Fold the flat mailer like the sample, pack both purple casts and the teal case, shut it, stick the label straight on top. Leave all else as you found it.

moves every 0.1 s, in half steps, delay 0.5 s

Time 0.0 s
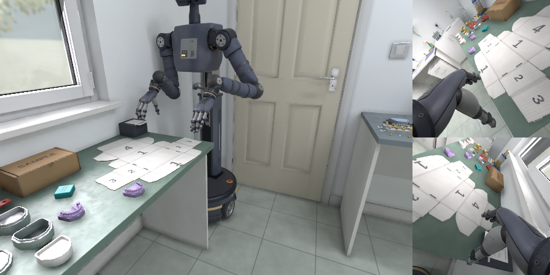C521 R423580554500600500444500417096t515488623i521606624m504606625r487607622l472604602e444565647 L493581507500600500556500583096t515512623i521394624m504394625r487393622l472396602e569552573

hold
L488496505499506501500
L471490516497516503500
L457482524498526504500
L445478529497532506500
L441478530495534507500
L441478530495536507500
L441478530497536506500
L442478532497534506500
L442478532495534507500
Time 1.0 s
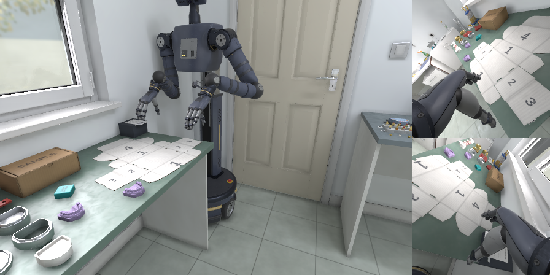C521 R423580554500600500444500417096t515488623i521606624m504606625r487607622l472604602e444565647 L484578511497600498570503572096t515512623i521394624m504394625r487393622l472396602e568551570

L441476530495536507500
L448480526497532506500
L460484521498524504500
L474490513498514504500
hold
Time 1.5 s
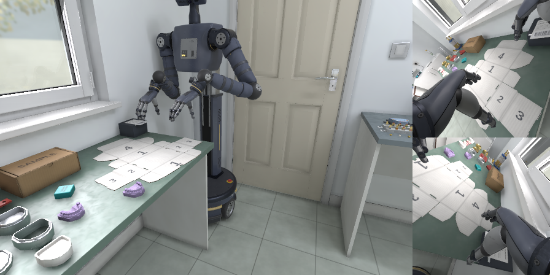C521 R423580554500600500444500417096t515488623i521606624m504606625r487607622l472604602e444565647 L469573519492600496587509548096t515512623i521394624m504394625r487393622l472396602e565551563

hold
hold
Re487502501
Re472502502
hold
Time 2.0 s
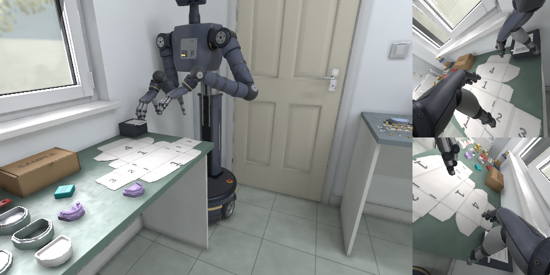C521 R423580554500600500444500417096t515488623i521606624m504606625r487607622l472604602e444565647 L458568524487599496595514527096t515512623i521394624m504394625r487393622l472396602e558550557

hold
hold
hold
B500500502
L499500501 B500500505
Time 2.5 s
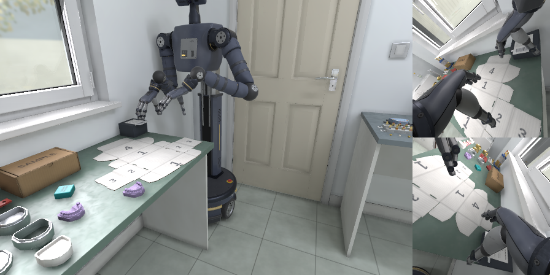C521 R423580554500600500444500417096t515488623i521606624m504606625r487607622l472604602e441565648 L458568524486599496595514527096t515512623i521394624m504394625r487393622l472396602e559550557

B500500509
B500500512
B500500515
B500500516
B500500516
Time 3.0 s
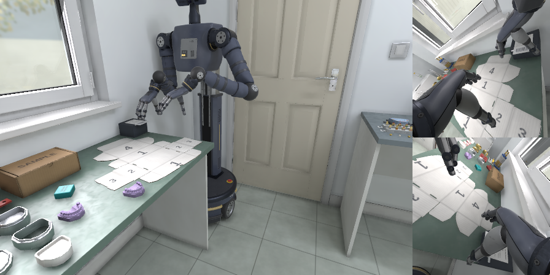C521 R424580554500600500444500417096t515488623i521606624m504606625r487607622l472604602e441565647 L459569524486599496595514528096t515512623i521394624m504394625r487393622l472396602e559550557

B500500515
B500500514
B500500511
B500500508
B500500505
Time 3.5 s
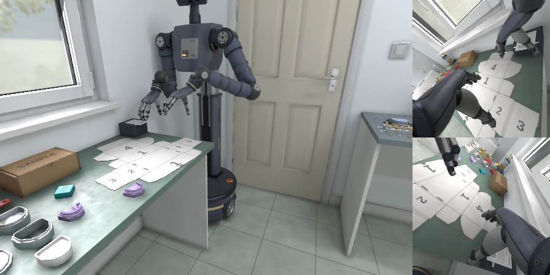C521 R428580550500600500449500414096t515488623i521606624m504606625r487607622l472604602e440565645 L465569522487599495593514533096t515512623i521394624m504394625r487393622l472396602e563550561

hold
hold
hold
hold
hold
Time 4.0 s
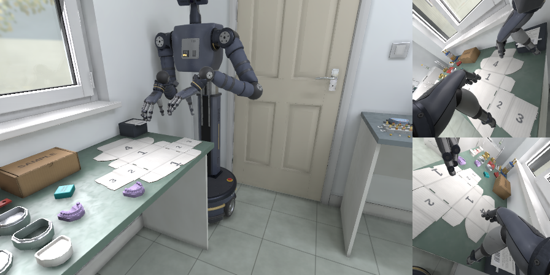C521 R432580548500600500452500412096t515488623i521606624m504606625r487607622l472604602e440565643 L470569522487599495592514536096t515512623i521394624m504394625r487393622l472396602e566550564

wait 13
Le493508507
Le473524527
Le456538544
Le444540549
Le441538549
Le437532547
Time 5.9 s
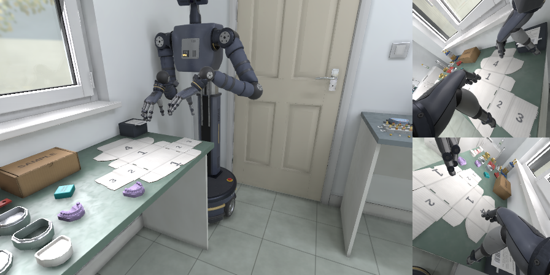C521 R432580548500600500452500412096t515488623i521606624m504606625r487607622l472604602e440565643 L470569521487599495592514536096t515512623i521394624m504394625r487393622l472396602e566551564

Le434528547
Le430522545
Le432516541
Le455508525
hold
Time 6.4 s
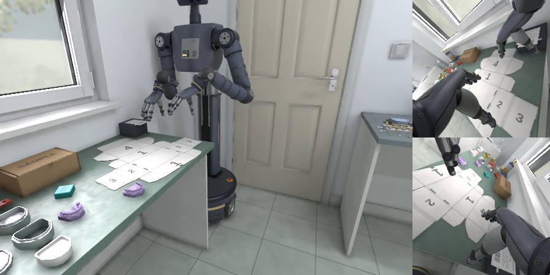C521 R432580548500600500452500412096t515488623i521606624m504606625r487607622l472604602e440565643 L470569522487599495592514536096t515512623i521394624m504394625r487393622l472396602e551561577

hold
hold
hold
hold
hold
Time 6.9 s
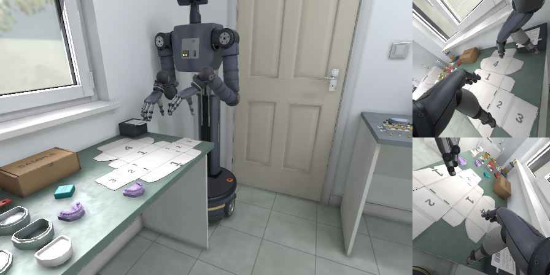C521 R432580548500600500452500412096t515488623i521606624m504606625r487607622l472604602e440565643 L469569522487599495592514536096t515512623i521394624m504394625r487393622l472396602e538564585

hold
hold
hold
hold
hold
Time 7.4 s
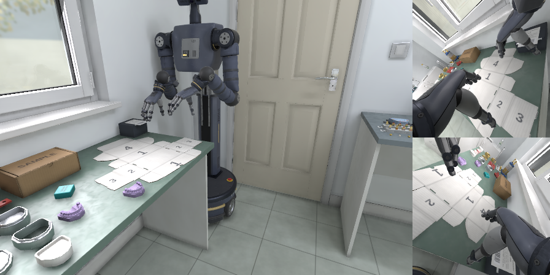C521 R432580548500600500452500412096t515488623i521606624m504606625r487607622l472604602e440565643 L470569522487599495592514536096t515512623i521394624m504394625r487393622l472396602e538564585

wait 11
B499500499
B493500490
B482500473
R500498506 B470501455
L500494508 B462502443
B460502439
B463502444
B470501456
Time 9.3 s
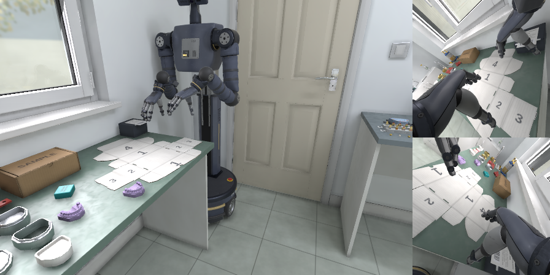C521 R430580552500600501449501414096t515488623i521606624m504606625r487607622l472604602e442565647 L467569524487599496593514533096t515512623i521394624m504394625r487393622l472396602e538564587

B480501473
hold
R499502496 L499502496 B500500506
L499504496 B502500518
B502500528
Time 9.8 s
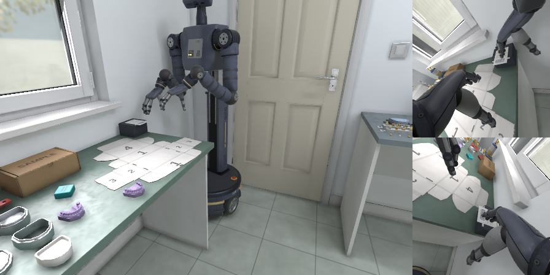C521 R425580582500600500434500425096t515488623i521606624m504606625r487607622l472604602e453565670 L456568548486599498598514515096t515512623i521394624m504394625r487393622l472396602e537564593

R503498500 L506498500 B502500538
B501500546
R501500499 B501500554
B502500561
R501500499 B503500568
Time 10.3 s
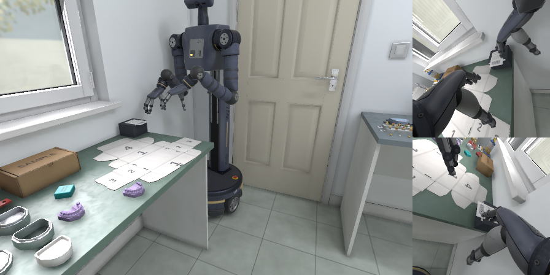C521 R428580582500600500435500424096t515488623i521606624m504606625r487607622l472604602e456565674 L459569549486599498598514516096t515512623i521394624m504394625r487393622l472396602e540564597

B503500572
L503500500 B503500576
B503500579
B503501581
B503500580
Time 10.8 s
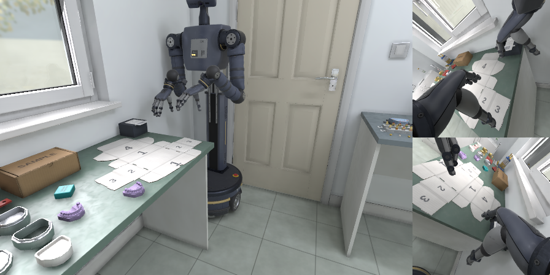C521 R443580569500600500450500414096t515488623i521606624m504606625r487607622l472604602e454565665 L480568541487599495593514534096t515512623i521394624m504394625r487393622l472396602e549564602

B503500578
B503500575
B503500572
B503500566
B502500560
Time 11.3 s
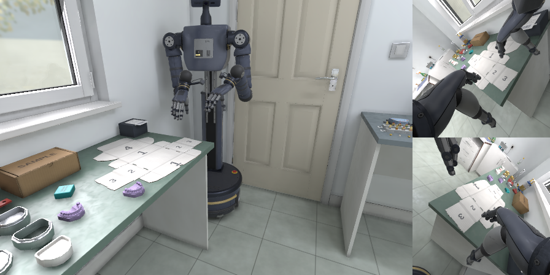C521 R475580552500600500480500402096t515488623i521606624m504606625r487607622l472604602e455565645 L519568538489599491577514562096t515512623i521394624m504394625r487393622l472396602e566564619

B502500552
L497500500 B502500544
B501500534
B501500524
R497500500 B501500514
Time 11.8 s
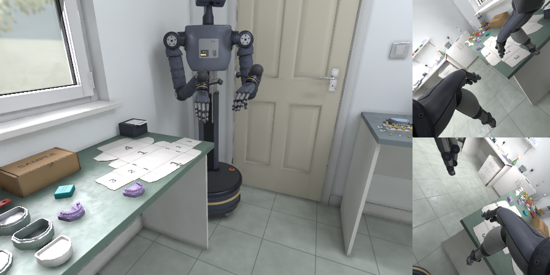C521 R504580546500600500506500400096t515488623i521606624m504606625r487607622l472604602e460565631 L550569544492599489559514580096t515512623i521394624m504394625r487393622l472396602e574564635

L497500500 B501500507
R497500500 B505500508
B512500518
B520501531
R504502496 L504502496 B527501543
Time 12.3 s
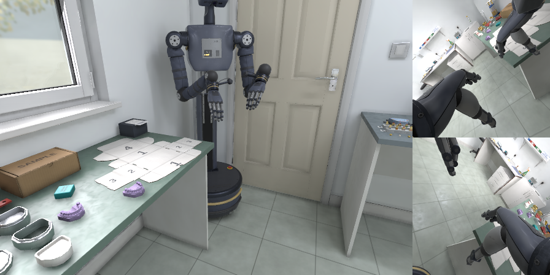C521 R517580546500600500518500402096t515488623i521606624m504606625r487607622l472604602e464565625 L563569550493599488549514586096t515512623i521394624m504394625r487393622l472396602e576564642

B533502552
B538502560
R503500500 B543503567
L503500500 B547503572
B548504576
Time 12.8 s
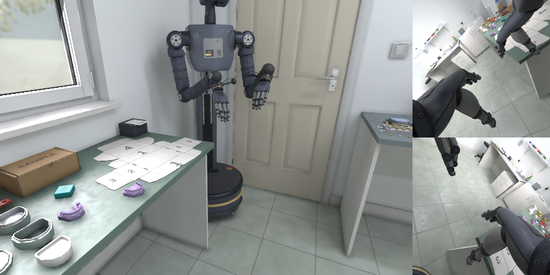C521 R525580542500600500525500403096t515488623i521606624m504606625r487607622l472604602e466565618 L571568548494599487543514589096t515512623i521394624m504394625r487393622l472396602e577564641

B549504577
B549504575
B547503572
B544503569
L499500501 B541503564
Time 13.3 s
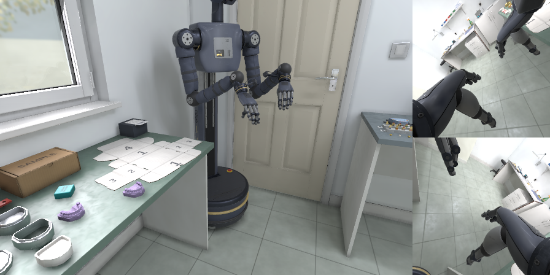C521 R560580528500600500548500412096t515488623i521606624m504606625r487607622l472604602e483565590 L603568546497599486519514597096t515512623i521394624m504394625r487393622l472396602e585564638

B536502556
B530502545
L497498500 B523502535
R496498501 B516501524
B508501512
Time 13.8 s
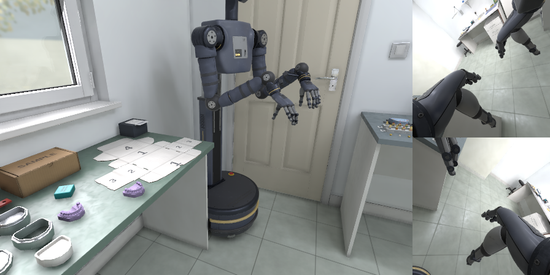C521 R605580525500600500572500431096t515488623i521606624m504606625r487607622l472604602e516565558 L640569554502599486489514598096t515512623i521394624m504394625r487393622l472396602e597564637

R496498498 L496498498
B501501500
B502501498
B504501496
R501502499 B505501494
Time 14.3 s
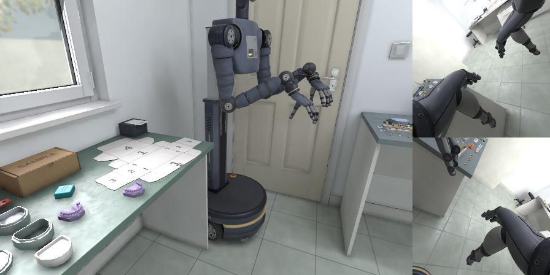C521 R623580527500600500580500440096t515488623i521606624m504606625r487607622l472604602e530565549 L655569560503599486478514596096t515512623i521394624m504394625r487393622l472396602e601564637

B506501491
B507501489
B508501488
B509501487
B510501486
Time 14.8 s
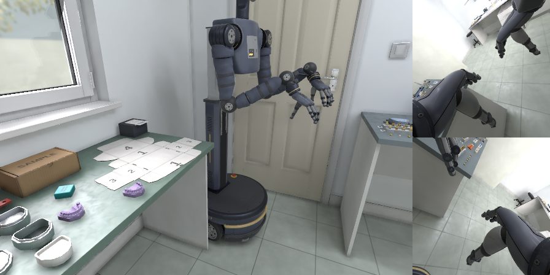C521 R623580525500600500579500439096t515488623i521606624m504606625r487607622l472604602e531565548 L655569558503599486478514597096t515512623i521394624m504394625r487393622l472396602e602564636

L500500500 B510501485
B511501484
B511501483
B511501483
B510501483
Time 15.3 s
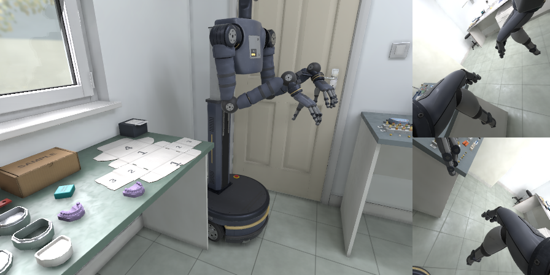C521 R624580519500600500577500436096t515488623i521606624m504606625r487607622l472604602e532565545 L657569550503599486482514597096t515512623i521394624m504394625r487393622l472396602e608564630

B510501484
B509500484
B509500485
B508500487
B507501489
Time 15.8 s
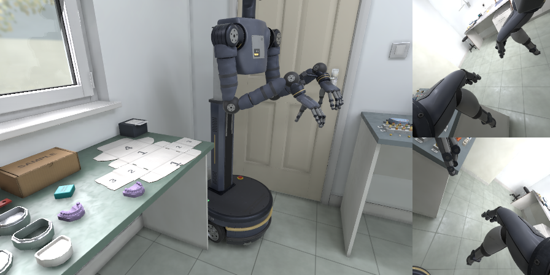C521 R624580512500600500574500432096t515488623i521606624m504606625r487607622l472604602e534565543 L659569542502599486487514598096t515512623i521394624m504394625r487393622l472396602e613564625

B506501491
B505501493
B504501494
B503501496
hold
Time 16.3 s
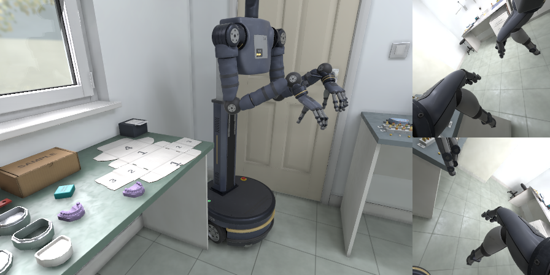C521 R623580505500600500570500429096t515488623i521606624m504606625r487607622l472604602e535565540 L659569533501599486492514599096t515512623i521394624m504394625r487393622l472396602e618564618

hold
hold
B500500500
hold
hold
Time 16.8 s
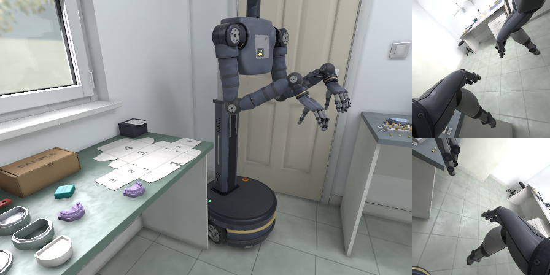C521 R623580501500600500569500427096t515488623i521606624m504606625r487607622l472604602e535565539 L659569529501599486494514599096t515512623i521394624m504394625r487393622l472396602e620564614

hold
hold
hold
hold
hold
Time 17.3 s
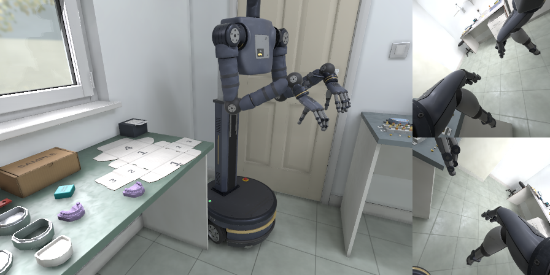C521 R623580501500600500568500427096t515488623i521606624m504606625r487607622l472604602e535565539 L659569529501599486494514599096t515512623i521394624m504394625r487393622l472396602e620564614

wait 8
B493500500
B479500500
B468500503
B466499507
B475499508
B490499508
B500499514
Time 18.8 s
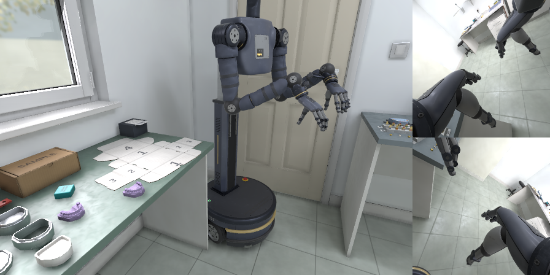C521 R620581502499600501568501426096t515488623i521606624m504606625r487607622l472604602e532565542 L657569529500599486496514599096t515512623i521394624m504394625r487393622l472396602e618564616

B502499525
B501499540
R497496508 L495496510 B500499553
B499499563
B499499568
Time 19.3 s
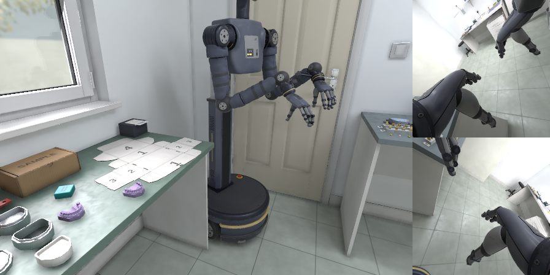C521 R613579513500600500569499428096t515488623i521606624m504606625r487607622l472604602e526565550 L650568541501599485493515599096t515512623i521394624m504394625r487393622l472396602e610564625

B500499569
B500499567
R499498501 B500499560
L499498501 B500499550
B500499536
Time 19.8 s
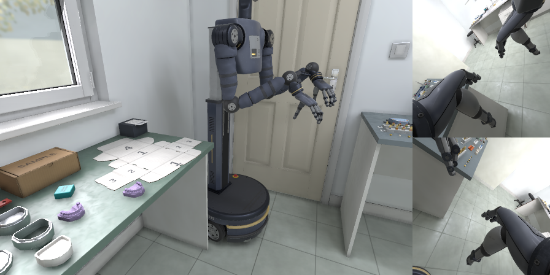C521 R630580530500600500583500444096t515488623i521606624m504606625r487607622l472604602e537565547 L660569565504599486473514595096t515512623i521394624m504394625r487393622l472396602e603564639

L500500497 B500499521
R499500496
L499500496 B502499497
B506499490
L501500499 B510499486
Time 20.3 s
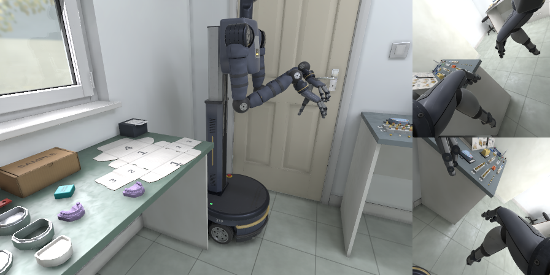C521 R643580549500600500593500463096t515488623i521606624m504606625r487607622l472604602e548565546 L665569590507599487453514587096t515512623i521394624m504394625r487393622l472396602e593564650

B513499482
B516499479
B520499474
R499500499 L499500499 B523499470
B526499466
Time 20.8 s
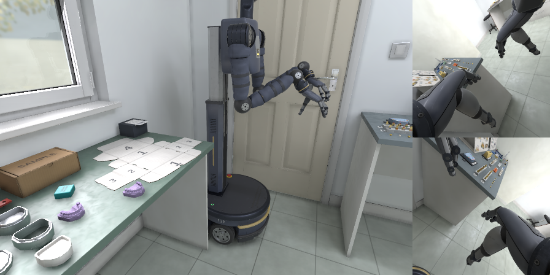C521 R644580548500600500592500462096t515488623i521606624m504606625r487607622l472604602e549565546 L666568588507599487454514588096t515512623i521394624m504394625r487393622l472396602e594564650

B529499462
B532498457
L500500497 B535498452
R500502497 B538498449
B540498445
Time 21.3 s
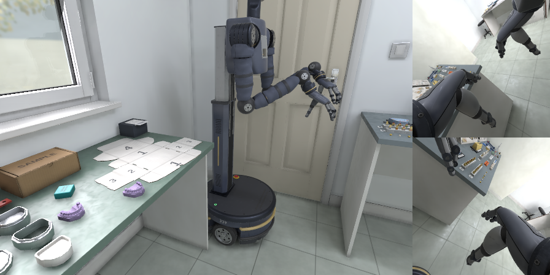C521 R647580533500600500588500453096t515488623i521606624m504606625r487607622l472604602e552565541 L674569571505599487463514592096t515512623i521394624m504394625r487393622l472396602e608564641

B542497440
B545497436
B548497434
R499500499 L500500497 B550496432
B551496428
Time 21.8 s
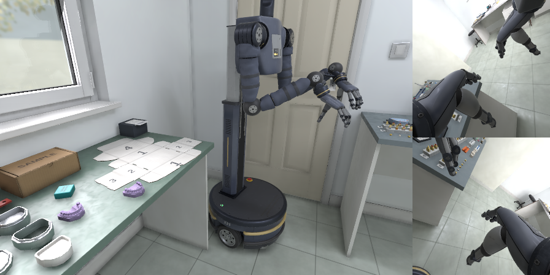C521 R651580507500600500578500437096t515488623i521606624m504606625r487607622l472604602e559565533 L684569539503599486481514597096t515512623i521394624m504394625r487393622l472396602e631564621

R499500499 B553496426
B555496425
B556495422
B557495420
B559495420
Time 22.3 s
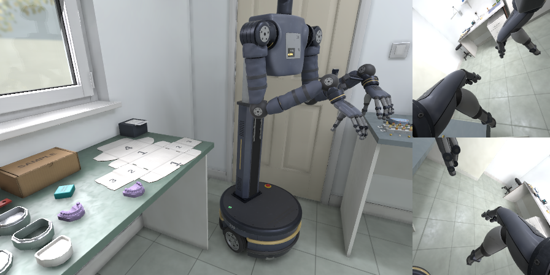C521 R646580466500600500557500418096t515488623i521606624m504606625r487607622l472604602e565565516 L687569488499599486509514599096t515512623i521394624m504394625r487393622l472396602e661564578

B560495420
B560495418
R497500500 B560495417
B560495417
B560495417
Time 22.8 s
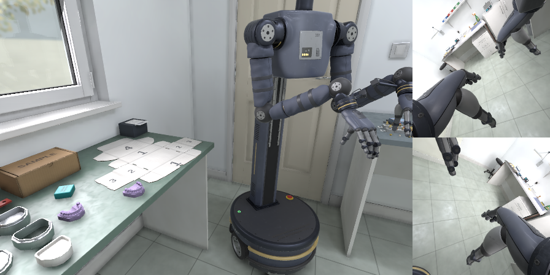C521 R629580426500600500530500404096t515488623i521606624m504606625r487607622l472604602e567565498 L674569434494599487538514591096t515512623i521394624m504394625r487393622l472396602e676564528

B560495418
B560495418
B560495419
B560495420
B558495421
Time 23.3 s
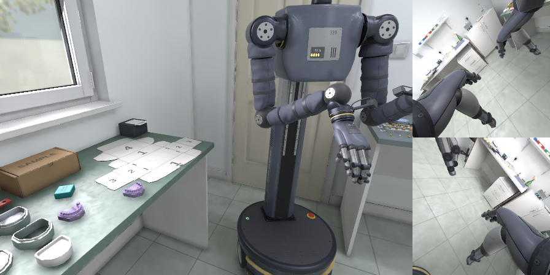C521 R597580390500600500497500400096t515488623i521606624m504606625r487607622l472604602e562565479 L643569384491599489566514574096t515512623i521394624m504394625r487393622l472396602e675564471

B557495423
B556495425
B554496428
B552496431
B551496433
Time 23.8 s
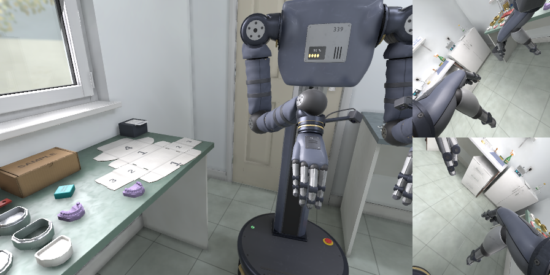C521 R556580367500600500465500406096t515488623i521606624m504606625r487607622l472604602e551565462 L597569346488599493586514549096t515512623i521394624m504394625r487393622l472396602e656564419

B549496435
B547497439
B545497443
B542498446
B539498449
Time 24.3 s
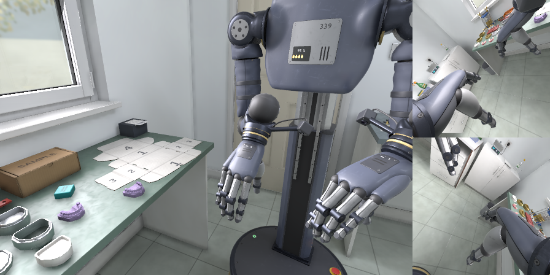C521 R515580359500600500439500421096t515488623i521606624m504606625r487607622l472604602e538565452 L548569327486599497597514522096t515512623i521394624m504394625r487393622l472396602e626564379

B537498452
B535498456
R500500500 B532499461
R501500499 B528499466
L503498500 B525499469
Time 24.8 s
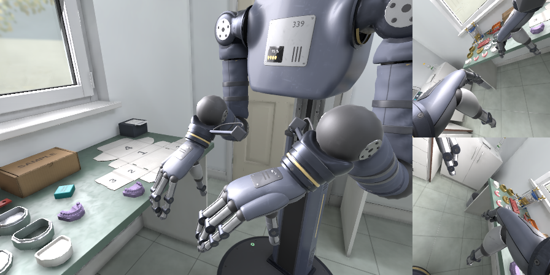C521 R483580361500600500424500435096t515488623i521606624m504606625r487607622l472604602e527565446 L509569322486599500599514500096t515512623i521394624m504394625r487393622l472396602e599564359

B522500473
B519500477
B516500480
L503500500 B512500483
R501498499 B509500487
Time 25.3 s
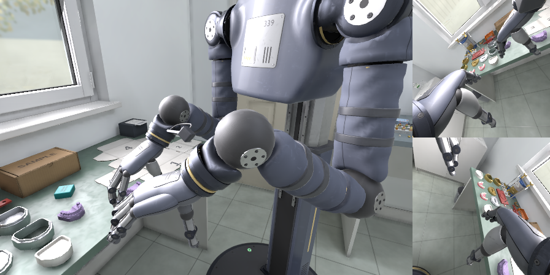C521 R457580367500600500413500451096t515488623i521606624m504606625r487607622l472604602e515565443 L475569325486599503597514482096t515512623i521394624m504394625r487393622l472396602e567564343

B506500490
hold
L501500499 B500500494
B500500486
B501500475
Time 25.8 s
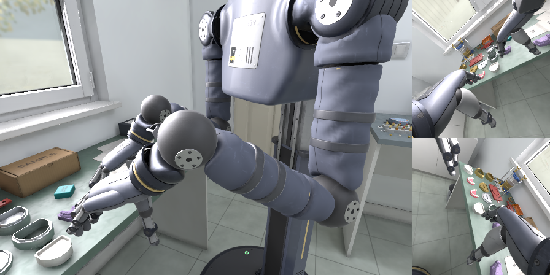C521 R447580371500600500410500457096t515488623i521606624m504606625r487607622l472604602e510565442 L462569327486599504596514475096t515512623i521394624m504394625r487393622l472396602e555564338

L497500503 B502500465
R497502503 B502500457
B502500450
B503500444
R501498501 B503500437
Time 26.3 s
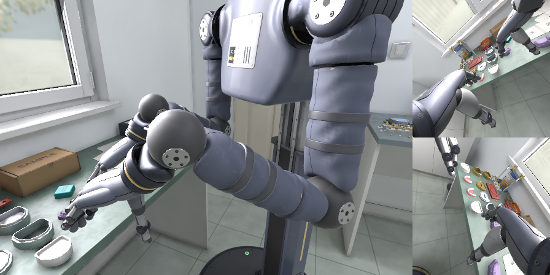C521 R445580374500600500408500461096t515488623i521606624m504606625r487607622l472604602e510565444 L458568330486599504595514471096t515512623i521394624m504394625r487393622l472396602e552564338

L499500501 B503500431
B503500426
R500500503 B504500423
B504500421
B504500420
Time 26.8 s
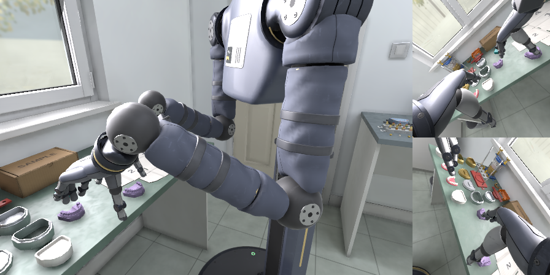C521 R439580393500600500403500477096t515488623i521606624m504606625r487607622l472604602e515565449 L445568347487599506588514455096t515512623i521394624m504394625r487393622l472396602e540564338

B504500420
B504499421
B503499424
B503499428
R501500499 B503499433
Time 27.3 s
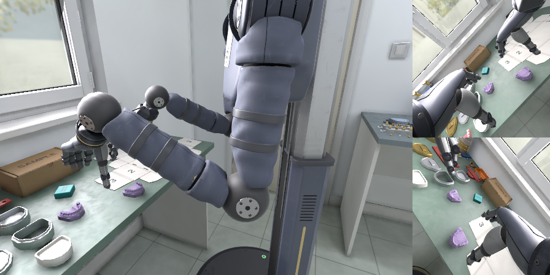C521 R437580425500600500400500506096t515488623i521606624m504606625r487607622l472604602e525565456 L429569379490599510572514432096t515512623i521394624m504394625r487393622l472396602e518564343

B503499438
B502499445
B502499453
B502499461
B501499470
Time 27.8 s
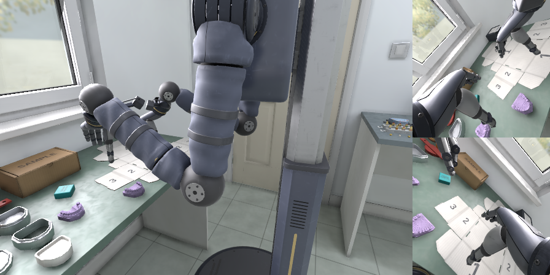C521 R443580456500600500406500534096t515488623i521606624m504606625r487607622l472604602e537565461 L423569414493599512549514414096t515512623i521394624m504394625r487393622l472396602e498564354

R499500499 B500499480
L500500497 B500499489
R499498496 B505499496
B516499500
B529500503
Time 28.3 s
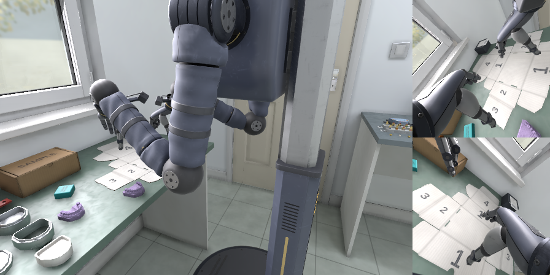C521 R453580475500600500414500552096t515488623i521606624m504606625r487607622l472604602e547565462 L425569438495599513532514406096t515512623i521394624m504394625r487393622l472396602e485564366

L493504504 B534500507
B528500508
hold
hold
hold
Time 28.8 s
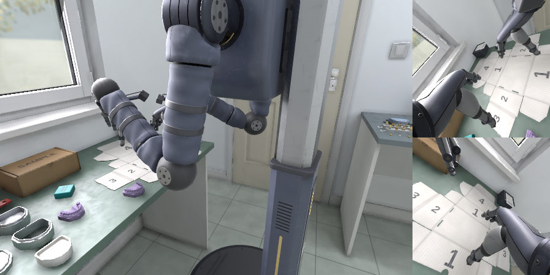C521 R450579480500600500416500554096t515488623i521606624m504606625r487607622l472604602e543565465 L421568445495599514529515405096t515512623i521394624m504394625r487393622l472396602e478564372

hold
hold
hold
hold
hold
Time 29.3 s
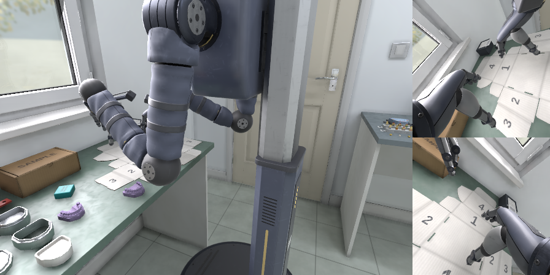C521 R442580483500600500415500553096t515488623i521606624m504606625r487607622l472604602e536565469 L413569446496599513531514406096t515512623i521394624m504394625r487393622l472396602e473564374

hold
hold
B501500499
B507500492
B514500484
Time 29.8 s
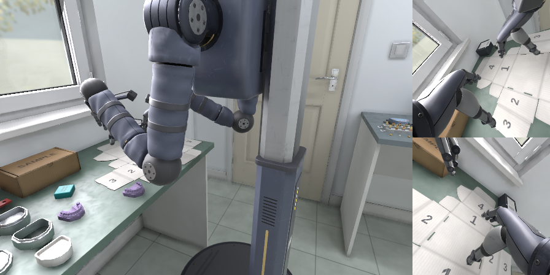C521 R443580483500600500415500553096t515488623i521606624m504606625r487607622l472604602e536565469 L414568447496599514530514406096t515512623i521394624m504394625r487393622l472396602e473564375

B514500485
hold
hold
hold
hold
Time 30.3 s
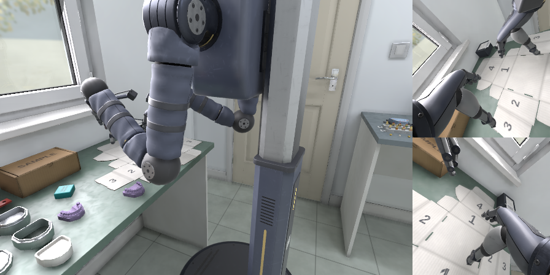C521 R442580487500600500417500556096t515488623i521606624m504606625r487607622l472604602e536565470 L413568452496599514527515405096t515512623i521394624m504394625r487393622l472396602e469564378

hold
hold
hold
hold
hold
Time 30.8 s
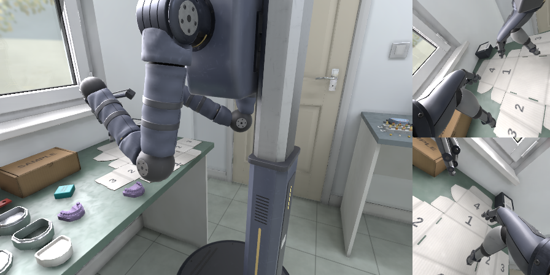C521 R441580488500600500417500556096t515488623i521606624m504606625r487607622l472604602e534565471 L412568453496599514527514405096t515512623i521394624m504394625r487393622l472396602e468564379

R500506500e500506500 L500506500e500506500
R499522501e500522500 L499522501e500522500
R500538500e500536500 L500536500e500536500
R500542500e500542500 L500542500e500542500
R500536500e500540500 L500538500e499540501
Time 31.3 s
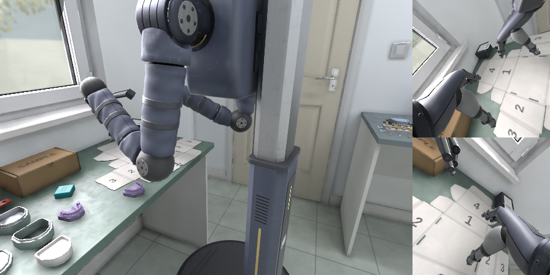C521 R441580489500600500417500556096t515488623i521606624m504606625r487607622l472604602e535565471 L411568454496599514527514405096t515512623i521394624m504394625r487393622l472396602e468564379

R500524500e497528500 L500524500e499528501
L500508500
hold
hold
hold
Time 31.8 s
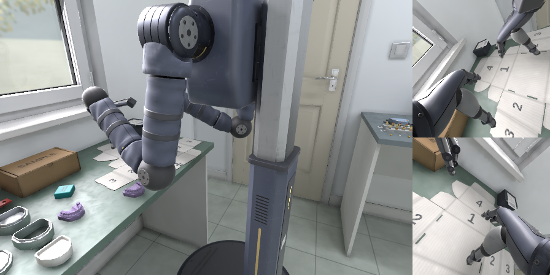C521 R441589489500600500417500556096t515488623i521606624m504606625r487607622l472604602e535573471 L411578454496599514527514405096t515512623i521394624m504394625r487393622l472396602e468573379

hold
hold
Li499500500m500513500r500505501
Li496500500m500539491r500528499l501515506
Li495500500m501556468r501560478l505546502
Li496500500m502545454r502557452l507562477
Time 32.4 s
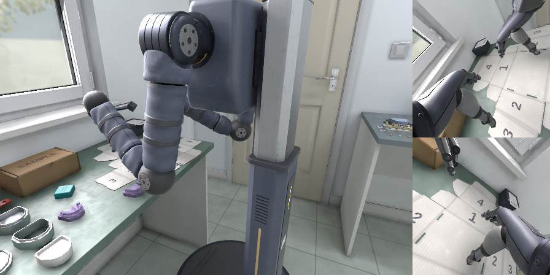C521 R441590489500600500417500556096t515488623i521606624m504606625r487607622l472604602e534575471 L411579454496599514527514405096t515512623i521394624m504394625r487393622l472396602e468574379

Lm502521461r505531448l506545454
Ll503516461
Lr500500489l500501479
Ll501500496
Ll501500498
Ri498500500m500487500r500495501 Ll501500498
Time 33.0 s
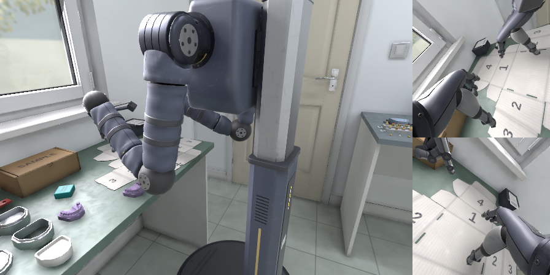C521 R441590489500600500417500556096t515488623i521606624m504606625r487607622l472604602e534575471 L411579454496599514527514405072t515512623i516395624m505455586r490458586l477455592e468574379

Ri496500500m500461491r500472499l501485506 Ll500500498
Ri495500500m501444468r501440477l505454502 Ll500500499
Rm502455454r502443452l507438477
Ri498500500m502479461r505469448l506455454
Rr502494470l504484459
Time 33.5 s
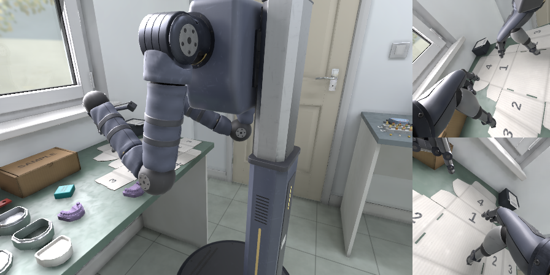C521 R441590489500600500417500556096t515488623i521606624m504606625r487607622l472604602e534575471 L411579454496599514527514405071t515512623i516395624m506457575r490460566l479462561e468574379

Rr500500490l500499480
Rr500500498l501500497
R498500504500496500500t500506502i500494502r500500498l501500497 L497502506500504500500t500494501i499511501
R492500518501486501500t500512501i500489501r500500499e504502548 L488508519500510503500t500488501i499517499e465494489
R486500532503476503500t500511501i500488501l500501498e506500589 L478516532500516503500t500488501i500515496e447488487
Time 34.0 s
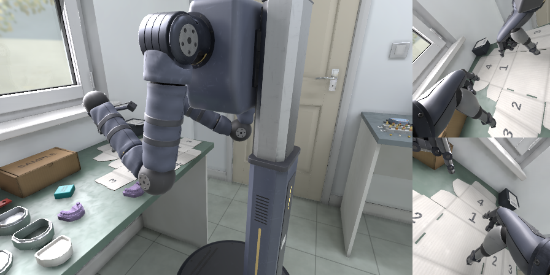C521 R441590489500600500417500557072t515488623i516605624m506544577r490540572l478538572e535575471 L411579454496599514527514405071t515512623i516395624m506457575r490460566l479462560e468574379

R481502545501468504500t500510499i500489496e505492615 L470520541500522503500t500489498i500514486
R478502550501464504500t500509494i500488488e506482625 L467520547501524504500t500489492i501512485
R480500552501464504500t500511488i501487483e504478608 L466518548501524504500t500487483i501509489
R483500549503464506500t501511484i501490487e506480571 L467518547501524504500t501490485i501502495
R481500547503462506500t501510488i500497494e505482555 L466520545500526506500t500492491i500499499
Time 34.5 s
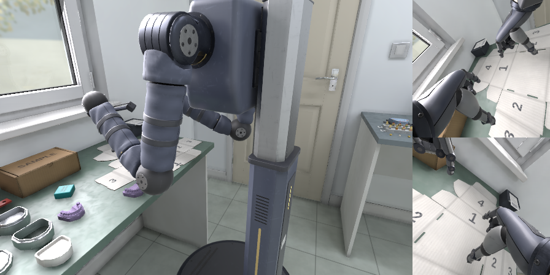C521 R440590490500600500415499553063t515494625i515599626m506544575r490540566l479539560e535575475 L410579456496599514523514404059t515506624i515406625m506457575r490460566l479462560e464574378

R481502547503462506500t500505493i500497498 L466520545501526504500t499496500i500504499m500500499r500500499l500499499
R483504549503464506500t500503498i500498500 L464520547501524504500t499501500i500502500m499500500r499500500
R485504552501464504500t499500500i500497500 L464520547501524504500t500498499r499500500e447468528
R488502552501464504500t500503499i501495499m500500498r500500498l500500498 L463522542501524504500t501492496i501505498m500500498r500500498l500500499e442464526
R488500552503464506500t500501500i500501500m499500500r499500500l501500500 L458526534501520504500t501498498i500499500m501500500r501500500l501500500e455464534
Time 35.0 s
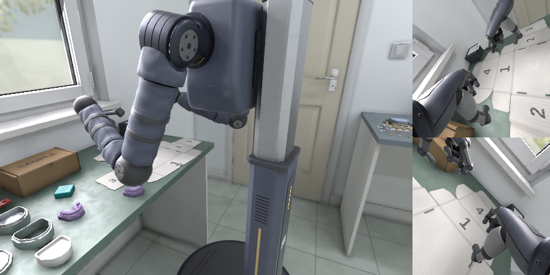C521 R434590504495600502402495519031t516514611i516576608m506544575r490540566l479539560e536570506 L400585469496599514499514401029t516485608i516424607m506457575r490460566l479462560e448569386

R487502553504462504500i500502500r500500501 L455534528501516504500i500498501e465468538
R486502556503462503500m500500501r500500501l500500501 L457542521500512503500m500500501r500500501e462464530
R488504558501464504500 L457550512500508503500l500500501e465466527
R486506559503464506500 L459554503500506503500e476472527
R484514559503464506500 L473560498
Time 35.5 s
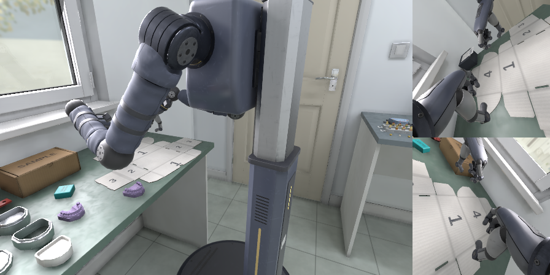C521 R430591518490599502402490484024t516519606i517572607m506544574r490540565l479539559e535562521 L390592481495599516475514404020t516478606i517429606m506457573r490460565l478461559e434560395

R479530557504464504500 L485556492
R474554554503468503500 L493544493
R476568544503476503500 L496528496
R488570528501488501500 L499514499
R499562517 Lt501500501
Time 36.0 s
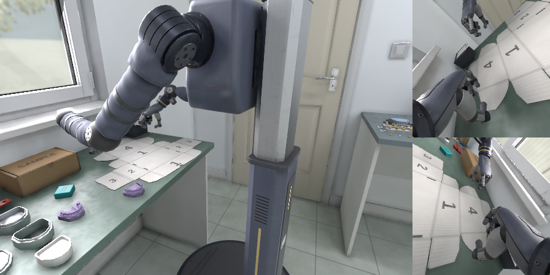C521 R426592532486599501412488455025t516519607i517575607m506544574r490540566l479539560e530555530 L379603486495599516466514407024t516480606i517425608m506457574r490460566l479461560e427553402

R502546509
R501530504 Lt501501501
hold
Lt500501501
hold
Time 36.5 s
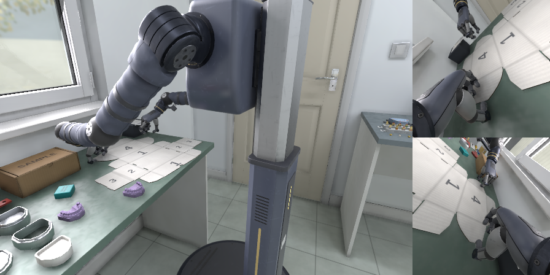C521 R421606545483599498426486434025t516519607i517575607m506544574r490540566l479539560e513548529 L377612484495598517466514407024t517480606i517425608m506457574r490460566l479461560e427551406

R500506500
R497506497 L503506500
R496506490 L508506503t500501501
R495506483 L511504506
R495504483 L512504508500500497500
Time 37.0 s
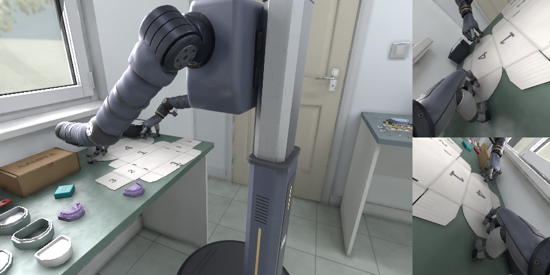C521 R421612546483599499426486435025t516519606i517575607m506544574r490540566l479539560e510548528 L377612484494598516466513407024t517480606i517425608m506457574r490460566l479461560e427551406

R496500484 L512500508
R496486487 L511486506t501500501
R495472486t502502499 L511472509
R489460483 L514458515t502497499
R488458478t503504498 L518456519t502496498
R485464475 L518464522t503494497
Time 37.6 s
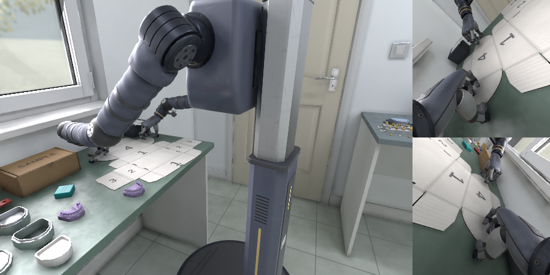C521 R420612544483599499426487434026t515518607i517575607m506544574r490540566l479539560e511549527 L379612485495599516466513407026t515482607i517425608m506457574r490460566l479461560e427552406

R486474473t503505497 L519474523t503494497
R484480471 L520480528t504493497
R481484468496500504500t504505498 L524482532504500496500t504494497
R476486459490498510500 L530486538512502495500t503494498
R473492454484498515500 L534492542520502492500t503497499
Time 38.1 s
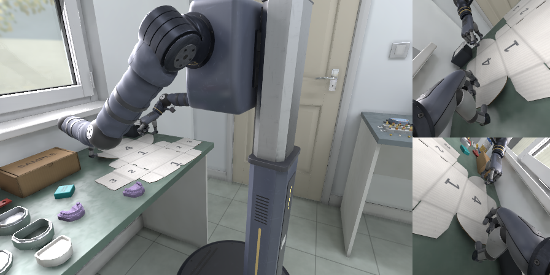C521 R419603542483599499426487434028t515516608i517575607m506544574r490540566l479539560e513549529 L380603487494599516466513407029t515485608i517425608m506457574r490460566l479461560e427553404

R471502451481498520500 L536502545526502490500
R475512455481498520500t503499501 L534514540526502490500t503501501
R483524467485498514500t502497502 L524524526519502491500t503503502
R488526478491498511500t501497502 L515524519513502493500t502503502
R489522483491498511500t499497501 L512520516514502495500t501503502
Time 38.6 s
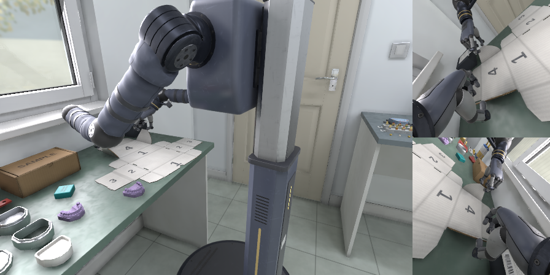C521 R414596534478597495427480434022t517522604i517575607m506544574r490540566l479539560e512550527 L385596495496598522465519408021t517477604i517425608m506457574r490460566l479461560e429553407

R495512486493500510500t498498501 L510510510511500498500t500503501
R501486499499500501500t499498501 L501484499501498499500t499503501
R515464510505500493500 L495462480493500501500t498502501
R539456518506498486500 L499458455484504501500
R564464519505494482500 L507466431480506499500e476502438
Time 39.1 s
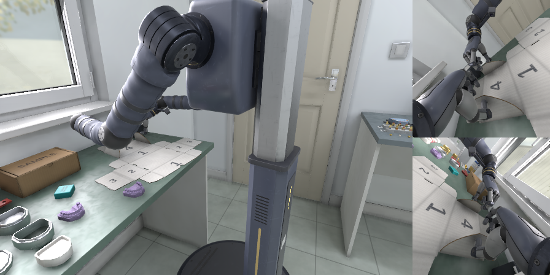C521 R408599525465592482433462436024t519521606i517575607m506544574r490540566l479539560e509554521 L392599504504592539465538414022t520479605i517425608m506457574r490460566l479461560e434555411

R581474520504490477500 L515474416479510495500t499499500e473500427
R587494518504490477500t499501500 L520494410479510495500t498499500e483504431
R582524512505492482500t498501500 L523522419482508498500
R573548506506492486500 L524548429484506501500
R568562503506494489500 L524562434486506502500
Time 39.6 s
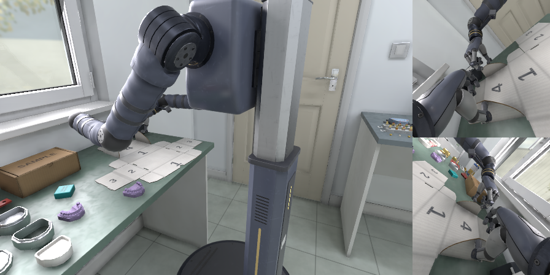C521 R411594526467593482432464436026t518518607i517575607m506544574r490540566l479539560e514554524 L392594499505593536465536413026t519482607i517425608m506457574r490460566l479461560e433556406

R561562501507496490500 L522562444489506502500
R545548499506498495500 L516550458491504502500
R527530500504498496500 L511532474
R511514500 L503514489499500501500
hold
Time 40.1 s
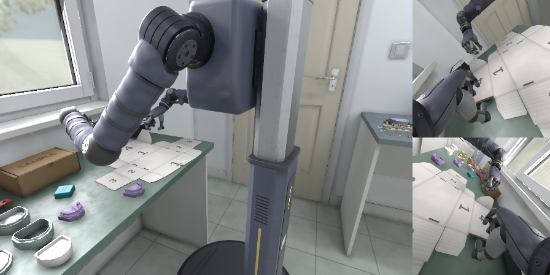C521 R435598530486598486433480429025t516519607i517575607m506544574r490540566l479539560e531555530 L398598475508598518459519411025t517481607i517425608m506457574r490460566l479461560e432560386

hold
hold
R500512497 L504512502
R503526494 L507526502
R500528492 L508526503
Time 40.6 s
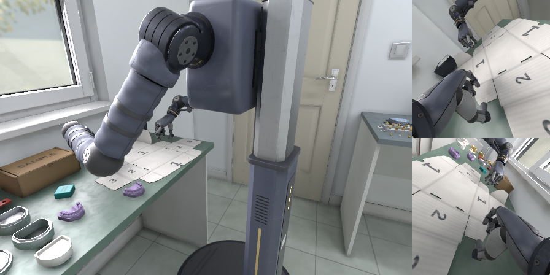C521 R444607530491599489433486427025t516519607i517575607m506544574r490540566l479539560e536556529 L401607467506599512456514411025t517481607i517425608m506457574r490460566l479461560e435561381

R495518491 L507518507
R492508488 L507510510
R492502486t501500500 L508502512t500499500
R492488488t501500500 L508490512
R493474490 L508474512
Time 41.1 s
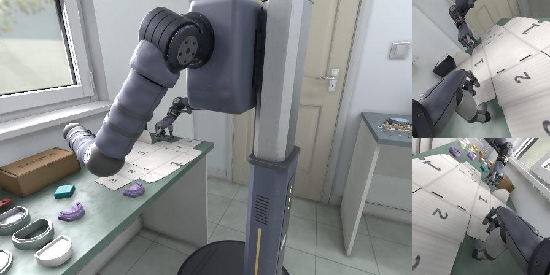C521 R445610530491599489433486427025t516519607i517575607m506544574r490540566l479539560e535557528 L402610467507599512456514411025t517481607i517425608m506457574r490460566l479461560e435562382

R489460485 L511460515
R487456480t501504498 L515456519t501496498
R484462477 L516462523t501495497
R483474475t501505498 L517472525
R483482472 L519482526t502495498
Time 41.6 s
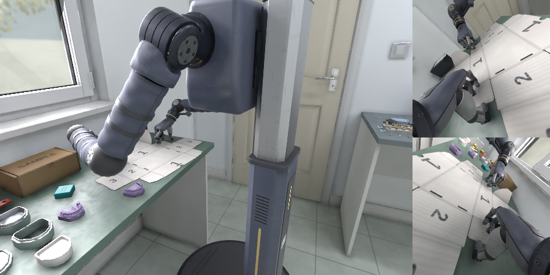C521 R443611527491599490433487427028t516517608i517575607m506544574r490540566l479539560e535557528 L403611469506599512456513411027t516483608i517425608m506457574r490460566l479461560e436562382

R481486471494500503500t500504498 L520486528504502496500
R477488464487500509500 L524490532513502491500
R473494459478500518500t501503499 L528494539523500487500
R469508455475500523500t501501500 L531508542529500484500
R471524456475500523500t501499501 L531524542529500484500t501501501
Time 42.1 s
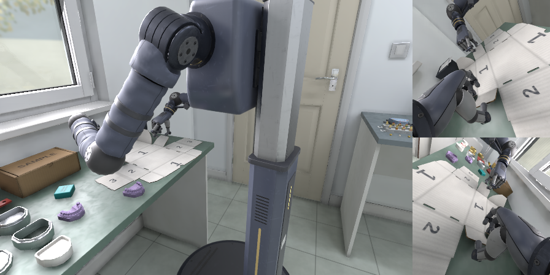C521 R441601524491599490433487427026t517518606i517575607m506544574r490540566l479539560e534556529 L406600473506599512456514411025t517481606i517425608m506457574r490460566l479461560e434561384

R476542465481500515500t500495502 L524544535522500488500t500504502
R481548474490500510500t500497502 L517548528513498493500t500503502
R489544483497500503500t500497502 L512544516504500499500t499503501e508502512
R496536490503500497500 L508536506497500503500t499502501e493496501
R497522497t499498501 L501522501t499502501e492494497
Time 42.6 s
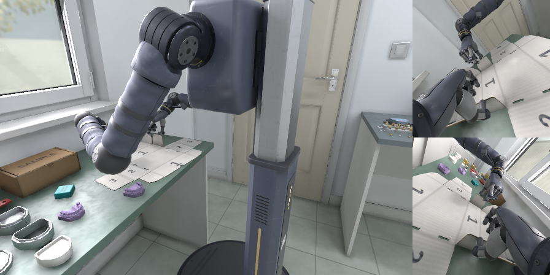C521 R434597515479595478436470429019t517525604i517575607m506544574r490540566l479539560e532559524 L412597482513595527457530415019t517475604i517425608m506457574r490460566l479461560e438564387

R501504501t499498501 L499504499e494498497
R505482506 L496482496
R511456512 L495456488
R529432514503496497500e534484534 L498434469496504501500
R555426512506492495500 L508428447493508504500
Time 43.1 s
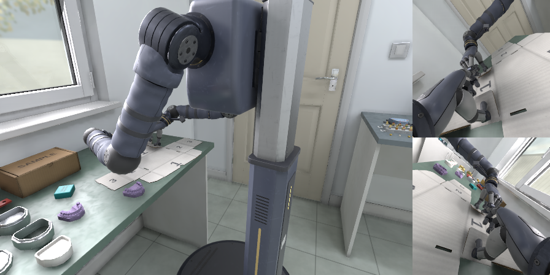C521 R430608508474592471438461432024t517520606i517575607m506544574r490540566l479539560e529563517 L417608488518592535459539418024t517480606i517425608m506457574r490460566l479461560e442565391

R578450502509490492500t500501499 L524450429491510505500t500499500
R592484491509490492500 L540480417488510505500
R600508484510492490500 L550506413487510507500
R603518479510492490500 L556518413487508507500
R604522477512492492500 L559522413488508505500
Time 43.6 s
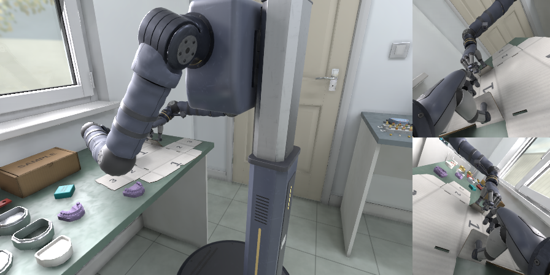C521 R435598511476593472439463430026t516518607i517575607m506544574r490540566l479539560e536560524 L416598483517593532457537417025t517482607i517425608m506457574r490460566l479461560e439564383

R603524479510492490500 L556524413488508505500
R596534480509494492500 L551532420487506507500
R584542482509496492500 L544540430488504505500
R563540485506498495500 L533540448493502504500
R540532490504498496500 L520534465
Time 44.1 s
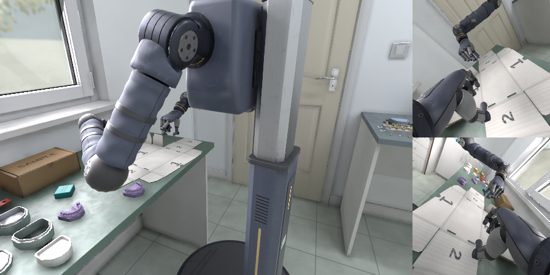C521 R458596508484597479442474423025t517519606i517575607m506544574r490540566l479539560e554558526 L426595463513597522449526418025t517481607i517425608m506457574r490460566l479461560e442564366

R520518495 L508520485499500501500
R504506499
L499502501
hold
R500502500 L500502500
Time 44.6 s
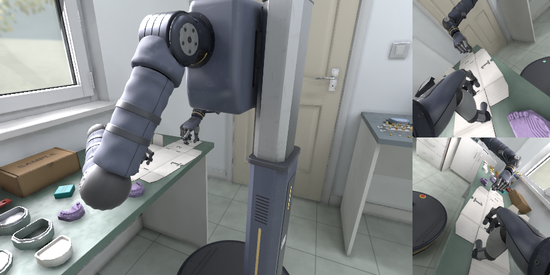C521 R483606503492599488444485418025t517519606i517575607m506544574r490540566l479539560e576552525 L440605442509599512444515418025t517481607i517425608m506457574r490460566l479461560e451560346

R500514497500502500500 L501514501
R499526496 L503526503500502500500
R497526494 L504526504
R495518491 L505518509
R492508488 L508508512e509512513
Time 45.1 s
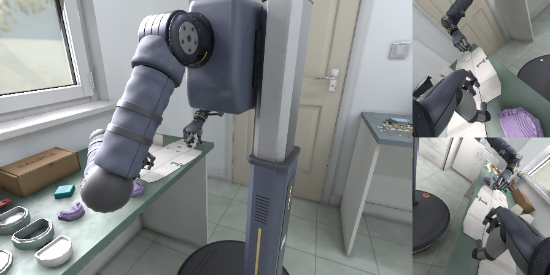C521 R485607503493599488444486418025t517519606i517575607m506544574r490540566l479539560e576552525 L440607440508599512444514418025t517481607i517425608m506457574r490460566l479461560e452560345

R492500488 L509500513
R493488490 L507488510
R493472490t501501500 L507474510
R491460484 L509462513t500497498
R489456480t500504498 L516456518t500496498
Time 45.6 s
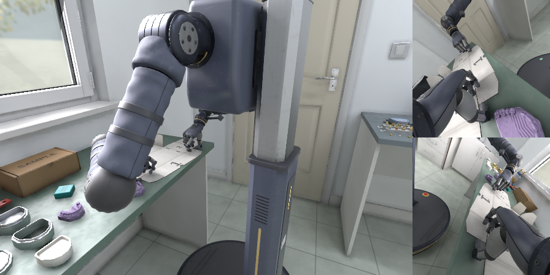C521 R484612501493599488444486419025t516519606i517575607m506544574r490540566l479539560e575554523 L441612442508599512443514419025t517481606i517425608m506457574r490460566l479461560e453561347

R487462477 L518462522t500495497
R485472475t500505497 L519472523t500494497
R484480474496500501500t499505498 L520480525t500494497
R481486471494500503500 L522486526503500494500t500495498
R477488467487500509500t499503499 L526488534512500489500
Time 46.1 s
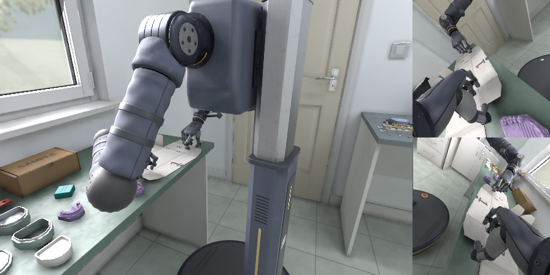C521 R483607500493599489443487419029t518516608i517575607m506544574r490540566l479539560e575554524 L442607444508599511444514419028t517485608i517425608m506457574r490460566l479461560e452562348

R473492459478500515500 L528492539520500484500
R471506456471500519500t500500501 L531506542528500480500t501501501
R469522458471500519500 L531520542528500480500
R476542465480500513500t500495502 L524540535519500485500t501504502
R481548474488500508500t499497501 L519546526512500492500t500503502
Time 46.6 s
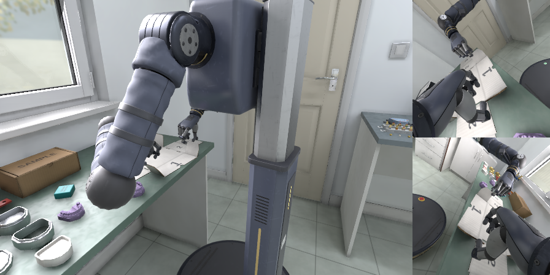C521 R479598493491599487444484419023t517521605i517575607m506544574r490540566l479539560e572555524 L446598450509599513444516419021t517478604i517425608m506457574r490460566l479461560e451564352

R491546484497500503500t499497501 L511546515504500499500t499503502
R495536491501500499500t499498501 L505538506497500503500e515506513
R497520497503500497500 L501522501t499502501
R499504501 L500504500
R504484504 L496484496t499502500
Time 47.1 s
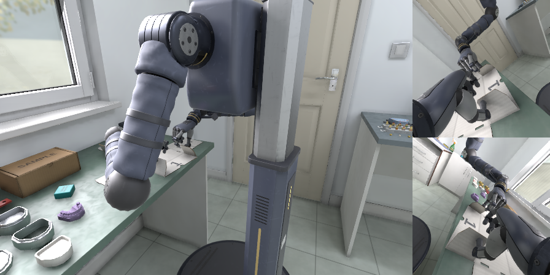C521 R471602482477592467448460425023t517521605i517575607m506544574r490540566l479539560e569562515 L454602461523592532448540425022t517478605i517425608m506457574r490460566l479461560e459568357

R505462512 L492462491
R509440524501500499500t500499501 L484440480499500501500t500501500
R513430537504500496500e511476533 L474430472494500503500t502500500
R515444557509500495500e510472537 L459444462491498505500t501499500
R517466574510500493500t501500499e507470540 L442466455490498507500t500499500
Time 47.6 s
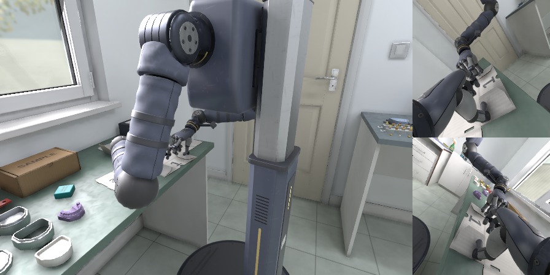C521 R470608481478592468447461424025t516520606i517575607m506544574r490540566l479539560e568563513 L455608462522592532447539424024t516480607i517425608m506457574r490460566l479461560e461569359

R516490586509502492500 L430490453490498507500
R516506591509502492500 L421506453490498507500
R518512593512502492500 L418512453490498507500
R518514593512502492500 L420514452488498508500
R516518591512502492500 L420518452488498508500
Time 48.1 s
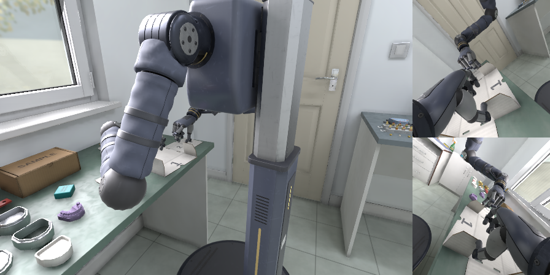C521 R473594489480594472446465423026t516519607i517575607m506544574r490540566l479539560e571558521 L449594456520594528447535423025t517482607i517425608m506457574r490460566l479461560e454565353

R516524588510502493500 L423524452490498507500
R518538576509502495500 L435538456491498505500
R517548560506502495500 L449548463493500504500
R514544542504500496500 L466544472494500503500
R509532527 L478532482497500503500
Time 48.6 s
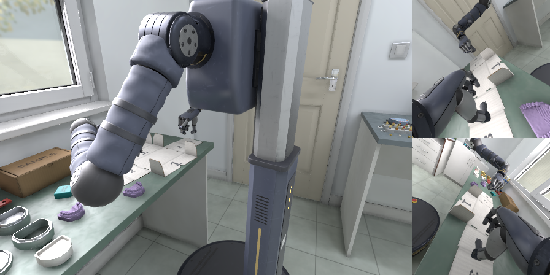C521 R478595514487597481443477421025t517519606i517575607m506544574r490540566l479539560e572550529 L428595442513597519447523419025t517481607i517425608m506457574r490460566l479461560e445558347

R504518513504500499500 L489518491
L497506497499500501500
hold
R500498500500500500500
R500502500
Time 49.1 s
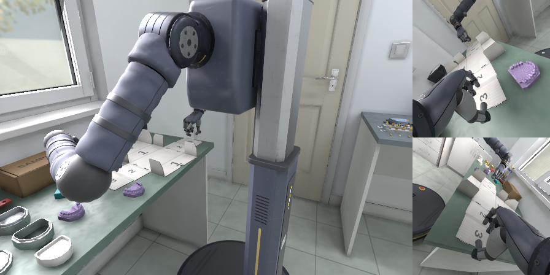C521 R482605533491599487441485421025t517519606i517575607m506544574r490540566l479539560e570549532 L412605431509599512447515417025t516481607i517425608m506457574r490460566l479461560e441555347

R500514500 L500512503
R500526497 L501526504
R497526494 L504526507
R495518491 L507518510
R492508488 L508510512
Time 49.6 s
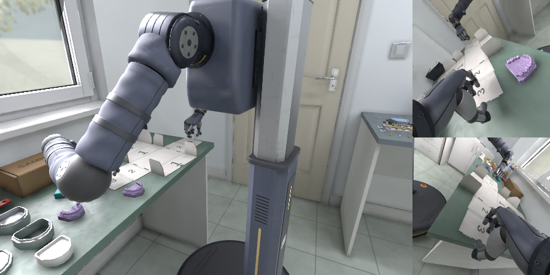C521 R483607535492599489441486421025t517519606i517575607m506544574r490540566l479539560e569549532 L410607430508599511447514417025t516481607i517425608m506457574r490460566l479461560e441555347

R491500487 L509500513
R493488490 L508488509t501500500
R495472491 L508472509
R492460488t500503499 L511460512t501497499
R489456483t500504499 L515454516t500496498
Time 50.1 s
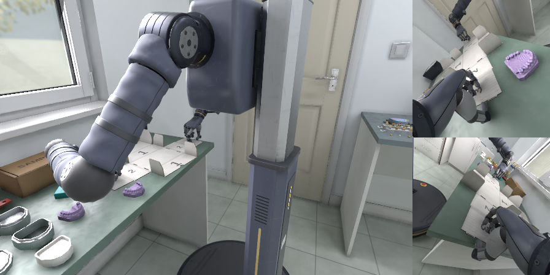C521 R482612534492599489441486421025t517519606i517575607m506544574r490540566l479539560e568551531 L411612431508599511447514417025t516481606i517425608m506457574r490460566l479461560e442557349

R487460477t500505498 L516460520e498502504
R485466475 L518468522t500495498e500506508
R483474472t500506498 L520474525t500495498
R480478469496500501500t500506498 L522476529t500494498
R476480462493500504500t499506498 L527478535506502495500t500494498
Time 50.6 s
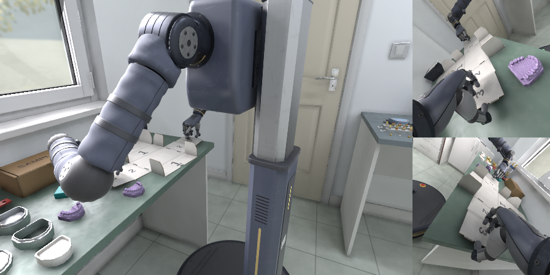C521 R481607532492599489441487421028t517516607i517575607m506544574r490540566l479539560e568550532 L412607433507599511447513416028t518484608i517425608m506457574r490460566l479461560e441556348

R473482459488500505500 L528482539512502492500
R473488459486500508500 L528488539515500489500
R476494465485500511500 L523494533515500489500t500499500
R492504488493500504500t500500501 L510504510506500495500t499501501
R509516513501500499500t500498501 L492516486496500501500
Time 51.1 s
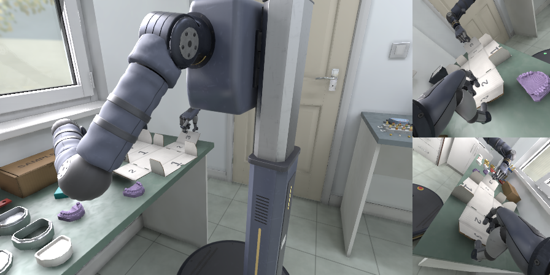C521 R477596527491599489441486421025t518519606i517575607m506544574r490540566l479539560e568549533 L416596439507599511446513417024t518481606i517425608m506457574r490460566l479461560e440556351

R519528529507500493500t500497502 L481530471488500505500t499503502
R523540533510500490500t499496503 L476540468487500507500t499504502
R519544526509498492500t499495503 L481544474490500504500t499505503
R511544515503498494500t500494503 L489544485493500501500t498505503
R500536503499500496500t500495503 L497536497
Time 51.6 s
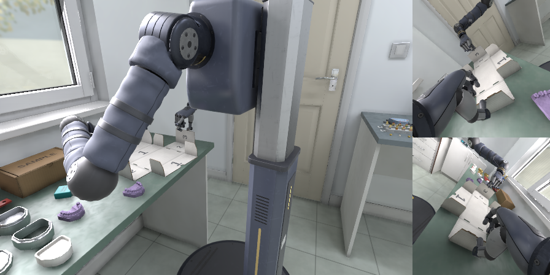C521 R473593520486597482441477422020t517524604i517575607m506544574r490540566l479539560e567551531 L421593445513597520447523418020t517476604i517425608m506457574r490460566l479461560e441558352

L504524507
hold
Rt499504500 Lt499496500
Rt500505499 Lt500495499
R496514490t498503500i499503500 L507512510t498500501i500504500
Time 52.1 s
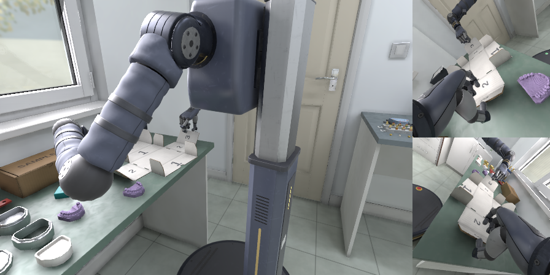C521 R478598528491599490441487421025t517519606i517575607m506544574r490540566l479539560e568549533 L415598437506599512447513416026t516482606i517425608m506457574r490460566l479461560e440556349

R506508500t498504500 L499506496t499499501i501506500
R517500509496504501500 L495498483t499494500i500504499m500500499r500500499l500500499
R521486499494514503500t499504499 L508480488m500500498r500500498l500500498
R525472480494524505500t500501499 L530464500t500494498i500502499m500500497l500500498
R527466461495532507500t501499499 L553464511501500504500t501494498i501504499r500499498l500500498
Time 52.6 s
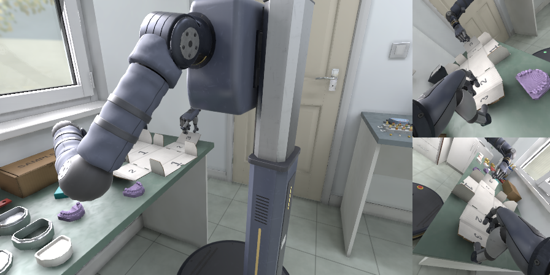C521 R478599529492599491440488421031t517513608i517575607m506544574r490540566l479539560e568549533 L415600437506599511447512416030t517486608i517425608m506457574r490460566l479461560e440556349

R524468453495536507500 L565470514502500509500t501494499i500504501m500500502r500500502l500500502
R516480444495536507500 L570482514502500511500t501494499i500502500l501500502
R511492438495534507500 L573494514504500513500t501492497i502509497m500499500r500499500l501500500
R508496435497534508500 L576498514505500514500t501500500i500501500m500500501r500500501l501500500e544512486
R510496434497536508500 L579498514505500514500t500499501
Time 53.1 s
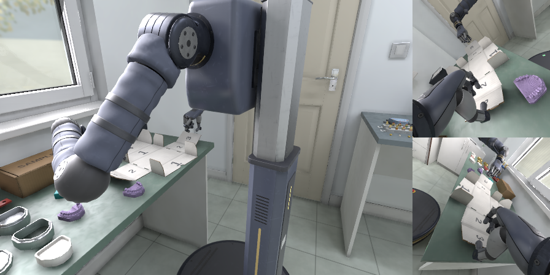C521 R484595525487598488428483432028t516517607i516578607m506544574r490540566l479539560e580545530 L420594436506599512446513417019t516478607i517432607m506457571r490460564l478461558e441555345

R510496434497536508500e545522410 L580496516505498514500t500497500i500503500m500501500r500501500
R510498434497536508500e540532387 L576498517504498516500t500499501i500499501m500500501r499500500
R510498434497536508500e534532365 L566500515504500513500r500499500
R510498434497536508500 L552506512504500510500t500501501
R507500437498536507500 L528518510
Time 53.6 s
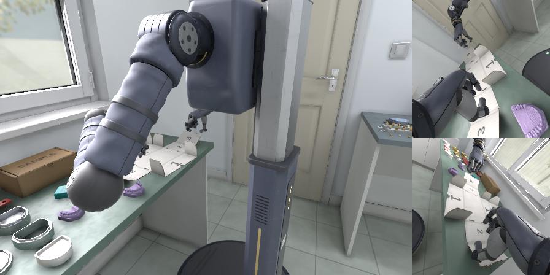C521 R487592509477597491412475460029t516516607i516578607m506544574r490540566l479539560e596543517 L440592440494599515445509417010t518472606i518436607m506457574r490460566l479461559e451557341

R501504439500536508500 L507528507
R488510443501536510500 L498522504500500500500
R477516445502534509500e470488350 Lr500501500
R472518447502534509500e463480368
R475518449502534509500e459470380
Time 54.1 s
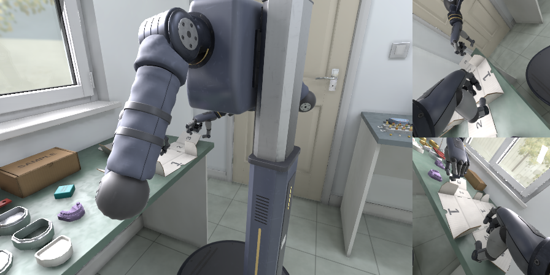C521 R489591491467594497406467493029t516516607i516578607m506544574r490540566l479539560e604550479 L455593444483597518445506417009t517471607i518436608m506457575r490459566l479461559e462561341

R479514457501528507500e461468399
R486510467501520504500e469474428
R492506483500512503500
hold
hold
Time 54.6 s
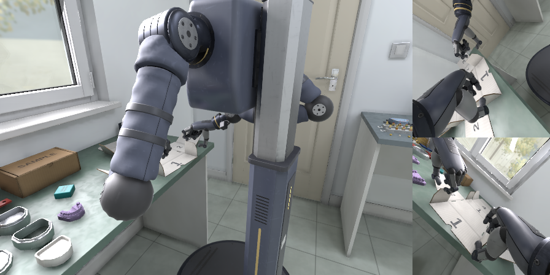C521 R483594477460591511412459523029t516516607i516578607m506544574r490540566l479539560e597545440 L455595445483597518445506417009t517471607i518436608m506457575r490460566l479461559e462561341

hold
hold
Re509506516
Re517510530
Re517512536
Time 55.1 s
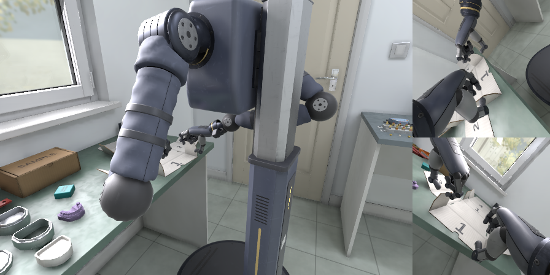C521 R481596473459590515416457532029t516516607i516578607m506544574r490540566l479539560e592542429 L455595445483597518445506417009t517471607i518436608m506457575r490460566l479461559e462561341

Re517514536
Re518516540
Re517516545
Re516516550
R500500500e516516559
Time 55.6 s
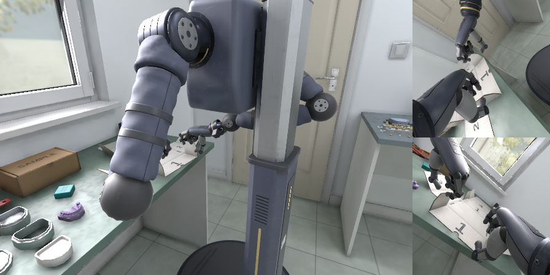C521 R481596473459590515416457532029t516516607i516578607m506544574r490540566l479539560e595543435 L455595444483597518445506417009t517471607i518436608m506457575r490460566l479461559e462561341

Re514520566
Re513522576
Re509522587
Re502522596
R497506500501504501500e495518568 L499510501t500495500i500505500
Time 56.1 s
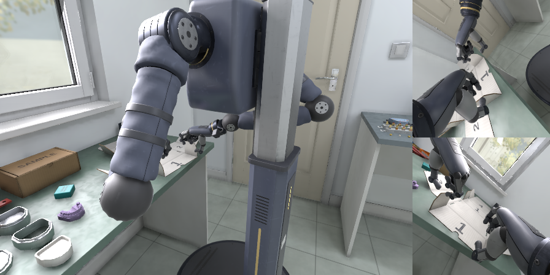C521 R481596473459590515416457532029t516516607i516578607m506544574r490540566l479539560e599548447 L455595444483597518445506417009t517471607i518436608m506457575r490460566l479461559e462561341

R492514497503510503500e488512508 L496524504
R488520490501516504500e485508457 L493530504i500505500
R486522488503518506500e480508443 L493530504i501505500
R486526488503520506500e476512459 L496522504t500499500i501505500
R486526491503520506500e472518482 Lt500498500i501505500
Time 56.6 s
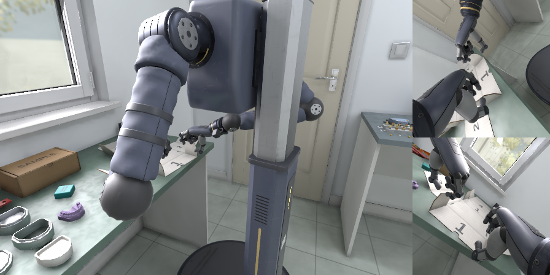C521 R481596473459590516416456533029t516516607i516578607m506544574r490540566l479539560e601553468 L455596445483597518445506417008t517469607i518437608m506457575r490460566l479461559e462561341

R486524497503516506500e472520499 L501504501t500499500i500505500
R486524499504512504500e476520506 L500502500t500501499i500501499
R490518501503508503500e481514506 Lt500498498i500502498m500500498r500499499l500500499
Lt501494496i501505496m500500497r500500497l500500497
L500492503499500501500t501491496i501506496m500500497
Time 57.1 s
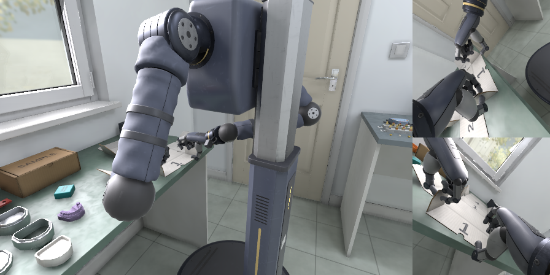C521 R478602471458588524424452544029t516516607i516578607m506544574r490540566l479539560e596555460 L453602446483597518445506417000t517465607i519444608m506457575r490460566l479461559e463562342

L503476506494500503500t501493496i501505497m500500497r500500497l501500497
L505464509489500502500t501491496i501507497m500500497r500500497
L505456512487500504500m500500497r500500497l501499498
R497500503 L505458512489500502500m500500497r500500497l500500498
R493500504e494508514 L504466510490500501500t501491496m500500497r500500497l500500498
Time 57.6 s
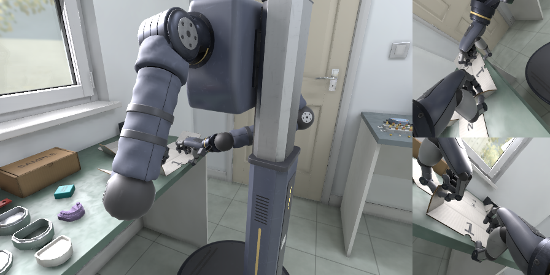C521 R475606471458586530430448549029t516516607i516578607m506544574r490540566l479539560e591559460 L453603446483597518445506417000t518464605i519448606m506456572r490460564l479461557e463562342

R485500511e486516526 L501478504493500501500t501491496i502508495m500500497l500500498
R475500517e479520527 Lm500500497r499499498l500499498
R471500522
R471500519e475518517 L500500500m500500497l500499499
R478500515e481514520 Lm500499498r500499499l500499499
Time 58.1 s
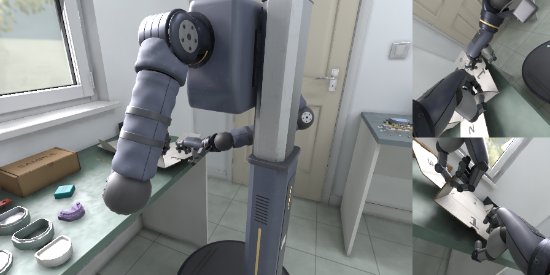C521 R475606471458586529430448549029t516516607i516578607m506544574r490540566l479539560e590560461 L454592448481598508445496417000t517463606i519449607m506456568r491460559l479460554e458565351

hold
hold
Lr500498499
hold
L500504500t501495498i501505497r500499500
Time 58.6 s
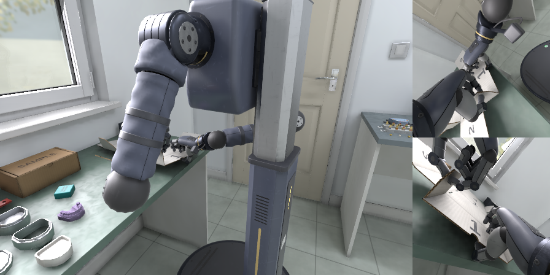C521 R468606476458586529430448549029t516516607i516578607m506544574r490540566l479539560e585564466 L454591448481598506445495417000t517463606i519449607m507456564r490459557l479459552e458566352

L499510499t500501500i500501500r500501500
L497514497t500502500i500498500
L497516494t500503500i500497500r500501500
L496502498t500504500i499496500
L494474505t500507501i498490500m500501503r500501502l500501501e494506517
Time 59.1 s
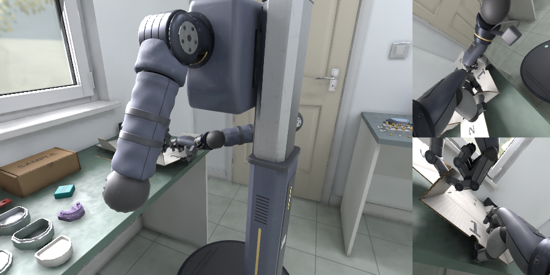C521 R468606476458586529430448549029t516516607i516578607m506544574r490540566l479539560e584565467 L454591448481598507445495417000t517463606i519449607m507455563r490457556l478459551e458566352

L488464519502500496500t500506500i499490500m500501507r500501504l500501503
L482474536503500489500t500502500m500502507l501503504
Rt499500500 L474486554504500480500m500500506r500500506l501501505
L466492572507500472500m500500504
L461498582510500469500m500500503r500500504l500500502
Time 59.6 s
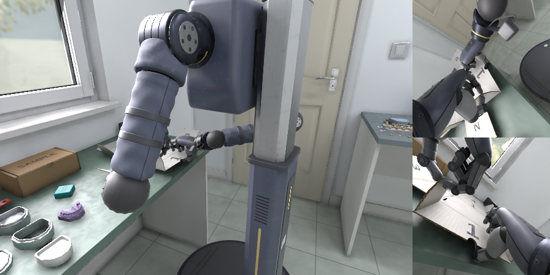C521 R468606476458586529430448549029t516516607i516578607m506544574r490540566l479539560e584565467 L454593448481598506445494417002t517467606i519445608m507455563r490459556l478459551e458565351

L461504582511500471500l500500502e481508577
L457514578511500476500r500500502e489504570
L455530572512500483500l500500502e492500562
L455542566513498491500m500500501
L458546561513498493500
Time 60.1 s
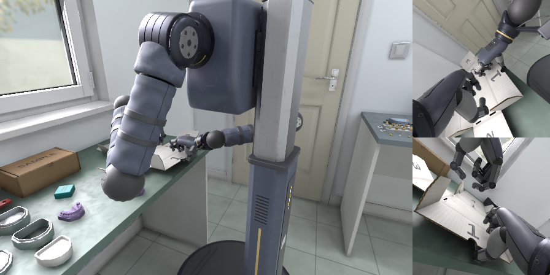C521 R468606476458586529430448549029t516516607i516578607m506544574r490540566l479539560e584565467 L446588464500599512445510417009t517470606i518436608m507456573r491460564l479461557e450568369

L466546548512500495500
Rt501500500 L479550530
L492552515504498499500e493498507
L498552504e490498495
L499550499
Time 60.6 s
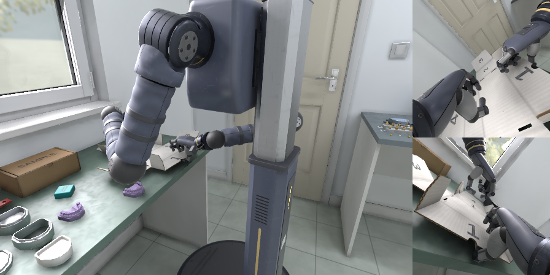C521 R468606476458586530430448549029t516516607i516578607m506544574r490540566l479539560e584565467 L435596484516596522448527419009t517470606i518436608m507457574r491460566l479461559e447568386

Rt500501500 L500544500
L503532500e497498500
L504530499
Rt499501499 Lt500502501
L503528500500502497500
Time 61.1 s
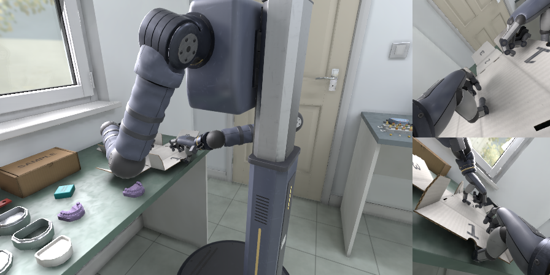C521 R468606476458586529430448549030t517516607i516578607m506544574r490540566l479539560e584565467 L432609488517595526449531420009t517470606i518436608m507457574r491460566l479461559e446568389

Lt499503502
hold
R496494504497500497500t498494507i499508511
R493484507496498496500t498488516i499509518
R491478508497498494500t493490515i500507514 Lt499503502
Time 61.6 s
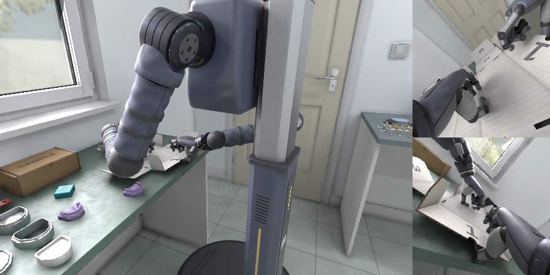C521 R468606476457585530430448548030t516516607i516578607m506544574r490540566l479539560e584565467 L432610488515596525449529419008t518469605i518436608m507457574r491460566l479461559e445567389

R491476508497498494500t496498509i501502506 Lt498503502
R488476508495498494500t502505503i500502501 L503526497
R487478509495498494500t507509501 Lt499503502
R484478512495500491500t509510500i500502500
R480480513492500488500t507509500e472516517 Lt500503502
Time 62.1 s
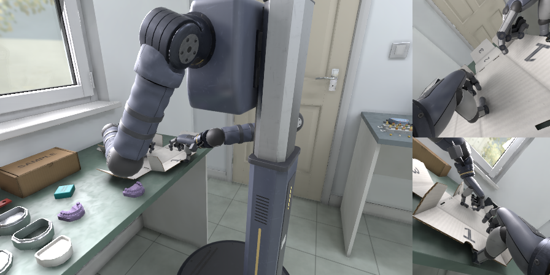C521 R468604476459587528428450549046t514504620i515587623m506544574r490540566l479539560e584565467 L432610488515596524448529419008t518470606i518436608m507457574r491460566l479461559e444567389

R474488516486500485500e458522534
R467498520481500479500t504506500e442528537 Lt501503502
R465506521477500472500e431528537 Lt501504502
R464510520474498472500e423526547
R467514517474498472500t502504501e423520555
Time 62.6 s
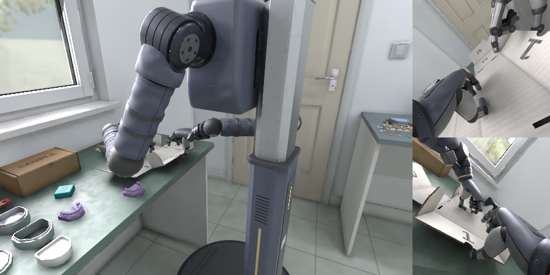C521 R466598478465591523424458550049t515503623i515590625m506544574r490540566l479539560e581567469 L432610489515596525448529419009t516470606i518436608m507457574r491460566l479461559e444567390

R472516517474498472500e426512558 Lt501504502
R478516515474498472500e434506547 Lt502504502
R483518511474498472500e439504537
R484518506471498472500e443500542
R487516507473496473500e448498538
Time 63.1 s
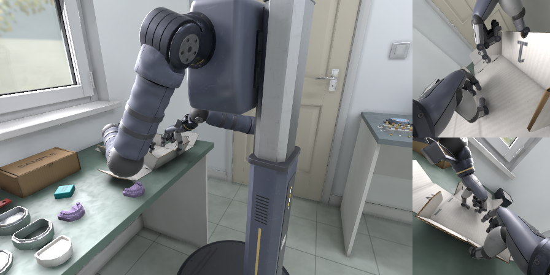C521 R460598481484599505418483554047t518505623i515590625m506544574r490540566l479539560e567572478 L432610489515596525448529419009t517470607i518436608m507457574r491460566l479461559e444567390

R490514507475496476500e459498524
R494516505480498481500t500503501
R497516506486500488500
R500516506490500493500 Lt502504501
R500516506495500494500
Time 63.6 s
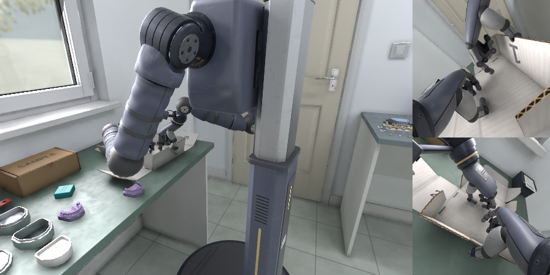C521 R457602482508598481416517552047t518505624i515590625m506544574r490540566l479539560e551574491 L432610489515596525448529419009t517470607i518436608m507457574r491460566l479461559e444567390

R500518506496500496500
R501520507t499503500
R504524507497500494500
R505524506496500493500t498502500 L502514496
R504524504i499503500 L500490492t502505502
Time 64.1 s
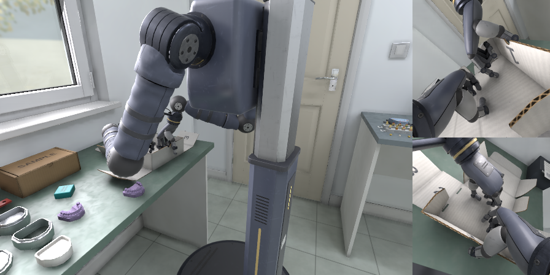C521 R457604482520593468418534547047t519504625i515590625m506544574r490540566l479539560e544574494 L432610489515596525448529419009t517470606i518436608m507457574r491460566l479461559e444567390

Ri499504500 L495458488
Rt498501501i499506500 L486422491t500501500
Ri499508500 L472408490t499497499
L454412494501500499500
Ri499509500 L434434493506496503500t499497499
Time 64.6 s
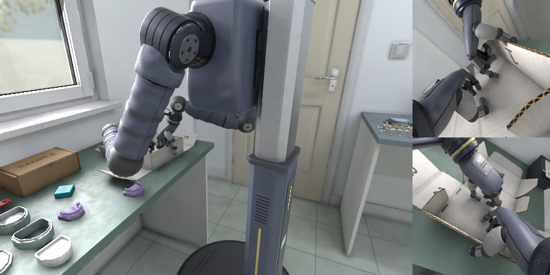C521 R456604483519592467418534546045t519505624i516586625m506544574r490540566l479539560e544574494 L432610488516596524448529420011t518473607i518436608m507457574r491460566l479461559e444567389

Rt499501500 L418466491511490506500
R507524502498500491500t498502500i499502500 L408492489517484509500
Rt498506500i500496499m500500497r500500498l500500498 L403508489521478514500
Rt498510500i500492499r500500497l501500497 L400516489522478515500
Rt499507500i500494500m500500497r500500497 L401520490522478515500
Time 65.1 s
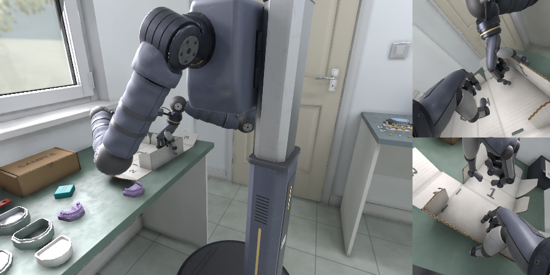C521 R456604482519592467418533546046t517504625i516587626m506544574r490540566l479539560e544574494 L425589486516595527449531420010t518472607i518436608m507457574r491460566l479461559e438564387

Rt499503500i499497498m500500497r500500497l501501497 L411520492519478515500
Rt499500500i499501498m500500497r500500497 L428522496515482513500
Rt499498500i499503499m500500497l500500498 L452526507511490509500
Ri500504500r500501499l500500499 L475532517
Rt500499500m500500501l500500501 L491528517501498501500
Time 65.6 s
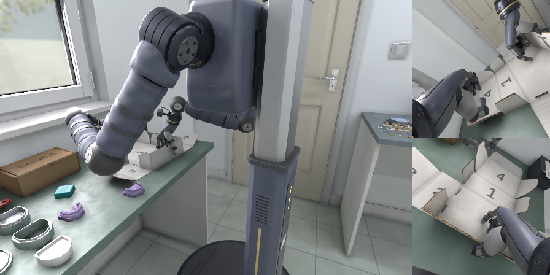C521 R456605483519592467418534546040t516508625i516583625m506544572r490540564l479539558e544574494 L399588483500590544459540418009t518471606i518436608m507457574r491460566l479461559e435562383

Rt500499500i500504500r500501501 L498514510
Ri499505500m500500502r500500502l500500502
Rt499500500m500500502r500500502
Rm500500502r500500502l500500502
Rm500500502
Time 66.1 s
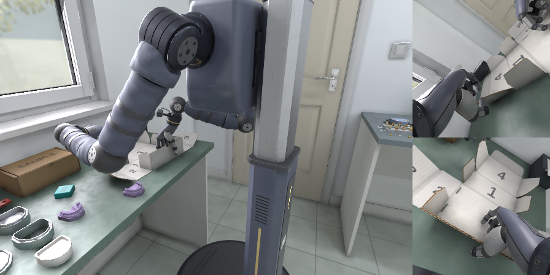C521 R456605483520592467418535546043t516505624i516582623m506544568r490541561l479540555e544574494 L384596484488584553464546419009t518471606i518436608m507457574r491460566l479461559e436562387

Rt499501500
Rm500500501r500500501 L499504501
hold
Rm500500501 L497502503
Ri500505501
hold
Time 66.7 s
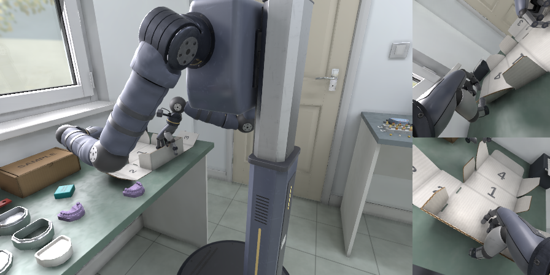C521 R457605482521592467418535546046t516503624i516583622m506544572r490541564l478540558e544574494 L384596485487584553464546419009t518471606i518436608m507457574r491460566l479461559e436562387

Rt499501500 L500504503t500497500i500504500
L497516508500498500500t500496500i500505500
L494528517500496500500i500505500
Rl501499501 L492532518500496500500t500497500i501505500
L492528515i501505500
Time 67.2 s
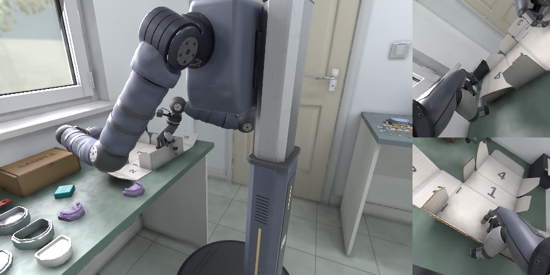C521 R457605482521592467418535546046t516502624i516583623m506544573r490541564l478540558e544574494 L384596485487584553464546419009t518471606i518436608m507457574r491460566l479461559e436562388

L495518510500498500500t500498500i501505500
Lt500502500i500505500
Lt500501500i499500500
Lt500497498i500502498m500500499r500500499l500500499
Lt501491496i501506496m500500497r500500497l500500498
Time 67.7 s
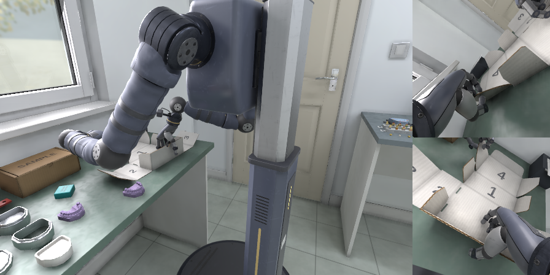C521 R457605482520592467418535546046t516502624i516583623m506544573r490541565l479539559e544574494 L383602488486584553466546418001t518466607i519442608m507457574r491460566l479461559e436562391

L501498501t501488494i502510494l501500497
L506482497504500507500t501489494m500500497r500500497l501499497
L514462492508500514500t502488494i502508495m500500497r499500497
L526446484513500520500t501488494m500500497l500499498
L538436476516500523500m500500497r500500497l500500498
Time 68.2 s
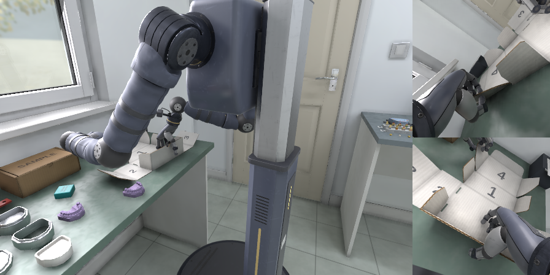C521 R457605482520592467418535546046t516502624i516583623m506544573r490541565l479539559e544574494 L382603488486584553467546418000t518465606i519447607m507456574r491460566l478461559e436562393

L549434468517500528500i502508495m500500497l500500498
L559436464520500531500m500500497r500499497l500499498
L568446459521500532500
R506516503 L574456456521500532500t503487492i501507496m500500497r500499498l500499498
L580470454520500531500
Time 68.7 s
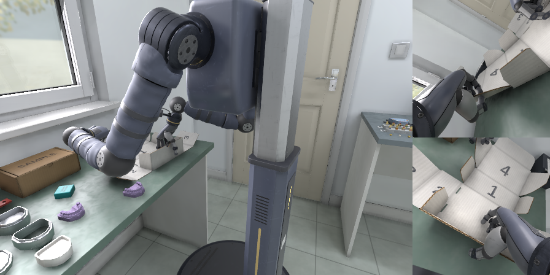C521 R456605482520592467418535546046t516502624i516582623m506544573r490541565l479539559e544574494 L388592485474576560460548422000t517465607i519449606m507455570r490460560l479460555e443566383

L583484451520502531500r500499498
L583498451520502531500t505486491i500505497m500501499
L578512455517500528500r499499499
L564518463513500520500t507485490m500501498
L545520475509502513500i501503498
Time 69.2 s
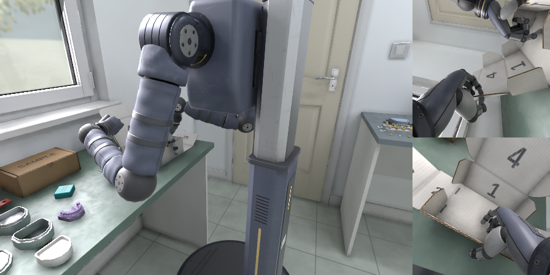C521 R457605482521592467418535546046t516502624i516582623m506544573r490541565l479539559e544574494 L405577474454552572445547431000t515465607i521452605m507453566r490459557l478459552e463571364

L523516490507502505500m500501498
L507512499
Lt508484489
hold
Lt509484489
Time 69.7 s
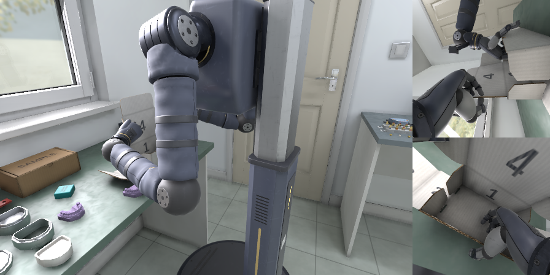C521 R457605482520592467418535546046t516502624i516582623m506544573r490541565l479539559e544574494 L423577463443528578434541437000t513466608i521453605m507454564r489456556l478459551e487570355

Li499501500
L498508504499502493500t507488492
L488504511494500484500t503495498i500501500r500501500
L474500516487500474500t500501500i501501499r500500501
L458496525480500464500t500502499i501499499r500499500e421500500
L445490532478498458500t500503499i501497500r500499500e402500512
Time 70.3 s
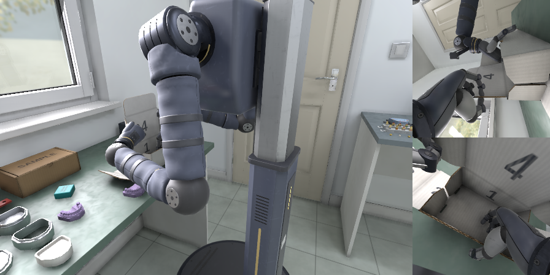C521 R457605482520592467418535546046t516502624i516582623m506544573r490541565l479539559e544574494 L424577462443525578433541438000t513466608i522454604m507455562r489456556l478459551e489570356

L439492534476498457500t500504500i502496501e399498526
L439496532472498455500t501508499i502484502m500501505r500502503l500501501e401496537
L450490522471498451500t503508499i500482503m500502507r500504506l501502505
L461478508471498448500t503503499i496486502m500501508r501503504l500501504
L475476499474492445500t503498499i495494501m500500506r500500503l500501503
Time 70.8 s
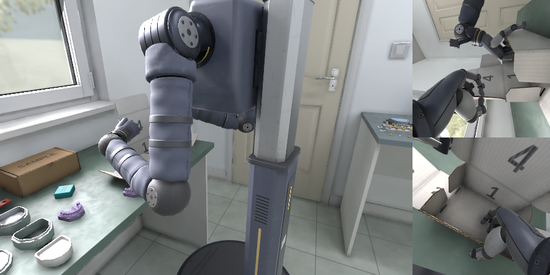C521 R457605482521592467418535546046t516502624i516582623m506544573r490541565l479539559e544574494 L418576466449544574442546433000t513468608i522453604m507455562r489456557l478459551e479570355

L485478495477484442500i496498500m499500504r500500502l500500502
L493488495484474441500m499500503
L496498498488466443500i498499500r500500502l501500502
L499504501489464444500m500500501r500500502e513510523
L496504501489464444500i499500500l501500502
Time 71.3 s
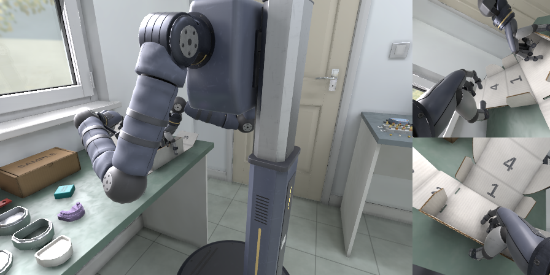C521 R457605482521592467418535546046t516502624i516582623m506544573r490541565l479539559e544574494 L406574470476578557464548420016t516476607i521434608m507457570r490459562l478460555e453568363

L497506500489464444500r500501501
L499504501489462447500
L499504501488462446500
L499504501489464444500
L496504501491464446500e512508530
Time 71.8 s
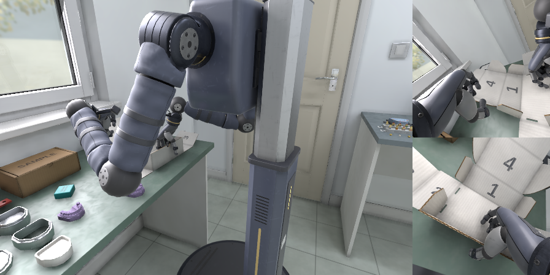C521 R457605482521592467418535546046t516502624i516582623m506544573r490541565l479539559e544574494 L405573469512589543518541411014t517474606i517432608m506457574r490459565l479461558e449568370

L496504501489462444500
L497504500488462446500
L497506500488464446500
L497506500489464444500e494498505
L499504501489464444500
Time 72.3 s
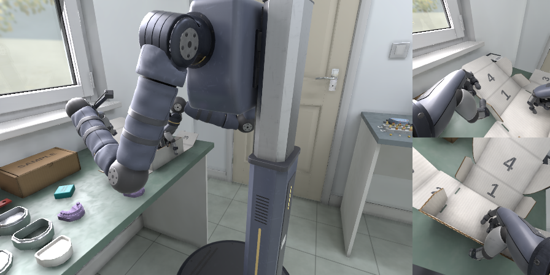C521 R457605482521592467418535546046t516502624i516582623m506544573r490541565l479539559e544574494 L406573469541580545562511422014t517474606i517432608m506457574r490460566l479461559e452570376

L497504500489464447500e497500508
L497504500489464447500e492496497
L497506500488462446500
L499506499488464446500e500500508
L500504500491468452500e494498497
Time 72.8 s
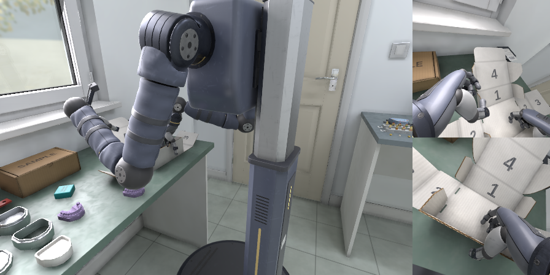C521 R457605482521592467418535546046t516502624i516582623m506544573r490541565l479539559e544574494 L407573469560557556579466449014t517474606i517432608m506457574r490460566l479461559e453571381

L499504501493472460500e492498491
L497504500494480470500
L500504500497488479500
L499502501498494489500
hold
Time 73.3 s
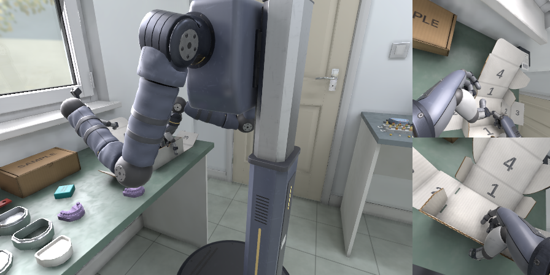C521 R457605482520592467418535546046t516502624i516582623m506544573r490541565l479539559e544574494 L407573469562535570567429477014t517474606i517432608m506457574r490460566l479461559e452570382

hold
hold
Lt500501502i500497502m500500501
Lt500512511i499487505m500497511r500501505l500501502
Lt500532515i500463508m498473535r499491529l500500517
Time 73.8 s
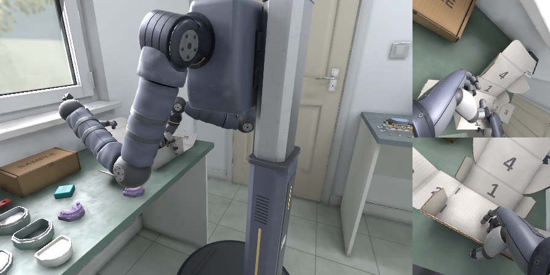C521 R457605482521592467418535546046t516502624i516582623m506544573r490541565l479539559e544574494 L406574469558525578553416488014t517474606i517432608m506457574r490460566l479461559e451570382

Lt498550504i503450501m498435537r495455548l497481540
Lt496547490i505459494m499422519r496425536l492439538
Lt498530486i504477491m500445500r499427509l488418507
Lt500513491i502489494r501457492l493440487
Lm500490495l500476484
Lt501502497r500490495l502493492
L497510511501498501500t500497502i500500501m500499500r500496499l501497496
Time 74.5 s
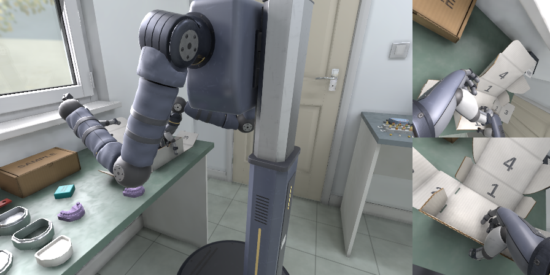C521 R457605482521592467418535546046t516502624i516582623m506544573r490541565l479539559e544574494 L406574469558526577553416488078t517506621i517395616m504429611r489449599l479460581e451570382

L496526528503494500500t500493505i500503502m500503502l500498498e508502506
L496540542506492497500t500498501i500502501m500501500e503500503
L492548548506490497500t500494504i500505503m500502501e501500504
L495544551507488499500t500502499i500501501m500500501e499500501
L506534554508488500500e496498496
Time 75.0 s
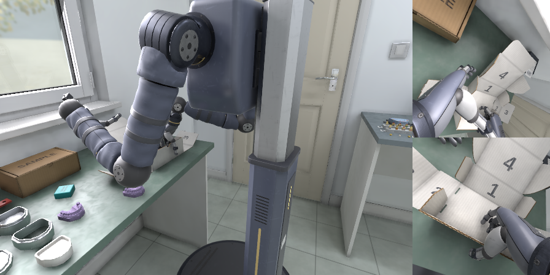C521 R457605482521592467418535546046t516502624i516582623m506544573r490541565l479539559e544574494 L406574469558526577553416488096t515536607i521370607m504371609r488374607l470379588e451570382

L518520546508492503500e502502493
L530504529508496506500e519508494
L539494507509500513500e533512480
L550488484510508523500
L551492469510514529500
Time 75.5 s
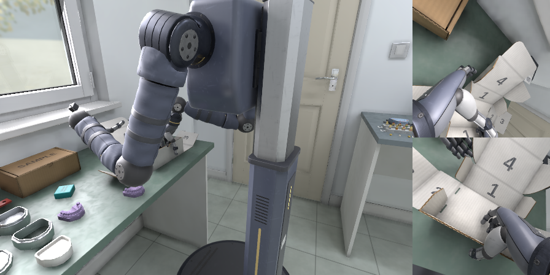C521 R457605482521592467418535546046t516502624i516582623m506544573r490541565l479539559e544574494 L405584481551520583553416488096t515531611i521374610m504373611r488372607l470377586e452570383

L544500468509516530500
L536508472506518530500
L532514476504518531500
L529518478503518530500i499501501
L526518478503520530500
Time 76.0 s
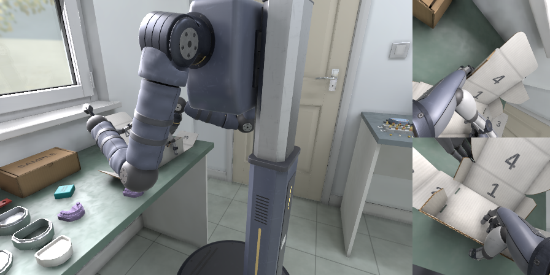C521 R457605482521592467418535546046t516502624i516582623m506544573r490541565l479539559e544574494 L414584484549519585562424481096t515533609i521373609m504372611r488372607l470377586e457572378

L525518477503520530500
L525520477502518531500i500502502
L523522478503514533500
L523522481503512533500i500503502
L523522484504510531500i499504503
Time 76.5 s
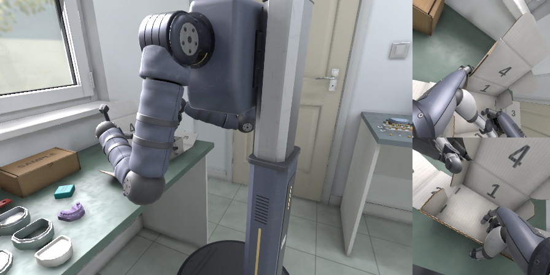C521 R457605482521592467418535546046t516502624i516582623m506544573r490541565l479539559e544574494 L424586476555530578577446466096t515533609i521372609m504372611r488372607l470377586e463572365

L522524488506506533500
L519524491507502529500i498504503
L513520496508500523500
L508516500505500514500i497505503
hold
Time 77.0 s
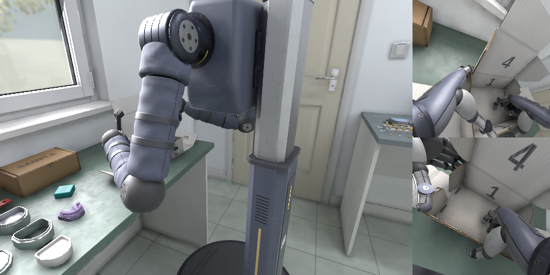C521 R457605482521592467418535546046t516502624i516582623m506544573r490541565l479539559e544574494 L431592469554547570584475452096t515533609i522372609m504372611r488372607l470377586e467568353

Li500503501
L506514503t493497501
Lt492497502
R506506503498496491500t501502501i499506501 Lt491496502i500501501
R511488503498492486500i499508502m500500501r500500501 Lt490496502i500501501
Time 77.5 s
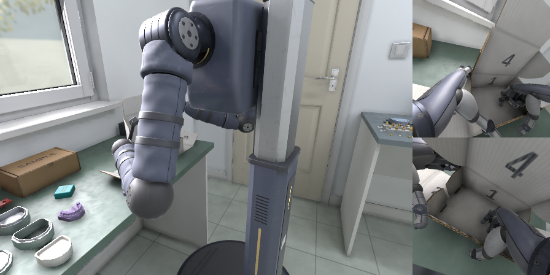C521 R457605482520592467418535546047t516501624i516582623m506544573r490541565l479539559e545574494 L434595467545553572586496449096t522536608i520374610m504372611r488372607l470377586e471567349

R513464502501486486500t501501501i499508502 Lt489496502i501501501
R511438500506478489500t499500500m500500501l500500501 Lt488495503
R511428498513474493500 Lt487494504
R509432498517474498500 Lt486493504
R504444499517478501500 Lt485493504
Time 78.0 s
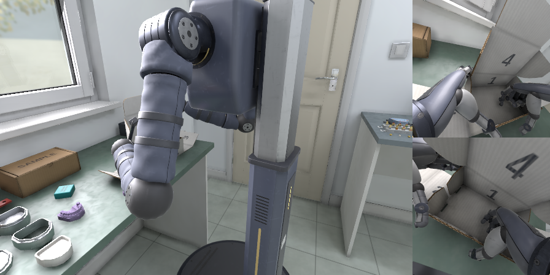C521 R458605482523592467418536544049t516501624i516585623m506544573r490541565l479539559e544574494 L434595467546553572586495449096t522536607i520374610m504372611r488372607l470377586e470567349

R503456500513484502500 Lt485492504
R501472501507490502500 Lt484491504
R500490503503494500500 Lt483491504
Lt482490504
R499502501
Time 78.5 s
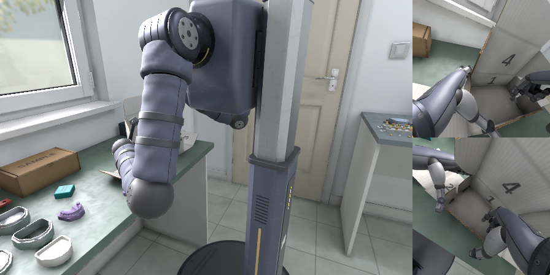C521 R461587482533593485412536530051t515502624i515592625m506543574r490541566l479539560e534571502 L434595467545553572586494449096t521536607i521373610m504372611r488372607l470377586e471567349

Lt483490505
Lt483490505
Lt483489505
R496502501
hold
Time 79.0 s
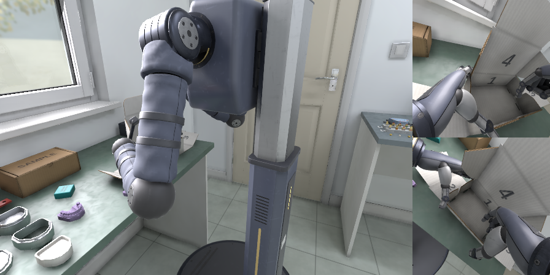C521 R462583483533594490410534526051t515502624i515592625m506543574r490541566l479539560e533570503 L434595467546553572586494450096t518535607i521373610m504372611r488372607l470377586e471568349

hold
Lt484489505
hold
R497500503501498501500t500502499i500496497
R501498504504492504500t501508494i501487484 Lt483489505i501503501
R507496507507484510500t501513485i501487483
R512494510511476515500t500511484i501491488
R514492509512472516500t500509488i501491496 Lt483489505i501501501
R514494509512472516500t500510495i501490499
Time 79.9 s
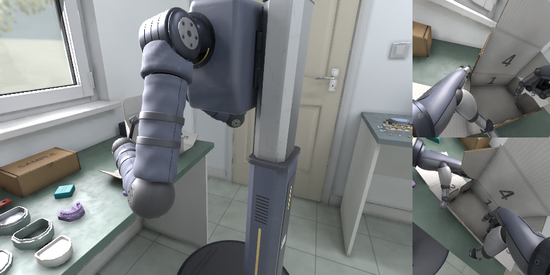C521 R461583483533594490410535526051t515502624i515592625m506543574r490541566l479539560e532570503 L434595467546553571586493450096t518534608i521373610m504372611r488372607l470377586e471568349

R512494510511470517500t501511499i501495500 Lt483488505i501501502
R514494512511470517500i500495500 Li501501502
R515494513513472518500t500498499i500498499l500500499
R515494516511472517500t500495500i500497500l500500499
R516496520508470517500t501500500i500499500l500501500 Lt483490505
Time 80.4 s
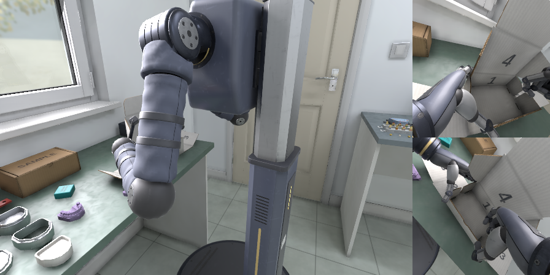C521 R464582485522597504403522511025t516518607i517572608m506543574r490541566l479539560e541569510 L435595467546553571586493450096t518534609i521374609m504372611r488372607l470377586e471568349

R521500535501470518500t500503500l500500501 Lt483490504
R524504549496470520500t500505500
R525506556492470518500t500502499i501497499l500500499
R526506558492468518500t500505498i501494498m500500497r500500498l500500497 Lt483491504i501503501
R523504558491468519500t500500499i500499500m500501500r500499500l501500500
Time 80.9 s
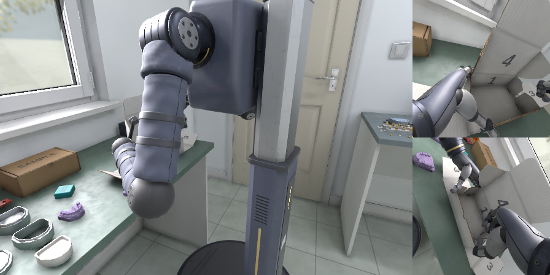C521 R467580489502598518401505485017t517523606i517566607m506543574r490541566l479539559e555563520 L434595467546553571586493450096t518533609i521373610m504372611r488372607l470377586e471568349

R522504556489470518500t500500501i499502501m500500501l500500501
R518504549491476517500
R515502540494480514500
R514504536494480511500i500501500 Li500501501
R514504539494482511500
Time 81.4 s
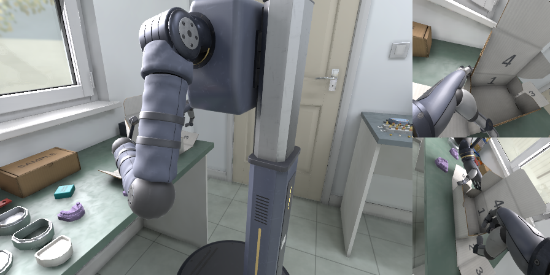C521 R473580500483598514409490459010t517528606i518563607m506543573r490541565l478539559e576544534 L434595467546553571586493450096t518533609i521373610m504372611r488372607l470377586e471568349

R513506537495484510500e511480500
R513506534495482510500e515506489
R514508539494478511500e516528479
R516518556492476515500e511548474
R513534567491476514500 L500518503
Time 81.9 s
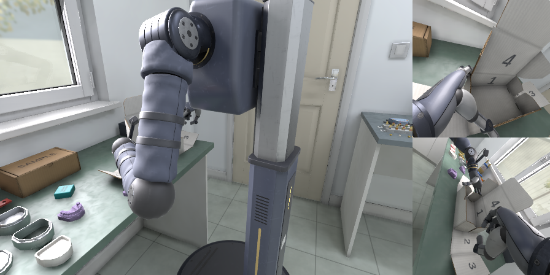C521 R478581513467594500425473440011t517528607i517565608m506543574r490540566l478539559e584516545 L434595467546553571586493450096t518534609i521374610m504372611r488372607l470377586e471568349

R507552572491482511500
R499562569494486508500
R496562561496490504500 Lt483490504
R496552542497494503500
R492540515499496501500
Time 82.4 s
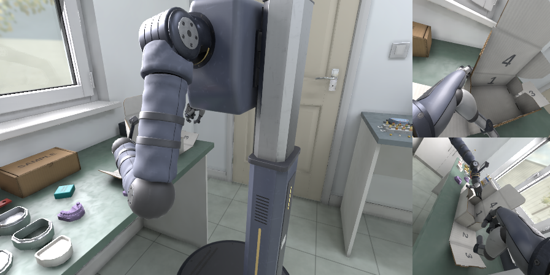C521 R482584525457589488441462429011t517528607i518566608m506543574r490540566l478539559e587525540 L435595467546553571586493450096t518534609i521373609m504372611r488372607l470377586e471568349

R492526500 Li501501501
R494512497
hold
hold
hold
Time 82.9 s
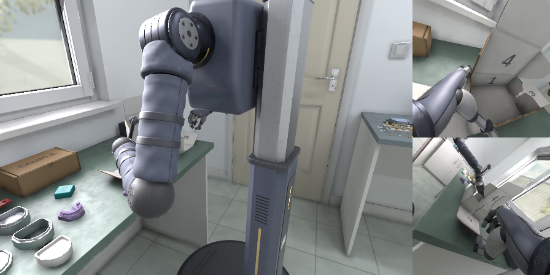C521 R482598539453586479451454426011t517528607i518566608m506543574r490540566l478539559e579539537 L434595467546553571586493450096t518534609i521373610m504372611r488372607l470377586e471568350

R489510488t500505500i500495500
R483520475 Li501502502
R481524471i500495500e490512495
R484520477i500495500
R489512485t500501500i500495500
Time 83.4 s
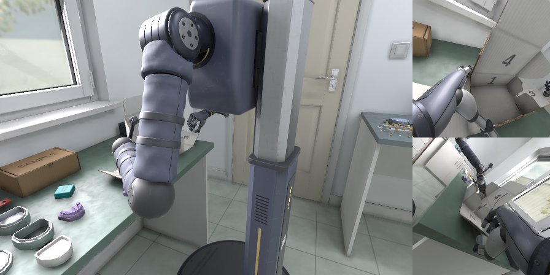C521 R481601539453586478451454425011t517528607i518566608m506543574r490540566l478539559e577541536 L434595467546553571586493450096t518534609i521373609m504372611r488372607l470377586e471568350

Rt500502500i500495500 Li500503501
Rt500503500i500495500
Rt500503500i501495500
Rt500499499i500499499 Lt483489505
R497498500501500499500t501505496i501494496m500500499r500501499l501500499
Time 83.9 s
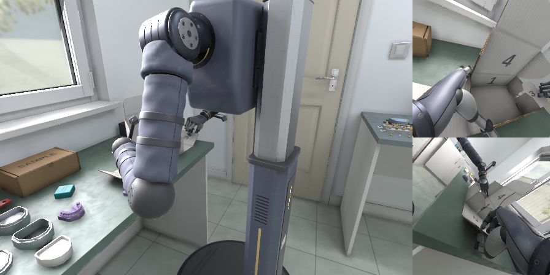C521 R478605533453586478451454425003t517534607i518559608m506543574r490540566l478539559e575544535 L434595467546553571586493450096t518534609i521372610m504372611r488372607l470377586e471568350

R493486493507502493500t501511493i502489492m500500497r500500497l501500497
R488470484512504489500t502515491i503486490
R484460477515506486500i502486491m500500497r500500497l501500497
R481456474518506484500t501513493i501485490m500500497r500500497
R477452467519506482500i502487492m500500497l500500498
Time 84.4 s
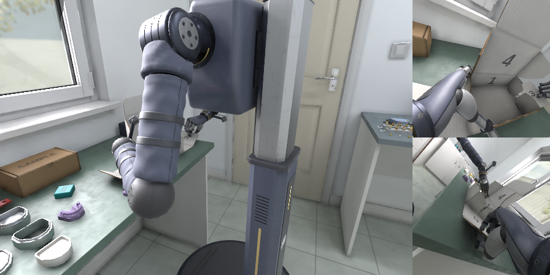C521 R478605532453586479451455425000t517535606i519555608m506543574r490540565l479539559e575544534 L434595467546553571586493450096t518534609i521374610m504372611r488372607l470377586e471568350

R471450456519506482500m500500497r499500497l500500498
R467450446519506482500t502515491i502490494m500500497l500500498 Lt482489505i501501501
R464452443521508481500
R460460439521508481500m500500497r500501498l500501498
R459468438520508484500
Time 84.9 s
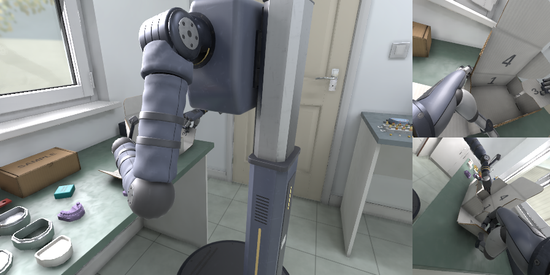C521 R475596527463593492444471423000t518536605i519551606m506545570r491540561l479539555e577536539 L434595467546553571586493450096t518534609i521374610m504372611r488372607l470377586e471568350

R465478448515508486500
R472486461509506492500i503489492m500500498r500502499l500501499
R485494478504504496500 Li500503503
hold
R497504500499500499500 Li500504503
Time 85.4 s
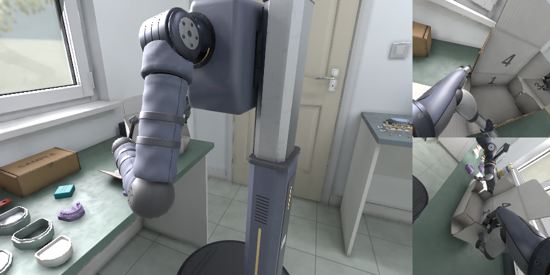C521 R466584513479597513437496423000t516536606i519551608m506545565r490540558l479540552e568533545 L434595467546553571586493450096t518534609i521372609m504372611r488372607l470377586e471568350

Rr499501499l500501500
Rt504513493i502492494 Li501505503
Rt504509498i501496501m500499503r500501500 Li501505503
Rt505494512i498511514m499497520r500500501 Li501505503
Rt500473519i498535519m498515549r501498503l501498502 Li501505503
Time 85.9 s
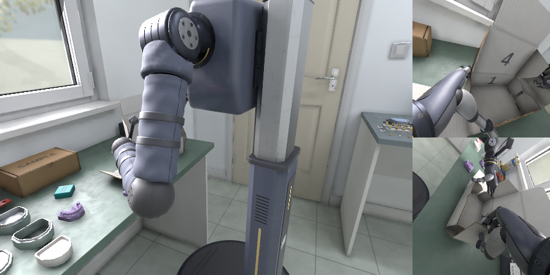C521 R462581506485597520434505425000t516536606i519552608m506545563r490542556l478541551e557539544 L434595467546553571586493450096t518534609i521371609m504372611r488372607l470377586e471568350

Rt498458515i503548511m499547555r500499505l500499503
Rt493462505i505537502m499563538r500499508l501497505
Rt499478498i506516498m502547512r500499507l501498506
Rt501488497i503506499r500499505l501499504
Rt502492498i501504499m501506499r500500504l500500503
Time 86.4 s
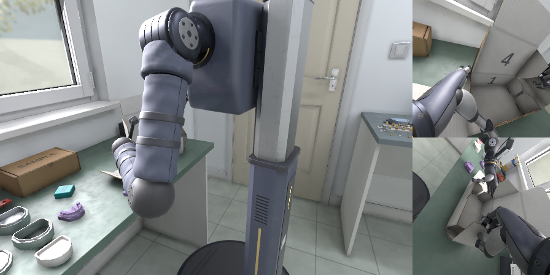C521 R462581506485597520434505425001t519534614i518559619m506541577r490542556l478542551e557539544 L434595467546553572586493450096t518534609i521373609m504372611r488372607l470377586e471568350

Rt501494498m500502500
hold
Rt501500500
Rt500502501
R500500503t500504502i500496501m500496500r500500499
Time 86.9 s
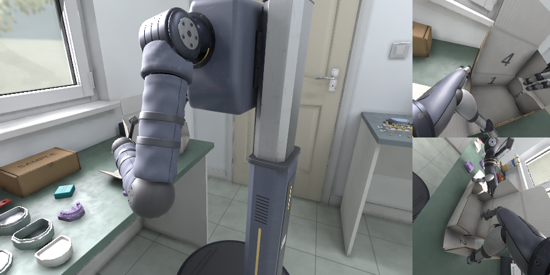C521 R462581506485597520434505425096t515486622i524605625m506605625r490540566l479539559e557540544 L434595467546553572586493450096t518534609i521373610m504372611r488372607l470377586e471568350

R509492513494498503500t500504502i500488501m500488500
R522482526488496508500i500487501m500488500
R539474543484494515500i500489500m500488500
R550470557481494518500i501489500m500488500 Li501503502
R551484567477492519500i501489500m500488500
R547502574475492520500t500504501i500499500m500497500 Lt482489504i501502501
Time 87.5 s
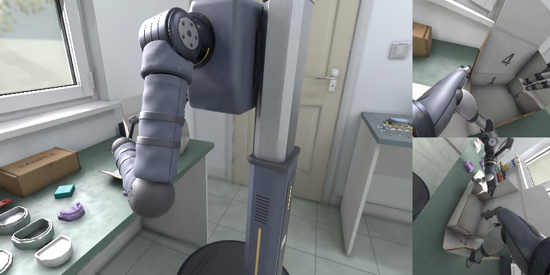C521 R462581506485597520434505425096t515485622i523605625m506605625r490540567l478539560e557539544 L434595467545553572586493450096t518534609i521374610m504372611r488372607l470377586e471568350

R542518581477492522500t500514503i499498500m500498500r500500499l500500499
R539528581475492523500t500506501i500497500m500497500l501500500 Li501501501
R534534572474492524500t500511500m500495500
R529538561475490526500t499509499i500496500m500496500
R523540552475490526500t499510500 Lt482490504
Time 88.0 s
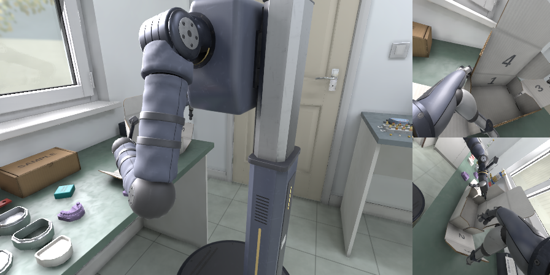C521 R473575517471596503439484422082t515488623i524584626m506585625r490540566l478539560e576523547 L434595467545553572586493450096t518534609i521374610m504372611r488372607l470377586e471568350

R519542545475490523500t500511500
R513550532478490520500t500506500i500496499m500496499
R505558517481490518500t501515499i499491499m500491498r500501498l500500498 Lt481491503i500501501
R497556500485492514500t500504500i500501500m500501500r500500501l499500500
R492544491490496507500m500504501r500500501l500500501
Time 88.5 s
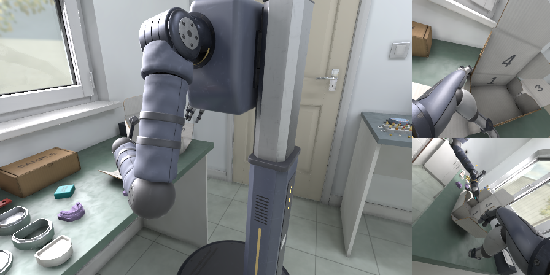C521 R483582537452585479452454425062t515503625i524580626m506580626r490540566l479539559e583524542 L434595467546553571586493450096t518533609i521374610m504372611r488372607l470377586e471568350

R492526494l500500501
R494510497
Lt481491503
hold
R497500500 Lt481494501i501500499m500498498r500498498l500498498
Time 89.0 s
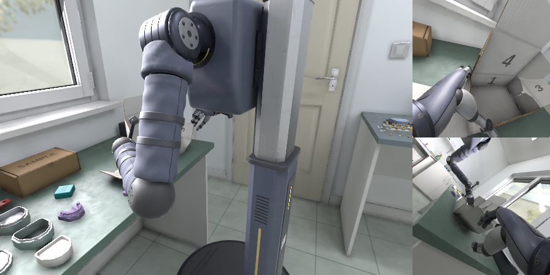C521 R486594543439568459469432434040t515518624i523573625m506574624r490540565l479539559e573543536 L434595467546553571586493450096t518533609i521373610m504372611r488372607l470377586e471568350

R488494484 Lt481495501
R477486464499498501500 Lt481495500i501499498
R468480451e513498496 Li500500499
R463476442497500503500e512498495
R461474440497500503500e509502492 Lt482493502
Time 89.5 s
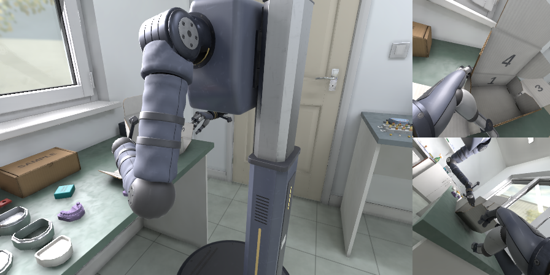C521 R485597542439567458469431435048t515516625i523579625m506578625r490540566l479539560e570545535 L434595467546553571586493450096t517534609i521373609m504372610r488372607l470377586e471568350

R463476442497500503500e506506492
R469480452497500503500
R476486462
R475488461499498501500 Li500501502
R469488452 Lt482492503
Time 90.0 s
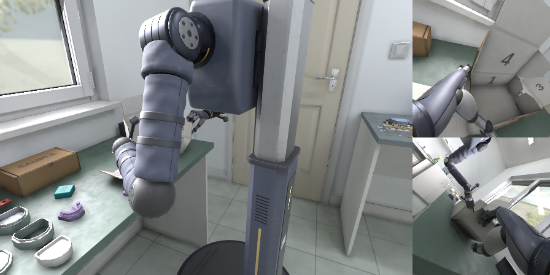C521 R477592528438565456471429436048t515516625i523579625m506578625r490540566l479539560e573545534 L435595467546553571586493450096t517537606i521371607m504371609r488370605l470376585e471568350

R463492442500500500500e492510494
R461498438503502497500i501501500
R465510442512504489500i501504501
R472516452519506482500i502504501 Li501504503
R481514468525510480500
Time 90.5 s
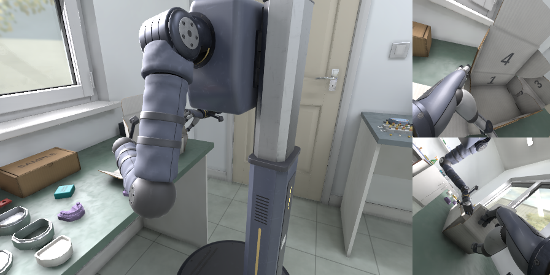C521 R470587517437563455473428436048t515516625i523577625m506579625r490540566l479539560e573547532 L435595467546553571586493450096t517537606i521370606m504371609r488370605l470376585e472568350

R488512478526510478500 Lt482491504i500505504
R494514484528510477500
R496518490526510478500 Li500505504
R497524497520508484500i500499500e485470528
R500530503513506488500e488484517 Li500505504
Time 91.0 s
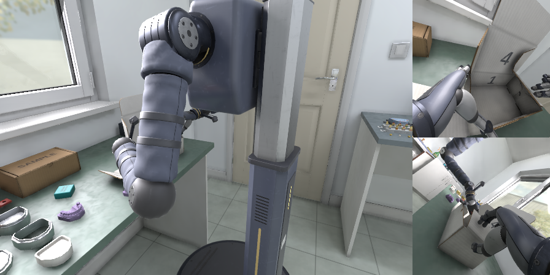C521 R463588503442573463465437431048t515515625i524579626m506579625r490540566l479539560e571548532 L434595467545553572586493450096t517537606i521369606m504371609r488370605l470376585e472568350

R501522504507504493500
Ri499498500 Li501504502
hold
Lt482491504
hold
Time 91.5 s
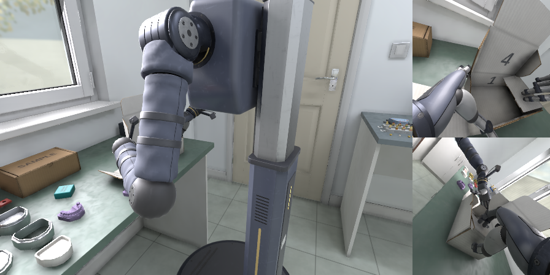C521 R462594501454588486449461423049t515515625i525580626m506579625r490540566l479539560e569539540 L434595467545553572587493450096t517537606i521370608m504371609r488370605l470376585e472568350

R499504501499498499500t500504500m500496500 Lt481490504
R501506504493494498500t500505500i500499500m500495500 Li500502501
R504510507484486501500t500505500m500495500
R507512507479480503500t500505500m501500500 Li500501501
R507512507476478503500t500504500m500501500
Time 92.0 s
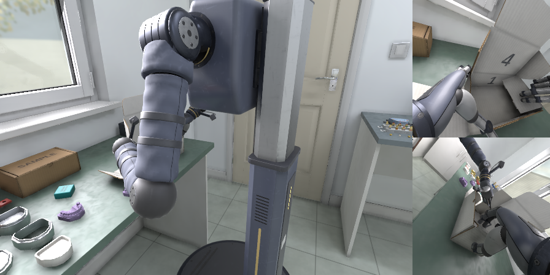C521 R463595502456589488447464423049t515515625i524579626m506579625r490540566l479539560e568539541 L434595467545553572587493450096t517536606i521372608m504371609r488370605l470376585e472568350

R505512506480484502500t500505500
R501514504487490501500t500506498i500495499m500494498r500500499l500500499 Li500501501
R501516501494494500500i500494499m500492498r500500498
R500518500500496497500t501503499l500501498
R500522500505500493500r500500498
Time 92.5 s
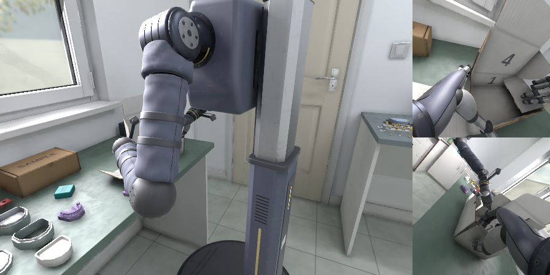C521 R464597502457586473457454423042t515521625i524579626m506576626r490540566l479539560e567542539 L435595467545553572586493450096t517536606i521372608m504371609r488370605l470376585e472568350

R500528500509502492500
R499534499513502491500t501504500i500495500m500494500 Li500501501
R500540497516502485500
R500544497518504484500
R500546497515504484500t500504499i500497500m500496499 Li501502501
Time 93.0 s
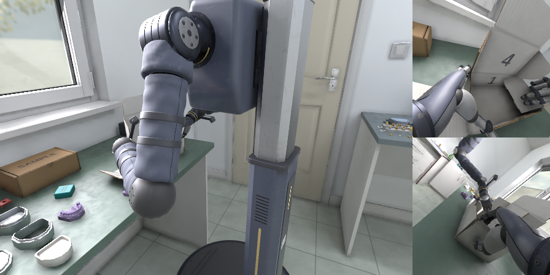C521 R464598502458583463463447424039t515524624i524580625m506577625r490541564l478539558e564546537 L435595467545553572586493450096t517536607i521371608m504371609r488370605l470376585e472568350

R501546499508502488500
Rt500504499i500497499m500497499
Ri500498500
R504544502
Rt500503500r500498504
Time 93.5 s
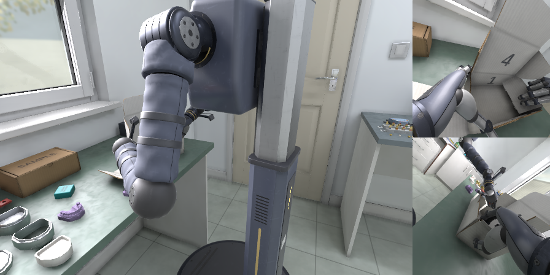C521 R464599502463590477457461418033t516526624i524575625m506573625r490543559l478540557e563543539 L435595467546553572586494450096t517535607i521370607m504371609r488370605l470376585e471568350

R503544500t500501500i500499500m500499500r500500502 Lt481492503
R503544497t500499500i500501500m500501500r500500501
R502544496t500498500i500502500m500502500
R502544496t500497500i500504500m500504500 Li500502501
R502544496t500498500m500504500r500500502
R502544496i500500499
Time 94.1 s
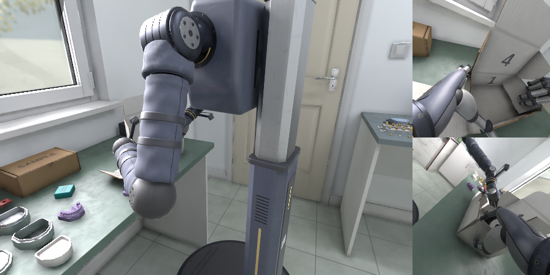C521 R463599502464591480457465417031t516526623i524573625m506571625r490543558l478540557e563542540 L435595467545553572586494450096t517535607i521371607m504371609r488370605l470376585e471568350

R502544496t500499500
R502544496i500499500
Rr500499503
Rr500499504
R503542497t500502500
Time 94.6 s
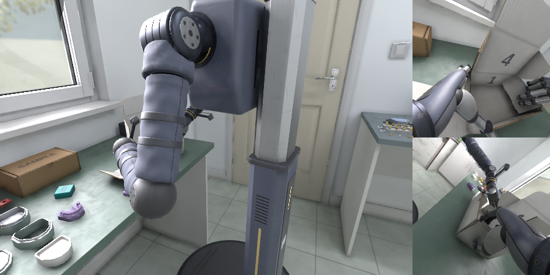C521 R463600501463591480456465417039t516522624i524577625m506575625r490544557l478540557e562543540 L435595467545553572586494450096t517536606i521371607m504371609r488370605l470376585e472568350

R504542499495500491500r500499505 Li500501502
Rt501503499
Rr500499505
Rt501504499r501499505 Lt481491504i500503502
Rr501499505
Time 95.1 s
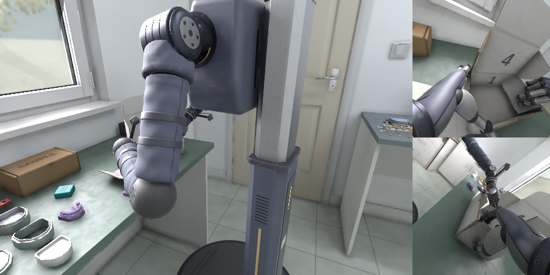C521 R462600501464591481456465417041t516520624i524576625m506576625r490544557l478540557e562543540 L435595467545553572586494450096t517536606i521371607m504371609r488370605l470376585e472568350

Rr501498505
Rt501504500r500498505
Rt501505500
Rt500499501i500496500m500496500r500496509l501499502
R506530503t500497501m500496501r500496508
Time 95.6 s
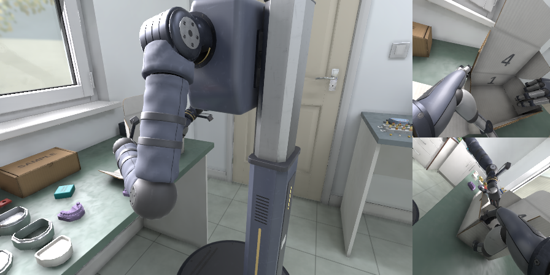C521 R463601501464591481456465417041t515520623i524576625m506576625r490545559l478540557e562543540 L435595467545553572586494450096t517536607i521370607m504371609r488370605l470376585e472568350

R507526505i500496501m500496501
R507524505i500496500m500496500r500497506 Lt481490503i500503501
R507520505i500495500m500495500
R507518507i500494500m500495500
R505516506497502494500i500499500m500495500 Lt481490504
R505514506502502493500i500501500m500495500 Li500501501
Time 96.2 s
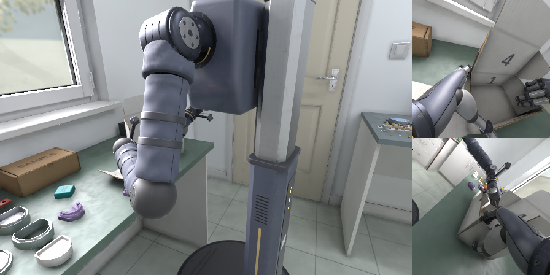C521 R463601501465591480456465417039t515519624i524573625m506573625r490543560l479539559e562543540 L435595467545553572586494450096t517536607i521370608m504371609r488370605l470376585e472568350

R505512506506502492500m500497500e498488510
R504510504507504490500t500508499i499494499m500497498e495486513
R501506504507504490500t501520496i499488497m500492496r500499499l500501498e494488511 Li500501501
R500504503507502490500t502531491i498483495m500486493r500500497l501500497
R500502503507502493500t503530489i498485494m499486493l501500497
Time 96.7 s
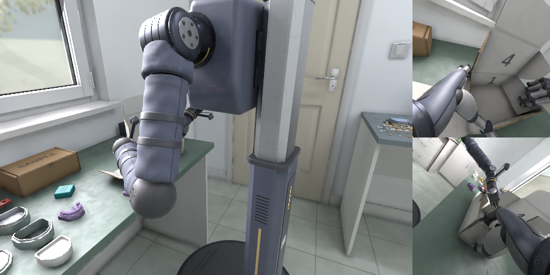C521 R464600501466592480455465418035t515517624i524568626m506566626r490542564l479539559e563542541 L435595467545553572586493450096t516536606i521372608m504371609r488370605l470376585e472568350

R500502503504502496500t503525490i498486495m499486494r500500497l501501497
Ri498486495m499486495r500500497l501500498 Lt481490505
R501504504t503525489i498486496m499486495r500501497l500500498 Li500501501
Rt503526488i498487496m499487495l500500498
R500506506t503527488i498486495m500486494r500501497l500500498
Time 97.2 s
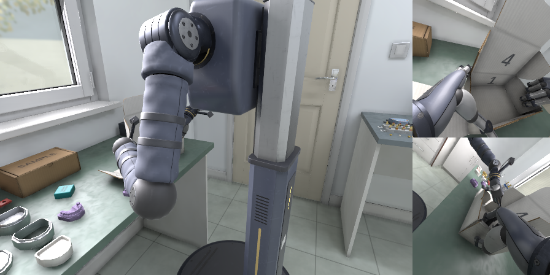C521 R465600502472595489451476416011t516533622i523559624m506559623r490541563l479539557e561538544 L435595467545553572586493450096t516536606i521371607m504371609r488370605l470376585e472568350

Ri497485494m501485493l500501498 Lt481490504i500501501
R498506504r500501497
hold
R500508503m496485492l500501499 L496512498
R500514503 L490494490504502507500
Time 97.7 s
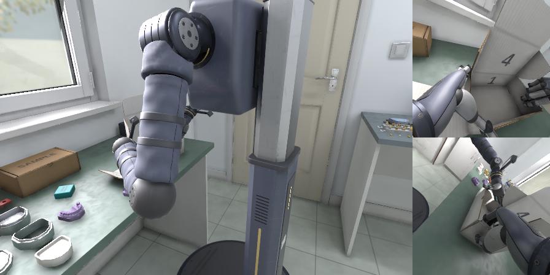C521 R465600503473596490450478416004t515536622i523554624m504555623r490542560l479540554e561538544 L435595467545553572586493450096t516536607i521371607m504371609r488370605l470376585e472568350

R500518503 L484478477504506510500t481490504
R498524504 L479470462505512517500
R498526504 L473470454505518526500t493495501
R498526504 L474470448506520530500t510505498
L474474448505520528500t516509497i500499500
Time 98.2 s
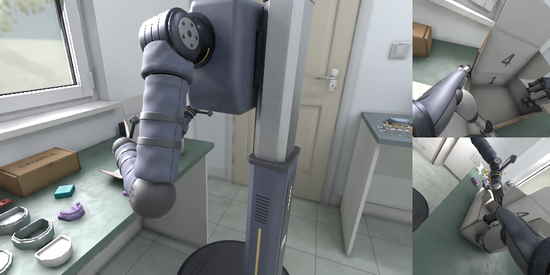C521 R465600503473596490450477416004t516536622i522555624m506555624r490543556l478541551e562538544 L435594467545553571586493450096t515535607i521371607m504371609r488370605l470376585e471567349

L478480458502516523500t514508497i500499499
L483486472501512516500
L492494488
hold
L498502504500500500500
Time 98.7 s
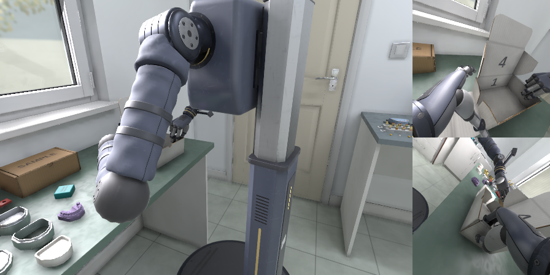C521 R465600503473596490451477416003t515537622i522555624m504555624r490544556l478541551e562538544 L430587456544559568580510440096t501528610i521372608m504370609r488370605l470376585e459557335

hold
hold
hold
hold
L497502506
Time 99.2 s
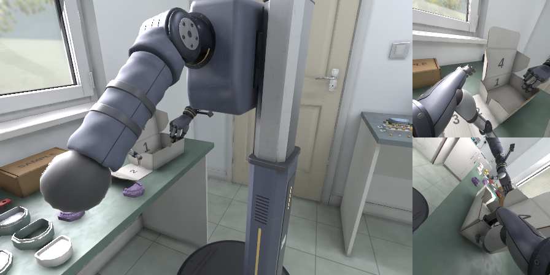C521 R465600503472596490451477416003t515537622i522555624m504555624r490544556l478541551e562538544 L427584448542564564572520434096t515536607i521371607m504370609r488370605l470376585e450545327

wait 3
Lt500499501i500502502
Lt501494506i501508508m501504504r499513506l500502502
Lt501487511i502516513m502512510r500554508l501523517
Lt499482513i502517513m502517513r501582481l506564513
Lt502483510i502515509m501518512r503568456l509578482
Lt502489505i501509505m501512507l507554457
Lt500495502l502518464
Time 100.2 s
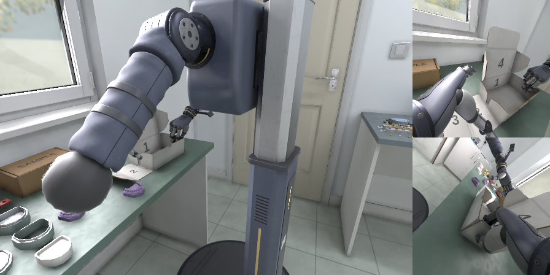C521 R465600503472596490451477416003t515537622i522555624m504555624r490544556l478541551e562538544 L427584449542564564572520434096t515535607i521371608m504370609r488370605l470376585e450545328

Ll500502484
Lm500501500r500500498l501500496
L497502503500502500500t499498501i500504501m500502500r500500497l501500497
L494504497500506506500t500490501i500514501m500510500r500500497
L489506491501510516500t500489501i500515501m500512500l500500499e485480492
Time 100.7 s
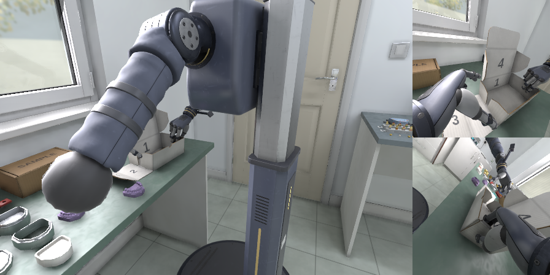C521 R465600503472596490451477416003t515537622i522555624m504555624r490544556l478541551e562538544 L427584449542564564572520434096t517514623i524392623m506391625r489459574l478460577e450545328

L485506484502516523500t500486501i500512500m500512500e493484493
L485506481500520527500t500487500i500512500m500512500
L485508478500522530500t500487500i500512500m500512500
L485508478502524531500t500488500i500512500m500512500
L487508480502524531500t500489500i500512500m500512500
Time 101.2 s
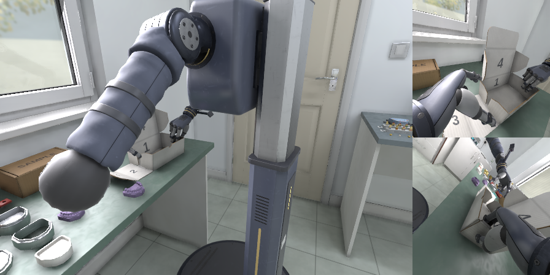C521 R465600503472596490451477416003t515537622i522555624m504555624r490544556l478541551e562538544 L427584448542565564570521432095t515509624i524400625m507397625r490460567l479461560e448544327

L487508480502522531500t500490500i500512500m500512500
L487508480502522531500t500491500i500506500m500512500
L487508480502522531500t500491500i500504500m500505500
L487508480502522531500t500497500m500505500
L487508480500522530500t500496500
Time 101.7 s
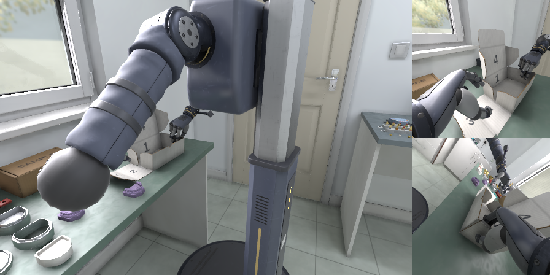C521 R465600503472596490451477416003t515537622i522555624m504555624r490544556l478541551e562538544 L423585442535574558549538422053t515488624i524422625m506417625r490460566l479461559e451544326

L485508478500522530500t500497499i500503499m500504499r500500499
L487508480500524530500t500498500i500501500m500501500
L487510480500524530500
L485510478503522530500i500499500m500499500
L485508478503522530500
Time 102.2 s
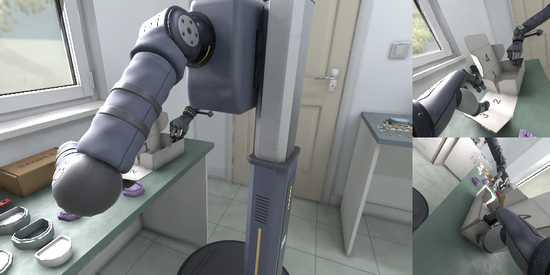C521 R465600503472596490451477416003t515537622i522555624m504555624r490544556l478541551e562538544 L420587435523581553519550415027t515475625i524433626m506432625r490460566l479461559e455546326

L485510478500522530500
L487510480500520527500
L488510481502518526500
L493516490501514518500
L497524500500508508500
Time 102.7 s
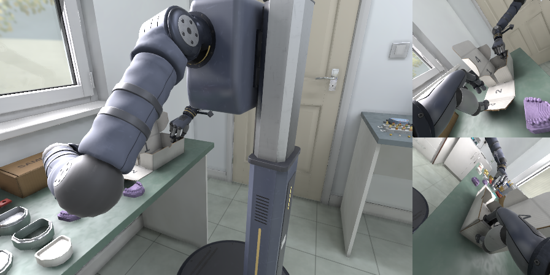C521 R465600503472596490451477416003t515537622i522555624m504555624r490544556l478541551e562538544 L416590428509586551482552416023t515473625i524434625m506434625r490460566l479461559e455546326

L500528506
L500528508499500501500
L498520507e497504503
L498510504
hold
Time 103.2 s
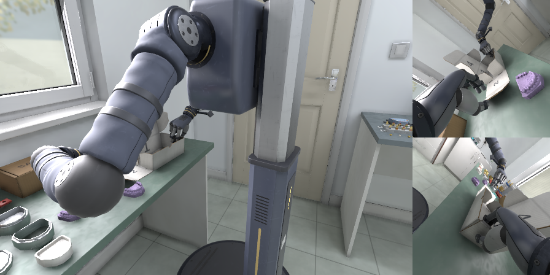C521 R465600503472596490451477416003t515537622i522555624m504555624r490544556l478541551e562538544 L414592423498586552459546422024t515473625i524434625m506434625r490460566l479461559e455546326

hold
hold
hold
hold
L496502501
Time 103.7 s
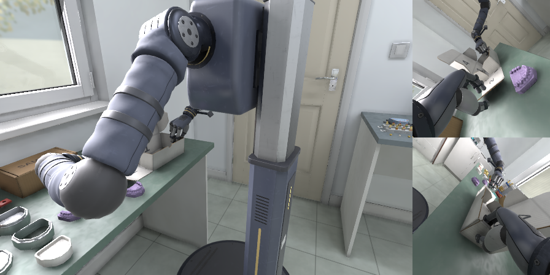C521 R465600503473596490451477416003t515537622i522555624m504555624r490544556l478541551e562538544 L414597424497586552457545422024t515473625i524434625m506434625r490460566l479461559e455548328

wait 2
L504512516t500497500i500501500m500501500
L513522529t500494500i500504500m500504500
L516524532m500504500
L512522527t500495500i500504500m500505500
L506514519t500495500i500504500m500505500
Lt500495500i500504500m500505500
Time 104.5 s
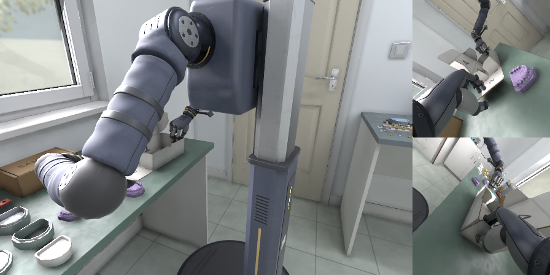C521 R465600503472596490451477416003t515537622i522555624m504555624r490544556l478541551e562538544 L414597424497586551457545422023t515473625i524434625m506434625r490460566l479461559e455549328

Lt500495500i500504500m500505500
Lt500495500i500505500m500505500
Lt500500499i499500500m500505500
L498500504t501489496i499505498m499504498l500500499
L504486513491498502500t502478491i498509496m499508495r500500497l500500498
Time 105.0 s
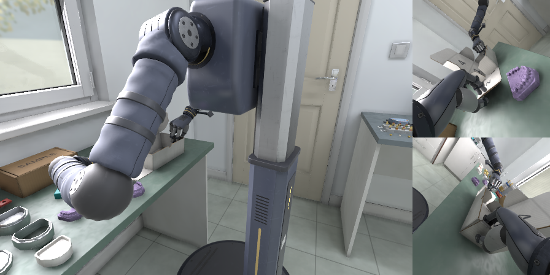C521 R465600503472596490451477416003t515537622i522555624m504555624r490544556l478541551e562538544 L418602430497586551457545422011t515465625i524439625m506440625r490460566l479461559e456552331

L509468522483496505500t503472487i498513495m499512492l501500497
L513460529480494508500t503476489m499514492r500500497
L517456533480494508500i497512495r500500497l501499497
L522452542477494508500
L526450552474494507500r500500497l500500498
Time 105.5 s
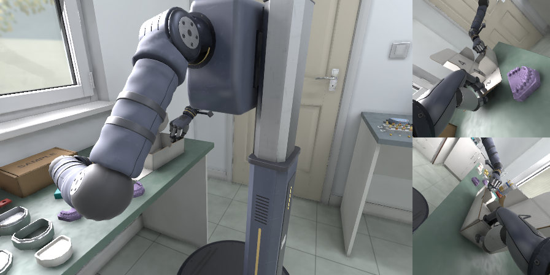C521 R465600503472596490451477416003t515537622i522555624m504555624r490544556l478541551e562538544 L418601430497586551457545422002t515461624i524443625m506444626r490460565l479461559e456551331

L530450559473494509500r500499497l500500498
L533454565474492510500
L534460569474490510500
L535466571476490509500t505479490m499516491r500499498l500499498
L530476562481494506500
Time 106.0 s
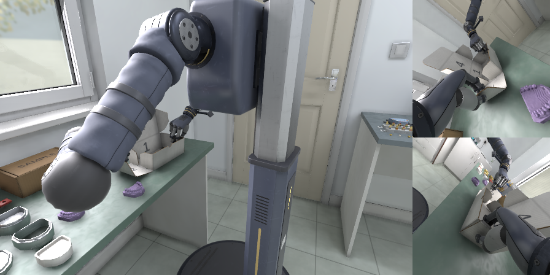C521 R465600503473596490451477416003t515537622i522555624m504555624r490544556l478541551e562538544 L423590438488594533459525413000t514457623i522445624m506444625r490460561l479460555e445546331

L522484548486496505500
L509494527t509478490i500507497m504517490r499499499l500499499
hold
hold
L494504503
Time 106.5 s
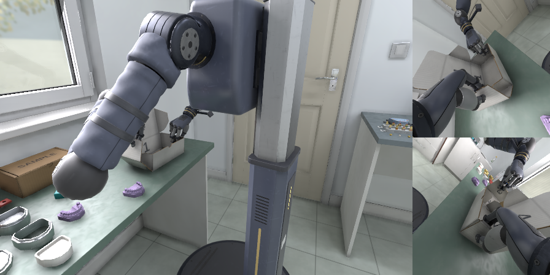C521 R465600503472596490451477416003t515537622i522555624m504555624r490544556l478541551e562538544 L433579454477597509464500407000t512457622i522446624m502443626r490459557l479460552e436557357

hold
L493504501501498499500t507483493i499505498m505514492
L486506488509500495500t502494498i499502499m502505498e514496465
L477506472517504492500t499501500i500499500m498499500e520484430
L469504458526508490500t499502500i500498500m496498500e519466403
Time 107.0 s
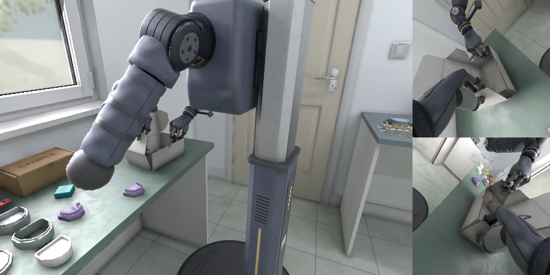C521 R465600503472596490451477416003t515537622i522555624m504555624r490544556l478541551e562538544 L435577458475597504464495407000t511458623i523448623m500443625r490458556l478458551e435559363

L464502446530508488500t500503500i500497500m498497500e520450389
L461500438529508490500t500504500i500496500m498496500e521438390
L461500435529508490500t502514501i500487501m500488500r500500503l500501504e522432400
L460506433529508490500t503522501i500480501m502481499r500501504l500501503e527436415
L457512430529506490500i500482501m505486499r500500505l501502505e539456436
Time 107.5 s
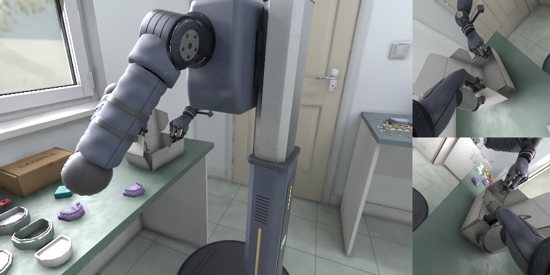C521 R465600503472596490451477416003t515537622i522555624m504555624r490544556l478541551e562538544 L433577454479597513462504407001t511460623i523446624m501442626r490458556l478458551e437557355

L457524433529508490500t502511501r500500504l500500503e551492464
L460536439530510488500t502504500m504498500r500500503l500499503
L461542446533510489500r500500502l500500502
L465546453533510489500r500500502
L473558468529516490500
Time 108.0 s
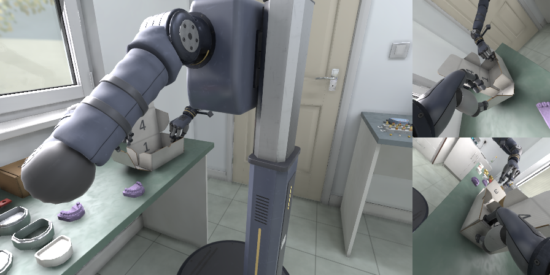C521 R465600503472596490451477416003t515537622i522555624m504555624r490544556l478541551e562538544 L423577437490591541457533416035t513478624i524429625m501425625r490458559l478459554e444541328

L481566485523520490500l501500501
L490560504516520491500r500501501
L497546511509518495500l501500501
L500526508r500501501l500501501
L500510506500504500500r500501501
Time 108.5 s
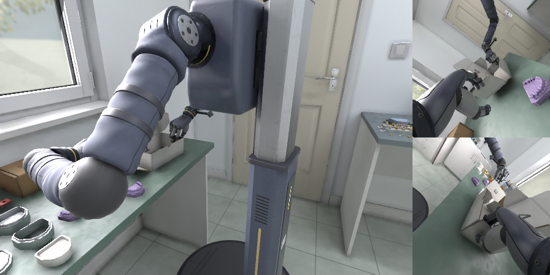C521 R465600503472596490451477416003t515537622i522555624m504555624r490544556l478541551e562538544 L413588421504573568455562436047t515484624i524422625m506421625r490458564l478460558e457550329

hold
hold
L509492522499498499500l501500500
L521484543501494499500e514504495
L529480558503492497500
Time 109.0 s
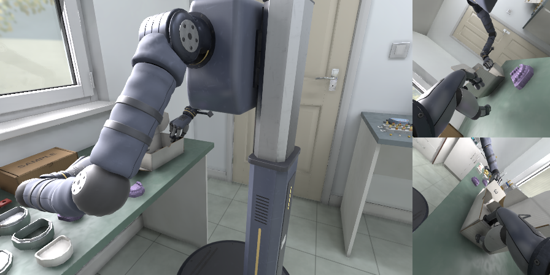C521 R465600503472596490451477416003t515537622i522555624m504555624r490544556l478541551e562538544 L412597422516567573451569447047t515484624i524422625m506421625r490459565l478461559e452556338

L533478562503492497500
L534476564501492499500
L533476562501494499500
L526480552504496499500
L520486539
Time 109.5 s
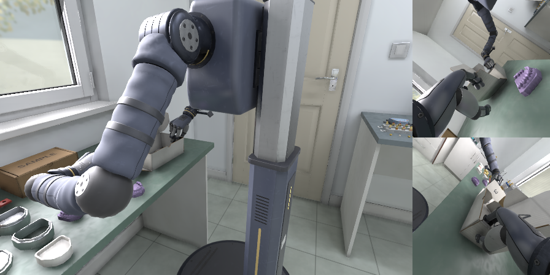C521 R465600503472596490451477416003t515537622i522555624m504555624r490544556l478541551e562538544 L417594429514566574453570446047t515484624i524422625m506421625r490460566l479461559e455557338

L522488542501500499500i500499500e501506510
L526488552
L533494559
L537502564496498501500
L535510558484496506500i501496501
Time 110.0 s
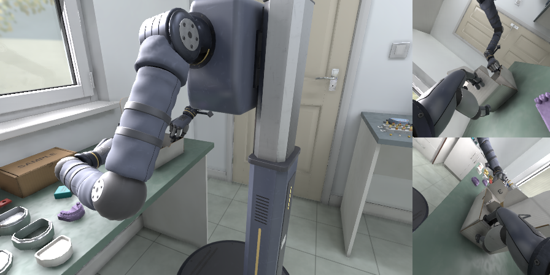C521 R465600503472596490451477416003t515537622i522555624m504555624r490544556l478541551e562538544 L425588443511564576456572446047t515484624i523423625m506421625r490460566l479461559e460561341

L527516546474494510500
L519516532470490512500i501496501
L513514520468490513500
L509514513467490514500i501499501
L505520509468490513500
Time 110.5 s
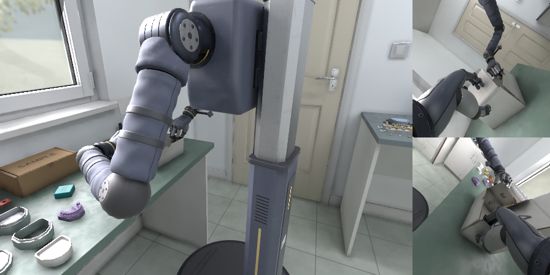C521 R465600503472596490451477416003t515537622i522555624m504555624r490544556l478541551e562538544 L434587457509567573455569442046t515484624i523423625m506421625r490460566l479461559e459563346

L500528503476492509500i500501500
L496532501483494505500i500502500
L496522501
L496510501i500502499
L496504501499500501500i500502499
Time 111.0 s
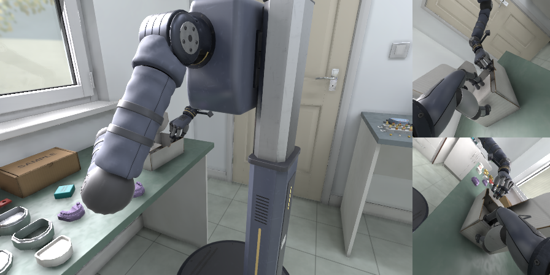C521 R465600503472596490451477416003t515537622i522555624m504555624r490544556l478541551e562538544 L438591461494586551455543422049t515484624i524419626m506421625r490460566l479461559e451559345

L497504503
Li500502500
hold
L497504500t500497500i499500500m500504500
L497506497503506494500t500493500i499504500r500500499
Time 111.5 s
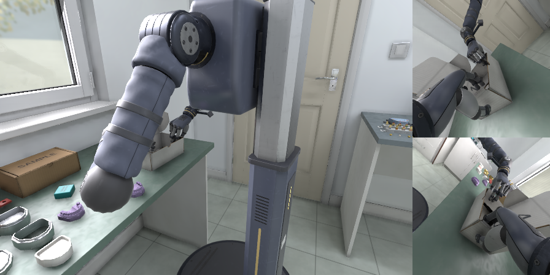C521 R465600503472596490451477416003t515537622i522555624m504555624r490544556l478541551e562538544 L437595461491589545456537418048t515484624i524421625m506421625r490460566l479461559e451560346

L496510496508514488500r500500498l500500499
L496512496511518482500t500494499i500505500m500503499l500500498
L499510499512520481500t501495499i500505499m500503499r500499498l500500498
L500510500511518482500t501495499r500499498l500499498
L501510501509512486500i500505500r500499498l500499498
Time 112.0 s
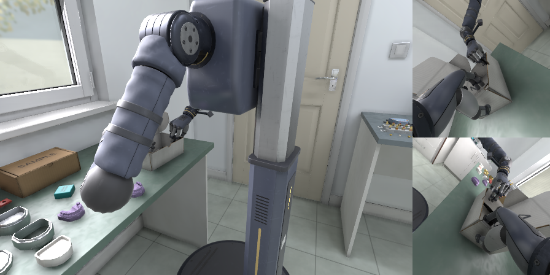C521 R465600503472596490451477416003t515537622i522555624m504555624r490544556l478541551e562538544 L437595461491589545455537418045t515483624i523421625m506423625r490460566l479461559e451560346

L501512504505506493500r500500497l500499498
L501516504t502496500r500500497l501500498
L500516506497502500500m500502500l501500498
L500518506t502499500m500501500r500499498
L500524506493500501500t502500501i500501500r500500499
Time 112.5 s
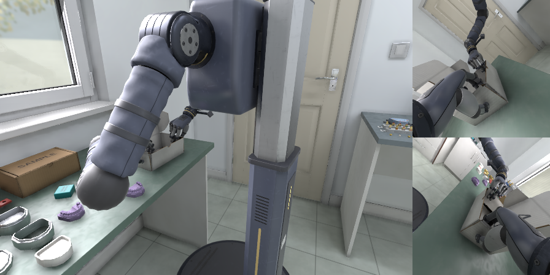C521 R465600503472596490451477416003t515537622i522555624m504555624r490544556l478541551e562538544 L438597459513583554450552431036t514477623i523426625m506427624r490459563l478460556e449560348

L501528507490498504500t501501501m500499501r500500501l500500501e491498502
L501534507484496506500r500501503
L502538509479496506500t499500500i501500500l500500502
L504542510477498505500t499501500r500502505l501501502
L504544510479498503500r500502506l501501502
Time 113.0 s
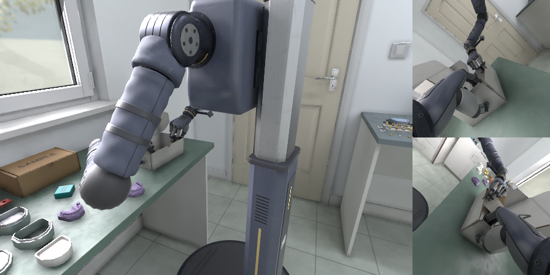C521 R465600503472596490451477416003t515537622i522555624m504555624r490544556l478541551e562538544 L438599460513583554449552432034t515477624i523427625m506428624r490458559l479460554e449561349

Lt500499500i500502500m500501500l501500502
L501538504489500497500t500502500i500499500m500499500l500500502
Lt500502500r500501507
Lt500503500m500498500r500501508l500500502
Lt500501500r500501509
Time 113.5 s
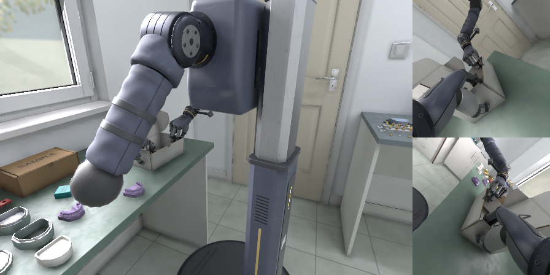C521 R465600503472596491451477416003t515537622i522555624m504555624r490544556l478541551e561538544 L438600460502590543447538424037t515479624i524426626m506427625r490458558l479461556e444558349

L500534503t500495500i500505500m500505500r500501511
L497532500i499506500r500501509
L496528496t500495500i499506500m500505500r500501508
L494526497t500495500i500506500m500505500
L494522497t500496500i500501500m500505500
L494518497t500495500m500505500
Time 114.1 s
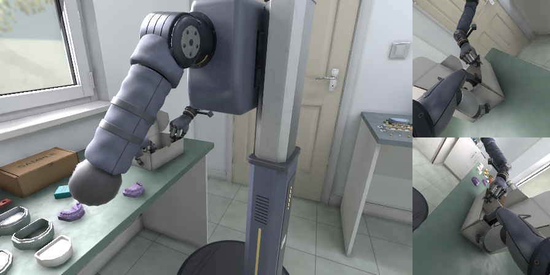C521 R465600503472596491451477416003t515537622i522555624m504555624r490544556l478541551e561538544 L438601460501591541447536423040t515481624i524426626m506426625r490459558l478461559e444558349

L493516498t500495500m500503500
L493514498492500497500t500495500m500500499
L493512498487498501500t501494498i500505499m500504498
L494510503486498502500t502482494i499512497m500511496r500501500l501500498
L494508503486498502500t503472487i498517494m499518492r500500497
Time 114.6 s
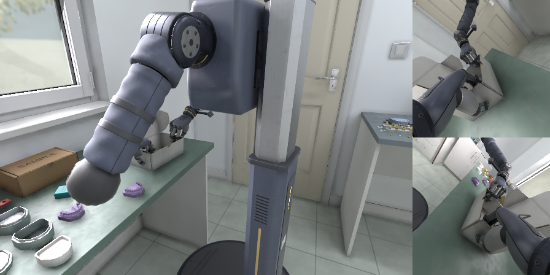C521 R465600503472596490451477416003t515537622i522555624m504555624r490544556l478541551e562538544 L438600459502591540447535423024t515473625i524433626m506434626r490459562l478461559e443558348

L494504503487498504500t503470486i498515494m499517492l501500497
L494502503489498502500t503470486i498515495m499517492r500500497
L494502500493498501500r500499497l500500498
Lt503469486m499516493l500500498
L494504500t503468485i498513495m499516493r500499497l500499498
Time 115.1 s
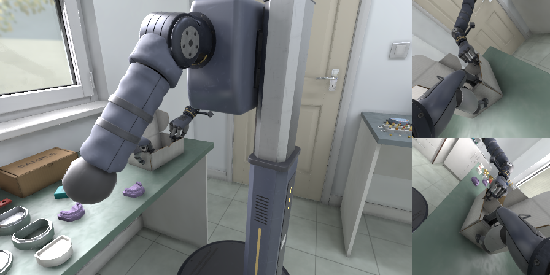C521 R465600503472596490451477416003t515537622i522555624m504555624r490544556l478541551e562538544 L437600458499594534447528420013t515466623i523438625m506438625r490459564l479461558e441557349

L494504503499498499500
Lt504468484i498513495m499516493r500499498l500499498
hold
hold
Lt503468484i498511496r500501498l500499498
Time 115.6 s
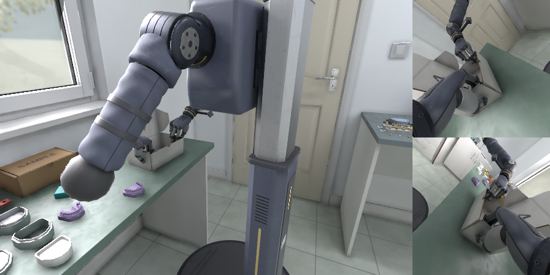C521 R465600503472596490451477416003t515537622i522555624m504555624r490544556l478541551e562538544 L437600458496596528447522418007t515464623i523441624m506441624r490457560l479460555e440557350

Rt504524490i498485494m501486493 Lt503471486i499509497m500512494
R498528504502502496500t503518493i499488496m501488495 L496508504t502476490i499507498m500510496
R500532503t502515495i499490496m501490496 L496510504499498499500t501480492i499505498m500508497
R500534503500502494500t502512496i498491496m500491496 L496514504t501482494i499504499m500507498
R500536503500502494500t502510497i498493497m500492497 L496516504497498500500t500484494i500503499m500506497
R500538503502500493500t501509497m499493497 L496520504t500485495i500502499m500505498r500501499
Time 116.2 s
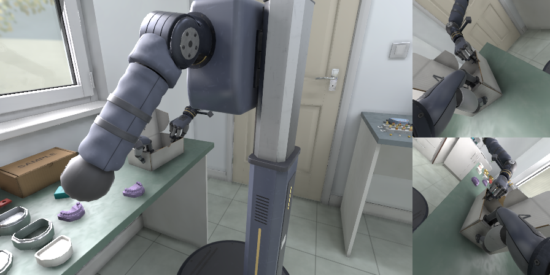C521 R465600503472596490451477416003t515537622i522555624m504555624r490544556l478541551e562538544 L437600458496596528447522418004t515463623i523444624m505444624r490456557l478459552e440557350

R500540503t501508498i499494498 L496522504t500487495
R500542503500502492500t501507498m500494497 L497524503496500498500t501487496i499503499
R501544504m500494498 L497528503t501488496
R503546503500502492500t501508498i499495498m500495498 L497530503
R503548503 L497534503494498497500i500502499
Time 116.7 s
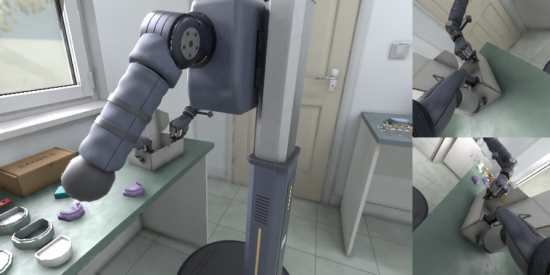C521 R465600503472596493449479416004t515536622i523555625m506555624r490544556l478541551e561538544 L437600458495596527448521417005t515463624i523444624m506443624r490456557l478458551e441557350

R504548504499500490500t501507498 L497536503m500505498
R504548504i499496499 L497540503494500497500t501489497
L497542503494500497500
L497544503
L499546501490498495500
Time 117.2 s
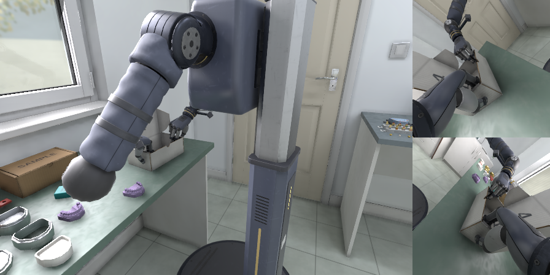C521 R464601503472596496448481417005t515534623i523554624m506555624r490544555l478541551e561538544 L437600458494596527447520417005t515464624i523444624m506444625r490456556l478458551e441557351

L497548500
L497550500492500494500m499504498
hold
hold
R504540504t501506499i500497499m500497499 L497540500492500494500t500491497i500501500m500503499
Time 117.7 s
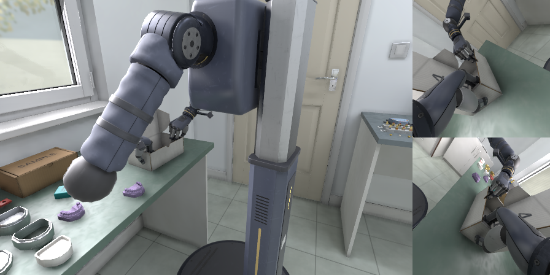C521 R464601503472596496448482416005t515534623i523554625m506555624r490544554l478541551e561538544 L437601458492596527447519417005t515465624i523444624m507444624r490456556l478458551e441557351

R504530504498500491500t500502500i500499500m500499500r500500501 L497532500t500497499m500501500
R504522504499500493500t500499500i500501500m500501500r500500501 L497524500493500495500t500501500i500499500m500499500r500500501
R504514504500500494500t500498500i500502500m500502500r500499500 L497514500496500498500t500502500i500498500m500498500r500500501
R504506504500500497500t500496500i500503500m500503500r500500499 L497506500t500503500i500496500m500497500
R504498504501500499500t500495500i500504500m500504500r500500499 L499498501499500499500t500504500i500495500m500496500
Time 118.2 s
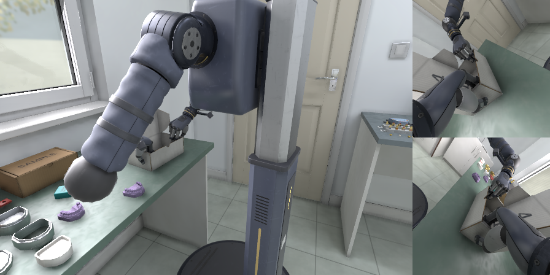C521 R464601503472596496448482416006t515534623i523554625m506555624r490544555l478541551e561538544 L437601459491596527447518417006t516465624i523444624m506444624r490456555l478458551e441557351

R506492503504502504500t500487501i500517500m500516500r500498504l500500503 L501492501501498504500t500512500i500486501m500486500r500500503l500502504
R506488497508502509500t500479501i500525499m500523500l500499503 L504488499505498512500t500519500i500478501m500480500r500503506l500501503
R507486493508500509500t500473502i500527500m500523501r500499506l501498506 L509488495507500513500t500524500i500473501m500477501r500504505l501502505
R506490495508500509500t500477501i500524500m500524500r500499503l501499503 L507490496505500512500t500524500i500475500m500475500r500502505l501500503
R502496496t500486500r500497504l500500503 L504494499i500485500r500501504l500500503
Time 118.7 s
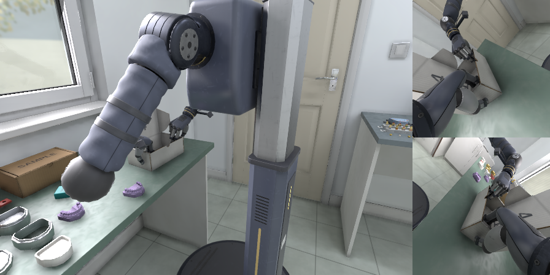C521 R465601503473596497448483416012t515531623i523558625m507558625r490544555l478541551e562538544 L437601458491596525447517417012t515468624i523441624m506441625r490456556l478458551e441557350

Rt500496499r500499504l500500502 L500500500r500500502l500500503
Rr500500504 Lm500497500r500500502l500500502
R500502500r500500502
Rr500500501l501500501 Ll501500501
hold
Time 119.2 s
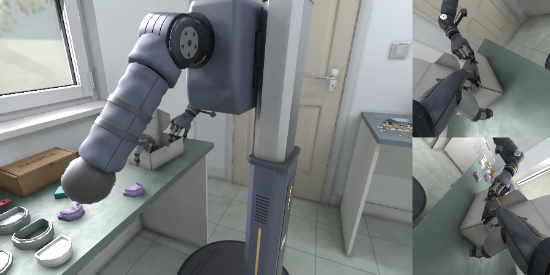C521 R466598503466594504448485416082t515498625i523595626m507594625r490540562l478540557e566535545 L438597458482594529446515417079t515500624i523405625m506407625r490460564l478460557e442557348

L503502500
R501502499 L504502499l500501500
L503502497
hold
hold
hold
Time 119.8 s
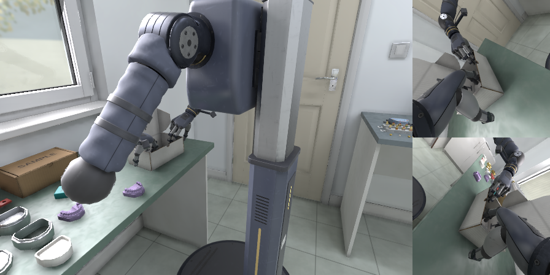C521 R466598503466594504448485416084t515498624i523596625m507596625r490540566l479540559e566535545 L438597458482594529446515417084t515503624i524403625m506403625r490460566l479460559e442557348

R500496500 L500498500
R500484500e499480501 L500484500e501484501
R500468500e499462501 L500466500e501466501
R500456500e500454500 L500456500e500456500
R500454500e500456500 L501456499e500458500
R500460500e500460500 L500462500e500460500
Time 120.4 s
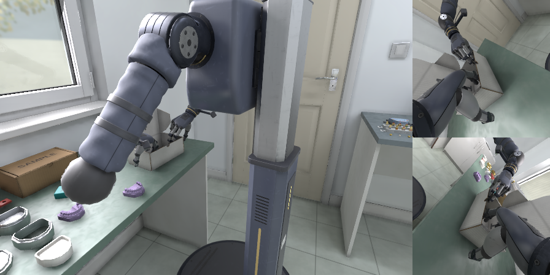C521 R466598503466594504448485416084t515498624i523596625m507596625r490540566l479540559e566535545 L438598458482594529446515417084t515503624i524403625m506403625r490460566l479461559e443556347

R500476500e500470497 L500476500e501468501
R500492500
hold
L500500500
hold
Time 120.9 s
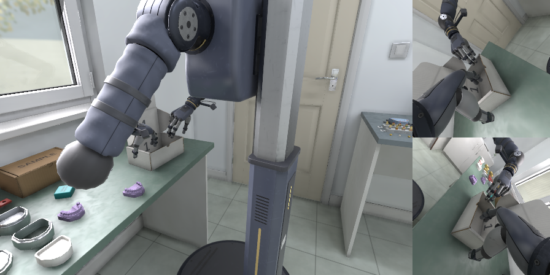C521 R466586503466594504448485416084t515498624i523596625m507596625r490540566l479540559e566524545 L438586458482594529446515417084t515503624i524403625m506403625r490460566l479461559e443546347

hold
R521494505 L506492480t500494500i500506500m500505500
R542486510500500503500 L509488459500498500500
R549478520498502510500 L504490445499490499500t500495500i500506500m500505500
R544472530497504517500 L491494440499482496500t500496500m500502500
R532472541495506524500 L479502445499474493500t500491500i500504500m500504500r500500498l500499499
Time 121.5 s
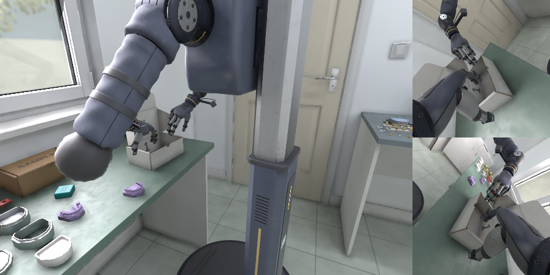C521 R466585503466594504448485416084t515498624i523596625m507596625r490540566l479540559e565522545 L438585458482594529446515417084t515503624i524403625m506403625r490460566l479461559e443544347

R518474546495508530500e557470485 L472508452498470491500t499500500i501500500m500502500r500500501l500500501
R512476549494510532500e556492472 L468510453498466491500i500499500m500501500r500500501l500500501
R512478549496510534500 L468508453498464491500
R512478549496510534500 L469508455496464493500
R512478549494510535500 L468508453496464493500
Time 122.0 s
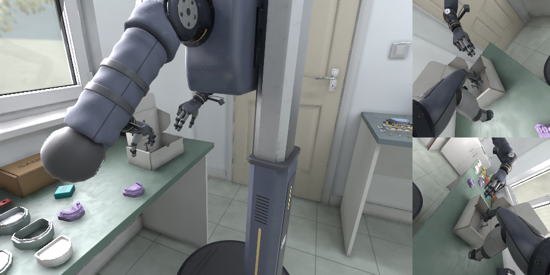C521 R476580508458591503448479417084t515498624i523596625m507596625r490540566l479540559e579509546 L438583445481595526455516412070t516495624i523411625m506409625r490460566l479461559e446536333

R511478553494510538500 L461512443496456490500e551492472
R511480556496510539500e533582412 L450514432496446487500e566498474
R508484544494510532500e517580419 L446516424495440486500
R507490529496508523500e504556445 L446516421495438486500
R502494514498504513500e498528472 L446516421495438486500
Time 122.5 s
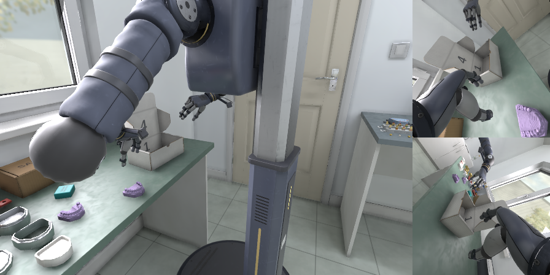C521 R479573520435576504450462422084t515498624i523596625m507596625r490540566l479540559e591510539 L430585434482596519483516403070t515496624i523411625m506411625r490460566l478461560e451531325

R500500506 L444516421494438484500
L448516426495444486500
L453514434496452487500
L460520442496464490500
L464526449497476494500
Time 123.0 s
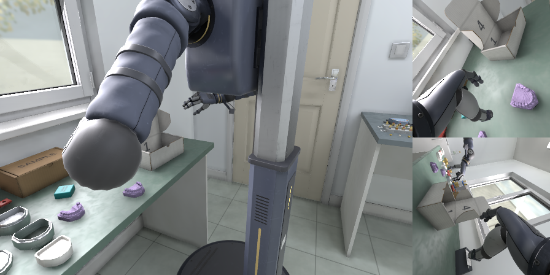C521 R481567532416554507458444429084t515498624i523596625m507596625r490540566l479540559e597527520 L417589415488599508534512407070t515496624i523411625m506411625r490460566l478461560e468531319

L469528461499486499500
L477526472
L488516484
hold
hold
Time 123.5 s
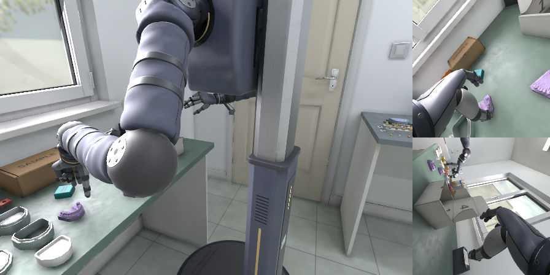C521 R481567533415552507459443429084t515498624i523596625m507596625r490540566l479540559e597528519 L405593396499600501574502432070t515496624i523411625m506411625r490460566l478461560e478535322

hold
hold
hold
R500498500
L501500501
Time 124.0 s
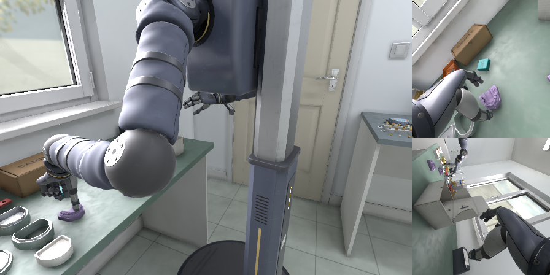C521 R480567533415552507459443429084t515498624i523596625m507596625r490540566l479540559e597528519 L400598389499600501578501437070t515496624i523411625m506411625r490460566l478461560e477535322

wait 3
L500520500
L500542500499498499500
L500546500500496500500
L500540500500496500500
L500522500
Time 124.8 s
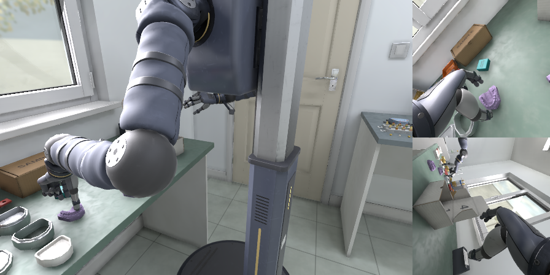C521 R480567533415552507459443429084t515498624i523596625m507596625r490540566l479540559e597528519 L400598389499600501578501437070t515496624i523411625m506411625r490460566l478461560e478535322

hold
L500500500
hold
Lt500495500i500505500m500504500
Lt500487500i500513500m500512500
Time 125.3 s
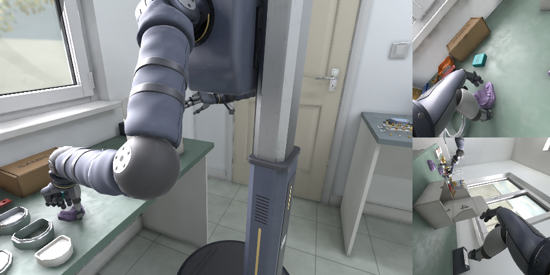C521 R480567533415552507459443429084t515498624i523596625m507596625r490540566l479540559e597528519 L400608389500600500579500439070t515496624i523411625m506411625r490460566l478461560e478539325

Li500513500m500512500
Lt500501500i500512500m500512500
Lt501499500i500501500m500499500
Lt501491500i500501500m500500499r500500498l501500499
Lt501482499i500502500m500501499r500500497l501500497
Lt501483499i499505500m500505499r500500497
L500496500t501484498i499508499m500508499r500500497l501500497
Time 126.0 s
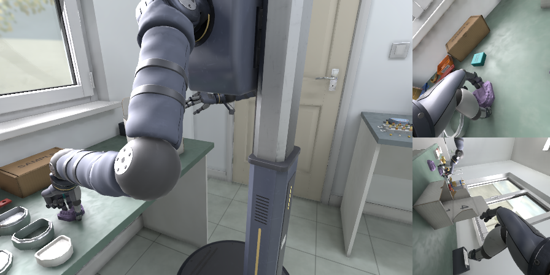C521 R480567533415552507459443429084t515498624i523596625m507596625r490540566l479540559e597528519 L400608389500600500579500439054t514489624i524419625m506420625r490460566l478461560e478539325

L500476500i499510498r500500497
L501452501t501486498r500500497l501500498
L511440515i500509499r500500497l500500498
L524438532500498500500
L542452557t501484498i499508499r500499497l500500498
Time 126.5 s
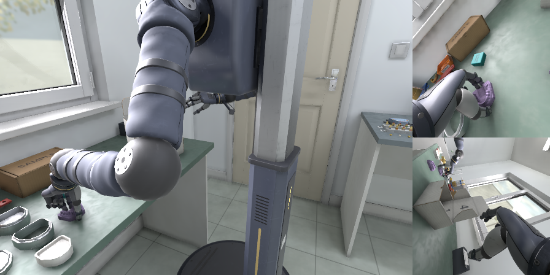C521 R481567533415552507459443429084t515498624i523596625m507596625r490540566l479540559e597528519 L400608389500600500579500439052t515488625i524419626m506421625r490460564l479461557e478539325

L554470576500498500500
L559478582500498500500
L559478582500498500500r499499499l500499499
L559480582500498500500
L559480582500498500500
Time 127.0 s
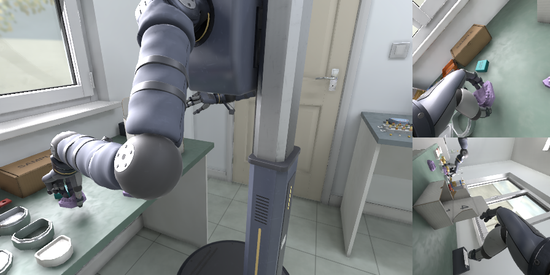C521 R480567533415552507459443429084t515498624i523596625m507596625r490540566l479540559e597528519 L402596392500600500580501439052t515488624i524420625m506422625r490460559l479461554e480537324

L562480582501498499500r500499499l500499499
L562478582501498499500
L560478583e520530569
L559480582499498499500e488524552
L558482583e473522547
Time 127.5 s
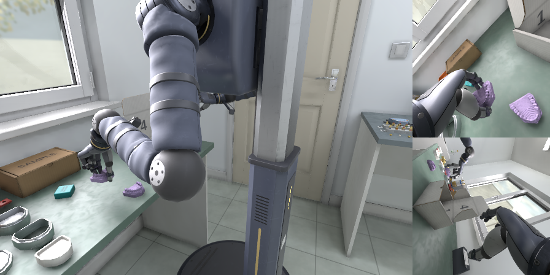C521 R480567533415552507459443429084t515498624i523596625m507596625r490540566l479540559e597528519 L419589416499600500581501441051t515488624i523420625m506422625r490459557l479460552e490551341

L555484583501498499500e465522551
L553490587501498499500e454522556
L550494590500498500500e442518564
L549498591500498500500e439514573
L546500591e444512581
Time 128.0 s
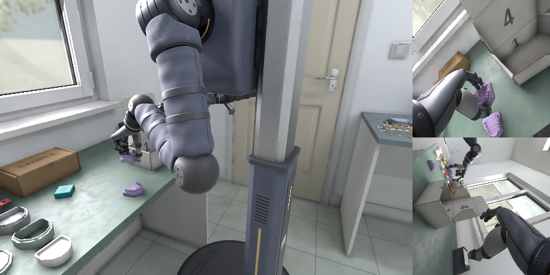C521 R481567533415552507459443429084t515498624i523596625m507596625r490540566l479540559e597528519 L435584436500600500582500443051t515488624i523420625m506422625r490458556l478459551e493557355

L543500591500498497500e475508588
L539500592500498497500e505502594
L519506594501498499500e502496591
L496516593e464490582
L477534581e430484565
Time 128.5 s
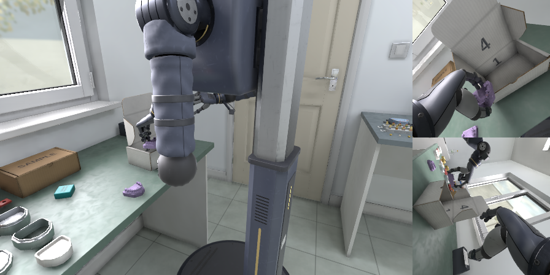C521 R481567533415552507459443429084t515498624i523596625m507596625r490540566l479540559e597528519 L449582460499600500583500445051t515488624i523420625m506422625r490458556l478459551e481562372

L471552565e422480545
L479568542e454486524
L493574522t500485498r500499499l500499500e488496508
L502570509e504502499
L503558503e506502497
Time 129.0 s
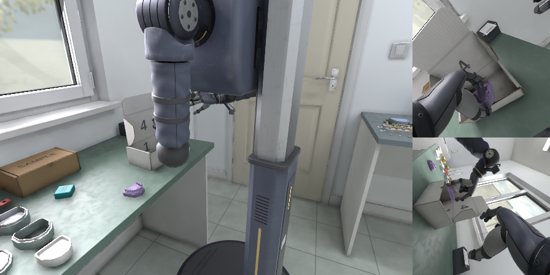C521 R481567533415552507459443429084t515498624i523596625m507596625r490540566l479540559e597528519 L455584488500600500584500446051t515488624i523420625m506422625r490458556l478459551e471561399

L503542503e499500501
L503528503500500500500e494498505
L501514501e494498505
hold
hold
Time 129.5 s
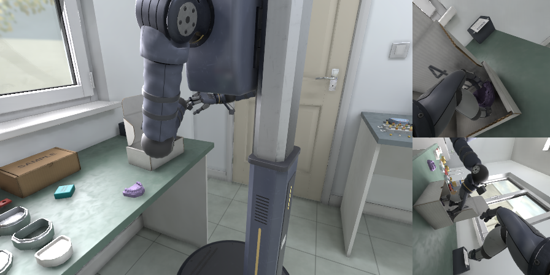C521 R481567533415552507459443429084t515498624i523596625m507596625r490540566l479540559e597528519 L452602497500600500584500446052t515488624i523420625m506422625r490457556l478458551e465560402

hold
L500500500500500500500t500488499i500506500m500505499
L500496500t500496500i500502500m500502500
L501474499t500501500i500499500m500499500
L502450496t500502500i500498500m500498500
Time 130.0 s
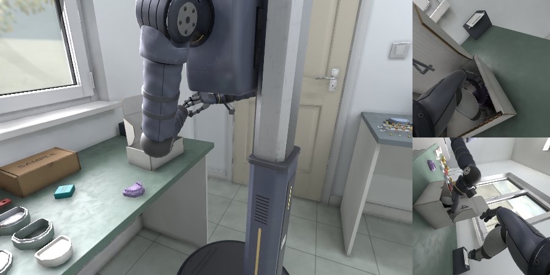C521 R480567533415552507459443429084t515498624i523596625m507596625r490540566l479540559e597528519 L452607497500600500584500446052t514488624i523420625m506422625r490457556l478458551e464559403

L505428490t500503500i500497500m500497500
L509416483t500505500i500494500m500492500r500501501l500501501
L508424476r500501502l500500503e490498495
L504440466t501502500m500495500r500502506l500501504
L501462442r500501504l501502506
L500478418
L500486402r500502503l500500502
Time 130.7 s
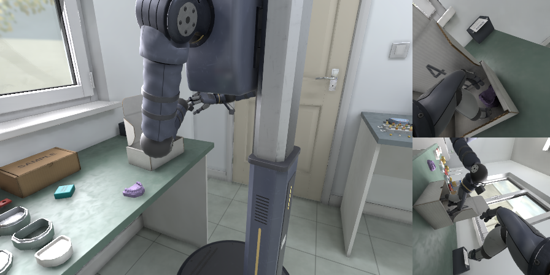C521 R480567533415552507459443429084t515498624i523596625m507596625r490540566l479540559e597528519 L453595496500600500584500446058t514491624i524417625m506419625r490457556l478458551e464559402

L497486399r500502503l500500502e488502410
L485492402r500501503e480494407
L473498406e477486404
L461500408r500499501l501501501e476478400
L455502411r500499501e470466397
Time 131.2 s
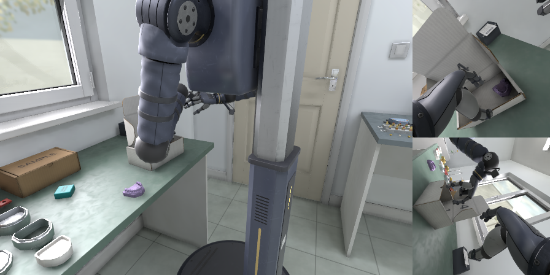C521 R480567533415552507459443429084t515498624i523596625m507596625r490540566l479540559e597528519 L454583481500600500584500446066t515494624i524413625m506413625r490459561l478461558e462561388

L445502414500510500500r500499501
L437502420500522500500
L432502424500528500500r500500501
L432504427500530500500
L429504429500530500500
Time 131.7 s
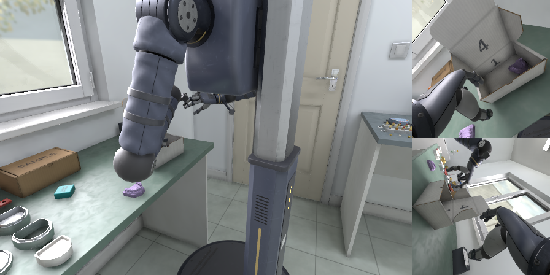C521 R480567533415552507459443429084t515498624i523596625m507596625r490540566l479540559e597528519 L447582454500600500584500446066t515494624i524413625m506413625r490460565l479461560e455556361

L425506433500530500500
L417512449500530500500
L409520464500532500500
L405524476500532500500
L403526481500530500500
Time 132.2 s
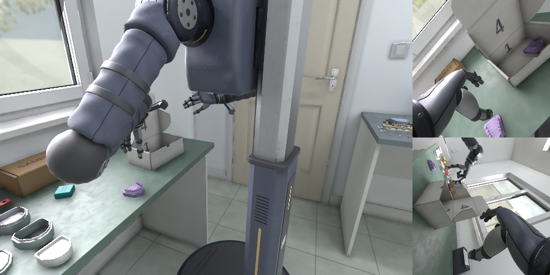C521 R480567533415552507459443429084t515498624i523596625m507596625r490540566l479540559e597528519 L430582433500600500570500429066t515494624i524413625m506413625r490460566l479461560e441531332

L403526483501530499500
L404526482503530500500
L409530484501526501500
L418534486501520501500
L438534489500512500500
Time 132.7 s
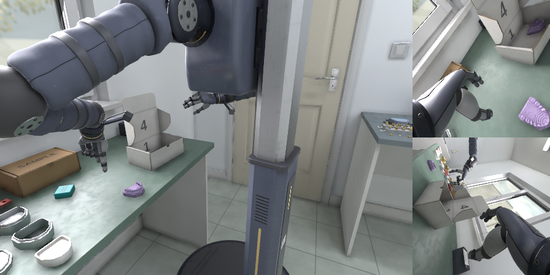C521 R480567533415552507459443429084t515498624i523596625m507596625r490540566l479540559e597528519 L406587422500600499547500412066t515494624i524413625m506413625r490460566l479461560e430511326

L461530493
L483516497
L496504498
hold
hold
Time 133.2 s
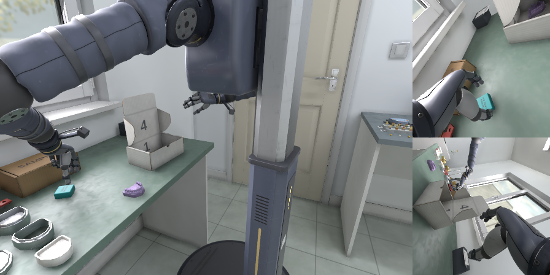C521 R480567533415552507459443429084t515498624i523596625m507596625r490540566l479540559e597528519 L384594418500600501527501404066t515494624i524413625m506413625r490460566l479461560e424511332

L500520500500502500500t500499500
L500540497500504500500
L499546496500504500500
L497538497500504500500
L500522500
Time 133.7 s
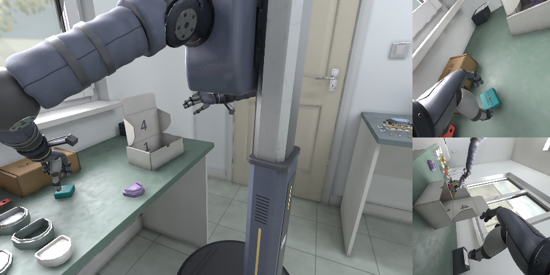C521 R481567533415552507459443429084t515498624i523596625m507596625r490540566l479540559e597528519 L378598417500600500525500403066t515494624i524413625m506413625r490460566l479461560e423515335

L500506500
hold
hold
hold
hold
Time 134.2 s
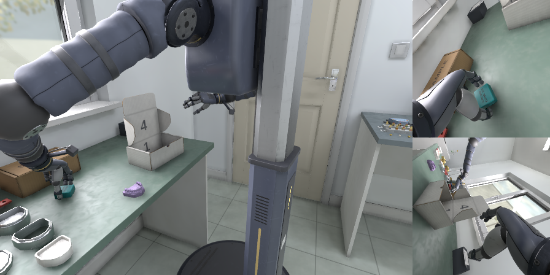C521 R480567533415552507459443429084t515498624i523596625m507596625r490540566l479540559e597528519 L378607416500600500522500402065t515494624i524413625m506413625r490460566l479461560e424520339

L499498499
hold
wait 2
Lt500491500i500509500m500508500
Lt500488500i500512500m500512500
Lt500488500i500512500m500512500
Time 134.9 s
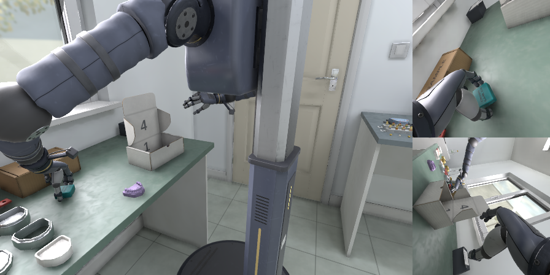C521 R480567533415552507459443429084t515498624i523596625m507596625r490540566l479540559e597528519 L378608416500600500522500402065t515494624i524413625m506413625r490460566l479461560e424521339

Lt500490500i500512500m500512500
Lt500498500i500501500m500500499
Lt501492498i499502499m500501498r500499498l500499498
Lt501485498i499503499m500503498r500500497l501500497
Li499506499m500505499r500500497l501500497
L500488500t501486498i500509499m500508499r500500497l501500497
L500466500t501486498r500500497
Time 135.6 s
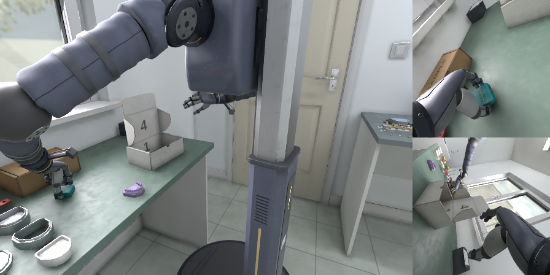C521 R480567533415552507459443429084t515498624i523596625m507596625r490540566l479540559e597528519 L378608416500600500522500402046t515485625i524424626m506424626r490460566l479461560e424521339

L508446503501498501500r500500497l500500498
L524436505500494500500r500500497l500500498
L549444509500488500500
L575458513500484500500i499508499r500499497l500499498
L593470518499480499500
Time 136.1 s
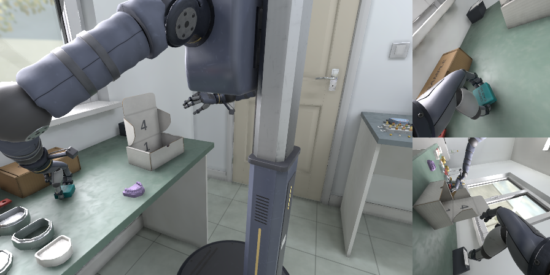C521 R480567533415552507459443429084t515498624i523596625m507596625r490540566l479540559e597528519 L378606416500600500522500402045t515484624i524423625m507423625r490460562l479461556e424519338

L594472519500478497500
L594472519501478499500r499499499l500499499
L593472518500478500500
L590472520500476500500
L590474526500476500500t502485498r500499499l500499499
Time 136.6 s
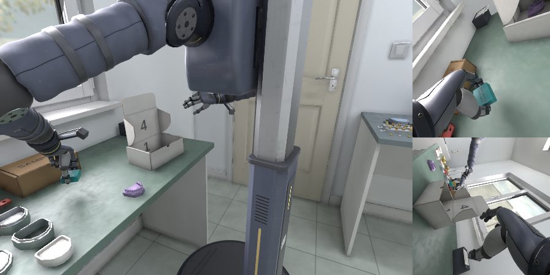C521 R480567533415552507459443429084t515498624i523596625m507596625r490540566l479540559e597528519 L388593418499600500529500404045t515484624i524424625m507424625r491460558l479460553e425510330

L586480537500476500500
L579486553500478500500e525590542
L571492565500478500500e527606565
L567496572499478499500
L562498576499478499500
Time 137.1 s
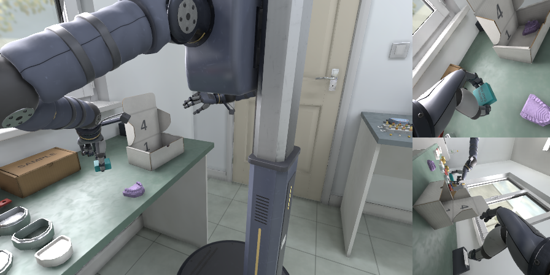C521 R480567533415552507459443429084t515498624i523596625m507596625r490540566l479540559e597528519 L416584424500600500550500414045t515484624i524424625m507424625r490458557l478459552e433514326

L559500579500478500500
L553500584499478501500
L546500588499478501500
L538500591500480500500e539548619
L529504590500482500500e534532613
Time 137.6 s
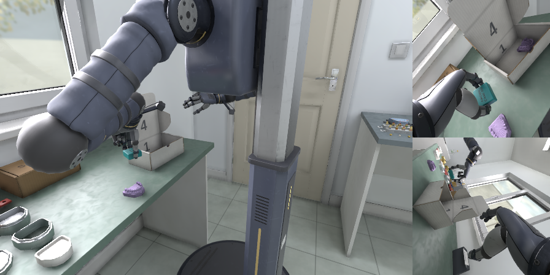C521 R480567533415552507459443429084t515498624i523596625m507596625r490540566l479540559e597528519 L436582440500600500568500426045t516484624i524424625m507424625r490458556l478458551e442542344

L508508588500484500500e523518601
L478518583
L463536567500496500500
L470558547
L482570528
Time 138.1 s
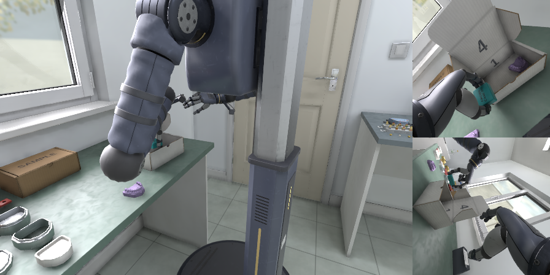C521 R481567533415552507459443429084t515498624i523596625m507596625r490540566l479540559e597528519 L448582461500600500580500440045t516484624i524424625m507424625r490458556l478458551e453557369

L491570514
L500564506
L501552501e503500494
L503538506
L505526512
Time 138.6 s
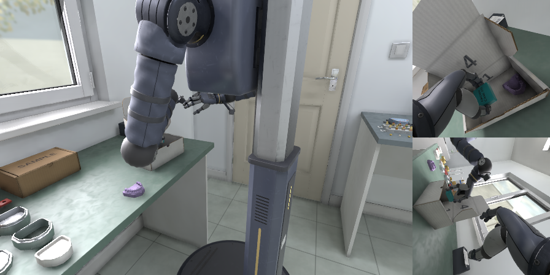C521 R480567533415552507459443429084t515498624i523596625m507596625r490540566l479540559e597528519 L443592482500600499585500447045t516484624i524424625m507424625r490458556l478458551e456559389

L508514512
hold
hold
hold
Lt500492499i499504499m500504499
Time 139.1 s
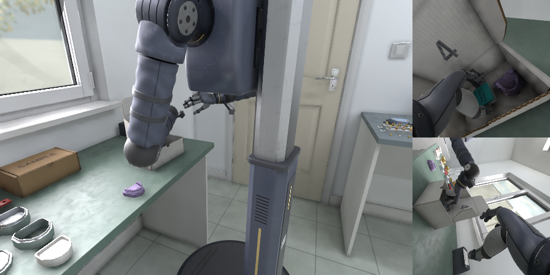C521 R480567533415552507459443429084t515498624i523596625m507596625r490540566l479540559e597528519 L443606484500600499585500447045t516484624i524424625m507424625r490458556l478458551e458560390

L499494499t499500500i500501500m500501500
L500476497t500501500i500498500m500498500
L502456496t500502500i500497500m500497500
L505434490t500503500i500496500m500496500
L509422486t500507500i500493500m500492500r500501502l500501501e489498497
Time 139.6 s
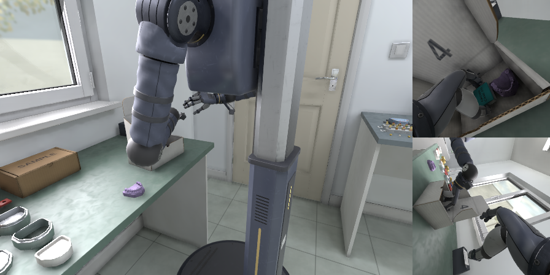C521 R480567533415552507459443429084t515498624i523596625m507596625r490540566l479540559e597528519 L444607485500600500585500447045t516484624i524424625m507424625r490458556l478458551e458560391

L512426481t500509500i500490500m500490500r500502506l500500503e489498497
L514436474r500501505l500501504e493498493
L524454456l501503504
L535472438i500499500r500500502l501502505
L531484430r500500502
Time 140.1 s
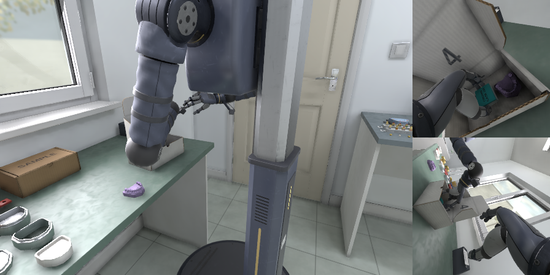C521 R480567533415552507459443429084t515498624i523596625m507596625r490540566l479540559e597528519 L445596483500600500585500447053t515488625i524420625m507420626r490458556l478458551e457559390

L515488431r500500502
L490494427r500500502l500500502
L469500422r500500502l500500501e475480414
L459506418r500500502e468470407
L461510416496502504500
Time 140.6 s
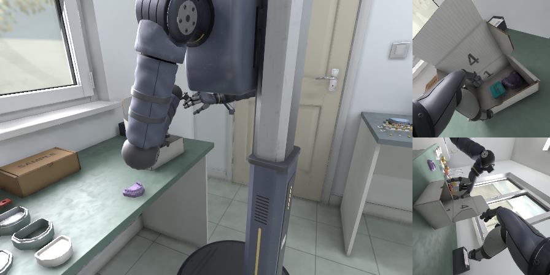C521 R480567533415552507459443429084t515498624i523596625m507596625r490540566l479540559e597528519 L450583474500600500585500447070t515496625i524411625m507411626r490459562l479461557e458560384

L472520417488504511500
L482532419481506515500
L486538420478506518500
L486540420478506520500
L487542422482506516500e491462446
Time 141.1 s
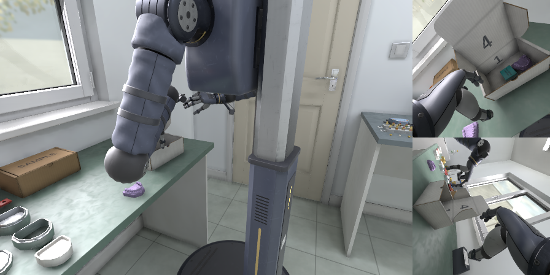C521 R480567533415552507459443429084t515498624i523596625m507596625r490540566l479540559e597528519 L447582453500600500585500447070t515496625i524411625m507411626r490459565l478461560e454556363

L489544429485504511500e489462450
L489538447491502505500
L493528466
L496516484
L499504496
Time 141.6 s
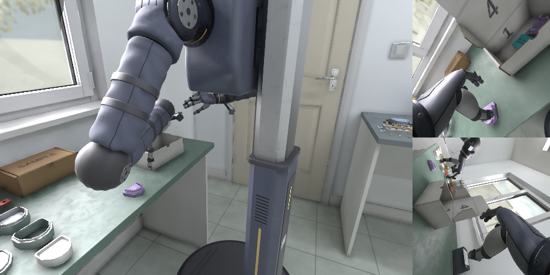C521 R481567533415552507459443429084t515498624i523596625m507596625r490540566l479540559e597528519 L441590430485598484582503442070t515496625i524411625m507411626r490459566l478461560e452547343

hold
hold
L501520499
L501540501
L501546501
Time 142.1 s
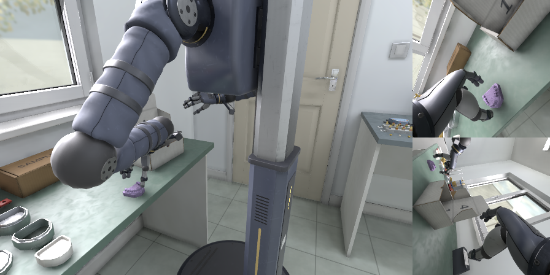C521 R480567533415552507459443429084t515498624i523596625m507596625r490540566l479540559e597528519 L438599417480596478580503440070t515496625i524411625m507411626r490459566l478461560e450539334

L500538500
L500522500
L500508500
hold
hold
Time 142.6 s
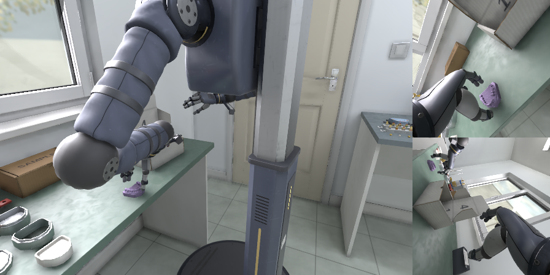C521 R480567533415552507459443429084t515498624i523596625m507596625r490540566l479540559e597528519 L438604417480596478580503440070t515496625i524411625m507411626r490459566l478461560e452541335

Lt500492500i500508500m499508500
Lt500488500i500512500m499512500
Lm500512500
Lt500502500i500512500m500512500
Lt500499500i500501500m500502499
Lt501491500i500501500m500502499r500500499l500500499
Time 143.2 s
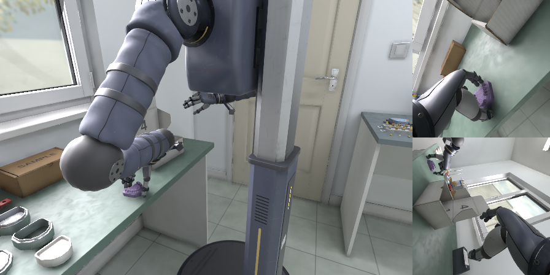C521 R481567533415552507459443429084t515498624i523596625m507596625r490540566l479540559e597528519 L438608417480596478580503440070t515496624i524411625m507411626r490459566l478461560e453541336

Lt501482498i500501499m500502498r500500497l501500497
Lt501483498i500504499m500505498
L499488499t501484498i500507499m500509498r500500497l501499497
L499464501r500500497
L501440513500498500500l500500498e488498505
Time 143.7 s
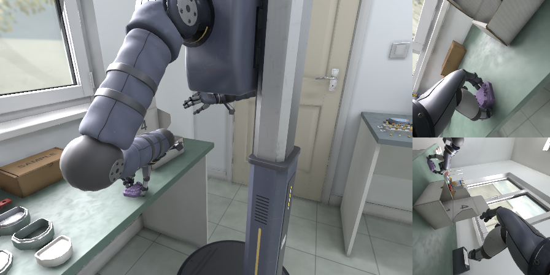C521 R480567533415552507459443429084t515498624i523596625m507596625r490540566l479540559e597528519 L438608418480596479580504440055t515492625i523421626m506422626r490459566l478461559e453541336

L504428531r500500497l500500498e489514524
L508432555500498500500e498536551
L507442578499496499500r500499497l500499498e507554581
L511452591e510560602
L513456594499496499500e510554614
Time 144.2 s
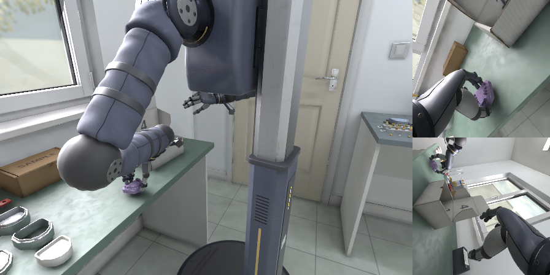C521 R480567533415552507459443429084t515498624i523596625m507596625r490540566l479540559e597528519 L438603418480596478580503440052t515488624i524419625m506421625r490459561l479460555e452541335

L518462593r499499499l500499498
L525472594499496499500
L532484596
L537494596500496500500r500499499
L531502589e522508597
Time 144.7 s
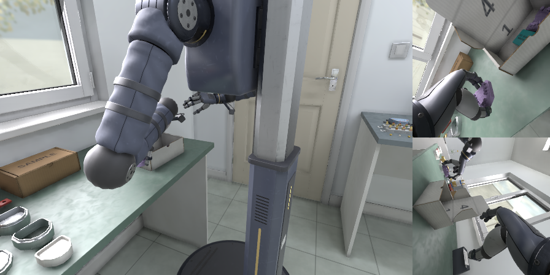C521 R480567533415552507459443429084t515498624i523596625m507596625r490540566l479540559e597528519 L441587436482596477582502443052t515488624i524419625m507421625r490459557l479459553e452551351

L510504578500498500500e508498580
L486508559500498497500
L472510534
L460520515
L452536509
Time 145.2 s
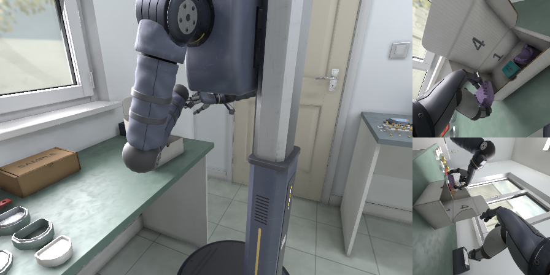C521 R480567533415552507459443429084t515498624i523596625m507596625r490540566l479540559e597528519 L449582462483596476584501446052t515488624i524419625m507421625r490457556l478458551e458560383

L455554501501500501500
L468570492
L481572488
L492562491e498502483
L499548496
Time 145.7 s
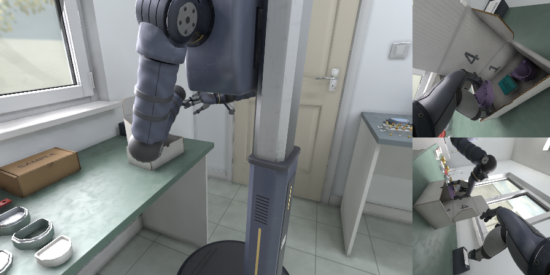C521 R481567533415552507459443429084t515498624i523596625m507596625r490540566l479540559e597528519 L443586474485596475585500447052t515488624i524419625m507421625r490457556l478458551e458559395

L503534503
L505520506
R500500500
hold
hold
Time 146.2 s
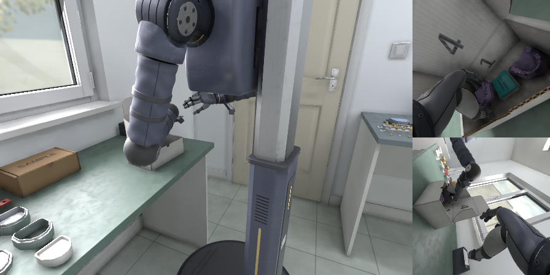C521 R480567533415552507459443429084t515498624i523596625m507596625r490540566l479540559e597528519 L436604472484596475585500447052t515488624i524419625m507421625r490457556l478458551e457559390

hold
hold
Lt500492499i500504500m500505499
L500496500t501500500i500501500m500501500
L503476500t500501500i500498500m500498500
L507454502t500502500i500497500m500497500
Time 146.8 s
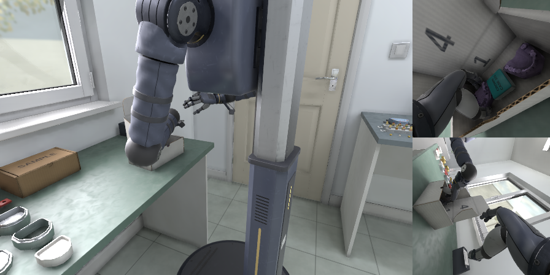C521 R480567533415552507459443429084t515498624i523596625m507596625r490540566l479540559e597528519 L437607473484596476585500447052t515488624i524420625m507421625r490457556l478458551e458560390

L517436503504500499500t500503500i500496500m500495500
R497498497 L525424504510502499500t500505500i500495500m500494500r500502503l500501501
R484494485e492512494 L529418508518504499500t500503500r500502507l500502505e499500496
R464488470e486526488 L528418512526504498500r500500505l500501504e496500493
R446480457e476536486 L515424508531504496500r500500503l500500504e495500483
R438476451e470530497 L501432501533506494500r500500502l501501504e493498469
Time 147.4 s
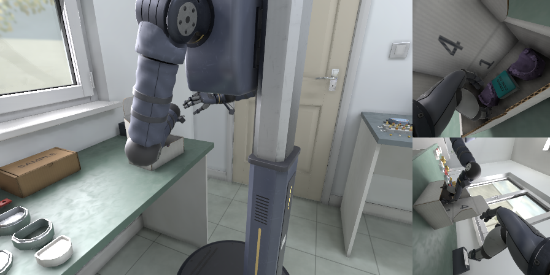C521 R480567533415552507459443429084t515498624i523596625m507596625r490540566l479540559e597528519 L439598473485596477585501447058t515491624i524416625m507418625r490457556l478458551e458560391

R448480458e473516509 L496436498534506496500l501501504e489496461
R464486470e480506513 L494438497535504497500r500500502
R481494485 L494438497535506497500r500500502
L496438498534506496500
L496440498534506496500
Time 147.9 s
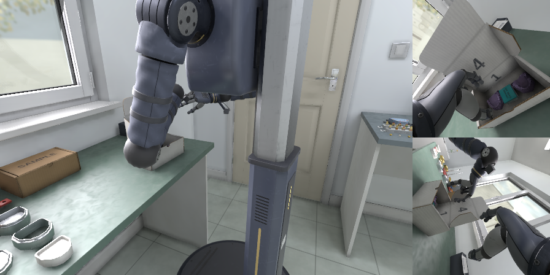C521 R472564526415552507459443429084t515498624i523596625m507596625r490540566l479540559e594533517 L444579476486599499583511445065t515494624i524413625m507413625r490459562l478460556e457560388

L494442497533504497500r500501501
L494452497527504497500
L496466498520504498500
L497482500511502500500e492496488
Le494498497
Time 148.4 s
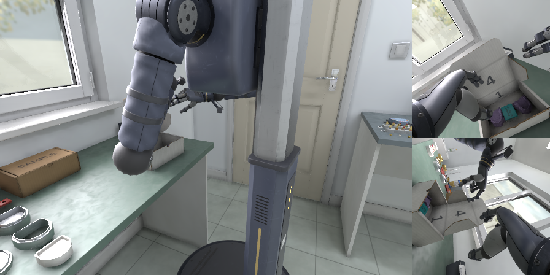C521 R465562521415552507459443429084t515498624i523596625m507596625r490540566l479540559e590535519 L443560477491593534580527447065t515494624i524413625m507413625r490459565l479461559e454558376

hold
hold
hold
hold
L501502501
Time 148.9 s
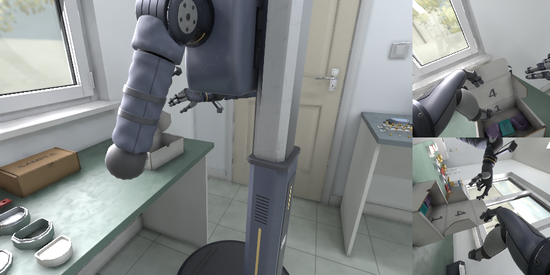C521 R465562521415552507459443429084t515498624i523596625m507596625r490540566l479540559e590536519 L442552477493587549579535450065t515494624i524413625m507413625r490460566l479461559e453557371

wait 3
L489480502501500501500t500494500i500506500m500505500
L474458507503500503500
L458438514505502506500t500495500i500506500m500505500
R500500500 L450430519505502509500t500495500i500505500m500505500e449480539
L439444529i500505500m500505500e447476540
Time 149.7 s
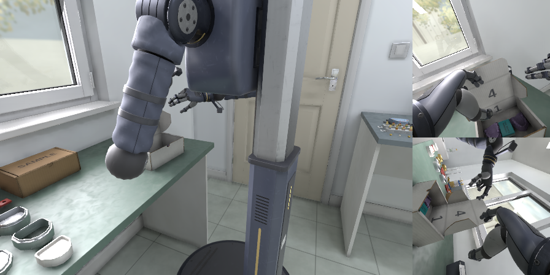C521 R465562521415552507459443429084t515498624i523596625m507596625r490540566l479540559e590535519 L442552477493587549579535450065t515494624i524413625m507413625r490460566l479461559e453557371

L438470536503500503500t499496500i500505500m500505500e458480534
L454502529t499496500i500505500m500505500
L474526516t500496500i500505500m500505500
L490538504t500496500i500504500m500505500
L499538499t500496500i500504500m500505500
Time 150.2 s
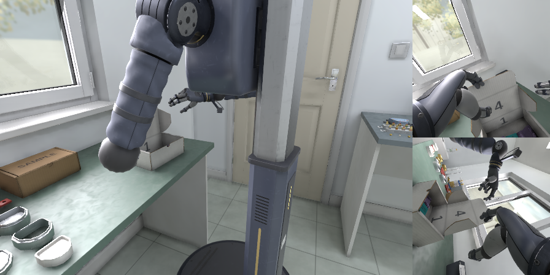C521 R465562520415552507459443429084t515498624i523596625m507596625r490540566l479540559e590535519 L432538481489585552577540450050t516486624i524421625m507421625r490460566l479461559e443554380

L501524499t500496500i500504500m500505500
Lt500496500i500504500m500505500
Lt500496500i500504500m500505500
Lt500496500i500504500m500505500
Lt500496500i500504500m500506500
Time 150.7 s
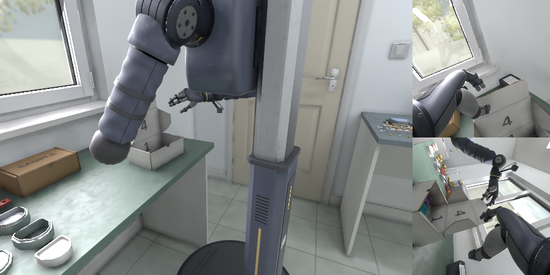C521 R465562521415552507459443429084t515498624i523596625m507596625r490540566l479540559e590535519 L424541486489585552577541450038t515481624i524428625m507428625r490460566l479461559e441553380

Lt500496500i500504500m500506500
Lt500495500i500504500m500506500
Lt500495500i500504500m500506500
Lt500495500i500505500m500506500
Lt500495500i500505500m500506500
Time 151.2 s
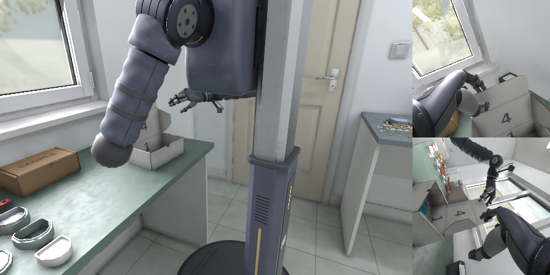C521 R465562521415552507459443429084t515498624i523596625m507596625r490540566l479540559e590535519 L424544486489584552577541450025t515475624i524434625m507436626r490460566l479461559e442554378

Lt500495500i500505500
Lt500495500i500505500
Lt500495500i500505500
L503502497t500496498i499501499m499503498
L519504488505500509500t501489496i498504498m499507497r500500498l500500498
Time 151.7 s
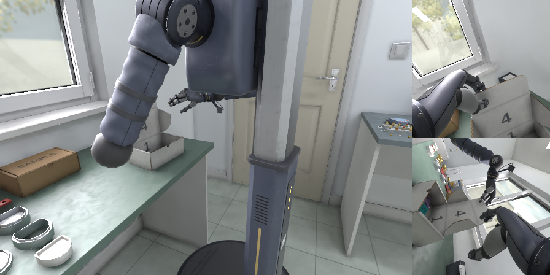C521 R465562521415552507459443429084t515498624i523596625m507596625r490540566l479540559e590535519 L424544486489584552577541450008t515468624i524442625m507446626r490460566l479461559e442554378

L536506477511500517500t501482493i497508496m499510495r500500497
L544510471516498523500t501482493i498509496m499510494r500500497l501500497e548512442
L541514470517498528500i498510496m499511494r500500497e556510434
L536518475519500529500r500500497l501499498e562508434
L531524480520500531500r500500497l501499498e565506440
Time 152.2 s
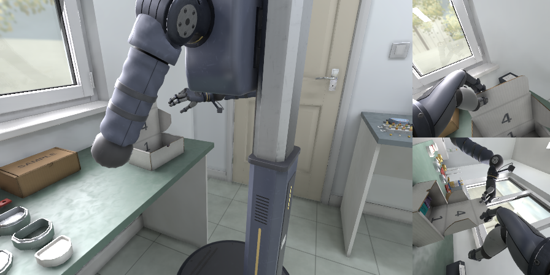C521 R465562521415552507459443429084t515498624i523596625m507596625r490540566l479540559e590535519 L424544486488584553576542451001t515463624i524446626m506449626r490460566l479461559e444554376

L525530483520500531500r500500497l500500498
L520534487519500532500l500500498
L515540489517500530500m497512494r500499497l500500498
L512546492516500529500t499487495m497513493l500499498
L507552496516500529500i498513495m498515492
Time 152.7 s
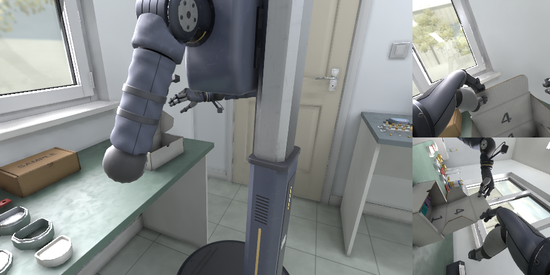C521 R465562520415552507459443429084t515498624i523596625m507596625r490540566l479540559e590535519 L434546479469570565564566460000t516461623i523446625m508449626r490460561l479460555e459557361

L501556499519500529500t499488496i498512496m501513493r499499499l500499499
L497554503519500529500
L496548504519500529500t500485494i498509497m499515492r500498499l500499499
L497544503519500529500
L497542503517502528500
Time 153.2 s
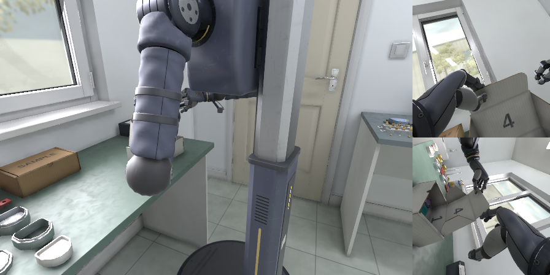C521 R465561520415552507459443429084t515498624i523596625m507596625r490540566l479540559e590535519 L439550476453548575543586473000t518456622i524443626m504447627r490459557l479460552e471557353

L496536504513502523500t502483492i498506497
L493530504509500516500
L493522504504500507500
hold
hold
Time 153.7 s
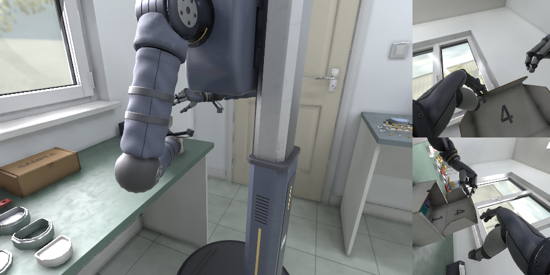C521 R465562520415552507459443429084t515498624i523596625m507596625r490540566l479540559e590535519 L440561476443515581514599491000t516460623i524446626m503444628r490457556l478458551e462557359

Lt504481492i499505498
R496500498 Lt503486495i500504499m502515493
R485502481500498500500 L497514500t501495498i500501499m501505498
R472504461501498501500 L499518501t500501500i500499500m500499500
R461506443501498501500 L499516501t500502500i499499500m499499500
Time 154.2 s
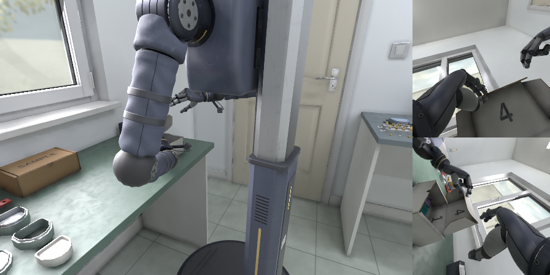C521 R465562520415552507459443429084t515498624i523596625m507596625r490540566l479540559e590535519 L439564477442502581502600499001t515460623i523446625m503443628r490457556l478458551e460558364

R454510433501498501500e466522502 L499512501t500504500i499498500m499499499
R457514439 L499510501t500505500i499497499m499499499
R464516449 L499508499t500513501i500487500m501489498r500500503l500502504
R475520461 L508504485496502496500t500520501i500481499m501481496r500501504l500501503
R484520474 L517498468490504493500t500525501i500473498m504477494r500502507l501502506
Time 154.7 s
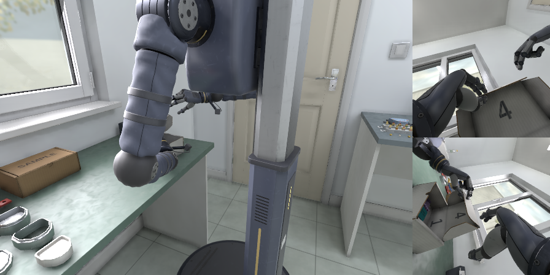C521 R461562514415551507460443428084t515498624i523596625m507596625r490540566l479540559e588537519 L439566476442503582503600498005t515461623i524444625m503439629r490457556l478458551e460558364

R493512487 L523496454485508487500t500527500i499466495m504474493r500501504l501500503
R497508494i501499500 L520496448478512482500t500520500i500480500m503484499r499499503l500500503
Ri502498500 L508496452474514478500i501494502m501494502r500500502l500500502
Rt501500500 L493494457471514475500m500501503r500500502
L485492457464518470500
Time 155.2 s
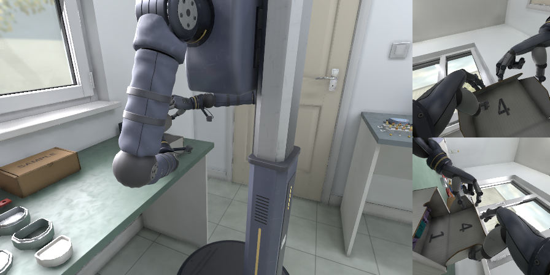C521 R451567500414551506461443428085t515498624i523597625m507596625r490540566l479540559e579544516 L441568473444508582506600494048t515483625i523421625m504417625r490459560l478460555e461557359

Ri502498501 L483490453459522467500r500501501l500500501
R500502500t500500501 L483486453459522467500m500501500r500501501
L485486457463520469500r500501501e473428441
L485486460464520470500e452420457
L486486461464520470500l501501501e413400477
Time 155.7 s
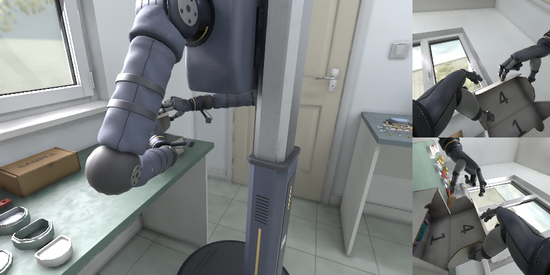C521 R451567499414551506461443428084t515497624i523597625m507596625r490540566l479540559e578545516 L443568462458537583523593471085t515503625i524403626m506403625r490459564l478460558e458548342

Rt500502500i500498500m500498500 L483488464466518472500e407394491
Rt500507501i500496501m500496500r500500498l500500499 L480494472473514476500e434414499
Rr500500497l500500497 L475498488482516478500
Rm500497500 L464502509492520480500
Rt500502500r500500497l500500498 L454506524498524480500
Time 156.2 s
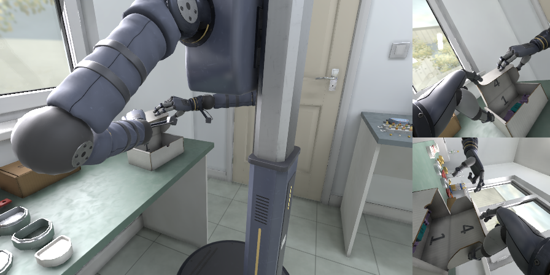C521 R451567499414551506461443428085t515497625i524596626m507596625r490540566l479540559e578545516 L441565449489573568536566435084t515503625i524403626m506404625r490460566l478460559e447527325

Rr500500497l500500498 L451506529499524482500
Rt500499499i501497500l500501498 L449504528499522482500
Rt500498500i501498500m500501501r499501499 L452502528499522482500
Rt500497500i500499500m500502500 L454502527499522484500e458492549
Rr500501501l500499501 L446506530499526482500
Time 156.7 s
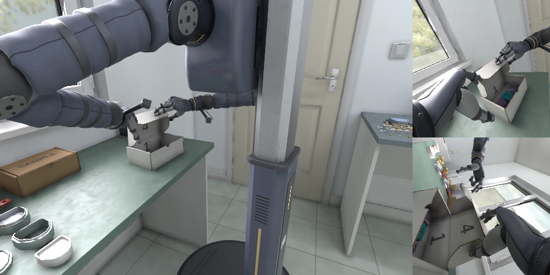C521 R451567499414551506461443428077t515502626i523596626m507592625r490540563l479540556e578545516 L435565446516583553535546418084t515503625i524403626m506404625r490460566l479461560e429508325

Rr500500502l501499502 L436510537498530477500
Rt501501500 L446506539499526479500
Rt501503500i501497500m500499500 L468506533499520484500
Rr500501499 L498506540499512490500
Rt500501500l500500499 L523506558500508494500
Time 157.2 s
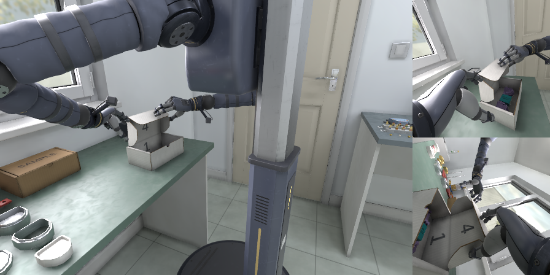C521 R451567499414551506461443428081t514499625i523596626m507593625r490541560l478541554e578545516 L423566453541578546523540411084t515503625i524403626m506404625r490460566l479461560e416503338

Rt500499500i501498501m500501500 L536506568500506497500
Rt500498500 L537506569500506497500
Rr500499501l500500501 L535504552500504497500
Ri501498500 L533502532
R507508496504496502500t500501500r500500502l500500502 L529502511504498510500
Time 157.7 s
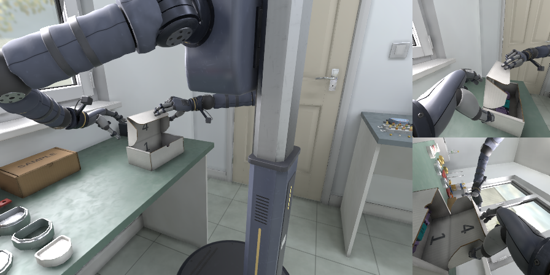C521 R451567499414551506461443428079t515500625i523596625m507593625r490541562l479540556e578545516 L416568465562570536511537408084t515503625i524403626m506404625r490460566l479461560e407509359

R516516491508490506500t500503500i500497500m500499500r500500501l501500500 L527506494512498522500
R522522488511486509500t500502500r500500499 L526510484516498532500
R523528487512486508500t501500500r500500499e509506481 L529514481520496539500
R522532488514486506500t500499500i501498501m500501500 L529516484521496540500
R522534488515486505500r500500501l500500501 L526520484521496538500i500498500
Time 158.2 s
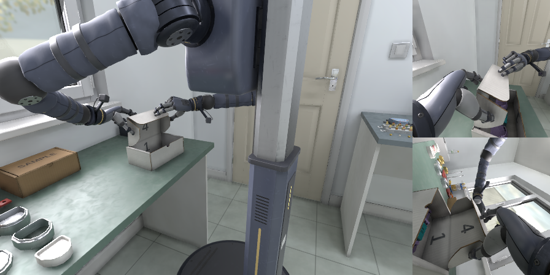C521 R451568499414550505462443427082t515498625i523597625m507594625r490541563l478540557e579545515 L425569477562571534508538408084t515503625i524403626m506404625r490460566l479461560e406512368

R523534490507496502500t500499500 L519526482524494532500t500496500i500501500m500502500l500500499
R529536493495508494500i501498500 L511534476532490525500t500493501i500503500m500504500r500500498l500500498e577578448
R529536493492514491500t500501500i501497500m500498500r500500501 L507534472530488518500r500500497l501500497
R524534494495514491500t501505500i500496500r500500499l500500499 L505530473524486514500t500494500i500504500m500504500r500500497
R514524498499510493500t501505501r500500497l500501498 L502522485514490509500t500498500m500502500r500500497l501500497
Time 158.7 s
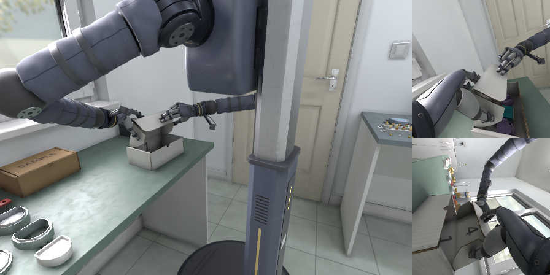C521 R457574496410544500475449418082t515498625i523597625m506594625r490541562l479540556e581547510 L431572474537580548496553415084t515503625i524403626m506404625r490460566l479461560e411516359

Rt500503500i500499500 Lr500500497
R498504504t500499500i500501500m500495501r500501498 L500504503i500504500m500501500r500499498l500499499
Ri500499500m500493500 Lt500501499i500503500
Rt500497500i500501500m500496501r500500501 Lt500502499r499499501
Ri500502500l501499501 Lm500499500l500500501
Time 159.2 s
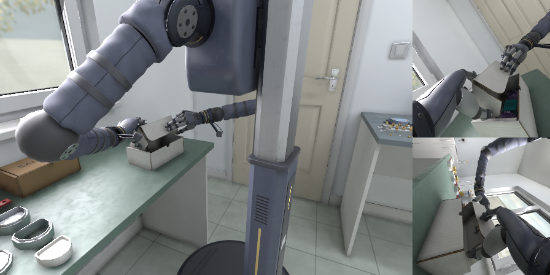C521 R464582493412548504467448421081t515501625i524594625m506599625r490541563l479540557e586547502 L433580468516571568492570429073t515495625i524404625m506409625r490460563l479461557e429533347

R497508500516500496500r500499502l501499502 L506502503497504511500t500502500i500502501r500500502l500500502
R496516496534498493500t501497499m500498500r500500502e500484535 L513504505492510527500r500500502
R496520493546498493500t501498499i500498500m500496500e500480544 L518504505486516535500r500500502
R497520494547498495500i501500500m500499500e497482544 L518504502484518536500i501501500l500500501
R499516496538498497500t501499500i500501500e494484538 L516504499483518538500
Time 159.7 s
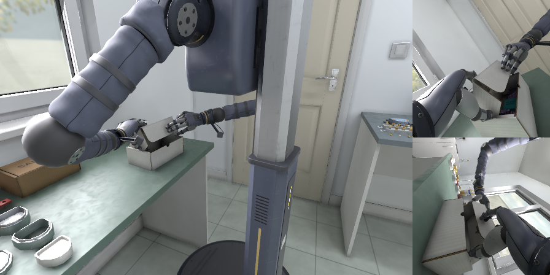C521 R464583493413548505467448421079t514502625i524594625m507598625r490541561l478540555e587547501 L433580468515571569492571430074t515497624i523405625m506410625r490459561l479460555e432535346

R499512499530496500500r500500501l500500501 L514504498483516538500r500500501
R499508501518496499500 L514504498482514536500t500502500m500498500r500500502l500500501
L516508496479510533500t500505500i502497500m500495500
R500496503t501499500 L514512495477508535500i503496500l500500501e435414580
R508492500 L514518495480508537500e453434584
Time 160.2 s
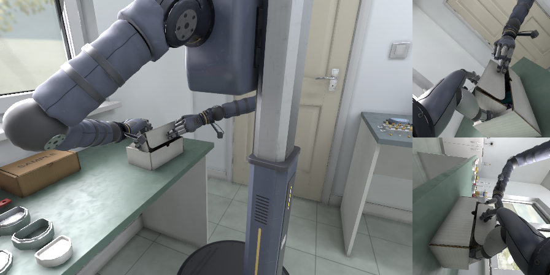C521 R464587492414548519467478408079t514500624i524595625m507595625r490541563l479540557e587544509 L436581468502580560466558426075t515498625i522406626m506409625r490459564l479460558e424529348

R521488502r500499501 L514524498483510538500i504498500
R535480511 L513524499484510536500i504500500
R547476522t500498500m499499501r499500502l500500501 L510520499486506532500
R555472539 L509516498491504525500i502501500e495496545
R555470553r500500501l500500501e551466475 L507512499494504517500e501508521
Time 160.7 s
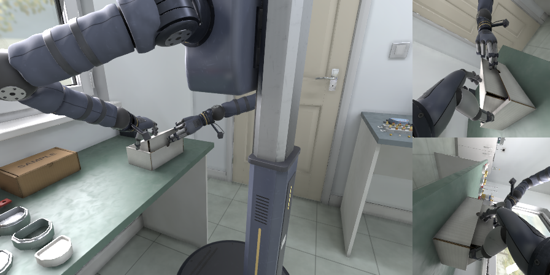C521 R466588491414546522470489405083t514499625i524596625m508597625r491541564l479539558e587541514 L438583467476586546443526422084t515503625i522403625m506404625r490459566l478460559e404505367

R544474557e539476469 L504506499497502508500i501502500e502506509
R529484546e525488474 Li501502500
R513494526
Li500502501
Li500503501
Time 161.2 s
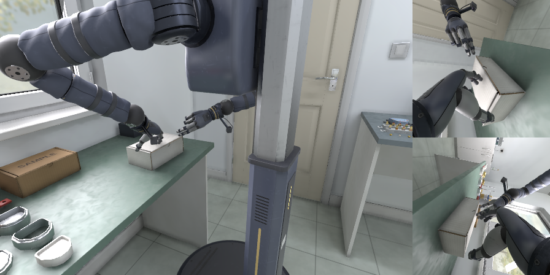C521 R477582498414546522469488406084t514497625i524596625m506596626r490540566l479539559e597534512 L440588466458581540435504424085t515503625i525402625m506404625r490459566l478460559e401501380

hold
R499500501496504501500t501507500i500493500m500493500 L496492498i499502500
R497498511489508502500t501511500i500488500m500489500 L495472494i499502500e496484481
R493496522479514503500t500511500i500489500m500489500e496526460 L492460486497496497500i499500500e495476472
R490492531467522506500t500510500i500489500m500488500e491534449 L485468475492488491500i500499500e495466472
R486492538457528507500t500510500i500488500m500488500 L476480462485480484500e496464469
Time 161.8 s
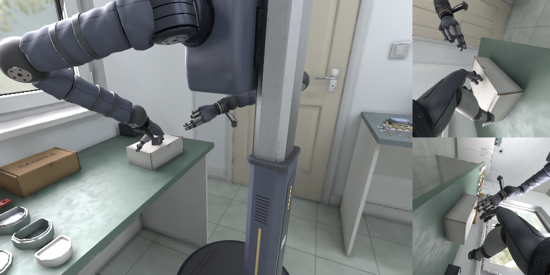C521 R482579506414546522469488406084t514497625i524596625m506596626r490540566l479539559e602531507 L440588466456581540435502424084t515503625i525403625m506404625r490459566l478460559e401502381

R477494546454530507500t500510500i500488500m500487500 L465488451480472478500i500499500e499464455
R461498552454530507500t500509500i500495500m500494500 L461492443477468475500e502466443
R438504554456528508500t500509500i500494500m500494500 L461492443476468474500e505466446
R421508556457528507500t500506499i500495499m500495498r500500499 L466494452478472477500e506472459
R414508560457528507500t500501500i500497500m500497500r499500500 L474494466485480484500e505480470
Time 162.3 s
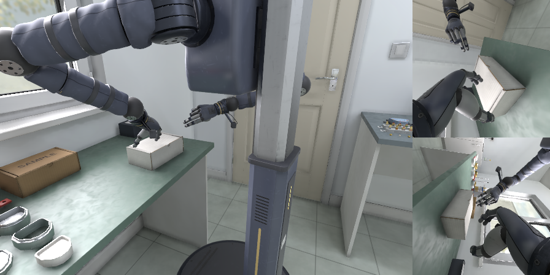C521 R481578510415547524460473413058t515509625i524582626m506583626r490540566l479539559e602536500 L438582463457583535438501422083t515503625i524405626m506404625r490459566l478460559e400497376

R414510560457530507500t500505499i500497499m500497499 L484498480490488490500e505492482
R414510558457530507500t501515496i499493498m500493498r500500498l500500498 L495500491496494496500
R414510558457528507500t500501500i500501500m500501500r501500500l500499500
R414510560457528507500
R414514560459528505500r500500501e408524509
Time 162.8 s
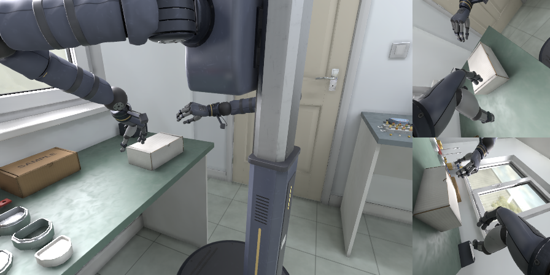C521 R465579526419553525442436449029t515524624i524568625m506568625r490540566l479539559e585549498 L428579447472596506463495407084t515503625i524404626m506404625r490459566l478460559e402487362

R416520559463526504500
R420528555469522504500
R426538549474518505500
R436538540483514502500
R452528528490508501500
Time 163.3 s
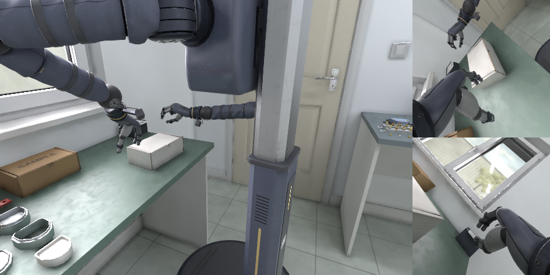C521 R444582541422557524439421491024t515528624i523567625m506567625r490540565l478539559e565557499 L427579445475597502466494406084t515503625i524404626m506404625r490459566l478460559e402488360

R471516516
R490508507499502499500
hold
hold
hold
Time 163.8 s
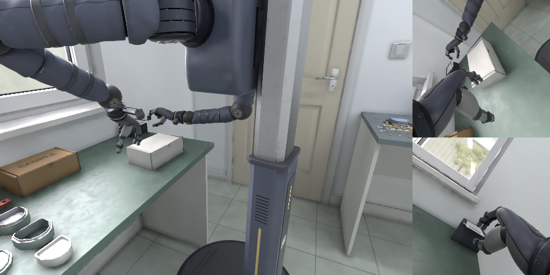C521 R423590555423560521444421524028t515525624i524568625m506568625r490540566l478538559e537560499 L427579445475597502466493406084t515503625i524404626m506404625r490459566l478460559e402488360

R500500500
Re491502487
Re484502480 L500498500
Re484502480
R497500500t500503500i500498500m500497500e482500481
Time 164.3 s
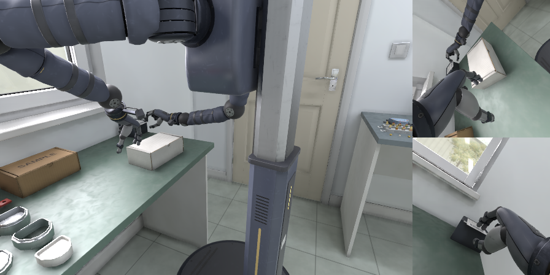C521 R419592557424561521445421527028t515525624i524568625m506568625r490540566l478538559e532559499 L427579445475597502466493406084t515503625i524404626m506404625r490459566l478460559e402488360

R483500508t500505500i500496500m500495500
R465500518t500505500i500496500
R458500522t500504500i500496500m500495500
R464500520t500504500i500496500m500495500
R477498510t500504500i500496500m500495500
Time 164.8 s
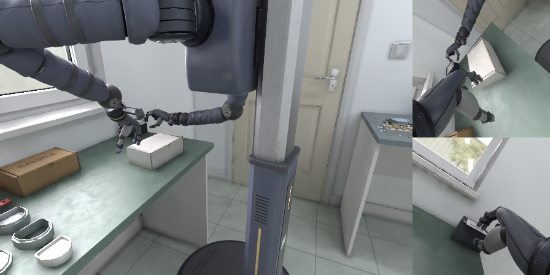C521 R419592557424561521445421527027t515526624i524568625m506567625r490540566l478538559e528559495 L427579445475597502466493406084t515503625i524404626m506404625r490459566l478460559e402487360

Rt500504500i500496500m500495500
Rt500504500i500496500m500495500
Rt500504500i500496500m500495500
Rt500504500i500495500m500499500
R500500500t500505500i500495500m500500499
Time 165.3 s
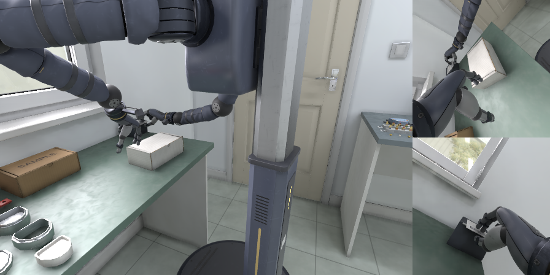C521 R410592561424561521445421527014t515532624i524562625m506560625r490540566l478538559e518556498 L427579445475597502466493406084t515503625i524404626m506404625r490459566l478460559e402487360

R504482499t500501500i500495500
R510458496t500503499i500499500m500497499
R521440481t500507497i499498498m500495498r500500499l501501499
R533430462500502500500t501512495i499496497m499493497r500500497l501501497
R538440438t501513495i499495497m499494497
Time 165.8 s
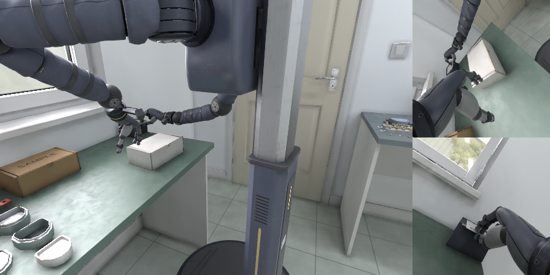C521 R410592561424561522445421527005t515536625i524555625m507557626r490540566l478538559e517555499 L427579445475597502466493406084t515503625i524404626m506404625r490459566l478460559e402487360

R538458421501504501500t501511496r500500497l501500497
R539466412r500500497
R539468412499504501500l500500498e580496513
R542474412499504501500r500500497l500500498
R543480411l500500498
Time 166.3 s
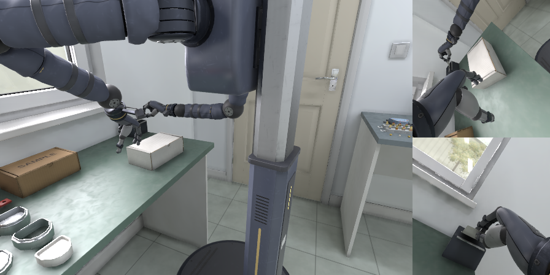C521 R415578555424561522444422528000t515542623i524553624m506554624r490540564l479539557e530559500 L427579445475597502466493406084t515503625i524404626m506404625r490459566l478460559e402487360

R543488411500502500500r500501497l500501498
R540500411500502500500e542508428
R539506410
R540506408501502501500t501510497r499501499l500501499
R540506408e542496434
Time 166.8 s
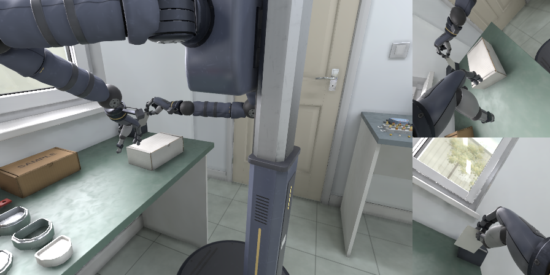C521 R427570532425561525446421530000t515542623i524553624m506553624r490540560l479539554e553559501 L427579445475597502466493406084t515503625i524404626m506404625r490459566l478460559e402487360

R540506411500502500500e543490455
R540506414r500501499l500501499e540486461
R537506417500502500500e536486475
R530506432e526490498
R522506453e518494502
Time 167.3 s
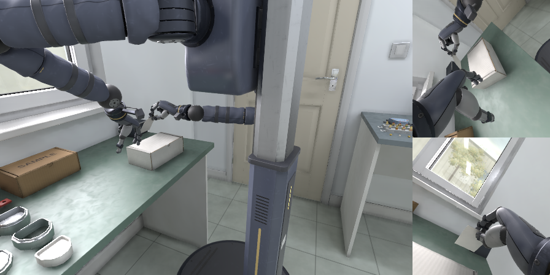C521 R438571507425561527447421531000t515542623i524553624m506553624r490541557l478541552e566560482 L427579445475597502466493406084t515503625i524404626m506404625r490459566l478460559e402487360

R512502475e510496499
hold
hold
hold
R496508501496504501500 L498500524495502491500e492494535
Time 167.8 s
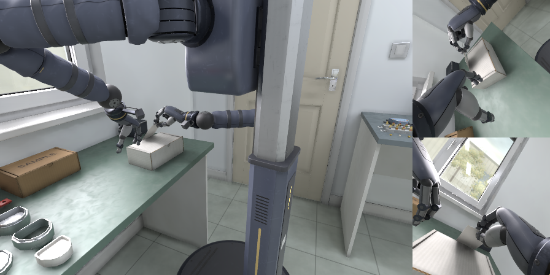C521 R448572485426561528447421531000t515542623i524553624m506553624r490542556l478542551e577557474 L427579445475597502466494406084t515503625i524404626m506404625r490459566l478460559e402487360

R494516500494508503500 L497498552491502484500e483488562
R502528496 L497496573487504480500e482480596
R513534493499502501500 L500496582485504478500e484456621
R517538492499500501500 L506496589489502480500e493470619
R517538492e504500510 L522500594495500488500e502508596
R512536492e499498514 L529512579497500494500
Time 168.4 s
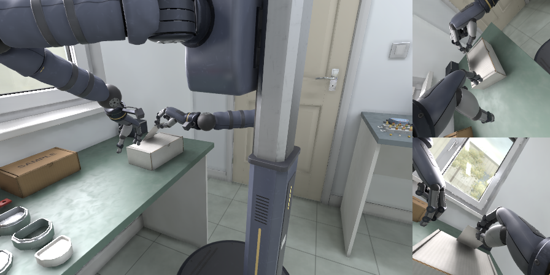C521 R448573483426561528448421534000t515542623i524553624m506553624r490542556l478542551e576557473 L427579448479598500465493407084t515503625i524404626m506404625r490459566l478460559e400486367

R506532495 L523524555
R501524499 L514534530
L508536514
L503534503
R500500500 L501532499
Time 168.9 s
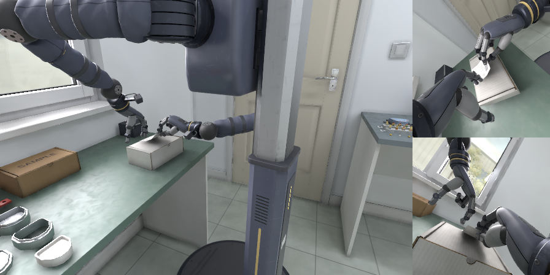C521 R452583482426560529450421536000t515542623i524553624m506553624r490542556l478542551e577557477 L431579471494599491461490408084t515503625i524404626m506404625r490459566l478460559e399483395

L499524499
Rt501510496i498494498m500494497r500501500 L497522494
Lm500496502
hold
Lm499495502
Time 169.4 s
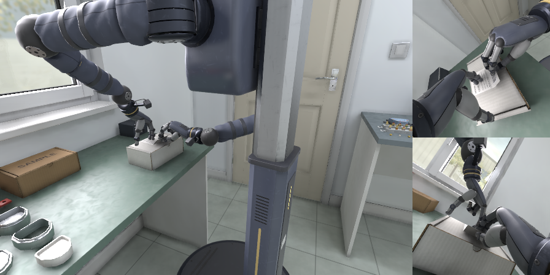C521 R452587481426560529450421535000t515542624i524553624m506553624r490542556l478542551e576557478 L433587478495600492461490408083t515503625i524404626m507405624r490459566l478460559e401491401

R499498501t501506498i500497499m500497499 Lm499494502
Rt500501500i501500500m499500500 Lm499493502
R497496503t500499500i500502500m500502500 Li500498499m499492502
R497496503t500497500i500503500m500503500
R497496503t500496500i499504500m500504500 Lm499491502
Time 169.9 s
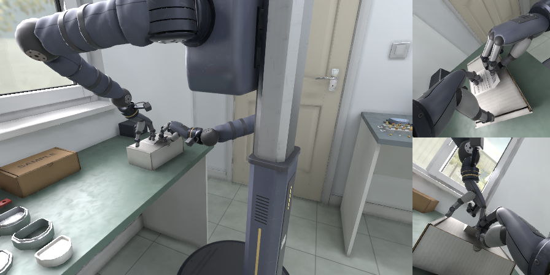C521 R452587481426560529450421535000t515542624i523553624m507553624r490543556l478542551e576557478 L434588478495600495461493408082t515503625i524405626m507407624r490459566l478460559e401491400

R499496501t500492499i500508500m500508500r500499502l500499501 Lm499490502
R499496501t501491500i500507501r500500504l501497503 Li500501501
R499496501t501492500i501506501m500505501r500499503l500499504 Lm499489502
R500496500t501495500m500503501r500498506l500499503 Lm499488502
R504498499r500498505l501499505
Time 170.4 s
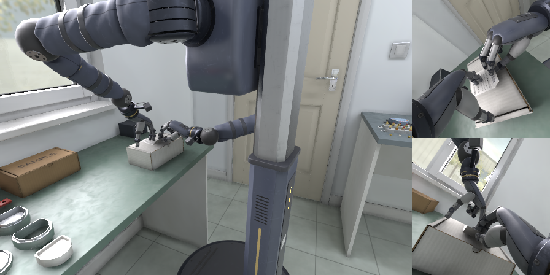C521 R452586481426560529450421535002t515538624i523555624m507556624r490543556l478542551e576557478 L434588478495600495461493408083t515503625i524403625m506407624r490459566l478460559e401492400

R507500496t502500500r500499505 Lm499487502
R509498495r500500502l501500504 Lm499486502
R509498495t502503499r500500502l500500502
R510498493r500500501 Lm499485502
R513498493t502504499 Lm499484501
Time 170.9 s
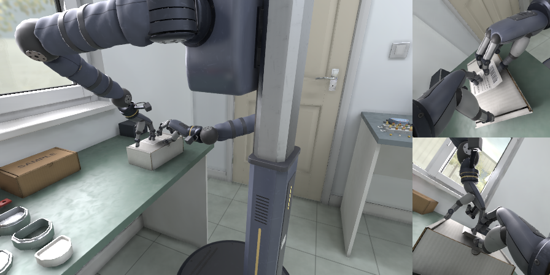C521 R452585481426560529450421535022t514526624i524564625m506563625r490541561l478540554e576557477 L434588478495600495461493408083t515503625i524404626m506407625r490459566l478460559e401492399

R516498491
R519498488t501504499 L499522496m498483500
R520498487
R513500493t500501500
R503502500
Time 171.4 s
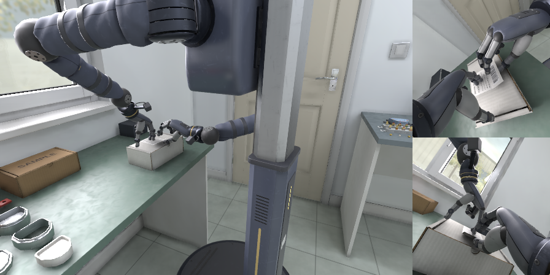C521 R453585481426560529450421535023t515526624i524564625m506564625r490540566l479539560e577557477 L433587478495600495461494408082t515503625i524404626m507407625r490459566l478460559e401491399

Rt499499501 Lm499488500
Lm499489500
Lm499489500
hold
Lm499490501
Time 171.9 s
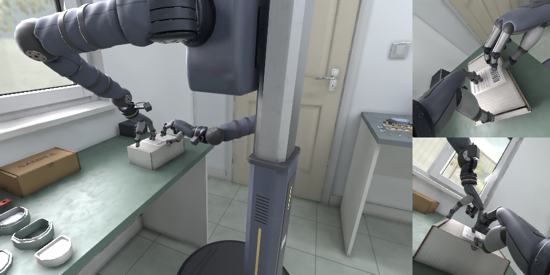C521 R457584478426560529450421535019t516530624i524564625m506564625r490540566l479539560e580555476 L434587478495600495461494408085t515503625i524404626m506402625r490459566l478460559e401492399

R495504507
hold
Lm500491501
hold
hold
R515494505t500494500i500507500m500506500 L502504496490500501500m499491501
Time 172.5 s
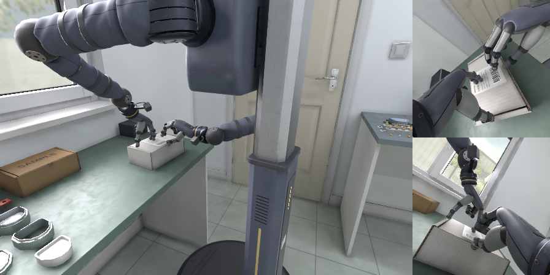C521 R457585478426560529450421535020t515529625i524564625m506564625r490540566l479539560e580555477 L434587478495600496461494408085t515503625i524404626m506402625r490459566l478460559e401492399

R535486508t500486500i500515500m500515500 L507488496490502501500
R550478522t500478500i500522500m500522500 L520480492m500494500
R557472538t500481500i500518500m500518500 L532476484496502501500m501505500
R556470552e552460553 L543482473m501509499
R551470561 L549492468
R547474563 L539512475m500504499
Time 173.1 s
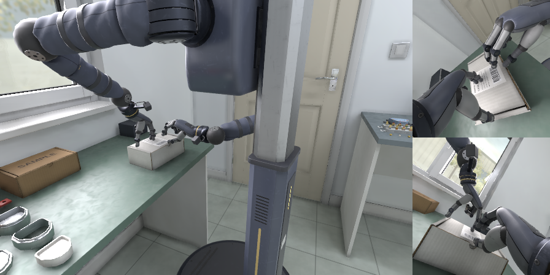C521 R459584479426560529450421535027t515526625i524568626m506568625r490540566l479539560e581555477 L434587477495600494461493408087t515503625i524404626m506397626r490459566l478460559e400491399

R544476560 L523526484
R535480547 L512530492
R524486532 L506528497
R512494516 L503518500500502500500
L500508497
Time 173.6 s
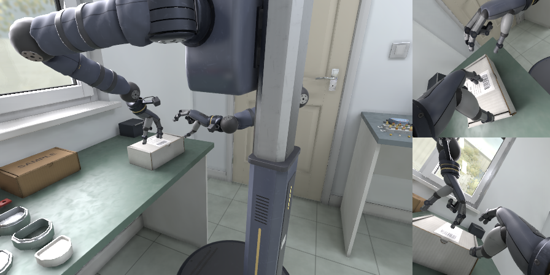C521 R474576492426560529450421535070t515504625i524589626m507589625r490540566l479539560e595545488 L444583472494599492460490409084t515503625i524404626m506402625r490459566l478460559e400491396

L499488496
L496466493e493464498
L485452481
L470454462
L451468441
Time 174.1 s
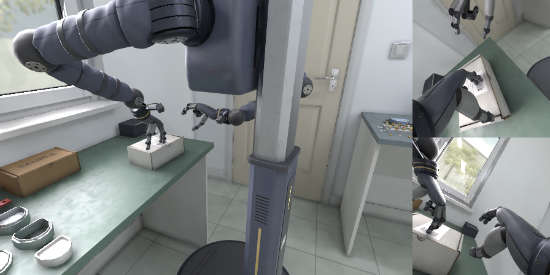C521 R481572501426560529450421535070t515504625i524589626m507589625r490540566l479539560e602536497 L446588471494600493460491409083t515503625i524404626m506405624r490459566l478460559e401497395

L435482427e498470409
L432488424e506492391
L439490428e513500396
L454492442e516506420
L468494462
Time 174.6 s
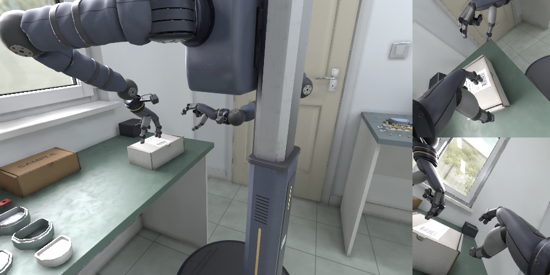C521 R481572501426560529450421536070t515504625i524589626m507589625r490540566l479539560e602536497 L442579465494599492459490409084t515503625i524404626m506403625r490459566l478460559e399489390

L484498482
hold
hold
hold
hold
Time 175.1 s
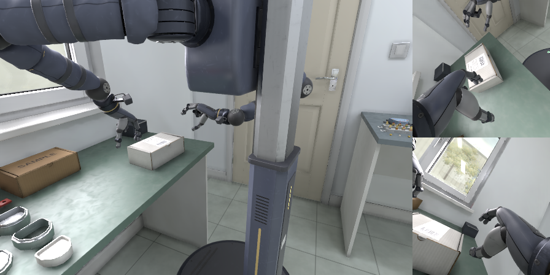C521 R481572500426560529450421535070t515504625i524589626m507589625r490540566l479539560e602536497 L426575446495600492459490409084t515503625i524404626m506403625r490459566l478460559e401485362

hold
R501500499 L500500500
R503498497
hold
hold
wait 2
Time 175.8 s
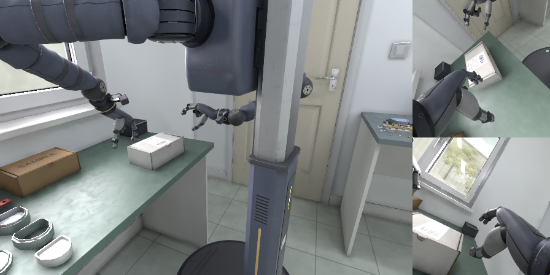C521 R481572501426560529450421535070t515504625i524589626m507589625r490540566l479539560e602536497 L425575445494599491459490409084t515503625i524404626m506403625r490459566l478460559e402485361

hold
hold
hold
hold
hold
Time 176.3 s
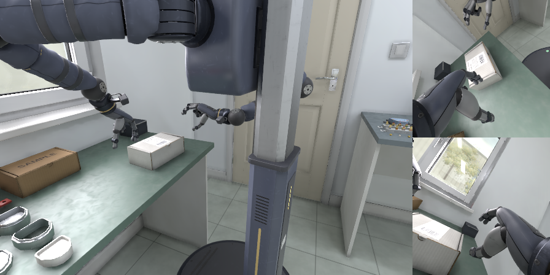C521 R481572500426560529450421535070t515504625i524589626m507589625r490540566l479539560e602536497 L425575445494599491459490409084t515503625i524404626m506403625r490459566l478460559e402485361

hold
hold
hold
hold
hold
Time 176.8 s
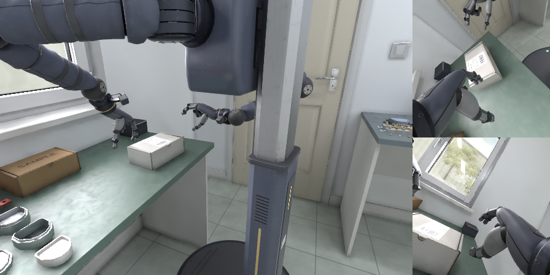C521 R481572500426560529450421535070t515504625i524589626m507589625r490540566l479539560e602536497 L425575445494599491459490409084t515503625i524404626m506403625r490459566l478460559e402485361

done
